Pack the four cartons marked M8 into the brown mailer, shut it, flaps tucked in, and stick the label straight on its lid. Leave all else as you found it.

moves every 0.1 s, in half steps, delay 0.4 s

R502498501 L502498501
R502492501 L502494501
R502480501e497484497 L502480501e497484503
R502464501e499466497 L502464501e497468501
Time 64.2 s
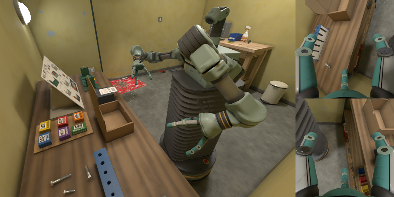C534 R490612478515568428402519498143t500418647i571541647m429541647e518600573 L537607346426563522534507594142t500582647i571459647m429459647e541526369

R503448499e497450497 L502446501e499450502
R504438500e495444496 L503438499e500444506
R503438499e495446496 L503440499e500446506
R502444501e497450497 L502444501e498450506
R502448501e497452497 L502448501e497452503
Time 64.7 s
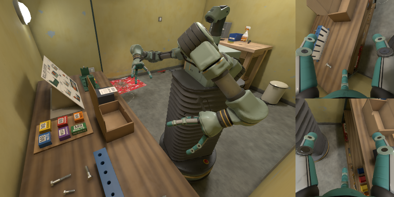C534 R489609478515568428402519498143t500418647i571541647m429541647e518597573 L537604346426563522534507594142t500582647i571459647m429459647e541523369

R502450501e499454497 L502450501e497454501
R502454501e499454497 L502454501e496456499
R502464501e503458499 L504464501e495464496
R503478499 L504478500
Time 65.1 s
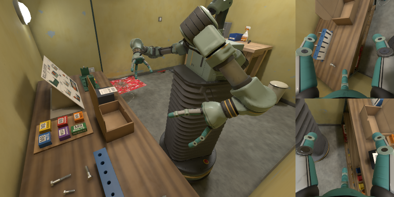C534 R490598478515568428402519498143t500418647i571541647m429541647e518587573 L537593346426563522534507594142t500582647i571459647m429459647e542512370

L503492499
hold
R502496501
hold
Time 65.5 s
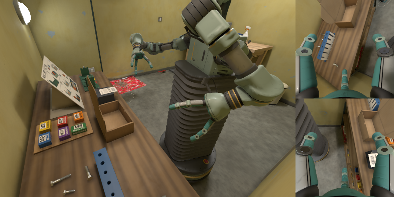C534 R489590478515568428402519497143t500418647i571541647m429541647e518578573 L537585346426563522534507594142t500582647i571459647m429459647e542504369

hold
hold
B500498504
B501495511
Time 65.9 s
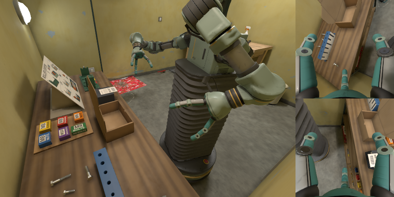C534 R489589478515568428402519498143t500418647i571541647m429541647e518577573 L537584346426563522534507594142t500582647i571459647m429459647e541503369

B503491519
B504486527
B505482535
B506479543
B507476550
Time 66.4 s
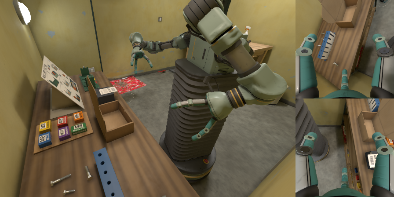C534 R489589477516568429402519496143t500418647i571541647m429541647e516577573 L539584345425563521533507594142t500582647i571459647m429459647e543503369

B508472557
B510469562
B511467567
B511465572
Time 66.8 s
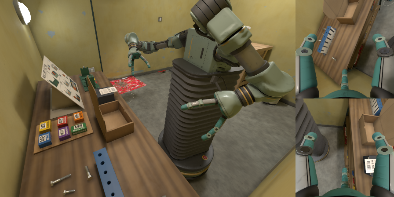C534 R485589472523568430403519486143t500418647i571541647m429541647e502577569 L548584346424563514523507597142t500582647i571459647m429459647e549503369

B512463576
B513462579
B513461581
B513460582
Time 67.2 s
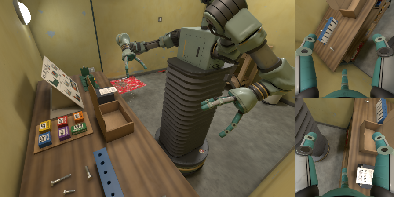C534 R479589460535568436407519468143t500418647i571541647m429541647e478577560 L564584348422563499505507600142t500582647i571459647m429459647e561503372

R502498501 B513460583
B513460583
B513461581
B513462579
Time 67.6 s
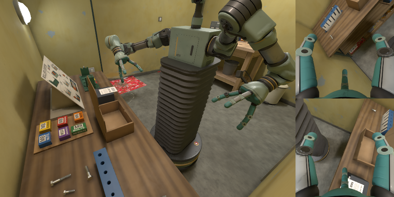C534 R474589445550568446417519447143t500418647i571541647m429541647e450577541 L584584356425563481481507598142t500582647i571459647m429459647e575503378

B512463576
B511465572
B510467567
B509470562
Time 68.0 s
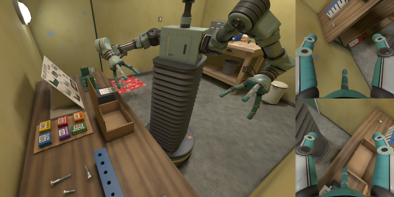C534 R474589426563568462435519426143t500418647i571541647m429541647e422577508 L603584371433563461455507589142t500582647i571459647m429459647e591503391

B508473557
B508476550
B506479543
B505482535
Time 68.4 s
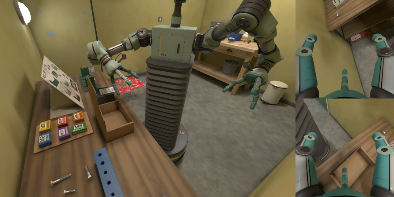C534 R477589413569568475450519415143t500418647i571541647m429541647e412577488 L614584384442563449439507579142t500582647i571459647m429459647e597503399

B504486527
B503490519
B501495511
hold
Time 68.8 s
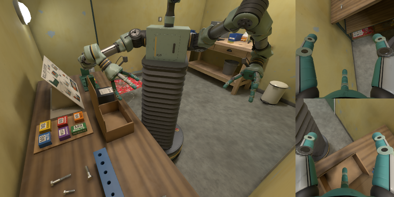C534 R481589403572568486464519409143t500418647i571541647m429541647e405577467 L621584395450563440427507568142t500582647i571459647m429459647e602503408

hold
hold
hold
hold
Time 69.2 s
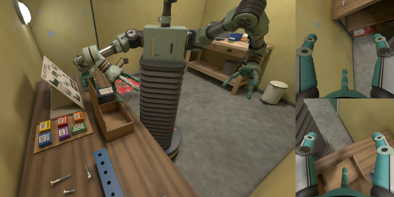C534 R482589399573568490470519407143t500418647i571541647m429541647e403577458 L623584400454563437423507563142t500582647i571459647m429459647e603503412

R506482511505502487500
R516464524512504475500t500501500i499500500m501500500
R525440534521506459500t500505502i494496503m506496503
R528420537527510448500t500502500i498499500m502499500
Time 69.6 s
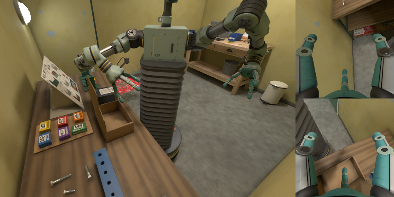C534 R483589400573568490469519407143t500418647i571541647m429541647e403577458 L624584401454563437423507563142t500582647i571459647m429459647e603503412

R525404534532512440500t500506502i492495503m508495503
R517396528536514437500t500500499i501500499m499500499
R505392519538514437500t500506501i492496502m508496502
R494388509539516438500t500499499i502501498m498501498
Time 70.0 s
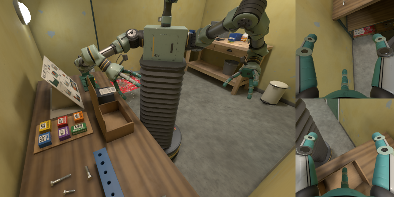C534 R486583403581558493471529409143t500420647i569540647m431540647e403579460 L624584400454563437423507563142t500582647i571459647m429459647e603503412

R484388498541516439500t500506501i493496501m507496501
R476390490541518439500t500498499i504502498m496502498
R464396482543518440500t500504500i497498500m503498500
R456400476543518440500t500498498i504502498m496502498
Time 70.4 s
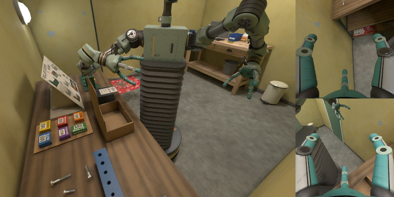C534 R489562408598521494482562423131t500425648i563536649m437536649e406589464 L624584401454563437423507563142t500582647i571459647m429459647e603503412

R446408468545518440500e522530498
R440416461547516441500t500499499i502502499m498502499e518522498
R432426454546516443500
R425434449546516443500i501500500m500501500
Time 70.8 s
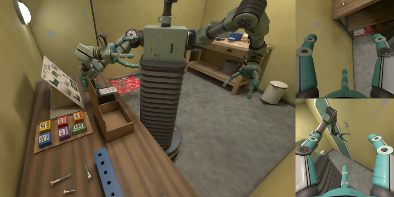C534 R484541405598487483502584445128t500427648i562536648m438536648e409595466 L624584400454563437423507563142t500582647i571459647m429459647e603503412

R420446447546516443500i499499499m501499499
R418454446548516444500t500501500
R416466445545516445500t500507501i494497502m506496502
R414476445545516447500t500502500i498499500m501499500
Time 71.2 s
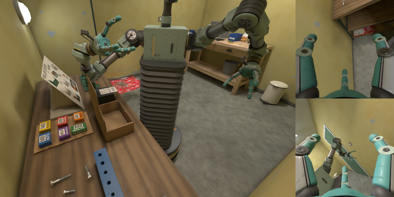C534 R474527398587463468526591467133t500426646i564537647m436537647e410597466 L624584400454563437423507563142t500582647i571459647m429459647e603503412

R412488444544514449500t500505502i492495502m508495502
R411496443545514447500t500499500i500500499m500500499
R408508444545516445500t500506501i492496501m508495501
R408518444545516445500t500500499i502501499m498501499
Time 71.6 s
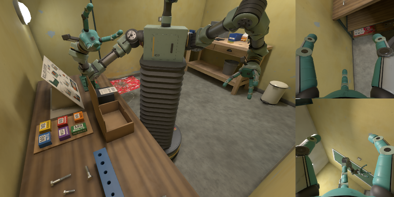C534 R459518386567449446555583490128t500428647i562536647m438536647e407595469 L624584400454563437423507563142t500582647i571459647m429459647e603503412

R407530448545518445500t500504500i494497500m506497500
R406538450544518444500t500498499i502501499m498501499
R408548455543520446500t500499499i503501499m497502499
R414554462542520448500t500499499i503502499m497502499
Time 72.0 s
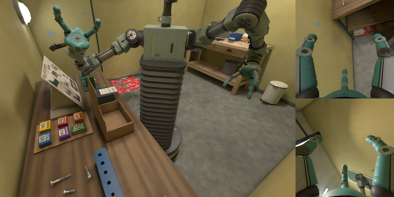C534 R442517374544449426579561506118t500432648i557533648m443533648e398584475 L624584400454563437423507563142t500582647i571459647m429459647e603503412

R421562467541520450500
R426568471539520451500t500502500i499500500m501500500
R430574475539520451500
R433580480540522449500t500502500
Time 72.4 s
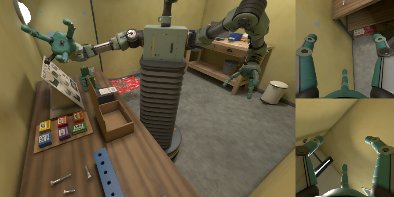C534 R424525364520462410596527509116t500433647i556533647m444532647e391567481 L624584401454563437423507563142t500582647i571459647m429459647e603503412

R435588485542526448500t500507501i493496501m507496501
R437598490542528448500t500503500i497498500m503498500
R442604494542530448500t500506501i491495501m509495501
R446610500544534449500t500515500i479488499m521488499
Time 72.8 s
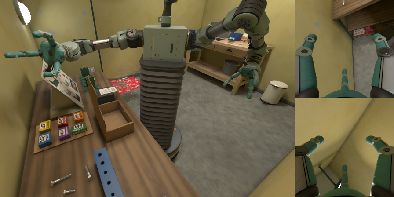C534 R409538357499483401600494500117t500434646i557533647m443533647e389559482 L624584401454563437423507563142t500582647i571459647m429459647e603503412

R454612508543538450500t500498500i499499500m501499500
R461616512544540453500t500508500i490494499m510494499
R467616519543544457500t500495499i509505499m491505499
R472616521544546459500t500500499i505503499m495502499
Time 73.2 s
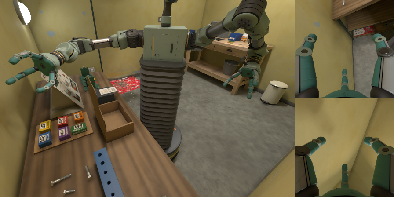C534 R396557354481513403591466477106t500439647i552530647m448530647e389557480 L624584400454563437423507563142t500582647i571459647m429459647e603503412

R480616524544552466500
R486614525543554472500t500501500i502501500m498501500e535516423
R493612519539556479500
R495602513531554486500
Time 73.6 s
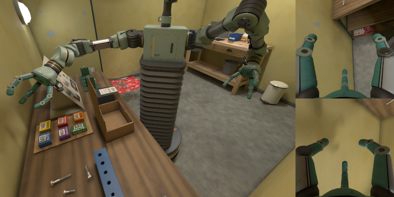C534 R387580356467547418568452445085t500447647i542524647m458525647e391559473 L624584400454563437423507563142t500582647i571459647m429459647e603503412

R496584505522546494500
R495560502513534499500
R496532500
R499512502502508501500
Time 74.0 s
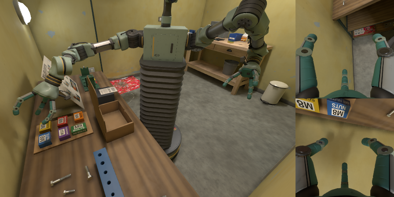C534 R383602361456573447536461415096t500445647i548528647m452528647e397562461 L624584400454563437423507563142t500582647i571459647m429459647e603503412

hold
R501496503
hold
hold
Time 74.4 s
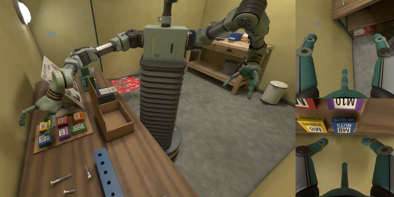C534 R382616361448579467514469406095t500445647i548528647m452528647e404567451 L624584400454563437423507563142t500582647i571459647m429459647e603503412

hold
R501494503
R503492503
hold
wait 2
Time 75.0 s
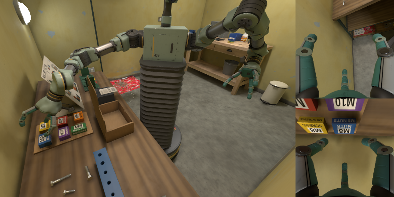C534 R382616361448579468513470406095t500445647i548528647m452528647e404567451 L624584400454563437423507563142t500582647i571459647m429459647e603503412

R494520500
R486544497
R483560493
R482558491
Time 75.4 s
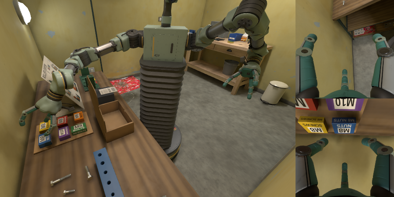C534 R382616361448579467513470406095t500445647i548528647m452528647e404567451 L624584401454563437423507563142t500582647i571459647m429459647e603503412

R486552492
R488540493
R495528491
R500518489
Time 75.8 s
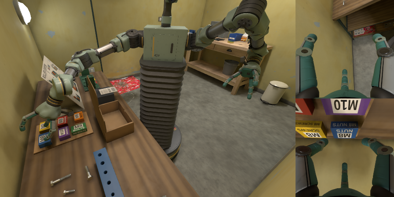C534 R379624360448579468513470406095t500445647i548528647m452528647e406569450 L624584400454563437423507563142t500582647i571459647m429459647e603503412

R504508491
hold
hold
Ri497498500m504498500
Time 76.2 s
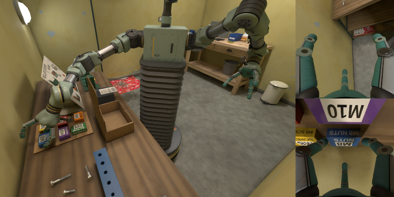C534 R377632358448579468513470406095t500445647i548528647m452528647e409573448 L624584400454563437423507563142t500582647i571459647m429459647e603503412

Ri490494500m510494500
Ri490494500m510494500
Rt500502500i499499500m501500500
Rt500509499i495497499m505497499
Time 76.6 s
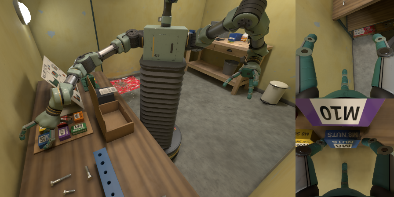C534 R377633357448579468513470406096t500445647i548528647m452528647e411574446 L624584400454563437423507563142t500582647i571459647m429459647e603503412

Rt500515499i489494498m511494498
Rt500517498i483491496m517491496
Rt500513498i484489496m512493497
Rt500517497i482484495m511494497
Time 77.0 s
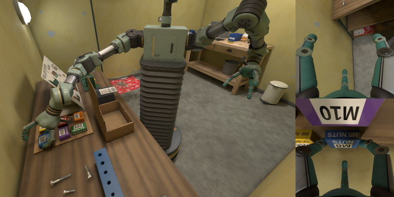C534 R377633357448579467513470406083t500446647i541523647m459523647e411574446 L624584400454563437423507563142t500582647i571459647m429459647e603503412

Ri485482496
Ri486481496
Rt500515498i489482497m500500501
Rt500513498i492483497m496502502
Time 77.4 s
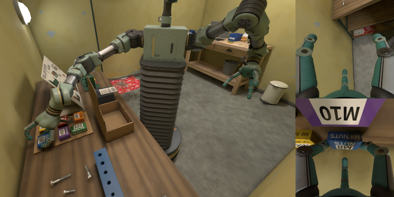C534 R377633357448579468513470406065t500452646i535526646m475515643e411574446 L624584400454563437423507563142t500582647i571459647m429459647e603503412

Rt500511499i494485498m494503503
Rt500510499i495487498m493504502
hold
R503494503t500513498i489485497m501499499
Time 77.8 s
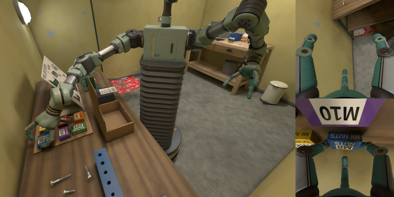C534 R377633357448579467513470406062t500453646i535526646m479512643e411574446 L624584400454563437423507563142t500582647i571459647m429459647e603503412

Rt500516498i483482495m507496498
Ri482482495
Rt500517497i483482495m505497498
Rt500516498i486482496m501499500
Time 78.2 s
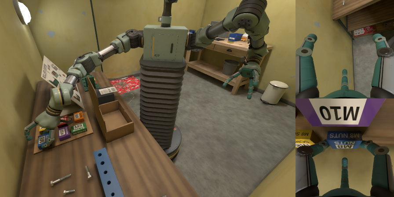C534 R377633357448579467513470406069t500452646i539525647m472516645e411574446 L624584400454563437423507563142t500582647i571459647m429459647e603503412

Rt500514498i489484497m498501501
Rt500513498i490485497m495503501
R503482503500498500500t500511499i492487498m494504502
R504460506500494500500t500510499i493487498m495503501
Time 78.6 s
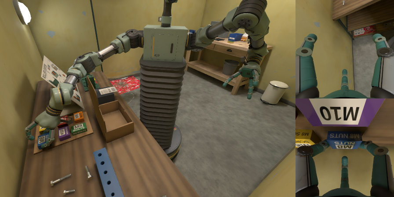C534 R377633357448579467513470406062t500452647i537525647m479512643e411574446 L624584400454563437423507563142t500582647i571459647m429459647e603503412

R510430508498488499500t500512498i490485497m499501500
R516404515500478500500t500516497i485482495m505497498
R525386518500470500500i483481495m507496498e458452541
R533376520500464500500t500517497e458442541
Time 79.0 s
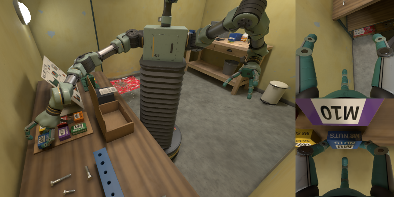C534 R378631357448579467514470406067t500452647i538525647m474515644e410574446 L624584400454563437423507563142t500582647i571459647m429459647e603503412

R541378521500464500500i484482495m502499500
R549380522500466500500t500515498i486483496m498501501
R556382522501466498500t500513498i489485496m496502501
R562386522501466498500t500511498i490486497m494503501
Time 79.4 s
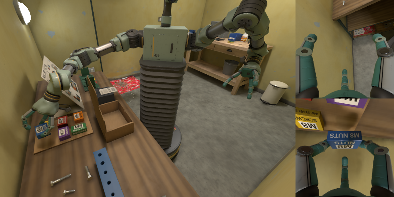C534 R381614359453579460527469409063t500453646i538525647m478513643e404567453 L624584400454563437423507563142t500582647i571459647m429459647e603503412

R568390523500466500500t500510499i491487498
R577396522500466500500t500512499i489486497m498501501
R584400522500466500500t500516498i484482495m504498499
R590408523500466500500t500517497i483481494m506497498
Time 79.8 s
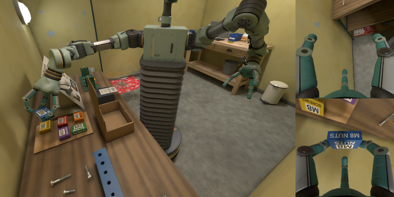C534 R390593362464579450547469417065t500453646i539525647m477513644e397558460 L624584400454563437423507563142t500582647i571459647m429459647e603503412

R596416523500466500500
R601422523500464500500t500516497i485482495m502499499
R607432523501464498500t500514498i487483496m498501501
R613440525501464498500t500513498i489485497m496502502
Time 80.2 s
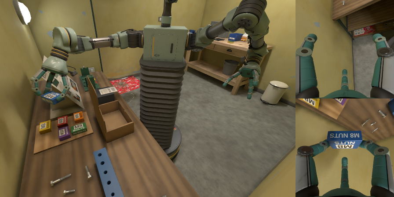C534 R404575366475579443564469429065t500453647i539525647m476514644e395551463 L624584400454563437423507563142t500582647i571459647m429459647e603503412

R616452527500462500500t500512498i490486497m495503502
R617464529500462500500t500511498
R619482532500460500500t500512498
R620500534500460500500t500515498i486483496m503498499
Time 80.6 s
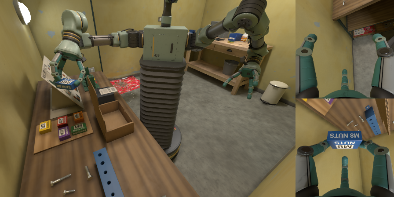C534 R423561370489579439578469445064t500453647i538525647m478513643e396545461 L624584400454563437423507563142t500582647i571459647m429459647e603503412

R612524538500460500500t500516497i483481495m505497498
R599550543503460499500t500517497i484481495m505497498
R574574546501462498500t500516497i485482495m502499499
R549596551501466498500t500514498i487483496m499501501
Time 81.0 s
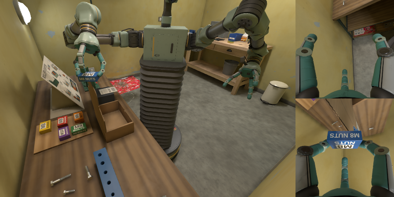C534 R445556376504578438589469466067t500453647i539525647m474515644e398541457 L624584400454563437423507563142t500582647i571459647m429459647e603503412

R521608551500472500500t500513499i488485497m497502502
R500612549500478500500t500512498i490486497m495502501
R485614548500482500500t500511499m496502501
R475614546500486500500i491486498
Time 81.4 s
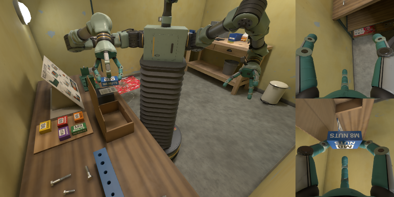C534 R463567384519579441595469489063t500453646i539525647m479512643e399546455 L624584400454563437423507563142t500582647i571459647m429459647e603503412

R469610546500488500500t500515497i486483496m502499499
R467608545500488500500t500517497i483481495m505497498
R469596540500490500500i482481494m506497498
R475576531i484482495m503498499
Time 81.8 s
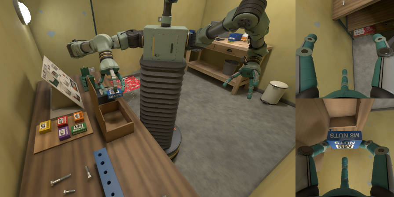C534 R463588392527579444595469502067t500452647i539525647m474515644e394558466 L624584401454563437423507563142t500582647i571459647m429459647e603503412

R483548521502496501500t500515498i485483496m500500501
Rt500513498i487484496m497502501
Rt500512498i489486497m495503501
R501496503t500511498i490487497m495503501
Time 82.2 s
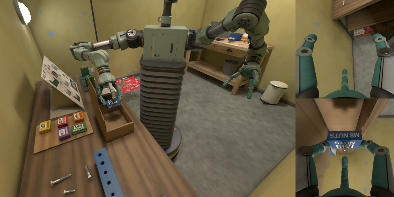C534 R457608400531578446595469509063t500453647i539525647m479512643e390564481 L624584401454563437423507563142t500582647i571459647m429459647e603503412

R501496503
Rt500515498i484483496m503499500
Rt500517497i482481494m506497498
hold
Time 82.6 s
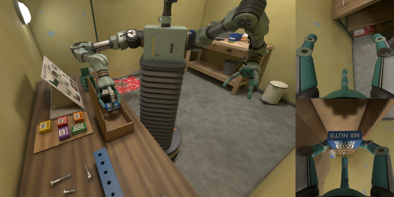C534 R455613401532579447595469510066t500453647i539525647m475514644e389565485 L624584400454563437423507563142t500582647i571459647m429459647e603503412

R501498503t500516497i484482495m503498499
Rt500514498i486483496m499500501
Rt500513498i488485497m496502502
Rt500511499i490486498m495503502
Ri491487498m495503501
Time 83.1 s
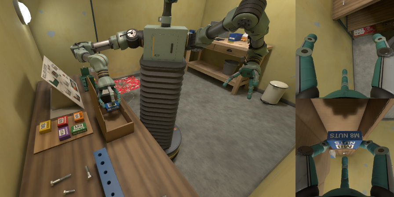C534 R455613402531579447595469510063t500453647i538525646m478513643e389565485 L624584400454563437423507563142t500582647i571459647m429459647e603503412

Rt500510499
R500500500t500514498i485484496m502499499
R496516499t500517497i482481495m506496498
R493534497i482481494m506496498
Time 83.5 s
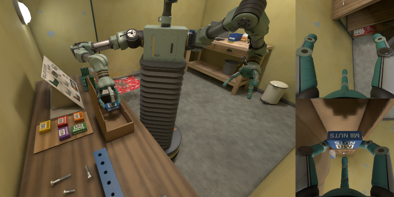C534 R455613402531579447595469510066t500453647i539525647m475514644e389565485 L624584400454563437423507563142t500582647i571459647m429459647e603503412

R489550496i484482495m504498499
R487556495t500515498i486483496m500500501
R489558496t500513498i489485497m496502501
R494554498t500511498i491486497m494503501
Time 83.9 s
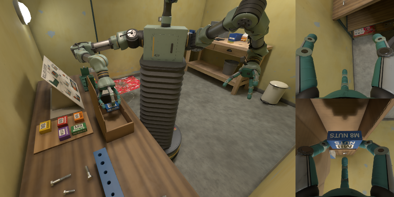C534 R455614401531579447595469510065t500453647i538525647m476514644e389566485 L624584400454563437423507563142t500582647i571459647m429459647e603503412

R500544500t500510499i492488498m494504502
R499536502i491487498m497502501
R501528503t500515498i485483496m503499499
R501524503500502500500t500513498i486488497m505497498
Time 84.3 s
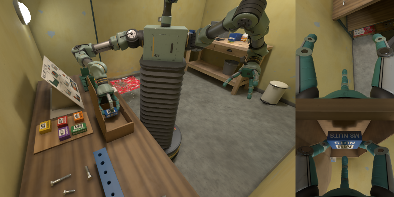C534 R452624400531579447595469510063t500453647i538525647m478513644e390569486 L624584400454563437423507563142t500582647i571459647m429459647e603503412

Rt500504500i495495500m501499500
Rt500499500i501500500m497502501
R501498503t500497500i503500500m495503501
Rt500496500i503501500m494503501
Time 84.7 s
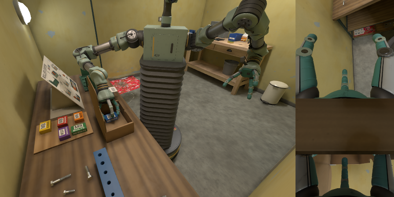C534 R452632400532579447595469510067t500452647i539525647m474515645e391573486 L624584400454563437423507563142t500582647i571459647m429459647e603503412

Rt500496500i504501500m495503501
Rt500491500i509503500m483510502
Rt500495500i506501500m483510502
Rt500499500
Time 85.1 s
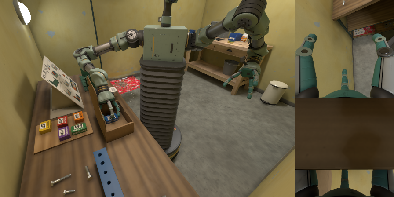C534 R452634400531579447595469510070t500451647i540527647m473515645e392574486 L624584401454563437423507563142t500582647i571459647m429459647e603503412

Rm494504500
hold
Ri500499500
hold
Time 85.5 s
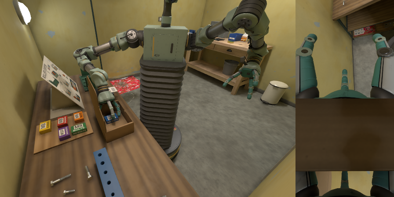C534 R452634400531579447595469509091t500443647i547529647m459524647e392574485 L624584400454563437423507563142t500582647i571459647m429459647e603503412

Rm499500500
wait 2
R501478503
R501456503
R503436503
R505428504
R512422507
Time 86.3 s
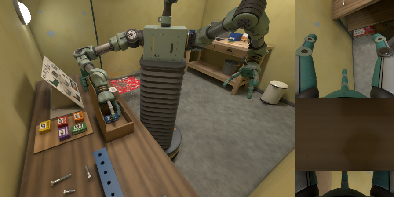C534 R452634400531579447595469509094t500445647i548528647m453527647e392574486 L624584400454563437423507563142t500582647i571459647m429459647e603503412

R517416511
R518404520505498498500
R511394528510496495500
R501386537515496495500
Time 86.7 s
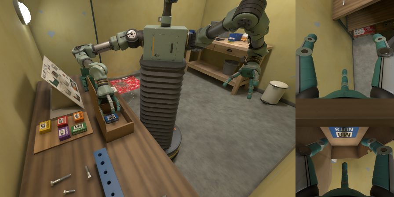C534 R453621400531579447595469509094t500445647i548528647m453527647e390568485 L624584401454563437423507563142t500582647i571459647m429459647e603503412

R491386546517496494500
R476388549517496496500
R466390549516496498500
R451394543514498497500
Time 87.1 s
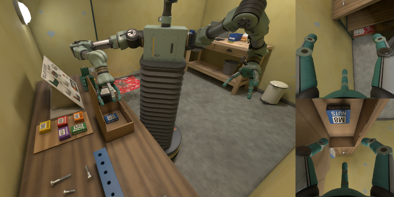C534 R455606404533581451594467509094t500445647i548528647m453527647e389563485 L624584400454563437423507563142t500582647i571459647m429459647e603503412

R438400538513498499500
R421414525511498500500
R408432511
R394460490504500500500
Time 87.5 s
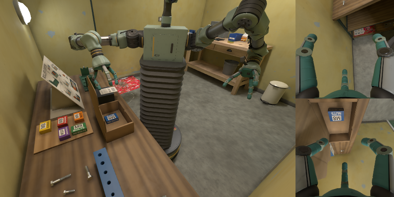C534 R450586412535585460593465508094t500445647i548528647m453527647e387552489 L624584401454563437423507563142t500582647i571459647m429459647e603503412

R391488472500500500500
R397518455497502501500
R407540446493502502500
R421560439492502503500
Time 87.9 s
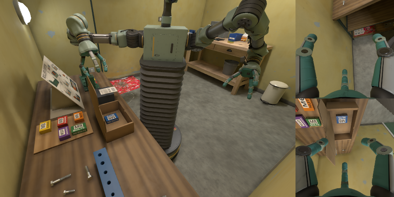C534 R435571416536587465593464506094t500445647i548528647m453527647e386546495 L624584401454563437423507563142t500582647i571459647m429459647e603503412

R435574436490504503500
R453586434488504504500
R466594435488504504500
R482600437486504503500
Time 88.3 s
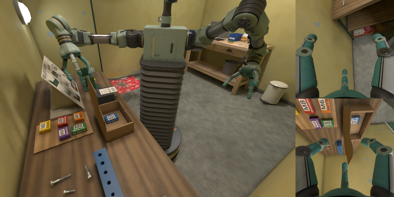C534 R416575407536586463593464507094t500445647i548528647m453527647e386547495 L624584400454563437423507563142t500582647i571459647m429459647e603503412

R497604441486504503500
R514604448485504505500
R527600455487504506500e511542472
R531580465488504504500
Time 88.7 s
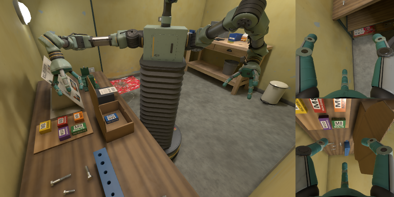C534 R407591394534584457594466507094t500445647i548528647m453527647e387553490 L624584400454563437423507563142t500582647i571459647m429459647e603503412

R528558477490504503500
R519530490
R510510497
hold
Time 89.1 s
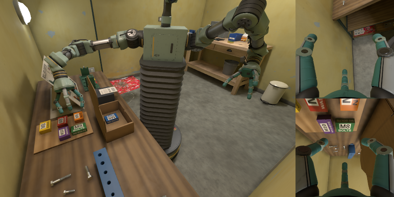C534 R409611384531581450594468508094t500445647i548527647m453527647e388561485 L624584400454563437423507563142t500582647i571459647m429459647e603503412

hold
hold
R511516494498502499500
R519534486
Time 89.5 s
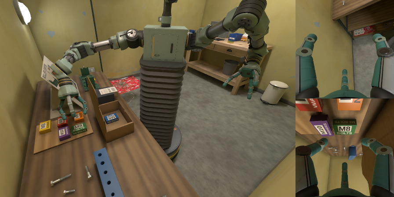C534 R412616382530579447595469508094t500445647i548527647m453527647e389564484 L624584401454563437423507563142t500582647i571459647m429459647e603503412

R523548481500502500500
R521544480
R517540485
R511532489
R506522496
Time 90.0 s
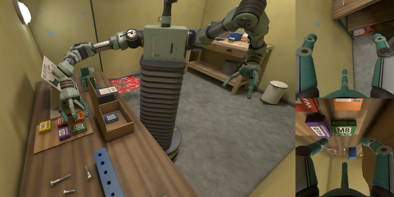C534 R414621380530579446595469507094t500445647i548527647m453527647e390566482 L624584401454563437423507563142t500582647i571459647m429459647e603503412

R503512499
hold
hold
R505500504
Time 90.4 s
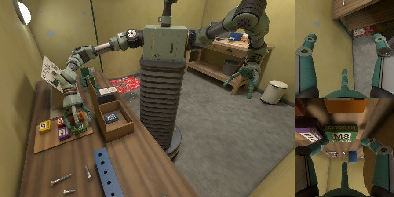C534 R416628377530579446595469507094t500445647i548527647m453527647e392571479 L624584400454563437423507563142t500582647i571459647m429459647e603503412

R509500506
R512500507
R516498508
R518498509
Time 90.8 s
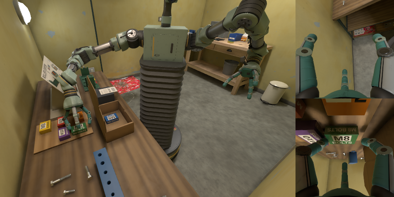C534 R416629377529579446595469507094t500445647i548527647m453527647e393572478 L624584401454563437423507563142t500582647i571459647m429459647e603503412

R518498509
R512498507
hold
Rt500501499i500500499
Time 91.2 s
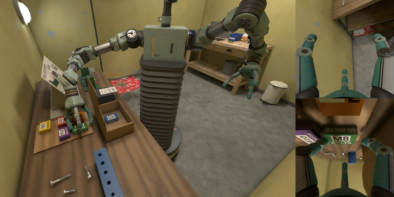C534 R418630378529579446595469507095t500444647i548527647m453527647e393572479 L624584400454563437423507563142t500582647i571459647m429459647e603503412

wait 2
R500500500500502500500t500501500
R496504499
R494506498t500501501
R496508499
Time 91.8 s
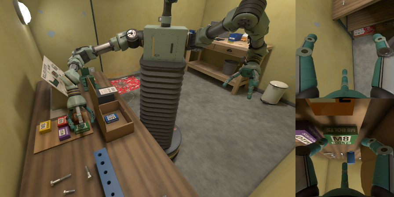C534 R420630379529579446595469507094t500444646i547527646m453527647e392572479 L624584400454563437423507563142t500582647i571459647m429459647e603503412

R498508499
R500508500498502499500
R501504503
Rt500499500
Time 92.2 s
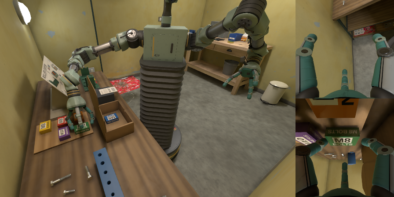C534 R419631378529579446595469506094t500445646i548527646m453527647e393572479 L624584401454563437423507563142t500582647i571459647m429459647e603503412

R501496503500500500500
Rt500503500i496498501m503498500
Rt500511500i489494501m510494500
Rt500511500i490494500
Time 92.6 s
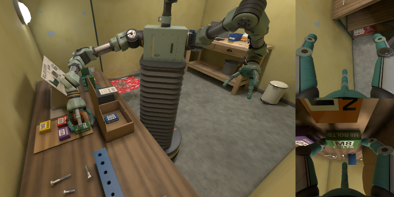C534 R419633378529579445595469505094t500445647i548527646m453527647e393573479 L624584400454563437423507563142t500582647i571459647m429459647e603503412

Rt500499500i499500500m500500499
Rt500502499i495496499m503498499
Rt500508499i488491498m509495498
Rt500512499i485490497m514492498
Rt500516498i483488496m515492497
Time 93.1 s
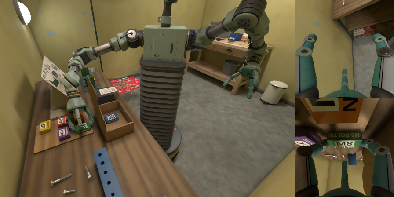C534 R419633378529579445595469505079t500451647i541525647m461522647e393573479 L624584400454563437423507563142t500582647i571459647m429459647e603503412

Rt500518497i483486495m512493497
Rt500518497i484483496
Rt500516497i486482496m503498499
Rt500513498i490483497m497502501
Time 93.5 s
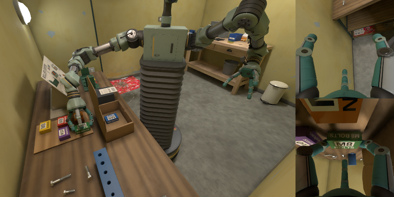C534 R419633378529579445595469505072t500451647i538525647m468519645e393573479 L624584400454563437423507563142t500582647i571459647m429459647e603503412

Rt500510498i494485498m493504502
Rt500508499i496487499m491505503
Rt500507499i496488499m493504502
Rt500511498i490486497m500501500
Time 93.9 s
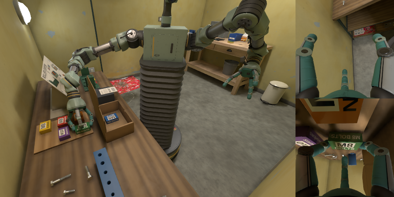C534 R419633378529579445595469505062t500454647i536527646m479512643e393573479 L624584400454563437423507563142t500582647i571459647m429459647e603503412

Rt500516497i483483495m508496497
Rt500517497i481482494m509495497
hold
Ri483482495
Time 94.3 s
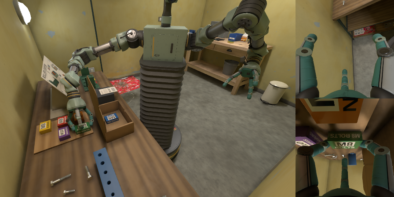C534 R419633378529579445595469505070t500453647i540525647m470517645e393573479 L624584400454563437423507563142t500582647i571459647m429459647e603503412

Rt500515498i486482496m499500501
R501482503t500512498i489484497m496502502
R499460502t500511499i491485498m494503502
R494430493t500510499i492486498m494503502
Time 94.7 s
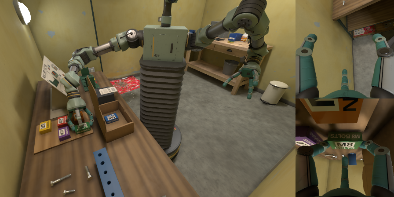C534 R419633378529579445595469505063t500453646i538525646m479513642e393573479 L624584400454563437423507563142t500582647i571459647m429459647e603503412

R485402483i491486498m497502501
R482382474500498500500t500515498i485483496m503498499
R483374467t500517497i483482495m507496498
R489372468i482482495m506496498
R497370469m503498499
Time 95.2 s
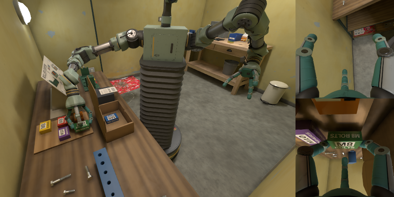C534 R418627377529579445595469505067t500453647i540524647m474515645e392571479 L624584400454563437423507563142t500582647i571459647m429459647e603503412

R508368475t500515498i485483496m499501500
R519368479t500513498i488484497m496503501
R531370486t500511498i491485497m494504501
R545372494500498500500t500510499i491486498m495503502
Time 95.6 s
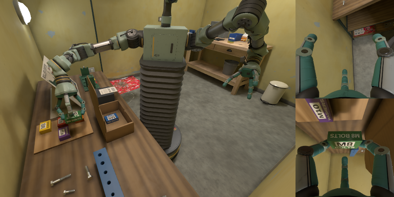C534 R415606372529579446595469506064t500453647i540524647m478513643e392564474 L624584400454563437423507563142t500582647i571459647m429459647e603503412

R559380504t500512499i489485497m499501501
R573388512t500516497i483482495m505497498
R584404520t500517497i482482495m506496498e510450474 Le496500499
R600418531m505497498
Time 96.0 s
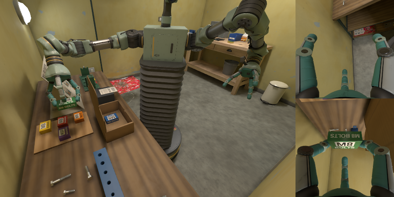C534 R417582367529579446595469506066t500453647i540525647m475514644e394556467 L624584400454563437423507563142t500582647i571459647m429459647e603503412

R609444541500498500500m502499500
R616470550t500514498i486483496m498501501
R614502554t500513498i488484496m496502501
R608532553t500511498i490485497m494503501
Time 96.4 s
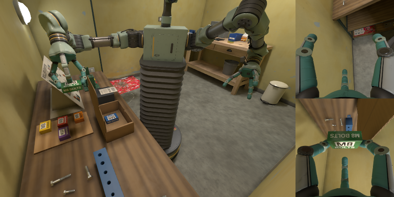C534 R430562369530579446595469507065t500453647i540524647m477513643e396547461 L624584400454563437423507563142t500582647i571459647m429459647e603503412

R592562549500498500500i491486497m495503501
R575588545t500512499i489485497m499501501
R554604537t500516497i484482495m504498499
R535616527501498498500t500517497i482481494m506496498
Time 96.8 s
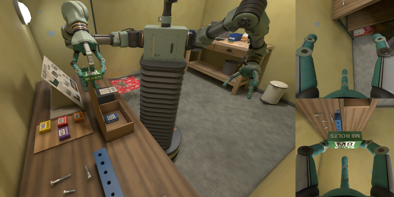C534 R450555377530579446595469507064t500453647i540525647m477513644e397542459 L624584401454563437423507563142t500582647i571459647m429459647e603503412

R517624517m505497498
R504626512500498500500t500516497i483482495m502499499
R493626506500498500500t500515498i485483496m499501501
R488622502t500513498i487484497m496502502
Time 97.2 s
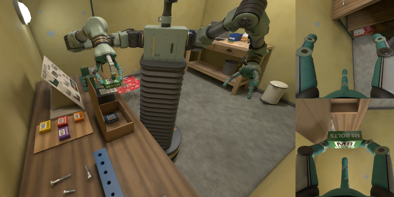C534 R465570385530579446595470508067t500453647i540524647m474515644e397548459 L624584400454563437423507563142t500582647i571459647m429459647e603503412

R485608500t500512498i489485497m495503501
R487586501t500511498i490486497m495503501
R489556500i489486497m497501500
R495526502t500515497i485483495m503498499
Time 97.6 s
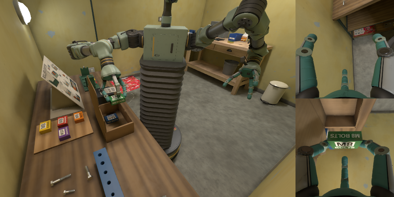C534 R466594387531579447595469509063t500453647i540524647m478512643e396561464 L624584400454563437423507563142t500582647i571459647m429459647e603503412

Rt500517497i482481495m506497498
hold
R501496503
Rt500516497i484482495m500500501
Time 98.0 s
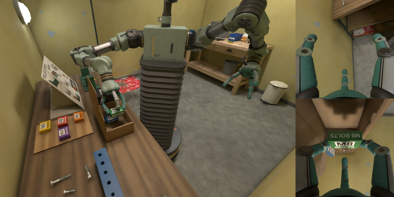C534 R464612387531579447595469509068t500453647i540524647m473515644e396569468 L624584400454563437423507563142t500582647i571459647m429459647e603503412

R500506500t500514498i486483496m497501501
R496524499t500513499i488484497m496502502
R491544496t500512498i489485497m496502501
R487554495
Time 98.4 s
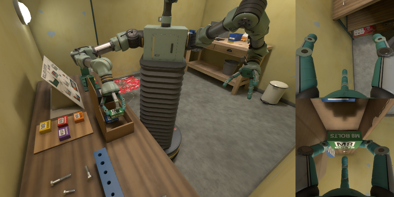C534 R464613387531579447595469509063t500453646i540524647m479513642e396570468 L624584400454563437423507563142t500582647i571459647m429459647e603503412

R487558495t500514498i487484497m501500500
R492556499t500516497i484482495m504498498
R496550500t500517497i483481495
R499540502t500516497i484481495m503498499
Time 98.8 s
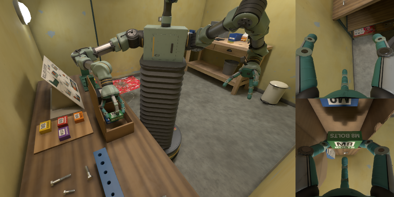C534 R462619386531579447595469509066t500453647i540524647m475514644e396572469 L624584400454563437423507563142t500582647i571459647m429459647e603503412

R499532502i485482495m500500501
R499526502t500514498i485482496m499501501
R499518502t500507499i492492499m499500500
R501508503t500500501i499500500m500500499
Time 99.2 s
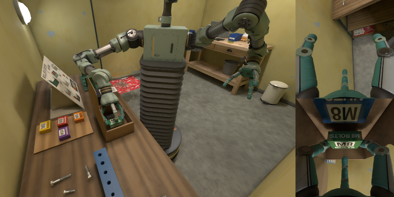C534 R461629385531579447595469509064t500453647i540524647m478513643e397576470 L624584400454563437423507563142t500582647i571459647m429459647e603503412

Rt500499500i501501500m499500499
Rt500497500i503500500m498501500
Rt500497499i503501500m496502500
Rt500493500i507503500m488507502
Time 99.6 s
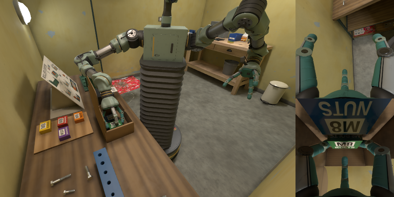C534 R461634385531579447595469509065t500453647i540525647m477513643e398579471 L624584400454563437423507563142t500582647i571459647m429459647e603503412

Rt500491500i508503500m480512503
Rt500495500i504501500m481511503
Rt500501500i500499500
Rm494504501
Rm497502500
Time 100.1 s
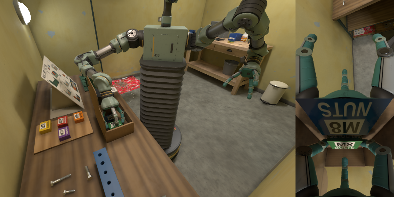C534 R461634385531579447595469509075t500448646i544527647m473516643e398579471 L624584400454563437423507563142t500582647i571459647m429459647e603503412

Rm498501500
hold
hold
hold
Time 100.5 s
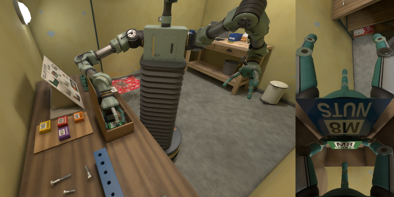C534 R461634385531579447595469509094t500445647i547528647m454527647e398579471 L624584400454563437423507563142t500582647i571459647m429459647e603503412

hold
R500498500
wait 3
R501476503
R503456503
R503434503
R506428507
R512418509
R517412511
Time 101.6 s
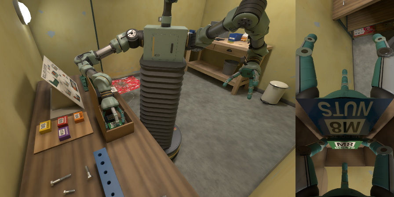C534 R461634385531579447595469509094t500445647i547528647m453527646e398579470 L624584400454563437423507563142t500582647i571459647m429459647e603503412

R521398513504510501500
R521386513507520503500
R518376509509528504500
R514372503511534504500i501500499
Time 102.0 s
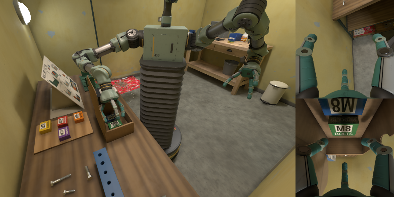C534 R462621386531579447595469509094t500445647i547528647m453527646e396573469 L624584400454563437423507563142t500582647i571459647m429459647e603503412

R503370499511536504500
R495372496511538504500i501500500
R480374492510540502500
R468378488510542502500t500499500m499501500
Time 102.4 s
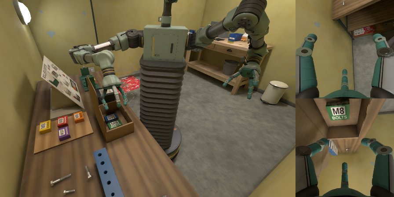C534 R465602388524581447595470498094t500445647i547528647m453527646e397564463 L624584401454563437423507563142t500582647i571459647m429459647e603503412

R451390483508542501500
R435404479506544502500
R414426477504544501500
R399448477503544503500t500499500i501501500m499500500
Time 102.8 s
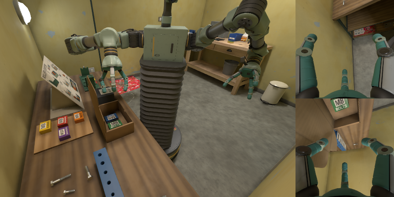C534 R464579386510585448593473474095t500445647i548528647m453527646e400547453 L624584400454563437423507563142t500582647i571459647m429459647e603503412

R386476479501542503500
R381500481499540504500
R381522485497536503500
R383538491497534503500t500499500m499501500
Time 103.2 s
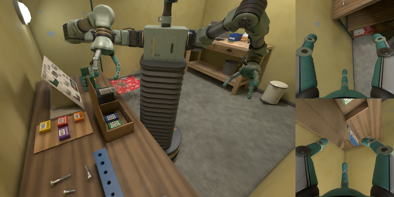C534 R452561382495587451582476448096t500444647i548528647m452528646e402532452 L624584400454563437423507563142t500582647i571459647m429459647e603503412

R388550495496530505500
R393560499496530505500
R398568503494528504500
R403574507494528504500
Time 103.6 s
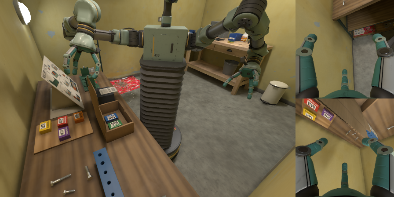C534 R430559378481587455566477429097t500444647i549528647m452528646e400532456 L624584400454563437423507563142t500582647i571459647m429459647e603503412

R408578511494526504500
R411582514494526504500i501500500m499500500
R414586517494526504500
R419590520496526505500
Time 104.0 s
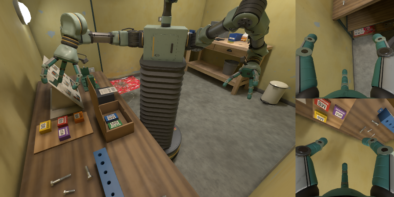C534 R407572377470585457550476417098t500443647i549528647m451528646e394541464 L624584400454563437423507563142t500582647i571459647m429459647e603503412

R423594521494526504500
R427596521493526506500
R429596521493530506500
R436592520494530504500
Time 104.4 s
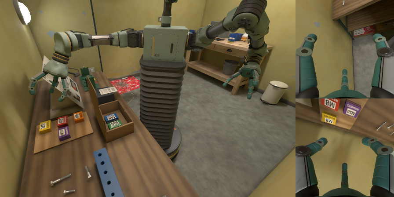C534 R392586378462583460538474411099t500443647i550528647m450528647e392547468 L624584401454563437423507563142t500582647i571459647m429459647e603503412

R452576513494528504500
R467556506495522502500
R484530502
R496510500497506501500
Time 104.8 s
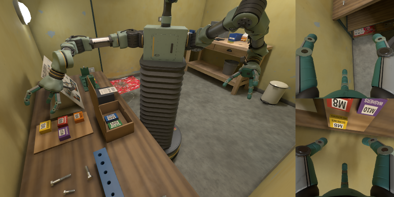C534 R377604382453581465523472407099t500443647i550528647m450528647e391554472 L624584401454563437423507563142t500582647i571459647m429459647e603503412

hold
hold
R501496503
R499500502
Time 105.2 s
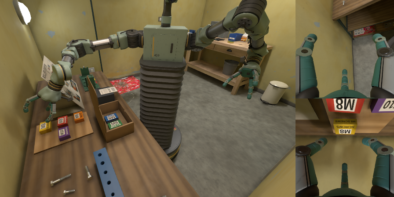C534 R370616383447579470509470405099t500443647i550528647m450528647e392558471 L624584400454563437423507563142t500582647i571459647m429459647e603503412

R494516498
R490536494
R485550490
R483552489
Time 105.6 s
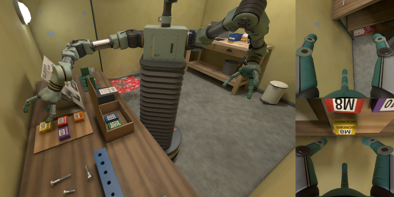C534 R370617383446579470508469405099t500443647i550528647m450528647e392559470 L624584401454563437423507563142t500582647i571459647m429459647e603503412

R484546492
R487538495
R491528496
R493522497
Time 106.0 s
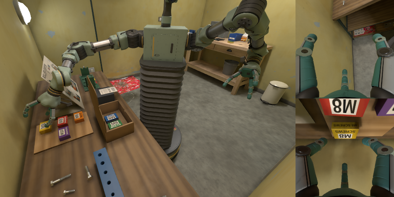C534 R367624381446579470508469405099t500443647i550528647m450528647e393561469 L624584400454563437423507563142t500582647i571459647m429459647e603503412

R496512499
hold
hold
Rt500504500i497498500m504498500
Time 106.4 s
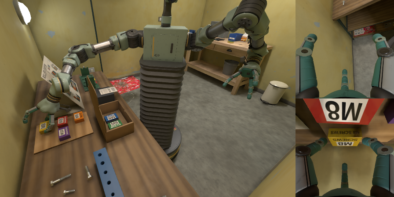C534 R365631380446579470508469405099t500443647i550528647m450528647e395565466 L624584400454563437423507563142t500582647i571459647m429459647e603503412

Rt500512500i490495500m511494500
Ri490495500
Rt500508500i490495500m509495500
Rt500498500i501500500
Rt500502499i497497499
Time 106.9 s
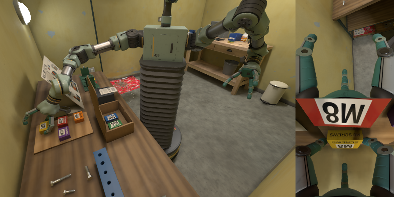C534 R364633380446579470508469405098t500444647i549528647m451528646e396566465 L624584400454563437423507563142t500582647i571459647m429459647e603503412

Rt500509498i490493498m508495498
Rt500515498i483489497m514492497
Rt500514498i483488497m514492497
Rt500517497i482485496m512493497
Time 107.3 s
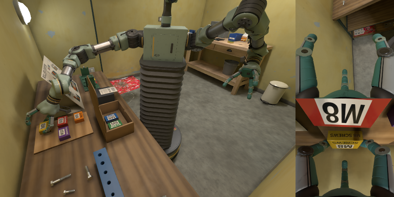C534 R364633379446579470508469405079t500451647i542526647m462522647e396566465 L624584400454563437423507563142t500582647i571459647m429459647e603503412

Ri484483496m507496498
Rt500514498i488483497m501500500
Rt500510499i492485498m495503502
Rt500508500i495487499m492505503
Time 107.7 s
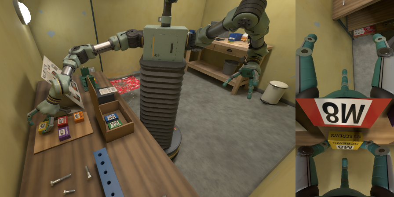C534 R364633379446579470508469405066t500454646i538527646m474515644e396566465 L624584400454563437423507563142t500582647i571459647m429459647e603503412

Rt500506499i497489499m491505502
Ri497490499
Rt500511499i491488498m500500499
R504494501t500515498i484485496m508496498
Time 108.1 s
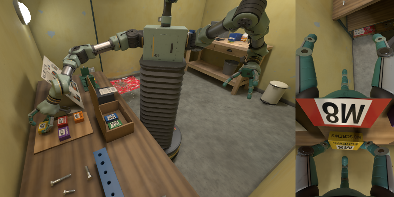C534 R364633379446579470508469405063t500454646i538527647m478513643e396566465 L624584400454563437423507563142t500582647i571459647m429459647e603503412

Rt500517497i481484495m510494497
Ri481483495
Rt500515497i484483496m503498499
Rt500511498i489484497m496502501
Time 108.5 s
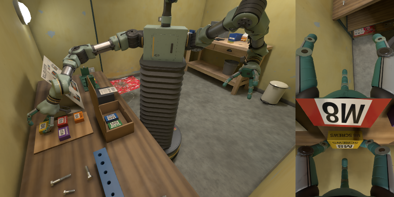C534 R364633379446579470508469405071t500453647i541525647m470517645e396566465 L624584400454563437423507563142t500582647i571459647m429459647e603503412

Rt500509499i493486499m493504503
R503484503500498500500t500506499i496490499m490506503
R505462504500496500500t500506499
R509432506500488500500t500509499i490489498m499501500
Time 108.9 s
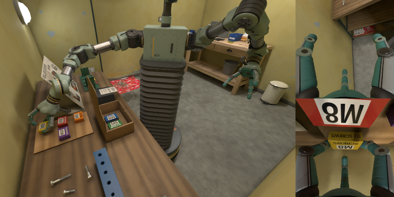C534 R364633379446579470508469405062t500455647i539526647m480512642e396566465 L624584400454563437423507563142t500582647i571459647m429459647e603503412

R519404505500478500500t500514498i483486496m507496498
R531388504500470500500t500516497i480484495m510494497
R541380499500468500500t500516497e483452532
R550382498500468500500t500515497i484483496m503498499e487454521
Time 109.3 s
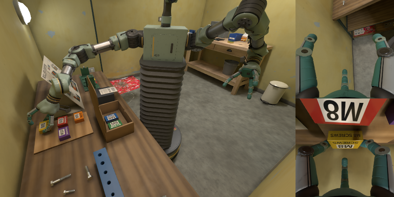C534 R364630379447579469510469405071t500454647i542525647m471517645e395565466 L624584400454563437423507563142t500582647i571459647m429459647e603503412

R558384495500470500500t500512498i490484497m497502501
R565388493500470500500t500509499i494486498m493504502
R572392492500470500500t500507499i496489499m491505502
R578396494500470500500t500506499i496491499m492504502
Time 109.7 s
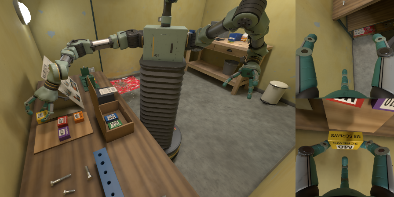C534 R369612380453579461525469408063t500454647i539526647m479512643e391557473 L623584401454563437423507563142t500582647i571459647m429459647e603503412

R582402494500472500500t500509498i490489498m499501500
R588406494500472500500t500514497i484485496m507496498
R595412494500470500500t500516497i481484495m510494497
R599418494500470500500i481483495
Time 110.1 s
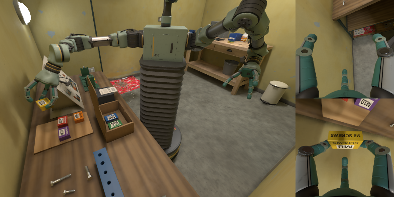C534 R381592378461579452542469415068t500454647i541525647m473515644e390550476 L624584400454563437423507563142t500582647i571459647m429459647e603503412

R604426494500470500500i483483496m504498499
R609432496501470498500t500513498i487484497m498501501
R613438497501468498500t500510499i492486498m494504502
R616446501500468500500t500508499i495488499m492505502
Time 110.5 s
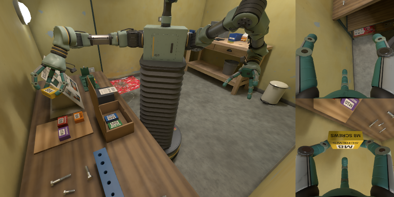C534 R397575377470579446557469424065t500455646i540526646m476514644e390545473 L624584400454563437423507563142t500582647i571459647m429459647e603503412

R618456501500468500500t500507499i495490499m493504502e521472459
R621466505500466500500t500509499i492489499m497502501e523472458
R622476507500464500500t500513498i485485497m505497499
R622490512500462500500t500516497i481483495m509495497
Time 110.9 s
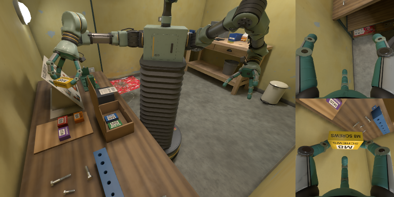C534 R417563376482579441571469437064t500454646i540526646m477513644e393540467 L624584400454563437423507563142t500582647i571459647m429459647e603503412

R620508517500460500500
R611532524501460498500i483483495
R597556532501458498500t500513498i487484497m498501501
R570580541501460498500t500511499i491486498m494503502
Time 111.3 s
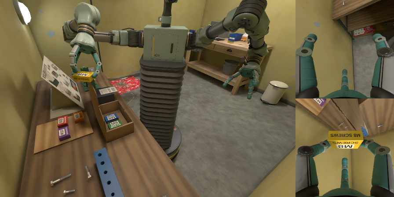C534 R439556376495579439583469454069t500454647i541525647m473516645e397535460 L624584400454563437423507563142t500582647i571459647m429459647e603503412

R542598547500462500500t500509499i494488498m492504502
R513608548500468500500t500508499i495489499m493504502
R494612549500474500500t500509499i492488499m497502501
R478610549500478500500t500513498i486485497m504498499
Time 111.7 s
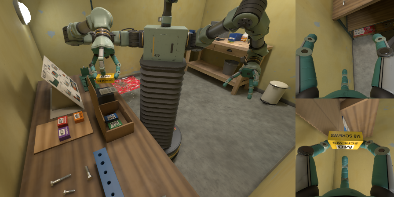C534 R460562380510579439592469476062t500454646i539526647m479512643e400538455 L624584400454563437423507563142t500582647i571459647m429459647e603503412

R468610548500482500500t500516497i481483495m509495497
R463606545500484500500i481483495
R461604545500488500500
R464592542500490500500t500513498i486484497m499501501
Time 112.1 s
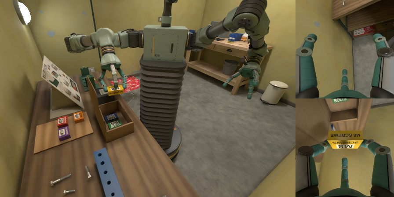C534 R465581388523579443595469496070t500454647i542525647m472516645e395550461 L624584400454563437423507563142t500582647i571459647m429459647e603503412

R472572534500492500500t500511498i490486497m494503502
R480546522t500508499i494488499m492505503
R491520512t500507499i495490499m492504502
Rt500508499i493489499m496502501
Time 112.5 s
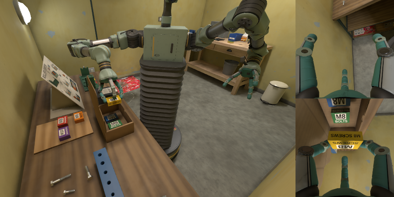C534 R459602397529579446595469506062t500454647i540526647m480512642e390559477 L624584401454563437423507563142t500582647i571459647m429459647e603503412

Rt500512498i486487497m503498499
R501496503t500516497i481484495m509495497
Ri480483495
Ri482483495
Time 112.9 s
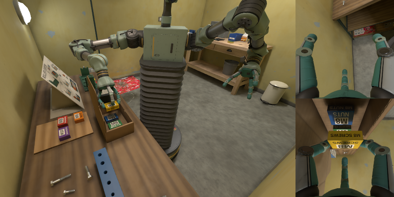C534 R454613401531579447595469510069t500454647i542525647m473516645e389561484 L624584401454563437423507563142t500582647i571459647m429459647e603503412

Rt500513498i487483496m499501500
R499498502t500510499i492486498m494504502
Rt500508499i495488499m492505503
Rt500507499i496490499m492504502
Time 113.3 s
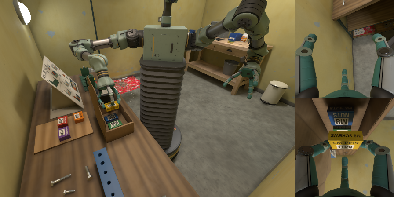C534 R454613401531579447595469510063t500454646i539526647m478512643e389561484 L624584400454563437423507563142t500582647i571459647m429459647e603503412

Rt500509499i492488498m498501501
Rt500514498i484485496m505497498
Rt500516497i481484495m509495497
R501500503i481484495
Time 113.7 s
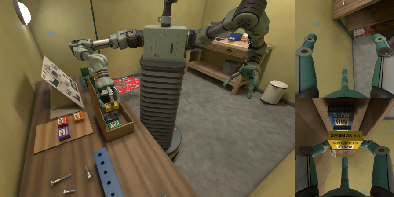C534 R454613401531579447595469510067t500454647i541525647m475515644e389561484 L624584400454563437423507563142t500582647i571459647m429459647e603503412

R498516499i483483496m504498499
R496534499t500513498i488484497m498501501
R494548498t500510499i492486498m494504502
R493550497t500507499i495488499m491505503
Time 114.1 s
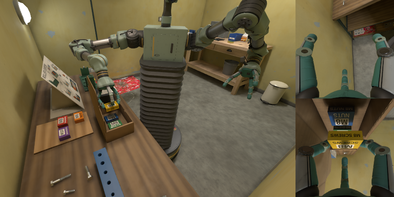C534 R454613401531579447595469510065t500454647i541525647m476514644e389561484 L624584400454563437423507563142t500582647i571459647m429459647e603503412

R493544497t500506499i496490499m492505502
R496536499t500508499i492490499m497502501
R497528501t500513498i485487497m504497498
R501524503t500512498i486489497m506496498
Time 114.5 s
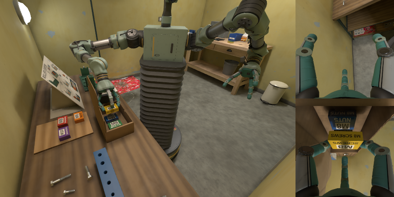C534 R453618400531579447595469510064t500454647i540526647m477513644e389563484 L624584400454563437423507563142t500582647i571459647m429459647e603503412

R501514503t500504500i496496500m501499500
Rt500499500i502499500m496503501
Rt500497500i504500500m494504501
Rt500496500i504500500m494504501
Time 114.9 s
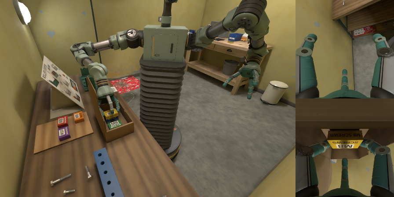C534 R452626400531579447595469510069t500454647i542525647m472516645e390566484 L624584400454563437423507563142t500582647i571459647m429459647e603503412

Rt500495500i505501500m494503501
Rt500492500i508503500m484509501
Rt500495500i505502500m485508501
Rt500498500i501500500
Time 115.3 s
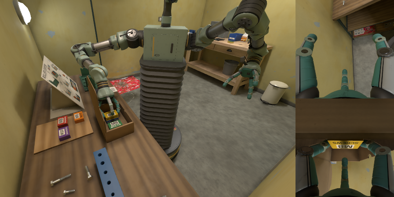C534 R452628400531579447595469510072t500452647i543527647m472517645e390567484 L624584401454563437423507563142t500582647i571459647m429459647e603503412

Ri498499500m495503500
hold
hold
R501474503m499501500
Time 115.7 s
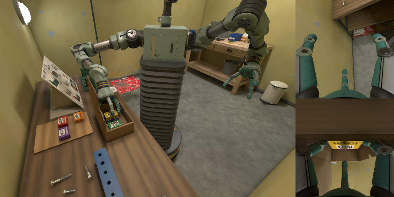C534 R452629400531579447595469510092t500444647i550528647m458524646e390567484 L624584400454563437423507563142t500582647i571459647m429459647e603503412

R503452503
R509428506
R513418505500502500500
R518410498505512498500
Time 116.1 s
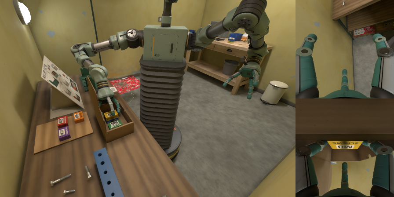C534 R452628400531579447595469510094t500445647i548527647m453527646e390567484 L624584400454563437423507563142t500582647i571459647m429459647e603503412

R521408489510522497500m501500500
R528404472512532496500t500504500i495497500m506496500
R527400459513538494500t500503500i498499500m502499500
R525400452513542494500t500503500i497498500m504498500
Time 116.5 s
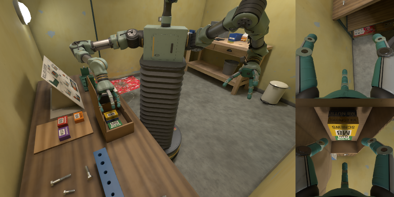C534 R454616400530579447595469509095t500445647i548527647m453527647e389563484 L624584401454563437423507563142t500582647i571459647m429459647e603503412

R519404452513544494500t500508499i491495499m509495499
R513408456510544495500t500501500i499500500m499500500
R507412460510544497500i501501500m497501500
R501418464508544497500
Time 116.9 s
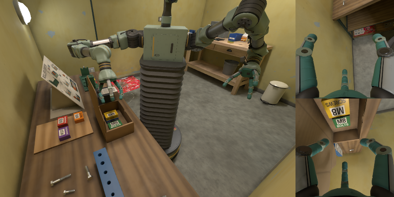C534 R458599395522582448593466487088t500447647i545526647m456526647e391559473 L624584400454563437423507563142t500582647i571459647m429459647e603503412

R497424469508546497500t500499500i501500500m499501500
R491432473508546497500t500501500
R486436475506546496500i499500500m501499500
R480442479506544496500t500505500i494497500m506496500
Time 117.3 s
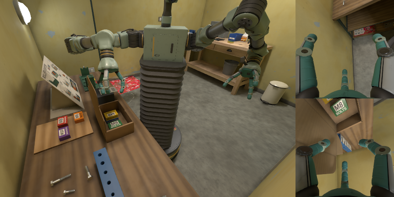C534 R460580385508586449583466456085t500449647i543525647m457525646e399547455 L624584400454563437423507563142t500582647i571459647m429459647e603503412

R476446484505544498500t500501500i499500500m501500500
R470452488505546498500m500501500
R468458489503546499500t500499500i501500500m499501500
R464466492503546499500t500501500
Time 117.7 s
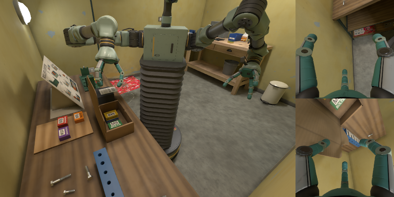C534 R458570381497588452568467435084t500450647i543525647m457525646e403538449 L624584400454563437423507563142t500582647i571459647m429459647e603503412

R463470496503544499500t500501500i499499500m501499500
R460476499503544497500t500505499i494497499m506496499
R459480501503542499500t500501500i499500500m500499500
R471488502503530499500
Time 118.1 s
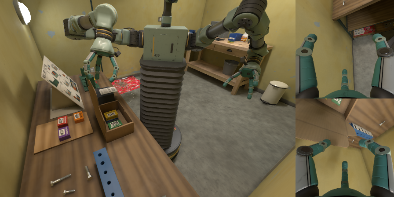C534 R452562378485589458546468417081t500451647i542524647m459524646e407527447 L624584400454563437423507563142t500582647i571459647m429459647e603503412

hold
R497496503
hold
hold
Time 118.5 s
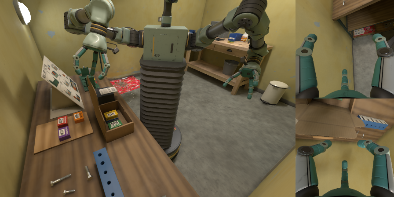C534 R444558377475591465519470407077t500453647i540523647m460523646e410519447 L624584400454563437423507563142t500582647i571459647m429459647e603503412

hold
R483498504500516500500m501500500
R465498506502532501500t500501500i499499500
R452498507503544499500
R448500507503546499500
R445506508503546499500t500505499i494497499m506497499
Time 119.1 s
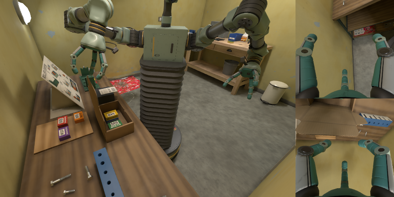C534 R443558378475591466518470406078t500453647i540524647m459523646e410519447 L624584400454563437423507563142t500582647i571459647m429459647e603503412

R444512510502544501500t500502500i499499500m502499500
R444518512502544501500t500504499i495497499m505497499
R444522512502544501500t500499500i501501500m499500500
R443528514503546499500i501501500
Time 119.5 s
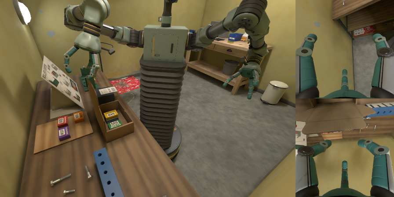C534 R436558378468591474495471404077t500454647i540523647m460523646e410516448 L624584400454563437423507563142t500582647i571459647m429459647e603503412

R443534514503546499500t500499501m499501501
R443538514503546499500
R443544514502546501500i499499500
R443548514502544501500t500505499i494496499m506497499
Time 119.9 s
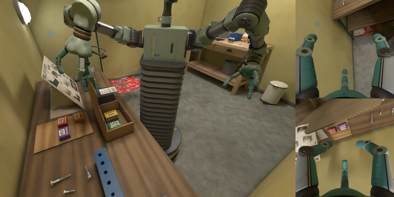C534 R425562380462592486468473409068t500457646i536521646m464521646e410515448 L624584400454563437423507563142t500582647i571459647m429459647e603503412

R443554514502544501500t500501500i500499500m500499500
R445558513503544499500t500505499i495497499m506497499
R445562513503546499500t500499500i501501500m499500500
R448568512503544499500
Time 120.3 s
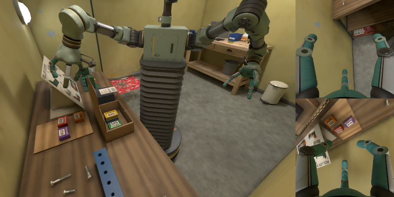C534 R413570383461592501440475424071t500456647i537521646m463522647e409518448 L624584400454563437423507563142t500582647i571459647m429459647e603503412

R448572512503544499500t500498501i502502501
R451578511503544499500
R453580511503544499500
R458584509501546498500
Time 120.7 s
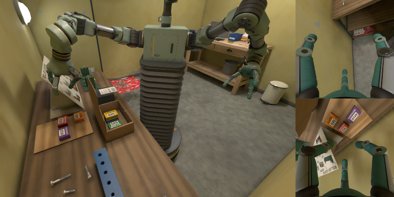C534 R404580384463592512423476441063t500460646i534519646m466519646e409522447 L624584400454563437423507563142t500582647i571459647m429459647e603503412

R461588511501544498500
R466590510501544498500
R471586512501542498500
R480568512501534498500
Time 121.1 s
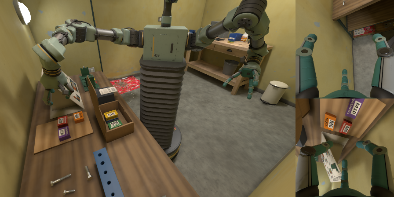C534 R394595386469592524409478465067t500458647i536521647m465520646e410530443 L624584400454563437423507563142t500582647i571459647m429459647e603503412

R487548510500526500500
R494524509500514500500
R500508506
hold
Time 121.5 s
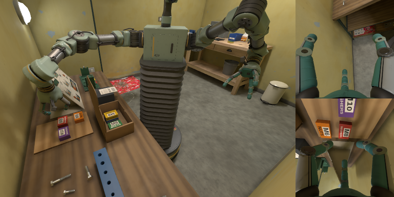C534 R388612388479592533402480492067t500458647i536521647m465520646e414542437 L624584400454563437423507563142t500582647i571459647m429459647e603503412

hold
hold
hold
hold
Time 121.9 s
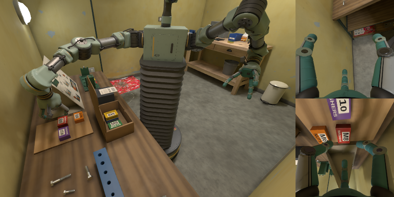C534 R386619389483592536402481504067t500458647i536521647m465520646e416548434 L624584400454563437423507563142t500582647i571459647m429459647e603503412

hold
R504496506
hold
R502496505
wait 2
R500516511
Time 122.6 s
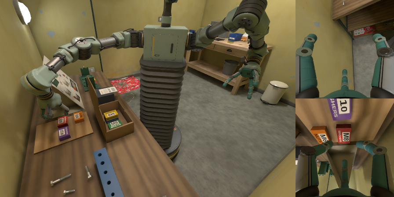C534 R386618389483592535402480504067t500458647i536521647m465520646e416548434 L624584400454563437423507563142t500582647i571459647m429459647e603503412

R497536518500498500500
R494552526
R492554527500496500500
R492548525
R495540519
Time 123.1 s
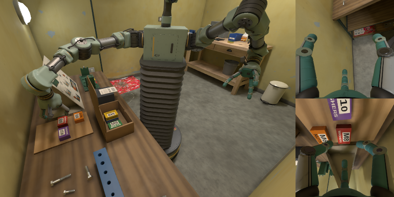C534 R386621390483592535402481503067t500458647i536521647m465520646e415549435 L624584400454563437423507563142t500582647i571459647m429459647e603503412

R496530516
R497522512
R499512508
hold
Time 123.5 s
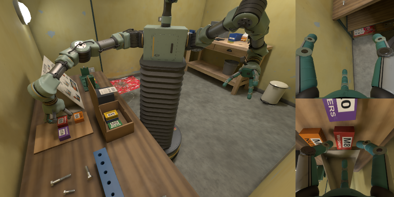C534 R384630394482592535402481502067t500458647i536521647m465520646e413553437 L624584401454563437423507563142t500582647i571459647m429459647e603503412

hold
Rt500505500i496498500m503499501
Rt500513500i490494500m510495501
Ri490494500m510494500
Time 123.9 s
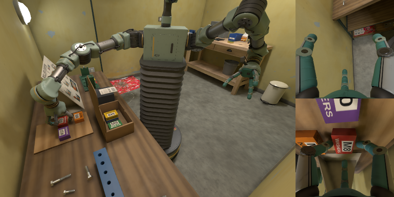C534 R383635395482592535402481502067t500458647i536521647m465520646e413556438 L624584400454563437423507563142t500582647i571459647m429459647e603503412

Rt500501499i499499499m502499499
Rt500503497i494495497m504498497
Rt500509496i488491495m509495496
Rt500512496i486490495m511493496
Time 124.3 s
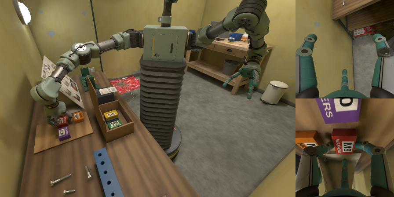C534 R383635395482592535402481502055t500465647i531518647m470518647e413556438 L624584400454563437423507563142t500582647i571459647m429459647e603503412

Rt500514496i485489494m511493496
Rt500515496i486487494
Ri488485495
Ri489483494m502499500
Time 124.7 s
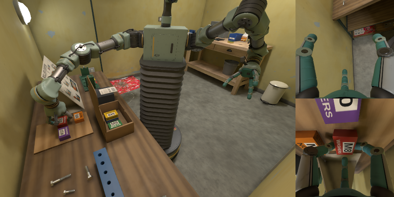C534 R383635395482592535402481502046t500466646i528519646m478513644e413556438 L624584400454563437423507563142t500582647i571459647m429459647e603503412

hold
R503490503
R503472503499498502500
R503448499497494501500
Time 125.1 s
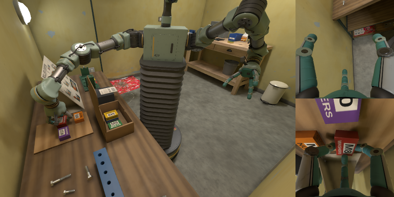C534 R383635395482592535402481502038t500468646i525521646m486508641e413556438 L624584400454563437423507563142t500582647i571459647m429459647e603503412

R506416491498482499500i489482494
R508392484500470500500
R513376477500464500500
R518372477500462500500
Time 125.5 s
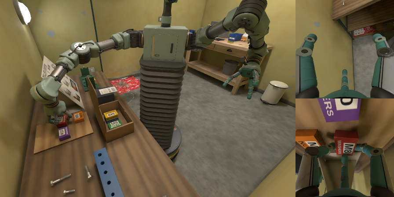C534 R383633395482592535402480501038t500468646i526520646m487507641e412555439 L624584400454563437423507563142t500582647i571459647m429459647e603503412

R524372477500462500500
R531374480500462500500i489481494
R542376482502460501500
R551378486502460501500
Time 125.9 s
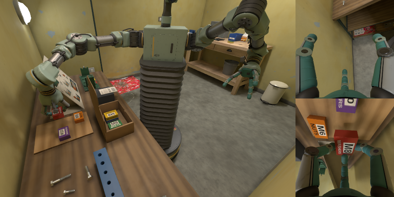C534 R385614391476592530403480483038t500468646i526519646m487507641e409544441 L624584401454563437423507563142t500582647i571459647m429459647e603503412

R562384490500460500500
R571390496500460500500
R584398501500458500500
R593406504500458500500
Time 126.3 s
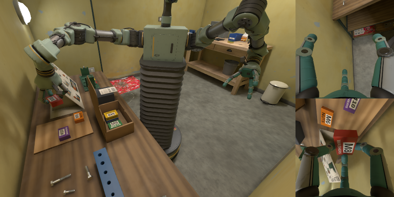C534 R390591387469592524411480459038t500468646i528518646m487507641e409532444 L624584400454563437423507563142t500582647i571459647m429459647e603503412

R601418510500458500500
R608430515503458499500
R617444518503456499500
R621458520501456498500
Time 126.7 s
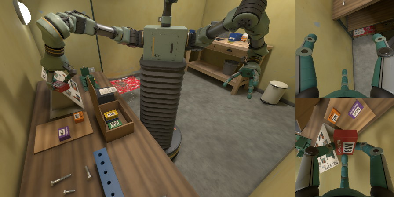C534 R404572386464592514425480437038t500468646i528518646m487507641e410520446 L624584400454563437423507563142t500582647i571459647m429459647e603503412

R624478523500458500500
R623498525500458500500
R622522524500458500500e525504469
R612546521501460498500
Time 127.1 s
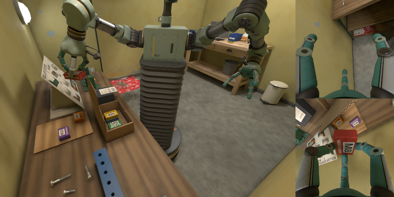C534 R424560388461592504445480419038t500468646i528518646m487507641e414509448 L624584400454563437423507563142t500582647i571459647m429459647e603503412

R593574515501462498500
R574594510501466498500
R551610503501470498500
R530618495501476498500e497598458
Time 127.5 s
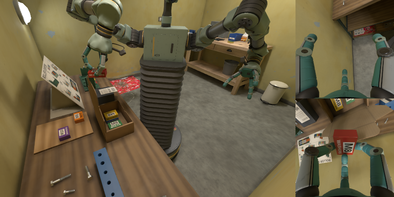C534 R446561392461592493470480407038t500468646i528518646m487507641e418505446 L624584401454563437423507563142t500582647i571459647m429459647e603503412

R513622490501480498500
R501624487499484497500
R491620484498486499500
R487614484498488499500
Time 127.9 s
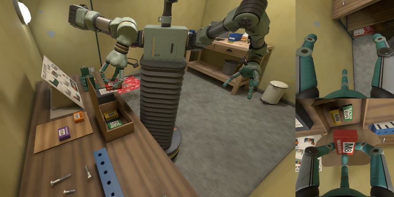C534 R459579393463592486490480402038t500468646i528518646m487507641e421514438 L624584400454563437423507563142t500582647i571459647m429459647e603503412

R488594487500490500500e493590495
R491570490
R495538496500496500500
hold
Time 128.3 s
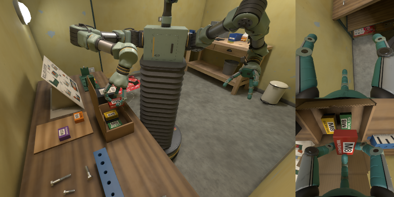C534 R460602389465592482500481402038t500468646i528518646m487507641e419533433 L624584400454563437423507563142t500582647i571459647m429459647e603503412

Ri488481493
R501496503
hold
hold
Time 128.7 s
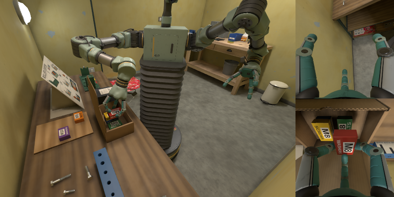C534 R458615387466592481504481402038t500468646i528518646m487507641e418546433 L624584400454563437423507563142t500582647i571459647m429459647e603503412

hold
R499496502
R497496501
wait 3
R499516502
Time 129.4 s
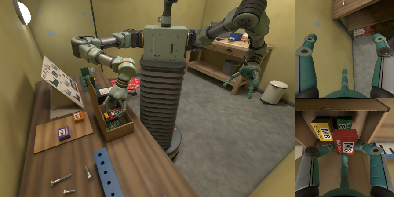C534 R458615387466592481504481402039t500467646i529517646m487507641e418546433 L624584400454563437423507563142t500582647i571459647m429459647e603503412

R497536501
R498550499
R498550499
R500544500498500499500
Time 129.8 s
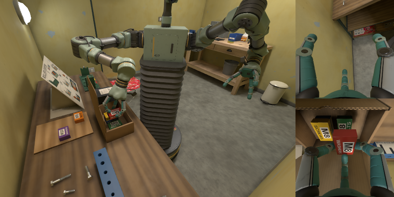C534 R458615387466592481504481402039t500467646i529517646m487507641e418546433 L624584400454563437423507563142t500582647i571459647m429459647e603503412

R499538502
R500530504
R499522504t500510497i490486495
R501512503t500503499i497495499
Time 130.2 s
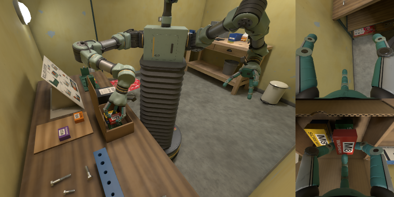C534 R458624386466592481504481402039t500467646i529517646m487507641e419552432 L624584400454563437423507563142t500582647i571459647m429459647e603503412

Rt500499500i501500500m499500500
Rt500498500i502501500m498501500
Rt500498500i503501500m497502501
Rt500497500i504502500m496503501
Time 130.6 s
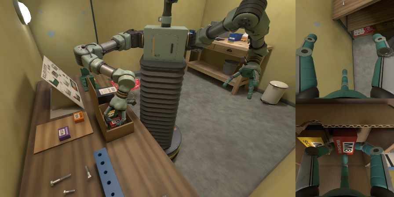C534 R457630387466592480504480402039t500467647i529517647m487507641e419557433 L624584400454563437423507563142t500582647i571459647m429459647e603503412

Rt500492500i507503500m485509504
R499498502t500494500i504502500m483510504
Rt500498500i501500500m486508504
Rm492505502
Rm496503501
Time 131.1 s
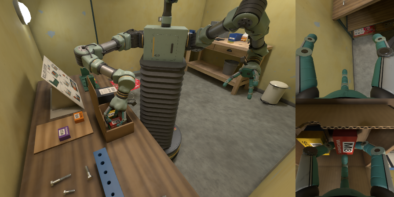C534 R458630387466592480504480402046t500463647i532519647m484509642e419557433 L624584400454563437423507563142t500582647i571459647m429459647e603503412

Rm497502500
Rm498501500
hold
hold
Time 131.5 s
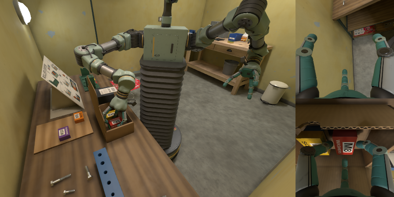C534 R458630386466592480504480402064t500459647i535521647m468519646e419557433 L624584400454563437423507563142t500582647i571459647m429459647e603503412

R499482502
R499464504
R501448503
R501438503
R503432503
R502428505
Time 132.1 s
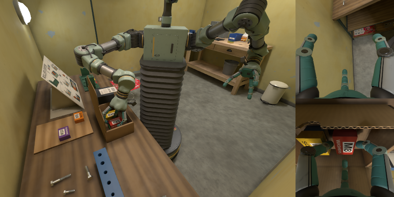C534 R458630387466592480504480402066t500459647i535521647m465520646e419557433 L624584400454563437423507563142t500582647i571459647m429459647e603503412

R502436505
R500450504
R501472503
R499486502
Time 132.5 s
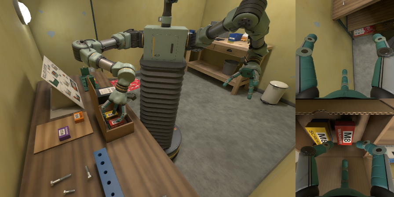C534 R458619387466592480504480402066t500459647i535521647m465520646e418549433 L624584400454563437423507563142t500582647i571459647m429459647e603503412

hold
hold
hold
B500501498
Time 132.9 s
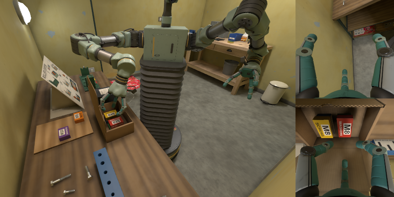C534 R458610387466592480504480402066t500459647i535521647m465520646e418542433 L624584400454563437423507563142t500582647i571459647m429459647e603503412

B499505491
B499510481
B498515470
B498520460
B498525451
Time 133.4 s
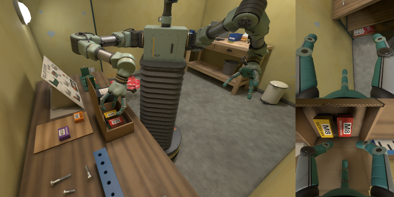C534 R458610387466592480504480402066t500459647i535521647m465520646e418542433 L624584400454563438423507564142t500582647i571459647m429459647e603503412

B498529444
B497532437
B497535431
B498537426
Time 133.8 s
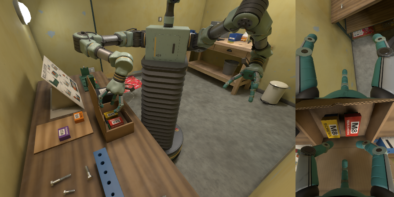C534 R454610394465592483495480402066t500459647i535521647m465520646e418542443 L620584393449563442429507570142t500582647i571459647m429459647e601503407

B498539422
B498540420
B497541420
B497540421
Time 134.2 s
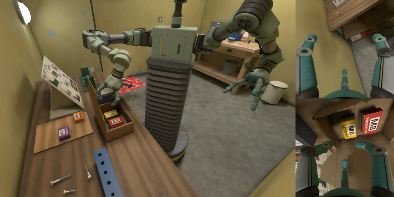C534 R448610409462592490477480405066t500459647i535521647m465520646e422542464 L611584378439563452443507582142t500582647i571459647m429459647e595503395

B498539422
B498537426
B497535431
B497532437
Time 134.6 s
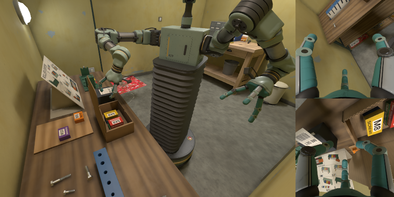C534 R445610430461592499455480413066t500459647i535521647m465520646e432542490 L596584361429563468464507593142t500582647i571459647m429459647e583503381

B498529443
B498524451
B498520460
B499515470
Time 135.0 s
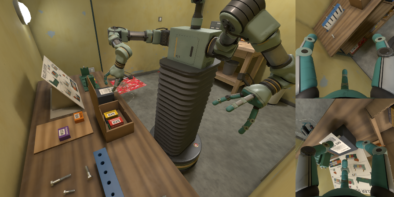C534 R446610450462592508437480425066t500459647i535521647m465520646e448542511 L578584348424563485486507599142t500582647i571459647m429459647e570503371

B499510480
B499504491
hold
hold
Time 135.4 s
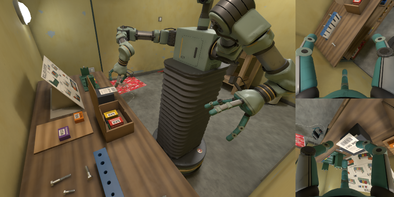C534 R450610463463592514426480436066t500459647i535521647m465520646e460542524 L564584343423563496501507600142t500582647i571459647m429459647e560503367

hold
hold
hold
R494492489493502497500t500506500i495497500m505497500 L487502480503496493500t500494500i495503500m505503500
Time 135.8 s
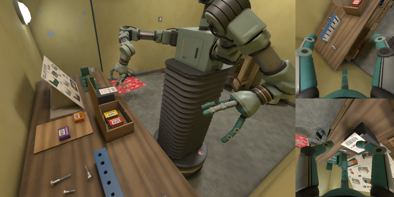C534 R451610466464592515424480438066t500459647i535521647m465520646e464542526 L561584342423563499505507600142t500582647i571459647m429459647e558503366

R481486477482504491500t500512500i489494500m510494500 L467508457508490486500t500488500i489506500m511506500
R463476462471506482500t500512500i489494500m510494500 L442514430511484477500t500489500i490506500m510506500
R449466450462508476500t500502500i498499500m501499500 L425518412512478470500t500491500i491505500m509505500
R440454440453506473500t500505498i494496498m506496498 L412518401509474465500t500494500i490506500m510506500
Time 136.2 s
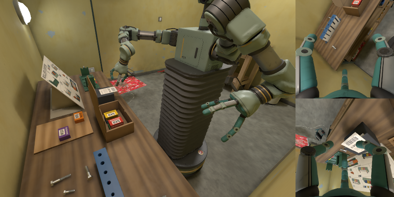C534 R451610467464592515424480438066t500459647i535521647m465520646e463542526 L561584342423563499505507600142t500582647i571459647m429459647e558503366

R438444435448504473500t500504500i497498500m503498500 L406520396507472466500t500495500i490506500m510506500
R437438436444500474500 L404520395502468468500t500495500i491505500m509505500
R439436437443498475500t500501500i498499500m501499500 L403522397498464471500t500493500i490506500m510506500
R442438440442494477500t500507498i490494497m509495497 L405522398494458476500t500492500i490506500m510506500
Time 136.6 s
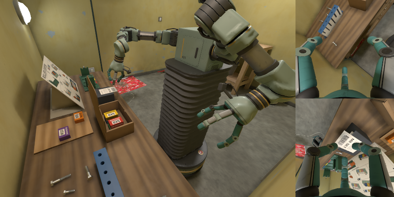C534 R445606460474596502420479444045t500470647i526515647m473515647e464544529 L552587330431573498497500600122t500569647i559466647m441466647e550506371

R447440443442492479500t500500501i500499500m501500500 L406524396490454483500t500492500i490506500m510506500
R451444444441492481500t500499501i502501501m499501501 L406526396485448494500t500491500i490506500m510506500
R455452446441494481500 L405530398481444505500t500491500i490506500m510506500
R462462444443492482500 L403530402474446518500t500492500i489506500m511506500
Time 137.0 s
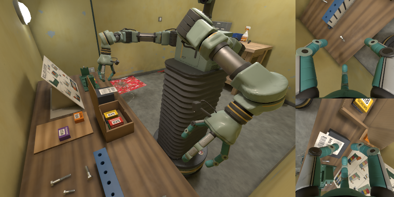C534 R434596446491595470415477453037t500474646i523513647m476513646e464548530 L535592310450586489478499597099t500562647i548473647m452473647e540516377

R468474444443494482500t500499500 L402530405466452525500t500489500i489506500m511506500
R476490446446496483500 L405528415458462531500t500488500i490506500m510506500
R483504450453498484500 L410526424449472531500t500488500i495503500m505503500
R493512458464498488500 L418522435440486526500t500487500i497502500m503502500
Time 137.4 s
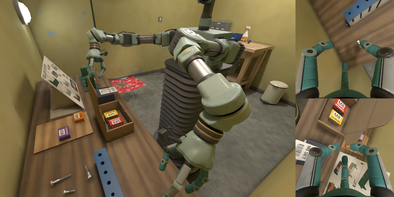C534 R425586434506578437413473458035t500475647i522512647m478513646e464554526 L518597290462587470449508586072t500550647i535480647m465480647e535530377

R499514470476498490500 L431518447433498517500t500496499i494503498m506503498
R503508482487500495500 L452514464430504503500t500487495i482511491m518511491
L471512480430508492500t500497499i497502499m503502499
L487506499438510488500t500488497i490506496m510506496
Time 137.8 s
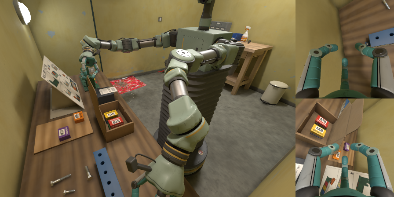C534 R419583423517551416411471465036t500474647i522513647m478513646e465563517 L500602273460570441427516567046t500537647i524486647m476486647e533548377

L497502514447510492500t500502502i510494504m490494504
L499494525458512498500
L495490535462516504500
L491484544467524508500
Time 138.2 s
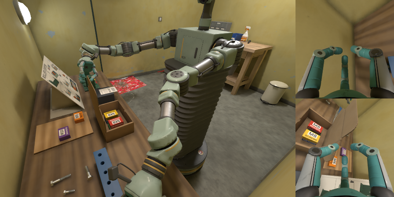C534 R419585419519540411410472467036t500474647i522513647m478513646e466567512 L488605264457539418427538556020t500524644i513493642m487493642e535569379

L486484557470530510500
L482482573475538509500
L476480587477544508500
L473476606480554503500
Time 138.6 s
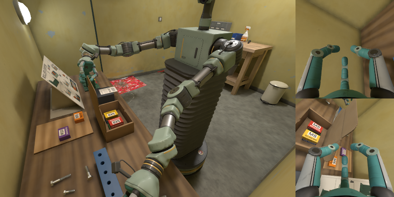C534 R419585419519541411410472468036t500474647i522513647m478513646e466567512 L486604268451513414432556547035t500526646i522488646m478488646e546596384

L468474620484564496500
L465470632491570486500
L463468636498574478500
L464464634505574472500
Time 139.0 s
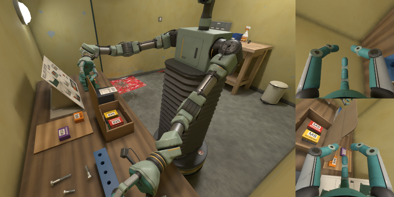C534 R419585419519541411410472468036t500474647i522513647m478513646e466567512 L483602279435500424439560552036t500526646i523487646m477487646e558608384

L465464628510574469500
L466462620513572467500
L466464613518570464500
L467462605520570465500
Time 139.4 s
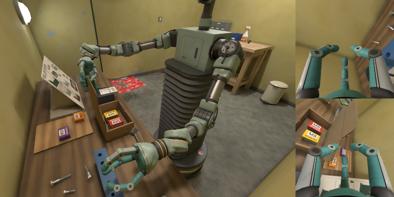C534 R419584419519541411410471468036t500474647i522513647m478513646e466567512 L475598302410502456468566568037t500526646i523487646m477487646e576615377

L469462600522568466500
L473464584520558471500
L480468567518548477500
L483474554516538481500
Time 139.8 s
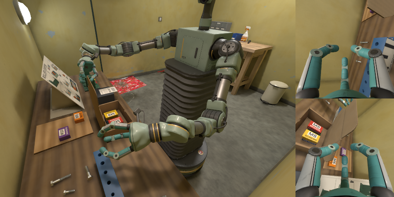C534 R419585419519541411410471468036t500474647i522513647m478513646e466567512 L467593326403523500514560579037t500526646i523487646m477487646e578605364

L486478546515532484500
L486480542514530486500
L487482538511526487500
L493486528508518490500
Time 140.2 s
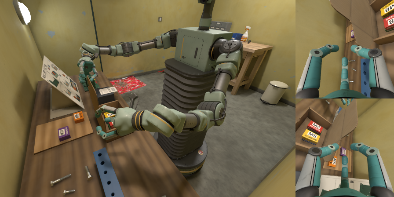C534 R419585419519541411410472468036t500474647i522513647m478513646e466567512 L461588342416537539553543573037t500526646i523487646m477487646e567588358

hold
L504496506
hold
hold
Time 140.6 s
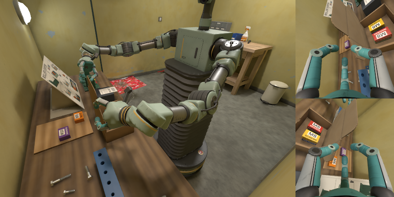C534 R419585419519541411410472468036t500474647i522513647m478513646e466567512 L458585350429540558570531565037t500526646i523487646m477487646e556575359

hold
hold
L505496504
R507496503 L509494506
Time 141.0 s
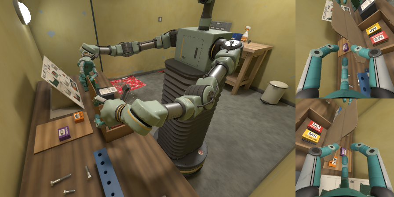C534 R419585419519541411410471468036t500474647i522513647m478513646e466567512 L458585352432540561573528563037t500526646i523487646m477487646e553572360

L509494506
hold
hold
hold
R512498481500498504500 L490498520497502503500
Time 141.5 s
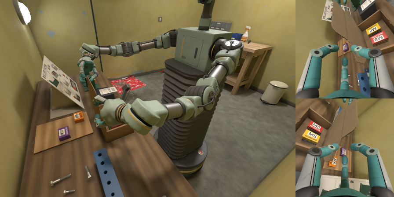C534 R419584419519541411410471468036t500474647i522513647m478513646e466567512 L458585352432540561573528563037t500526646i523487646m477487646e554572360

R520498461498496510500 L478498539493504508500
R529498443497494514500 L468498554489506511500
R531496443496492516500 L467496556487508512500
R531494450495488524500 L474494550480510518500
R525490463492486536500 L482490540473516526500
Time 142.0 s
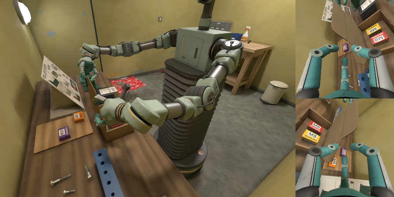C534 R420585417519541411410470467036t500474647i522513647m478513646e466567512 L457584354432540561573530562037t500526646i523487646m477487646e554573360

R520490478490480548500 L494490526463520533500
R515488489488476558500 L500486517456524541500
R514490497488474564500 L505488515451526543500
R515490500489476567500 L507492514450526545500
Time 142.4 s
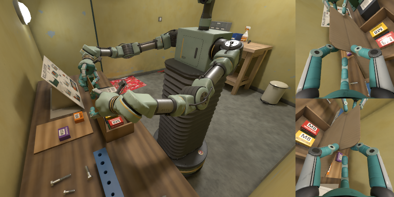C534 R425584407520541411417458463036t500474647i522513647m478513646e467568506 L451584363432541561573542554037t500526646i523487646m477487646e550575364

R519494501488476568500 L511494515450524545500t500497499i497503499m504502499
R521498502488476568500t500502499e504520512 L512498518448522544500t500492498i492507497m509505497
R521500502490478569500i502498500 L514500519446522543500t500488496i487510494m514508494
R521504502490480569500t500503499 L512502518446520543500
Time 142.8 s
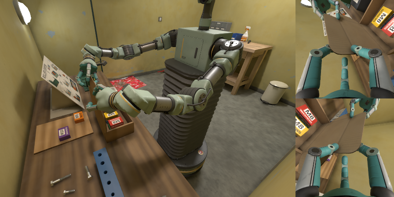C534 R427583405518541410444429457037t500473647i522514647m478513646e468570505 L450583366431541560565571527037t500527646i522486646m477487646e550577365

R523504502492482570500i503497499 L513504516444518543500t500491497i496506498m504502498
R523508502494486571500 L514504519444514544500t500495499i503502502m497498502e513548520
R525510503496490571500i503497500 L514506519440512543500t500497500i506500503m494497504e516552526
R525512503497492572500t500502500i503497501 L513510520441510541500t500498500i507499503m494497503
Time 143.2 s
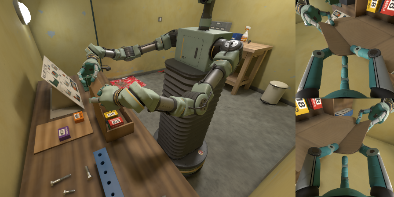C534 R430583405514541410486411457037t500473647i521515647m478513646e468574509 L452583369428541556544589491021t500524646i512489643m488493642e552583366

R521518502500492571500i504497501 L510514517440508537500t500499499i507498502m495497502
R517522500503494568500 L509518516442506533500t500499499i506498502m496498501
R512522496506496556500 L506518513449504525500i505499502m497498501
R508520497505498543500i506497502 L503516510463502518500t500500501i505499502
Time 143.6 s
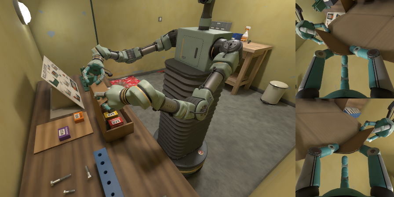C534 R434585405503541409530412462036t500474646i521514646m478513646e470580514 L454585371422541548518587455020t500523646i512491643m486492644e556592369

R503514497503498525500t500499500i507496502 L500510504479500511500m498499501
R500508500503500510500i509496502 L503504499492500503500i506500502
R486502518500502494500t500498500i510496502 L513498477505498498500
R472498543499504480500t500497501i511496502 L525494454518498492500
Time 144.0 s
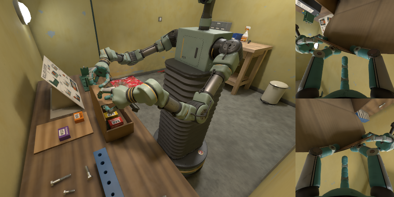C534 R436588406491540409563432463033t500476646i519514645m478513646e472586519 L455588374416541536501568427026t500524646i514489644m482490645e560601373

R453494565498506463500i511496502 L532490429534494483500t500501499i505501501m498499500e509468461
R444492572500506451500t500497501i507494501 L532488420541496478500t500502500i505500501m497498501e503452454
R435498567504492467500t500499500 L522492416524510482500t500502500e486430454
R432504557507474492500i501493499 L511500418502528490500
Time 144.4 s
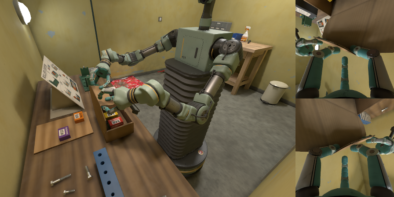C534 R435589407489540409566435464035t500476646i521515646m478513646e473587520 L456589372415541534500565424030t500524647i517487646m481489646e561602374

R442512539508462512500i497498499 L504510431485538500500
R456520524506460522500i494502499 L498522450478538506500
R472532511503466525500t500500501i494503499 L497536471477534510500
R493544497502478518500i496502499 L495544496484522507500
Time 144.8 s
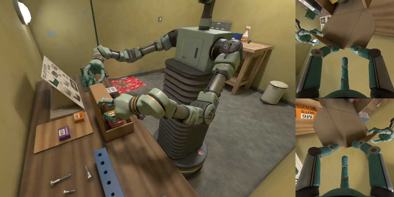C534 R425589419499543410551422463041t500474646i530511648m477513646e471582524 L461588357421543544507578438035t500526647i522487647m478487647e563595366

R509550488501490509500 L494550515490510503500
R517548485 L495548524
R518538488t500506500i496498500m504498500 L498540523t500495500i495503500m505503500
R512520492 L500522515
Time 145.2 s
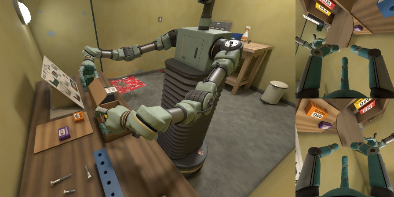C534 R417595422515546413569431476037t500474647i524512647m477513646e468574511 L460595348432546557487569429036t500526647i523487647m478487647e553577362

Rt500506499i496498500m504498500 Lt500495500i495503500m505503500
Rt500506499i496498500m504498500 Lt500495500i495503500m505503500
Rt500505500i496498500m504498500 Lt500495500i495503500m505503500
Rt500504500i496498500m504497500 Lt500495500i495503500m506503500
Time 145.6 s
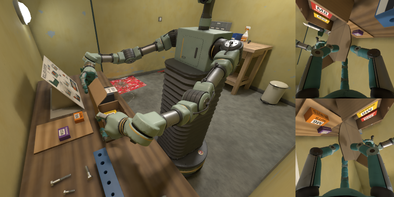C534 R419603420516547413570432477032t500477647i521512646m479512646e470578509 L459602352432547557487568428031t500523647i521488647m480488647e553580364

Rt500504500i496498500m504497500 Lt500495500i495503500m506503500
Rt500505500i496498500m504497500 Lt500495500i495503500m506503500
Ri496498500m504498500 Lt500495500i494503499m506503499
Rt500505500i496498500m504498500 Lt500494500i494503499m506504499
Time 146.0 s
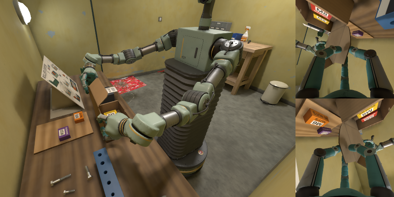C534 R419603419516547413570432476021t500484646i517509647m484510647e470579509 L459603352432547556487568427018t500517647i515492647m485492647e553581364

Rt500505500i496498500m505498500 Lt500494499i499501499m506503499
Rt500505500i498499500m505497500 Lt500493499
Rt500505500i500500499m505497500 Lt500496498i494504497m506502497
Ri500500499m505497499 Lt500492495i487508493m511506492
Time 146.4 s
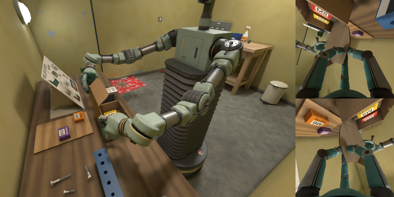C534 R419603419516547413570432476010t500489647i513507647m488507647e470578509 L459603352432547556487568427007t500512647i510494647m491495648e553581364

Rt500504497i494496497m504497497 Lt500488492i481511489m516509488
Rt500509494i487492493m510494492 Lt500487492i480511488m517509488
Rt500513492i482489490m515491489
Rt500513492i482490489m515491489
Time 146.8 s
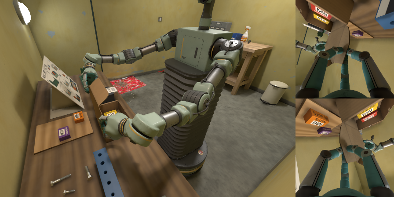C534 R419603420516547413570432476004t500493648i512507647m493505647e470578509 L459603352432547556487568427003t500508647i511494647m493497647e553581364

R505496504i483490490 Li482511488
hold
R503496503
hold
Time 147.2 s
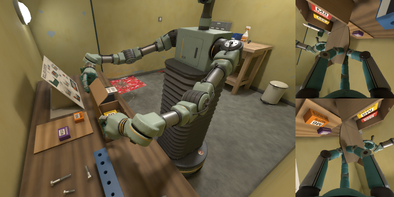C534 R419603419516547413570432476000t500494646i510506646m494504646e470578508 L459603352432547557487568428000t500507646i509495647m494498646e553581364

hold
R509496506501508496500 L510496506503492499500
R517496507501516492500 L515496510506482496500
R526496510501526487500 L523496518512472492500
R532496511502534484500 L528496522514468491500
R538498508501538481500 L528496528517464490500
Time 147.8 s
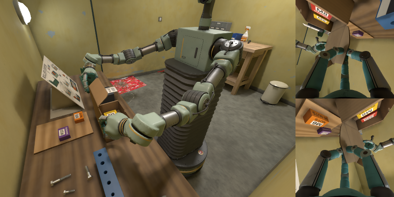C534 R419603419516547413570432476000t500495646i510506646m494504646e470579509 L459603352432547557487568428000t500507646i509495647m494498646e553581364

R539496505499538480500 L525498529516462491500t500488493
R541498499497538480500 L520498536518462492500
R541498495497538480500 L517498539518462492500
R542498491495538481500 L514498542520462493500
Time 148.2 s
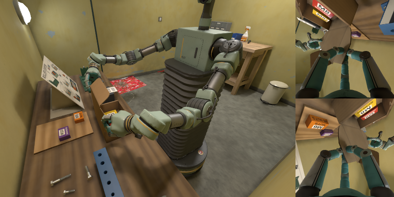C534 R422603421507547412560428466000t500494646i510505646m495504645e472585519 L461603354427548549501572431000t500508646i510496647m495498646e561592365

R543498489495538481500e508512518 L512498541519462495500
R543500485495538481500e509516506 L508500540521462495500
R539502483494538478500 L505502541521462495500i481509488
R538502481492536477500 L502504539523464496500
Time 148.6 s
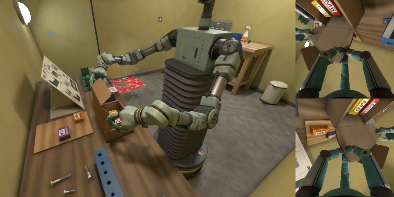C534 R428604422491547413541422453000t500494646i510505646m495504645e474589530 L465603359419548535521578441000t500508646i510496647m495498646e570604368

R534504479492536477500 L500504539523466496500e489534554
R530504479490534477500 L499504536525466497500
R527506481490532477500i481491488 L498506533525470497500
R530514490491524479500 L507514531523476496500
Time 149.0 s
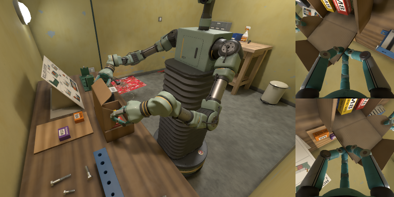C534 R434604420475547415518416448000t500494646i511505647m494503645e476592533 L467604364414547519536583459001t500508646i510496647m494499646e575612373

R537524499493516484500 L518526531519486497500
R539538509 L528538528
R540548514499498497500 L532548523504502500500
R533552515502492501500 L529552518498508499500
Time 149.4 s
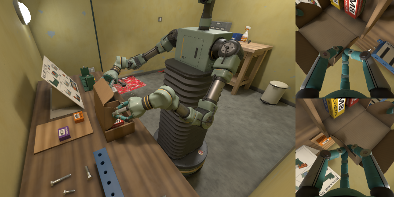C534 R438605418462546420495413452002t500494646i513505648m494503645e480599529 L467605370412547506545587481002t500508646i512496649m494499646e574618383

R525550512t500511494m514492491 L523548513
R515534506502494501500t500504497i487493491m508496495 L513534510498508499500
R508520501t500491500i499499496m495503500
R503508499t500483501i507504498m487508501
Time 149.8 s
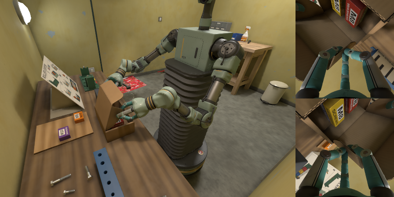C534 R444610419459546421486412455002t500495645i513507648m494503645e486606530 L471610374412547503546588491002t500507646i512494649m494499646e578623388

Rt500483501i509505499m486510502
Rt500486501m486510502
Rt500491500m494504501
Ri501501500m499501500
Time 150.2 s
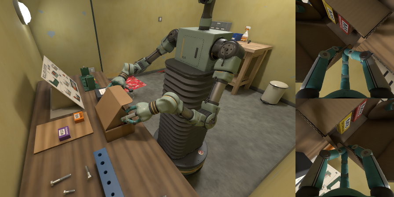C534 R447617421461546420489412455007t500490645i513507646m491503644e489608533 L474616375412546505545588488002t500507645i512494649m494499646e584626389

Rm501499500
Rt500498501m501499500
Rt500499501
hold
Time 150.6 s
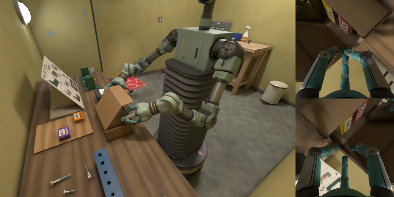C534 R447617421462546420489412454035t500474646i521512646m478513646e488608533 L474616375412546505545588488002t500507645i512494649m494498646e584626389

Rt500500501
hold
R504498501t500500501
R519496512t500501501
R534494524502500501500t500499501i501501500m499501500
R537486543510498506500
R528478554519498512500t500498499i503501500m498502500
R513468561528496515500m498501500
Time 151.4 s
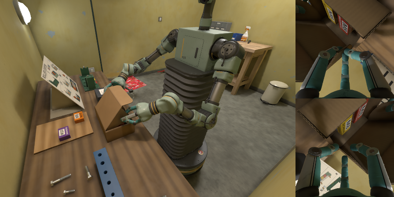C534 R447617421462547420489412454034t500474647i521512646m479512646e488608533 L474616375412546505545588488002t500507645i512494649m494498646e584626389

R498462559534494518500t500497499i503502500m497502500
R489454549538492517500m497501500
R486448540540492514500t500496500i504502500m496502500
R485440526541492510500
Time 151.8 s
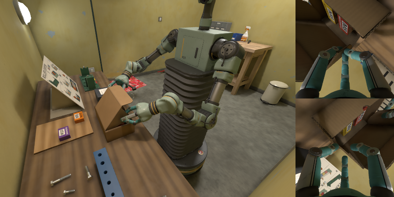C534 R452615428461550423492414449037t500473647i522513646m478513646e489607539 L474616375412546505545588488002t500507645i512494649m494498646e584626389

R484434513540492507500t500496500i504502500m496502500
R486430497542490504500
R489428485541492499500t500496500i503502500m497502500
R495432470543492495500
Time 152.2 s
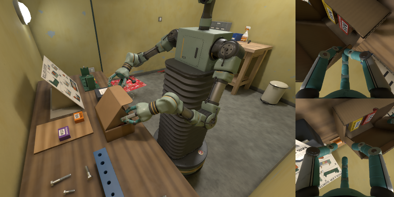C534 R451608437457561434503428431044t500470646i525515646m474515646e481596542 L474616375412546505546588488002t500507645i512494649m494498646e584626389

R501438455540494490500t500497500i503502500m497502500
R510448435540494486500
R522458418537496482500t500498500m498501500
R534474404534500479500i501501500
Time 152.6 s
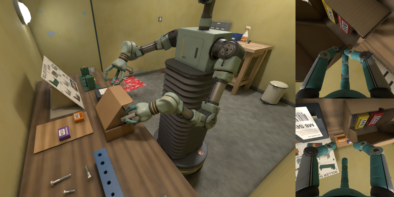C534 R448597438458575449510448415052t500466646i529517646m471517646e470579533 L474616375412546505546588488002t500507645i512494649m494498646e584626389

R542488398530504479500e522436347
R547502402523508481500e533462362
R548512411517508483500e540480378
R544528433514508482500
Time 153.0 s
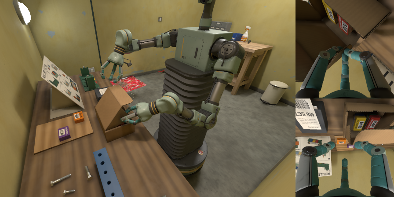C534 R449588428466589469510471405059t500463646i532518646m468519647e465560512 L474616375412546505546588488002t500507645i512494649m494498646e584626389

R539540455513506479500
R527546481510504480500
R515544495508500484500
R505530504504500489500
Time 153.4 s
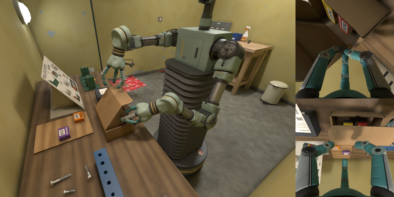C534 R458588410477596486504486401060t500462646i532519646m467519647e470551486 L474616375412546505545588488002t500507645i512494649m494498646e584626389

R502516505
Ri503500501
hold
hold
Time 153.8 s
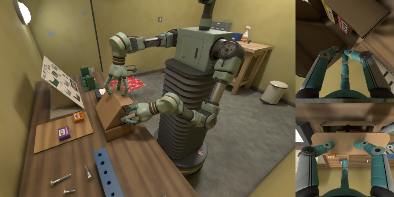C534 R463596404488599494500494400059t500462646i531519646m467519647e475552477 L474617375412547506546588488002t500507645i512495649m494498646e584626389

Ri503501501 Lt500489494m516507490
Ri503501501 Lt500496497i486507491m509503494
Lt500508500i499499496m495495499
Ri503501501 Lt500517501i508493498m486490501
R501498503 Lt500517502i510493499m485489502
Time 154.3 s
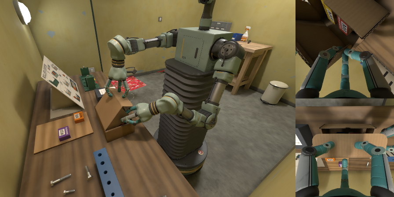C534 R464598404491599495500495400059t500462646i532518646m467519647e475554476 L474617375412547506546588488002t500507645i512495649m494498646e584626389

Ri503502501 Lt500514501i511492500m487491502
Lt500509501i509493500m494496501
Lt500505500i507495500m498499500
R499504504 L502496505
R497512503503500499500i503504501 L519494512t500498499i496501499m505503498e506506511
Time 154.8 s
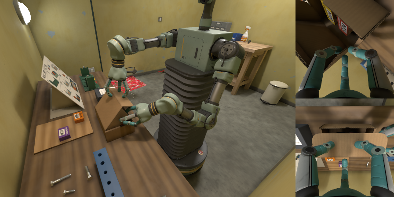C534 R464598404492599494500494400060t500462646i533518646m467519647e475554477 L474617375412547506546588488023t500521646i516491646m484491646e584626389

R497520503 L539492515t500492498i487506496m511507495
R499526504498500506500i502505502 L558484510t500487496i482509493m516510492
R502528505492500516500t500500501 L569476493t500489496
R506526507486500529500 L576470472t500506503i509493505m490494505
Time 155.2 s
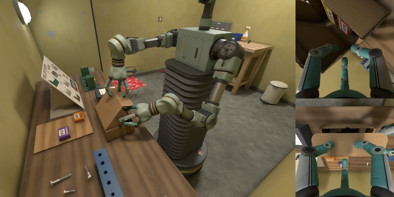C534 R464597404492599494500494400060t500462646i533517646m467519647e475553476 L474617375412546507545588487038t500527646i525487646m478487647e584626389

R507526505482502536500i501503501 L575466457499500497500i513491506m486491507
R507528505480502539500e493554534 L562456451498500488500i511493505e530466428
R507530505478500541500e498560532 L540450458497500480500e500446414
R504532506478500541500i499502500e501562530 L515458478497500469500m498499500e468432412
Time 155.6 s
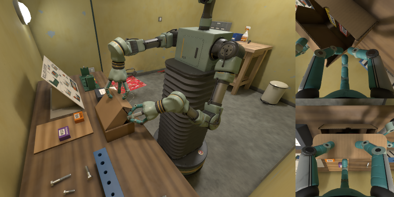C534 R464601405490599493500493400061t500462647i534520647m467519647e475556478 L483615377412546506545588487008t500515642i511495641m492496640e591628389

R503532508478500539500 L498478499498500463500e451430423
R505534509482502536500i498501500 L492494510497500464500e450442446
R509534510482502534500 L494502510498500473500
R512534509483502532500i497500499 L497502507500500485500
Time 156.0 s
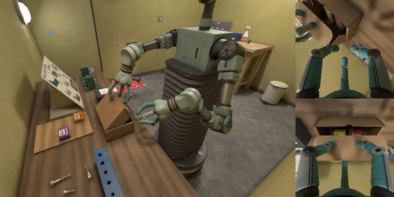C534 R464605405468593481503481402062t500462647i535520648m467519647e473565484 L495608369415552506551585487034t500525647i522487647m479488647e598622377

R512534509485500528500
R512528509i497499499
R509522510i497499500m502499500
R507512509506502491500i497498500m503499500
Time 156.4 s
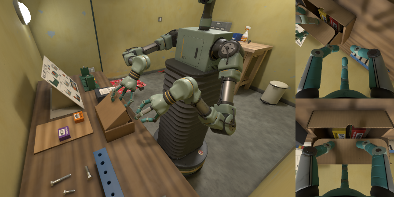C534 R465611405448580470508470405063t500462647i535521647m466519647e474575489 L495606369427568505567573486035t500525647i522487647m478487646e591611365

R507504509513502477500i496498500
R508498507517500468500m504498500
R508500507519500462500i495499500m505497500
R512508509519500462500
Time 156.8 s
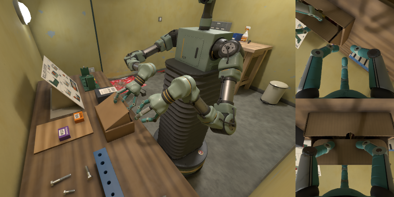C534 R467616406439571465513465407064t500462647i534521646m465520647e475582491 L495607369429571505569571486035t500525647i522487647m478487646e590610365

R512516509518500466500i501500500
R512524509514500475500m504497499
R510528506509500482500m505497499
R509528506506500490500m505496499
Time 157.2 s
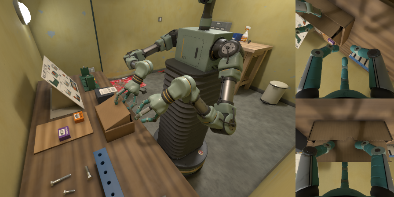C534 R469618408452583472507472404061t500462647i532519647m466520647e475578490 L495607369429570505569571486035t500525647i522487647m478487646e590610365

R507524505505500493500i501500500
R505516504m505497499
R502502505t500504499i497498500m506497499
R502478512498498499500t500505499i495497499
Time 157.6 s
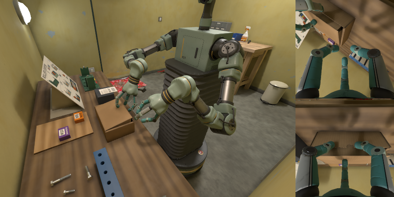C534 R471622409467593481503481402061t500462647i532519647m466520647e475577488 L495607369429570505569571486035t500525647i522487647m478487646e590610365

R499454525497496503500t500509497i490494497m510494497
R483436554494490510500t500512497i485492495m513492496 L501496503
R466436581489484517500i489494497 L501496503498500499500
R449444602485480522500t500500502i501501502m499501502e471500628
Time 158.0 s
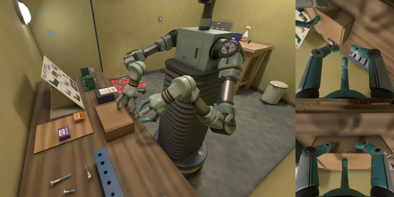C534 R472626409470594483502483401059t500463647i532518647m468518647e475578488 L495607369429570505569571486035t500525647i522487647m478487646e590610365

R441456610484478524500t500498502i502501502m498501502e483518646
R440466614482478523500t500498502i503502503m497502503
R438472613482476523500i500500501m500500501
R438478613480476522500t500505498i494496498m507496498
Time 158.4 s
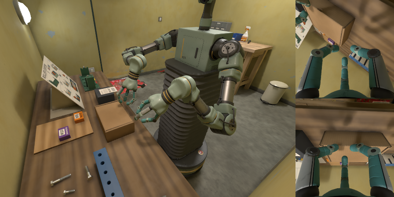C534 R469616417466591478509480403030t500475644i519511643m481511643e471574497 L495607369429571505569571486035t500525647i522487647m478487646e590610364

R440482608480476522500t500504501i497498501m503499501
R450488590482480519500t500503501
R463490567486486514500t500498501i502501501m498501501
R481494538493492508500t500504499i494497498m505497498
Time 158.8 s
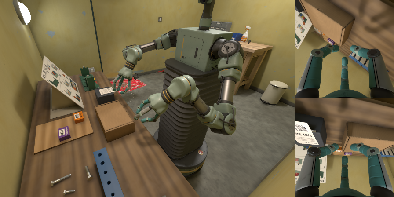C534 R457610437458582462526471408036t500473646i522513646m478512646e468577526 L495607369430571505570570486035t500525647i522487647m478487646e590610364

Rt500502500i500501500m499500500
Ri501501500
Ri503501501m498501501
hold
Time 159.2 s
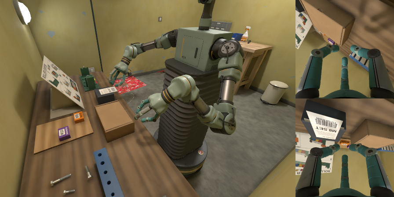C534 R447607453455572448541465416029t500477647i519511647m481511647e475578553 L495607369430571505570570486035t500525647i522487647m478487646e590610364

R502496501
hold
hold
L503498499
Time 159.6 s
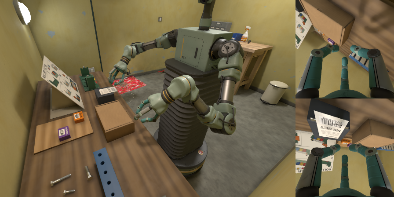C534 R445607455454571446543465417028t500478647i519511646m481511646e476577556 L494607369430571505570570486035t500525647i522487647m478487646e590610364

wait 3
R510502523499504502500
R517508550499510502500
R524518580496514505500
R529522595493516506500
R525522589496512505500
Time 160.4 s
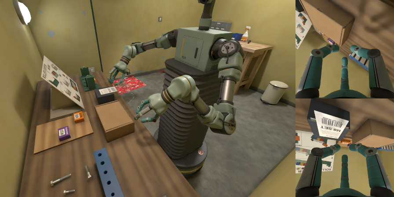C534 R445607455454571446543465417028t500478647i519511646m481511647e476577556 L495607369430571505570570486035t500525647i522487647m478487646e590610364

R518514569497508503500
R511506539
hold
hold
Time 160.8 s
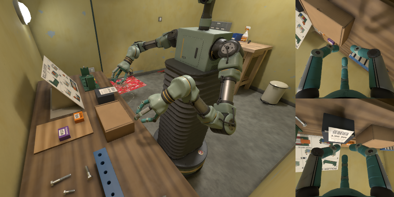C534 R449610467449569448537464415028t500478647i519511646m481511647e482576568 L495607369430571505570570486035t500525647i522487647m478487646e590610364

hold
hold
hold
hold
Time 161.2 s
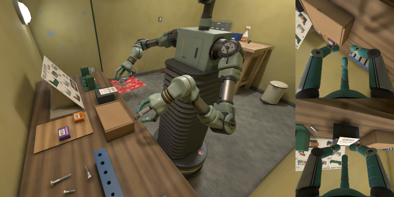C534 R451612477446567449535463414028t500478647i519511646m481511647e487573577 L495607369430571505570570486035t500525647i522487647m478487646e590610364

R500498500
hold
R501498498
R503498499
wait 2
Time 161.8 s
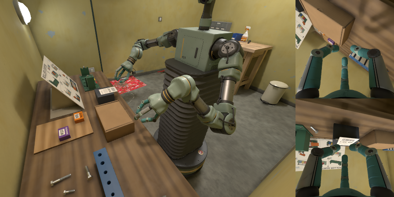C534 R451612477446567449535463414028t500478647i519511646m481511647e487573577 L495607369430571505570570486035t500525647i522487647m478487646e590610364

R494516493
R488536487
R485550483
R485550483
R484542485
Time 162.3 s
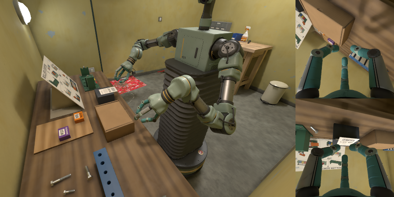C534 R450612476446567449535463414028t500478647i519511646m481511647e487573576 L495607369430571505570570486035t500525647i522487647m478487646e590610364

R484534485
R483518483
R483506483
R490498487
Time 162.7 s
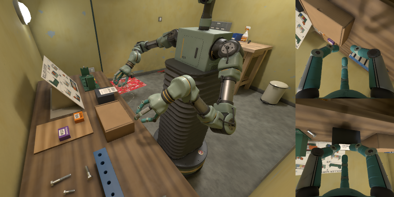C534 R447620474446567449535463414028t500478647i519511646m481511647e487579574 L495607369430571505570570486035t500525647i522487647m478487646e590610364

hold
hold
R502496501t500504500i496498500m503498500
Rt500505500m504498500
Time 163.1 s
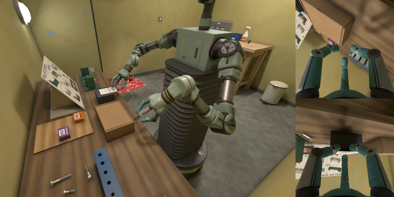C534 R444625471446567449535463414028t500478647i519511646m481511647e486582570 L495607369430571505570570486035t500525647i522487647m478487646e590610364

Rt500505500i496498500m504498500
Rt500505500i496498500m504497500
Rt500505500i496498500m504497500
Rt500505500i496498500m504497500
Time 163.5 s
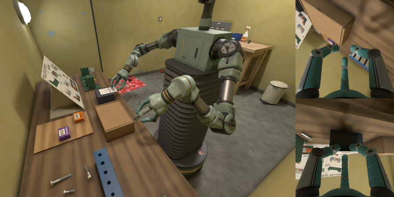C534 R443625470446567449535463414027t500479647i519510647m482511647e486583569 L495607369430571505570570486035t500525647i522487647m478487646e590610364

Rt500505500i495497500m505498500
Rt500505500i495497500m501500500
Rt500500499i494497499
R500498500t500499500i493496499
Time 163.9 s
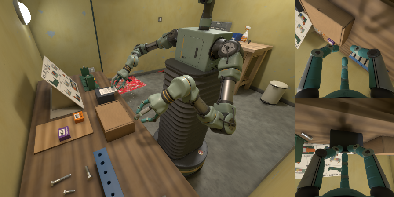C534 R443625470446567449535463414014t500486647i514508647m487507647e486583569 L495607369430571505570570486035t500525647i522487647m478487646e590610364

Rt500498500i493496499
Rt500501500i495497498m502499499
Rt500504498i493496495m506496497
Rt500507497i489494493m510494495
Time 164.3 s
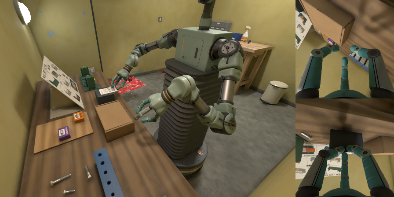C534 R444625470446567449535463414009t500491647i511506648m487507648e486583569 L495607369430571505570570486035t500525647i522487647m478487646e590610364

Rt500507496i489493493m511494494
Rt500504498i493495496m508495496
R502498501
R501498503i493496496m508495496
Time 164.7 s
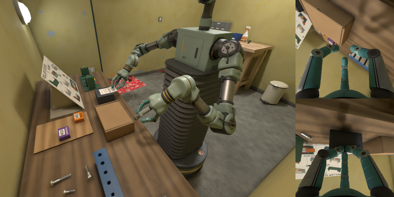C534 R444625470446567449535463414007t500490646i509505648m488507647e486583569 L495607369430571505570570486035t500525647i522487647m478487646e590610364

Rt500504498i492495495m509494495
R501496503i491495495m510494495
Rt500505498i490494494m511493494
hold
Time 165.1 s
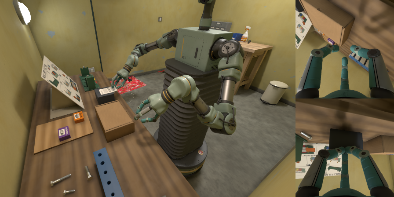C534 R443624470446567449535463414003t500493645i507504646m489507647e486583569 L495607369430571505570570486035t500525647i522487647m478487646e590610364

R503496503
Rt500505497
hold
hold
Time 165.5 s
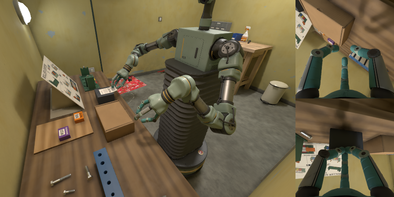C534 R443624469446567449535463414002t500493645i506504646m490506646e486582569 L495607369430571505570570486035t500525647i522487647m478487646e590610364

R500480500
R498462499
R500442500499500504500
R502432501496500505500t500504498i492495495m507496495 L502496501
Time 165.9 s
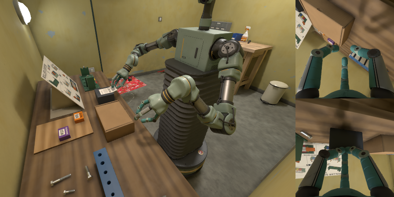C534 R443624469446567449535463414001t500494645i506504646m490506646e486582569 L495607369430571505570570486035t500525647i522487647m478487646e590610364

R507420498492500510500t500503499i494496496m506497497
R512414492489500511500t500502499m505497497 L500498500502500501500t500499500i500501500m501500500
R522422461488500515500 L491498501509498499500
R529434427489500513500 L478496500517494496500t500497500i498502500m502502500
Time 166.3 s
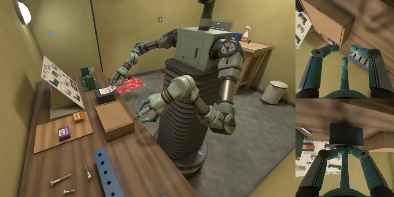C534 R443619469446567449535463414000t500493645i506504646m492505646e485580569 L495607369430571505570570486035t500525647i522487647m478487646e590610364

R530456396490498509500 L464496499528490494500t500496499i494503498m504503499
R528474384493498508500 L453496499536488491500t500496500i497501500m502501500
R527488377495498507500 L448496501539486489500t500497499i497501499m503501499
R529492378495498507500 L445494504539486488500t500494498i493504497m507504497e436478509
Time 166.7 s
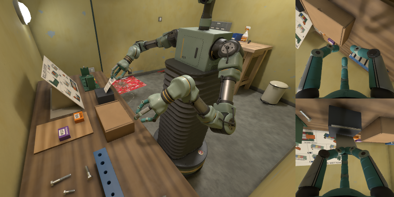C534 R444604467442560445538460416000t500493645i506504646m492505646e483577569 L494607369430571506570570487034t500525647i522488647m479487646e589610364

R531496379496498505500 L445492504541486488500t500499500i499500500m501501500e437478514
R530500381496498505500 L442494505541486488500t500497499i497502499m502502499
R530506381496498505500 L442494505541486488500t500500501i501500502m499499502
R528512380494500504500 L444494506539486488500t500497501i498501502m501501502
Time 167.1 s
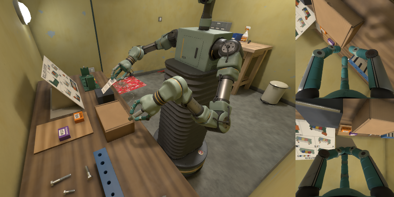C534 R450598447439554442541458419000t500493645i506504646m492504646e477585548 L486607369433572515574567506026t500520646i518490646m482489646e581606364

R529522389494500504500e518524393 L448494507539486488500
R527534403496498505500 L452494507537486489500t500499500i499501500m501501500
R524544434t500504498i493496496m507497496 L460496508530488490500t500495498i492504496m507504497
R521552463m506497496 L469496507523492492500t500499500i499500500m502501500
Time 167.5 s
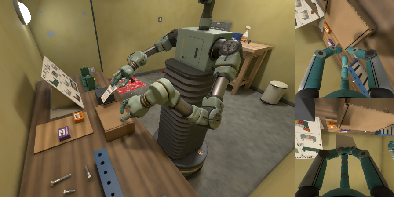C534 R455599424438551440543457421000t500493645i506504646m492504646e476593524 L475606370436571529577557530019t500517645i514492645m485491645e570602366

R517548490t500503498i494496496m505498497 Lt500501501
R512540503 L494496504
R506524507
R502510505t500503499m505497497 L502496501i501500500
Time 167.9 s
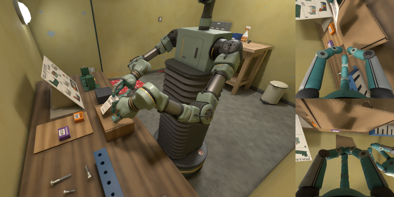C534 R460605406438548438544456422000t500493645i506504646m492505645e480597507 L465606371439568540577542548013t500514646i512493646m487493646e562597368

R501500503
hold
hold
hold
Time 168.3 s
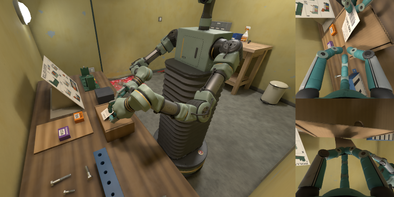C534 R462613404438547438545456422000t500493645i506504645m492505645e483602507 L463606372439567543577537551014t500515647i512492647m487493647e559595369

hold
R501496503
hold
R501496503
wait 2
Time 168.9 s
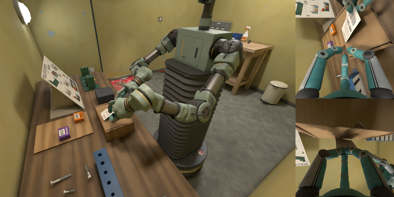C534 R462613404438547438545456422000t500493645i506503645m492504645e483602508 L463605371439567543577537551014t500515647i513493647m487493647e559595369

R505506504 L486508518
R509514506499502502500 L470520538
R510522506 L455532560
R509522506498502499500 L449536568500498500500e458514557
R508522507 L449542568
R508522507 L455544564
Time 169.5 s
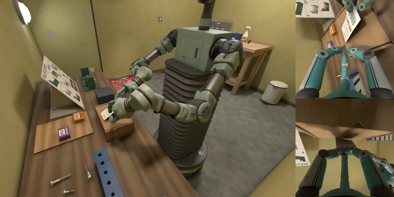C534 R462613405438547438545456422000t500493645i506503645m492504645e483602508 L463606372439567543577537551014t500515647i513493647m487493647e559595369

L468542548
R504504501 L483538532
L494532515
L500526506
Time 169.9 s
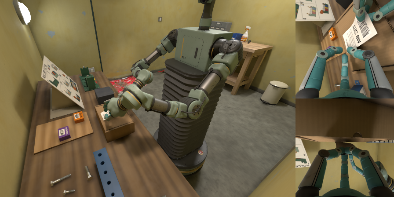C534 R463618405437547438544455422000t500493645i506503645m492504645e485605509 L453613383439567543577537552014t500515647i513493647m487493647e552598378

L502516501
hold
Rt500504498i493496496m507497497 Lm498500500
Rt500505498i492495495m508496496
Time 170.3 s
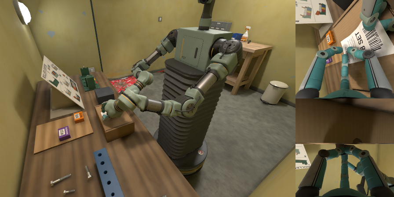C534 R464620406437547438544455422000t500493645i506503645m492504645e486606510 L448621390439567543577537552014t500515647i513493647m487493647e550600384

Rt500506497i491495494m509495495 Lt500504502
Rt500505497i492495495m507496495 Lm497501501
Rt500502499i495497497m504498498 Lt500505502
Rt500501499i496498498m503499498 Lt500506503m496501502
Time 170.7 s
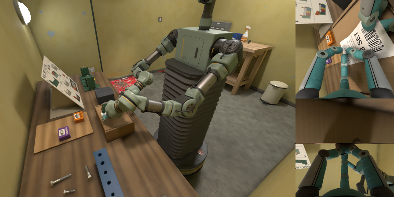C534 R464620406437547438544455422000t500492645i506503646m491504645e486606509 L448621390438566543577538552012t500513645i513493647m489492646e550601384

R503496503i497499499m502500499
R504498506t500500501i498499499m501500499 Lt500506503
R506498507i499499499 Lt500507503m495501502
R508498507t500499500m501500500
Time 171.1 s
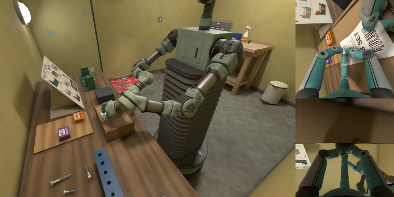C534 R464620406437547438544455422000t500493645i506503646m492504645e486606509 L448622390438566543577537552012t500513645i513493647m489492646e550600384

Ri499499499 L504512501t500507503
R506496507m500500501 Lt500507503m494500501
Ri499500499 Lt500507503
R505496509 Lt500508504
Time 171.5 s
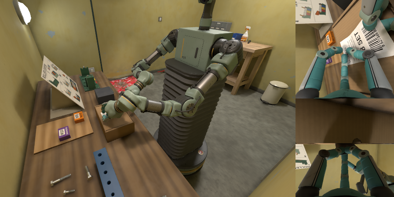C534 R464620406437547438544455422002t500492646i507504646m491505645e486606510 L448621390438566543577537552012t500513646i513493647m489493646e550600384

Rm500500499 Lm494500502
R508496507t500501500 Lm494499502
Lt500509503m494499502
R510498508
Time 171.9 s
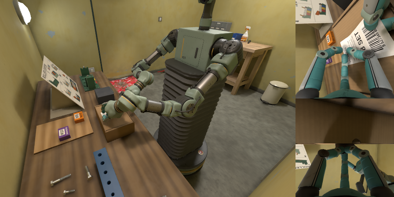C534 R464620406437547438544456422003t500491646i507503646m491505646e486606510 L448621390438566543577538552012t500514646i513493647m488493646e550601384

R510498508
R510498508 Lm494498503
R511496511e497496503 Lm493498503
R511496511
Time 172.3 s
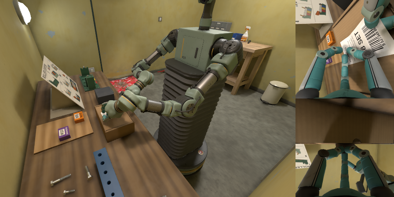C534 R465620407437547438544456422004t500490647i507504646m491505646e486606510 L448621390438566543577538552013t500514646i513493647m487493646e550601384

R500496500i498499499 L501498503500500500500
R498496499
L502498501t500508503m494498503
hold
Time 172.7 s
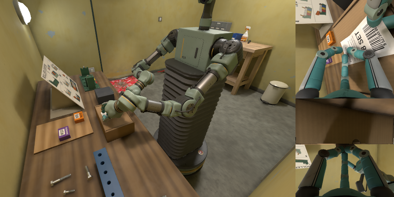C534 R465620408437547438544455422004t500490647i507504646m490505646e486607511 L448621390438566543576538552014t500515646i513493647m487493646e550601384

Lt500504502
L504502501m497498501
Lt500502501
R504496501 Lm498499500
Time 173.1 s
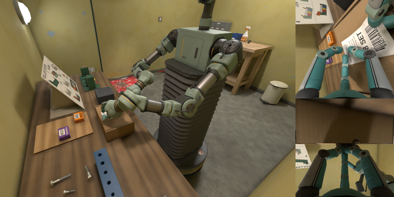C534 R465620408437547438544455422003t500491646i506504646m490506646e486606511 L448621390438566543576538552017t500518648i513493647m485493647e550600384

Lt500501501m499500500
Lt500501500
R504498501 Lt500501500m500501500
R503498503 Lt500500499
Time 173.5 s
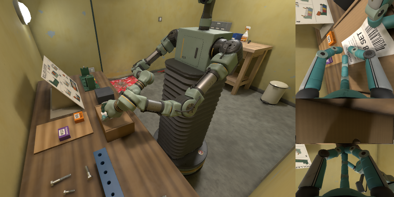C534 R465620408437547438544455422003t500491647i506504646m490506646e486606511 L448620390438566543576538552018t500518648i513493647m484491648e550600384

R505498504 Lt500499500m501501500
Lt500499500m501501499
Lt500499500
R503498503 Lm501501499
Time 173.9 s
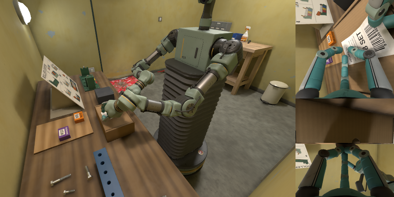C534 R465620408437547438544455422003t500491646i506504646m490506646e486606511 L448621390438566543576538552018t500518648i513493647m485491648e550600384

Lt500499500
R505498504
hold
hold
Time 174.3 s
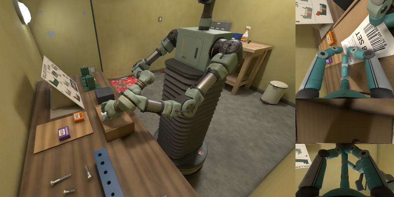C534 R466620408437547438544455422003t500491646i506504646m490506646e486606511 L448621390438566543576538552015t500516647i513493647m486492647e550600384

R503496503
hold
R503498503 Lt500501500
R504498501
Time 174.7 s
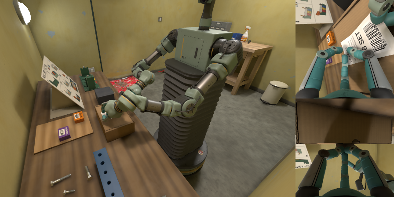C534 R466620409437547438544455422003t500491646i506504646m490506646e486607512 L448621390438566543577537552014t500515647i513493647m487492646e550601384

R506498502t500503500i499499501m501499501
Rt500505500i497498501m503499501
R505496504t500505500m503498501
Rm504498500
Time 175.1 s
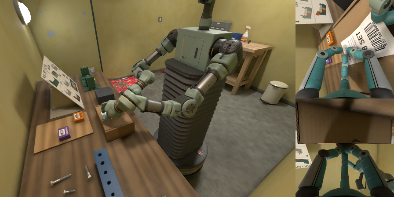C534 R466620409437547438544455422003t500491646i506504646m490506646e486607512 L448621390438566543577537552014t500515647i513493647m487492646e550601384

Rt500502499
Rt500504498i496497497m502499498 Lm500500501
hold
hold
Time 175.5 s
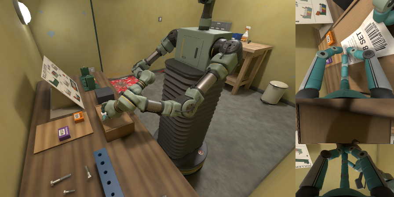C534 R467620409437547438544455422000t500493648i506504648m492505647e487607512 L448621390438566543577537552014t500515646i513493647m487492646e550601384

Ri496497498m503499499 Lt500502500
hold
R503498499 Lt500502501
Lt500501501m499500500
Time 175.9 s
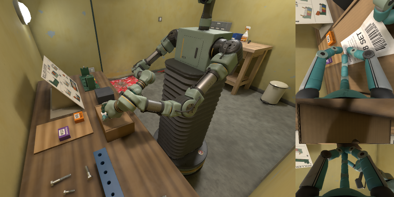C534 R467620409437547438544455422000t500493648i506504648m492504647e487607512 L448621390438566543576537552014t500515646i513493647m487492647e550601384

hold
hold
L502502501
L502506501
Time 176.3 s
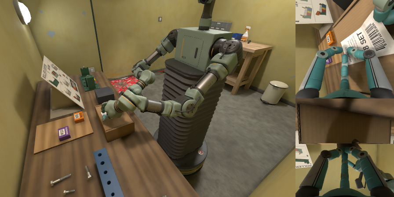C534 R467620409437547438544455422000t500493648i506505648m492505647e487607512 L448621390438566543576538552014t500515646i513493647m488492647e550601384

L502508501
R504498501 L502510501
R505498504 L502510501
R509498506
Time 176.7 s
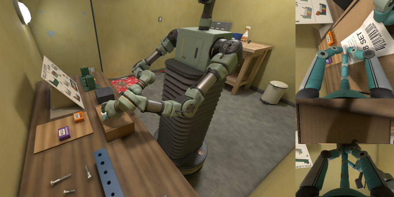C534 R467620409437547438544455422000t500493648i506505648m492505647e487607512 L448621390438566543576538552014t500515646i513493647m487492647e550601384

R509498506 Lt500503502
R509498504 Lm498501500
hold
Lt500504502
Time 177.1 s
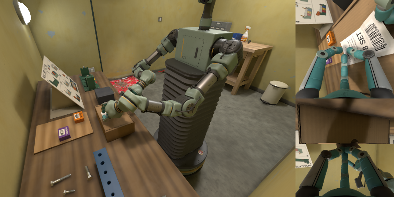C534 R468620410437547438544455422000t500493648i506505648m492505647e487607512 L448621390438565543576538552013t500514646i513493647m488492647e550601384

Lm498502500
L502498501500500500500t500505502
Lm497502501
hold
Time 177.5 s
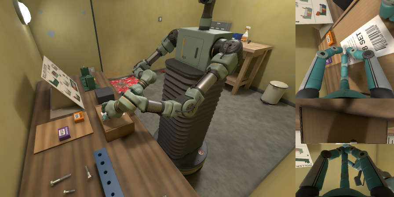C534 R469620410437547438544455422000t500493648i506505648m492505647e487608512 L448621390438565543576538552013t500513646i513493647m488492646e550601384

Lt500505502
Lm497500501
R503492503i497497498 Lm497499501
R507478505t500501499i499498498m501499499
R504464500503500499500t500498499i502500499m499500500 L505496498
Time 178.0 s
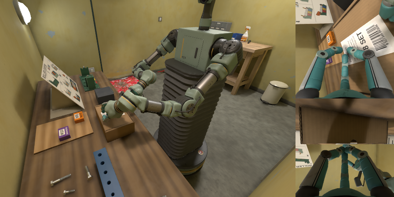C534 R469620410437547438544455422000t500493648i506505648m492505647e487608512 L448621390438565544576538552013t500515647i513493647m487494646e550601384

R490460481507504492500t500490499i509504499m493504500 L512484485497500497500m498499501
R469468460514506486500t500496499i504501499m498502499 L524472466
R448482441518510481500t500490500i510505500m492505500 L535472443t500499500m501500500
R435496431519510479500t500496500i504502500m496502500 L544484427t500497499
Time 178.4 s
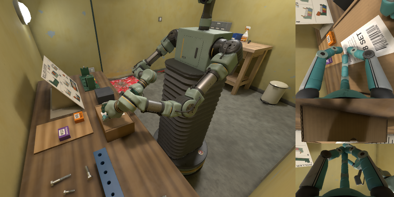C534 R469618411437547438544455422000t500492648i506505647m492504647e487608512 L448621390438565544576538552014t500515647i513493647m487493646e550601384

R428506433516508482500t500493500i507504500m493504500e481442422 L542502426
R427512441511504487500 L536514441t500498499
R431520456505502493500 L522524466498500499500
R447526471 L511524487
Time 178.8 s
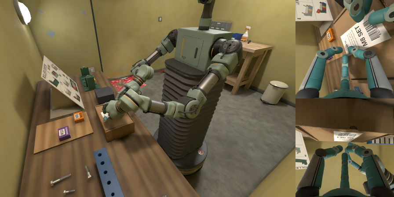C534 R463614403439558445536459416017t500483647i514508646m486508647e486603502 L452618383439567543577537552017t500518648i513493647m486493647e552599380

R471528486 L504516501
R496524500
R513516510
R526510517 Lm499501500
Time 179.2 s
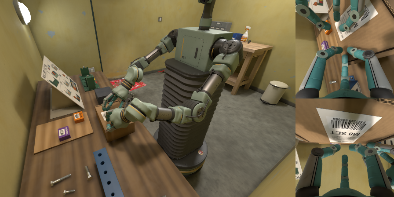C534 R450617392442566452531463413028t500479647i519511646m481511646e483594490 L458621372439567543577537552015t500515647i513493647m486493647e557599374

R535510520t500497501 Lt500502501
R539508522 Lt500503501
R541508522t500496501
R541508522t500495502
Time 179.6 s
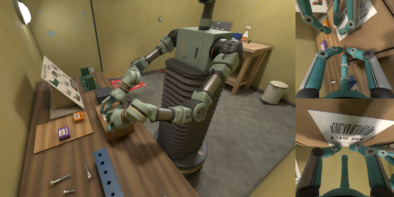C534 R448621391442565451531462413027t500481646i519511646m481511646e484595489 L458621373439567542577538552013t500513646i513493647m488492647e557600375

R542508523 Lt500504502
R542508523t500494502i502500501 Lm498502500
R542508523t500494502i501500501e508516512
R539508522t500493502 Lt500504502
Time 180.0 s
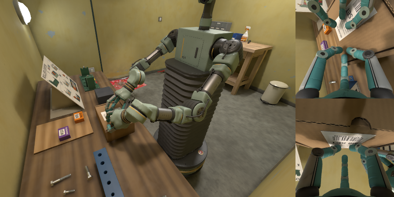C534 R455621396442565451531462413026t500481645i518511646m481511646e485599493 L458621373439567542577538552013t500514646i513493647m488492646e557600375

R535508520 Lm498501501
R529502518t500490502i504501500m498501500 L502500501t500509502i504498500m493498501
R524486516 L507482498t500510502m492498501
R515464517501504496500t500486502i507503500m495503500 L515460495t500512502i505497500m491497501
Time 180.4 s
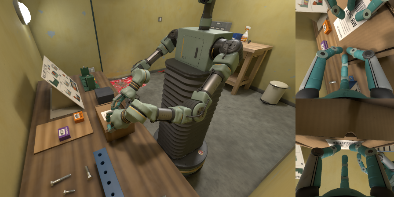C534 R461621399442565451531462413027t500480646i519511647m481511646e487602494 L458621373439567542577538552013t500514646i513493647m488493646e557600375

R500438526501508496500t500488501i504503500 L532436489t500513501i505497500m492496500
R485420537503514497500t500496500i504503500m495503500 L548420482t500503499i505497500m497496500
R470422548504518495500t500501499i504503500m495503500 L561418477t500501499i505497500m498497500
R463436550505522493500t500501499i504503500m495503500 L563426477t500500499i505497500m498497500e531484459
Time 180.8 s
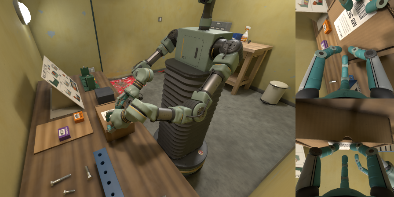C534 R466620402442565451531462413035t500472647i522512647m479512646e488604496 L459620372439567542577537552024t500521647i516491647m482492647e557599374

R465456544505520493500e487480495 L553442480e526486467
R473472535504516495500 L537460487
L520476493
hold
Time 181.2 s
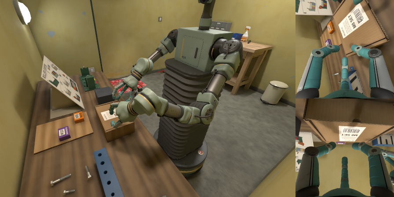C534 R462607409440568458522463410048t500466647i527516647m473515646e487602494 L468607368439567542577538552036t500527647i522488647m478488647e562597367

R500496504
hold
hold
hold
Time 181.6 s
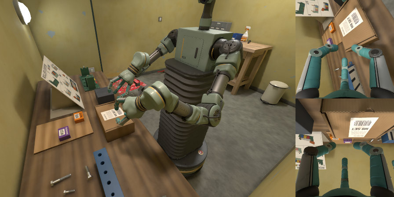C534 R457603414439571465513465407052t500466647i529517647m471517647e485599493 L474600366439567542577537552040t500528647i524486647m476486647e567595362

hold
L500496504
R502498505
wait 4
L501498503
hold
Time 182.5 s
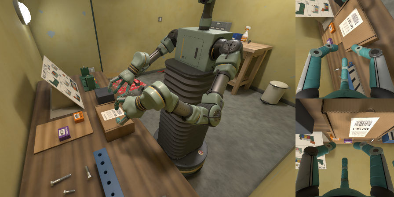C534 R457603414439571465513465407052t500466647i529517647m471517647e485599493 L474600366439567542577537552041t500528647i524486647m476486647e567595362

hold
hold
hold
L501496503
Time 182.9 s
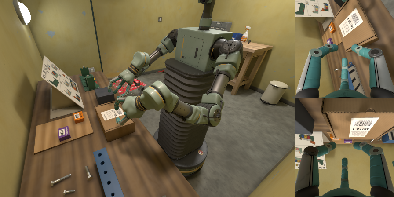C534 R457603414439571465513465407052t500466647i529517647m471517647e485599493 L474600366439567542577537552041t500528647i524486647m476486647e567595362

hold
hold
hold
hold
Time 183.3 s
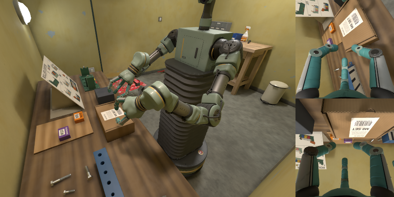C534 R457603414439571465513465407052t500466647i529517647m471517647e485599493 L474600366439567542577537552041t500528647i524486647m476486647e567595362

done
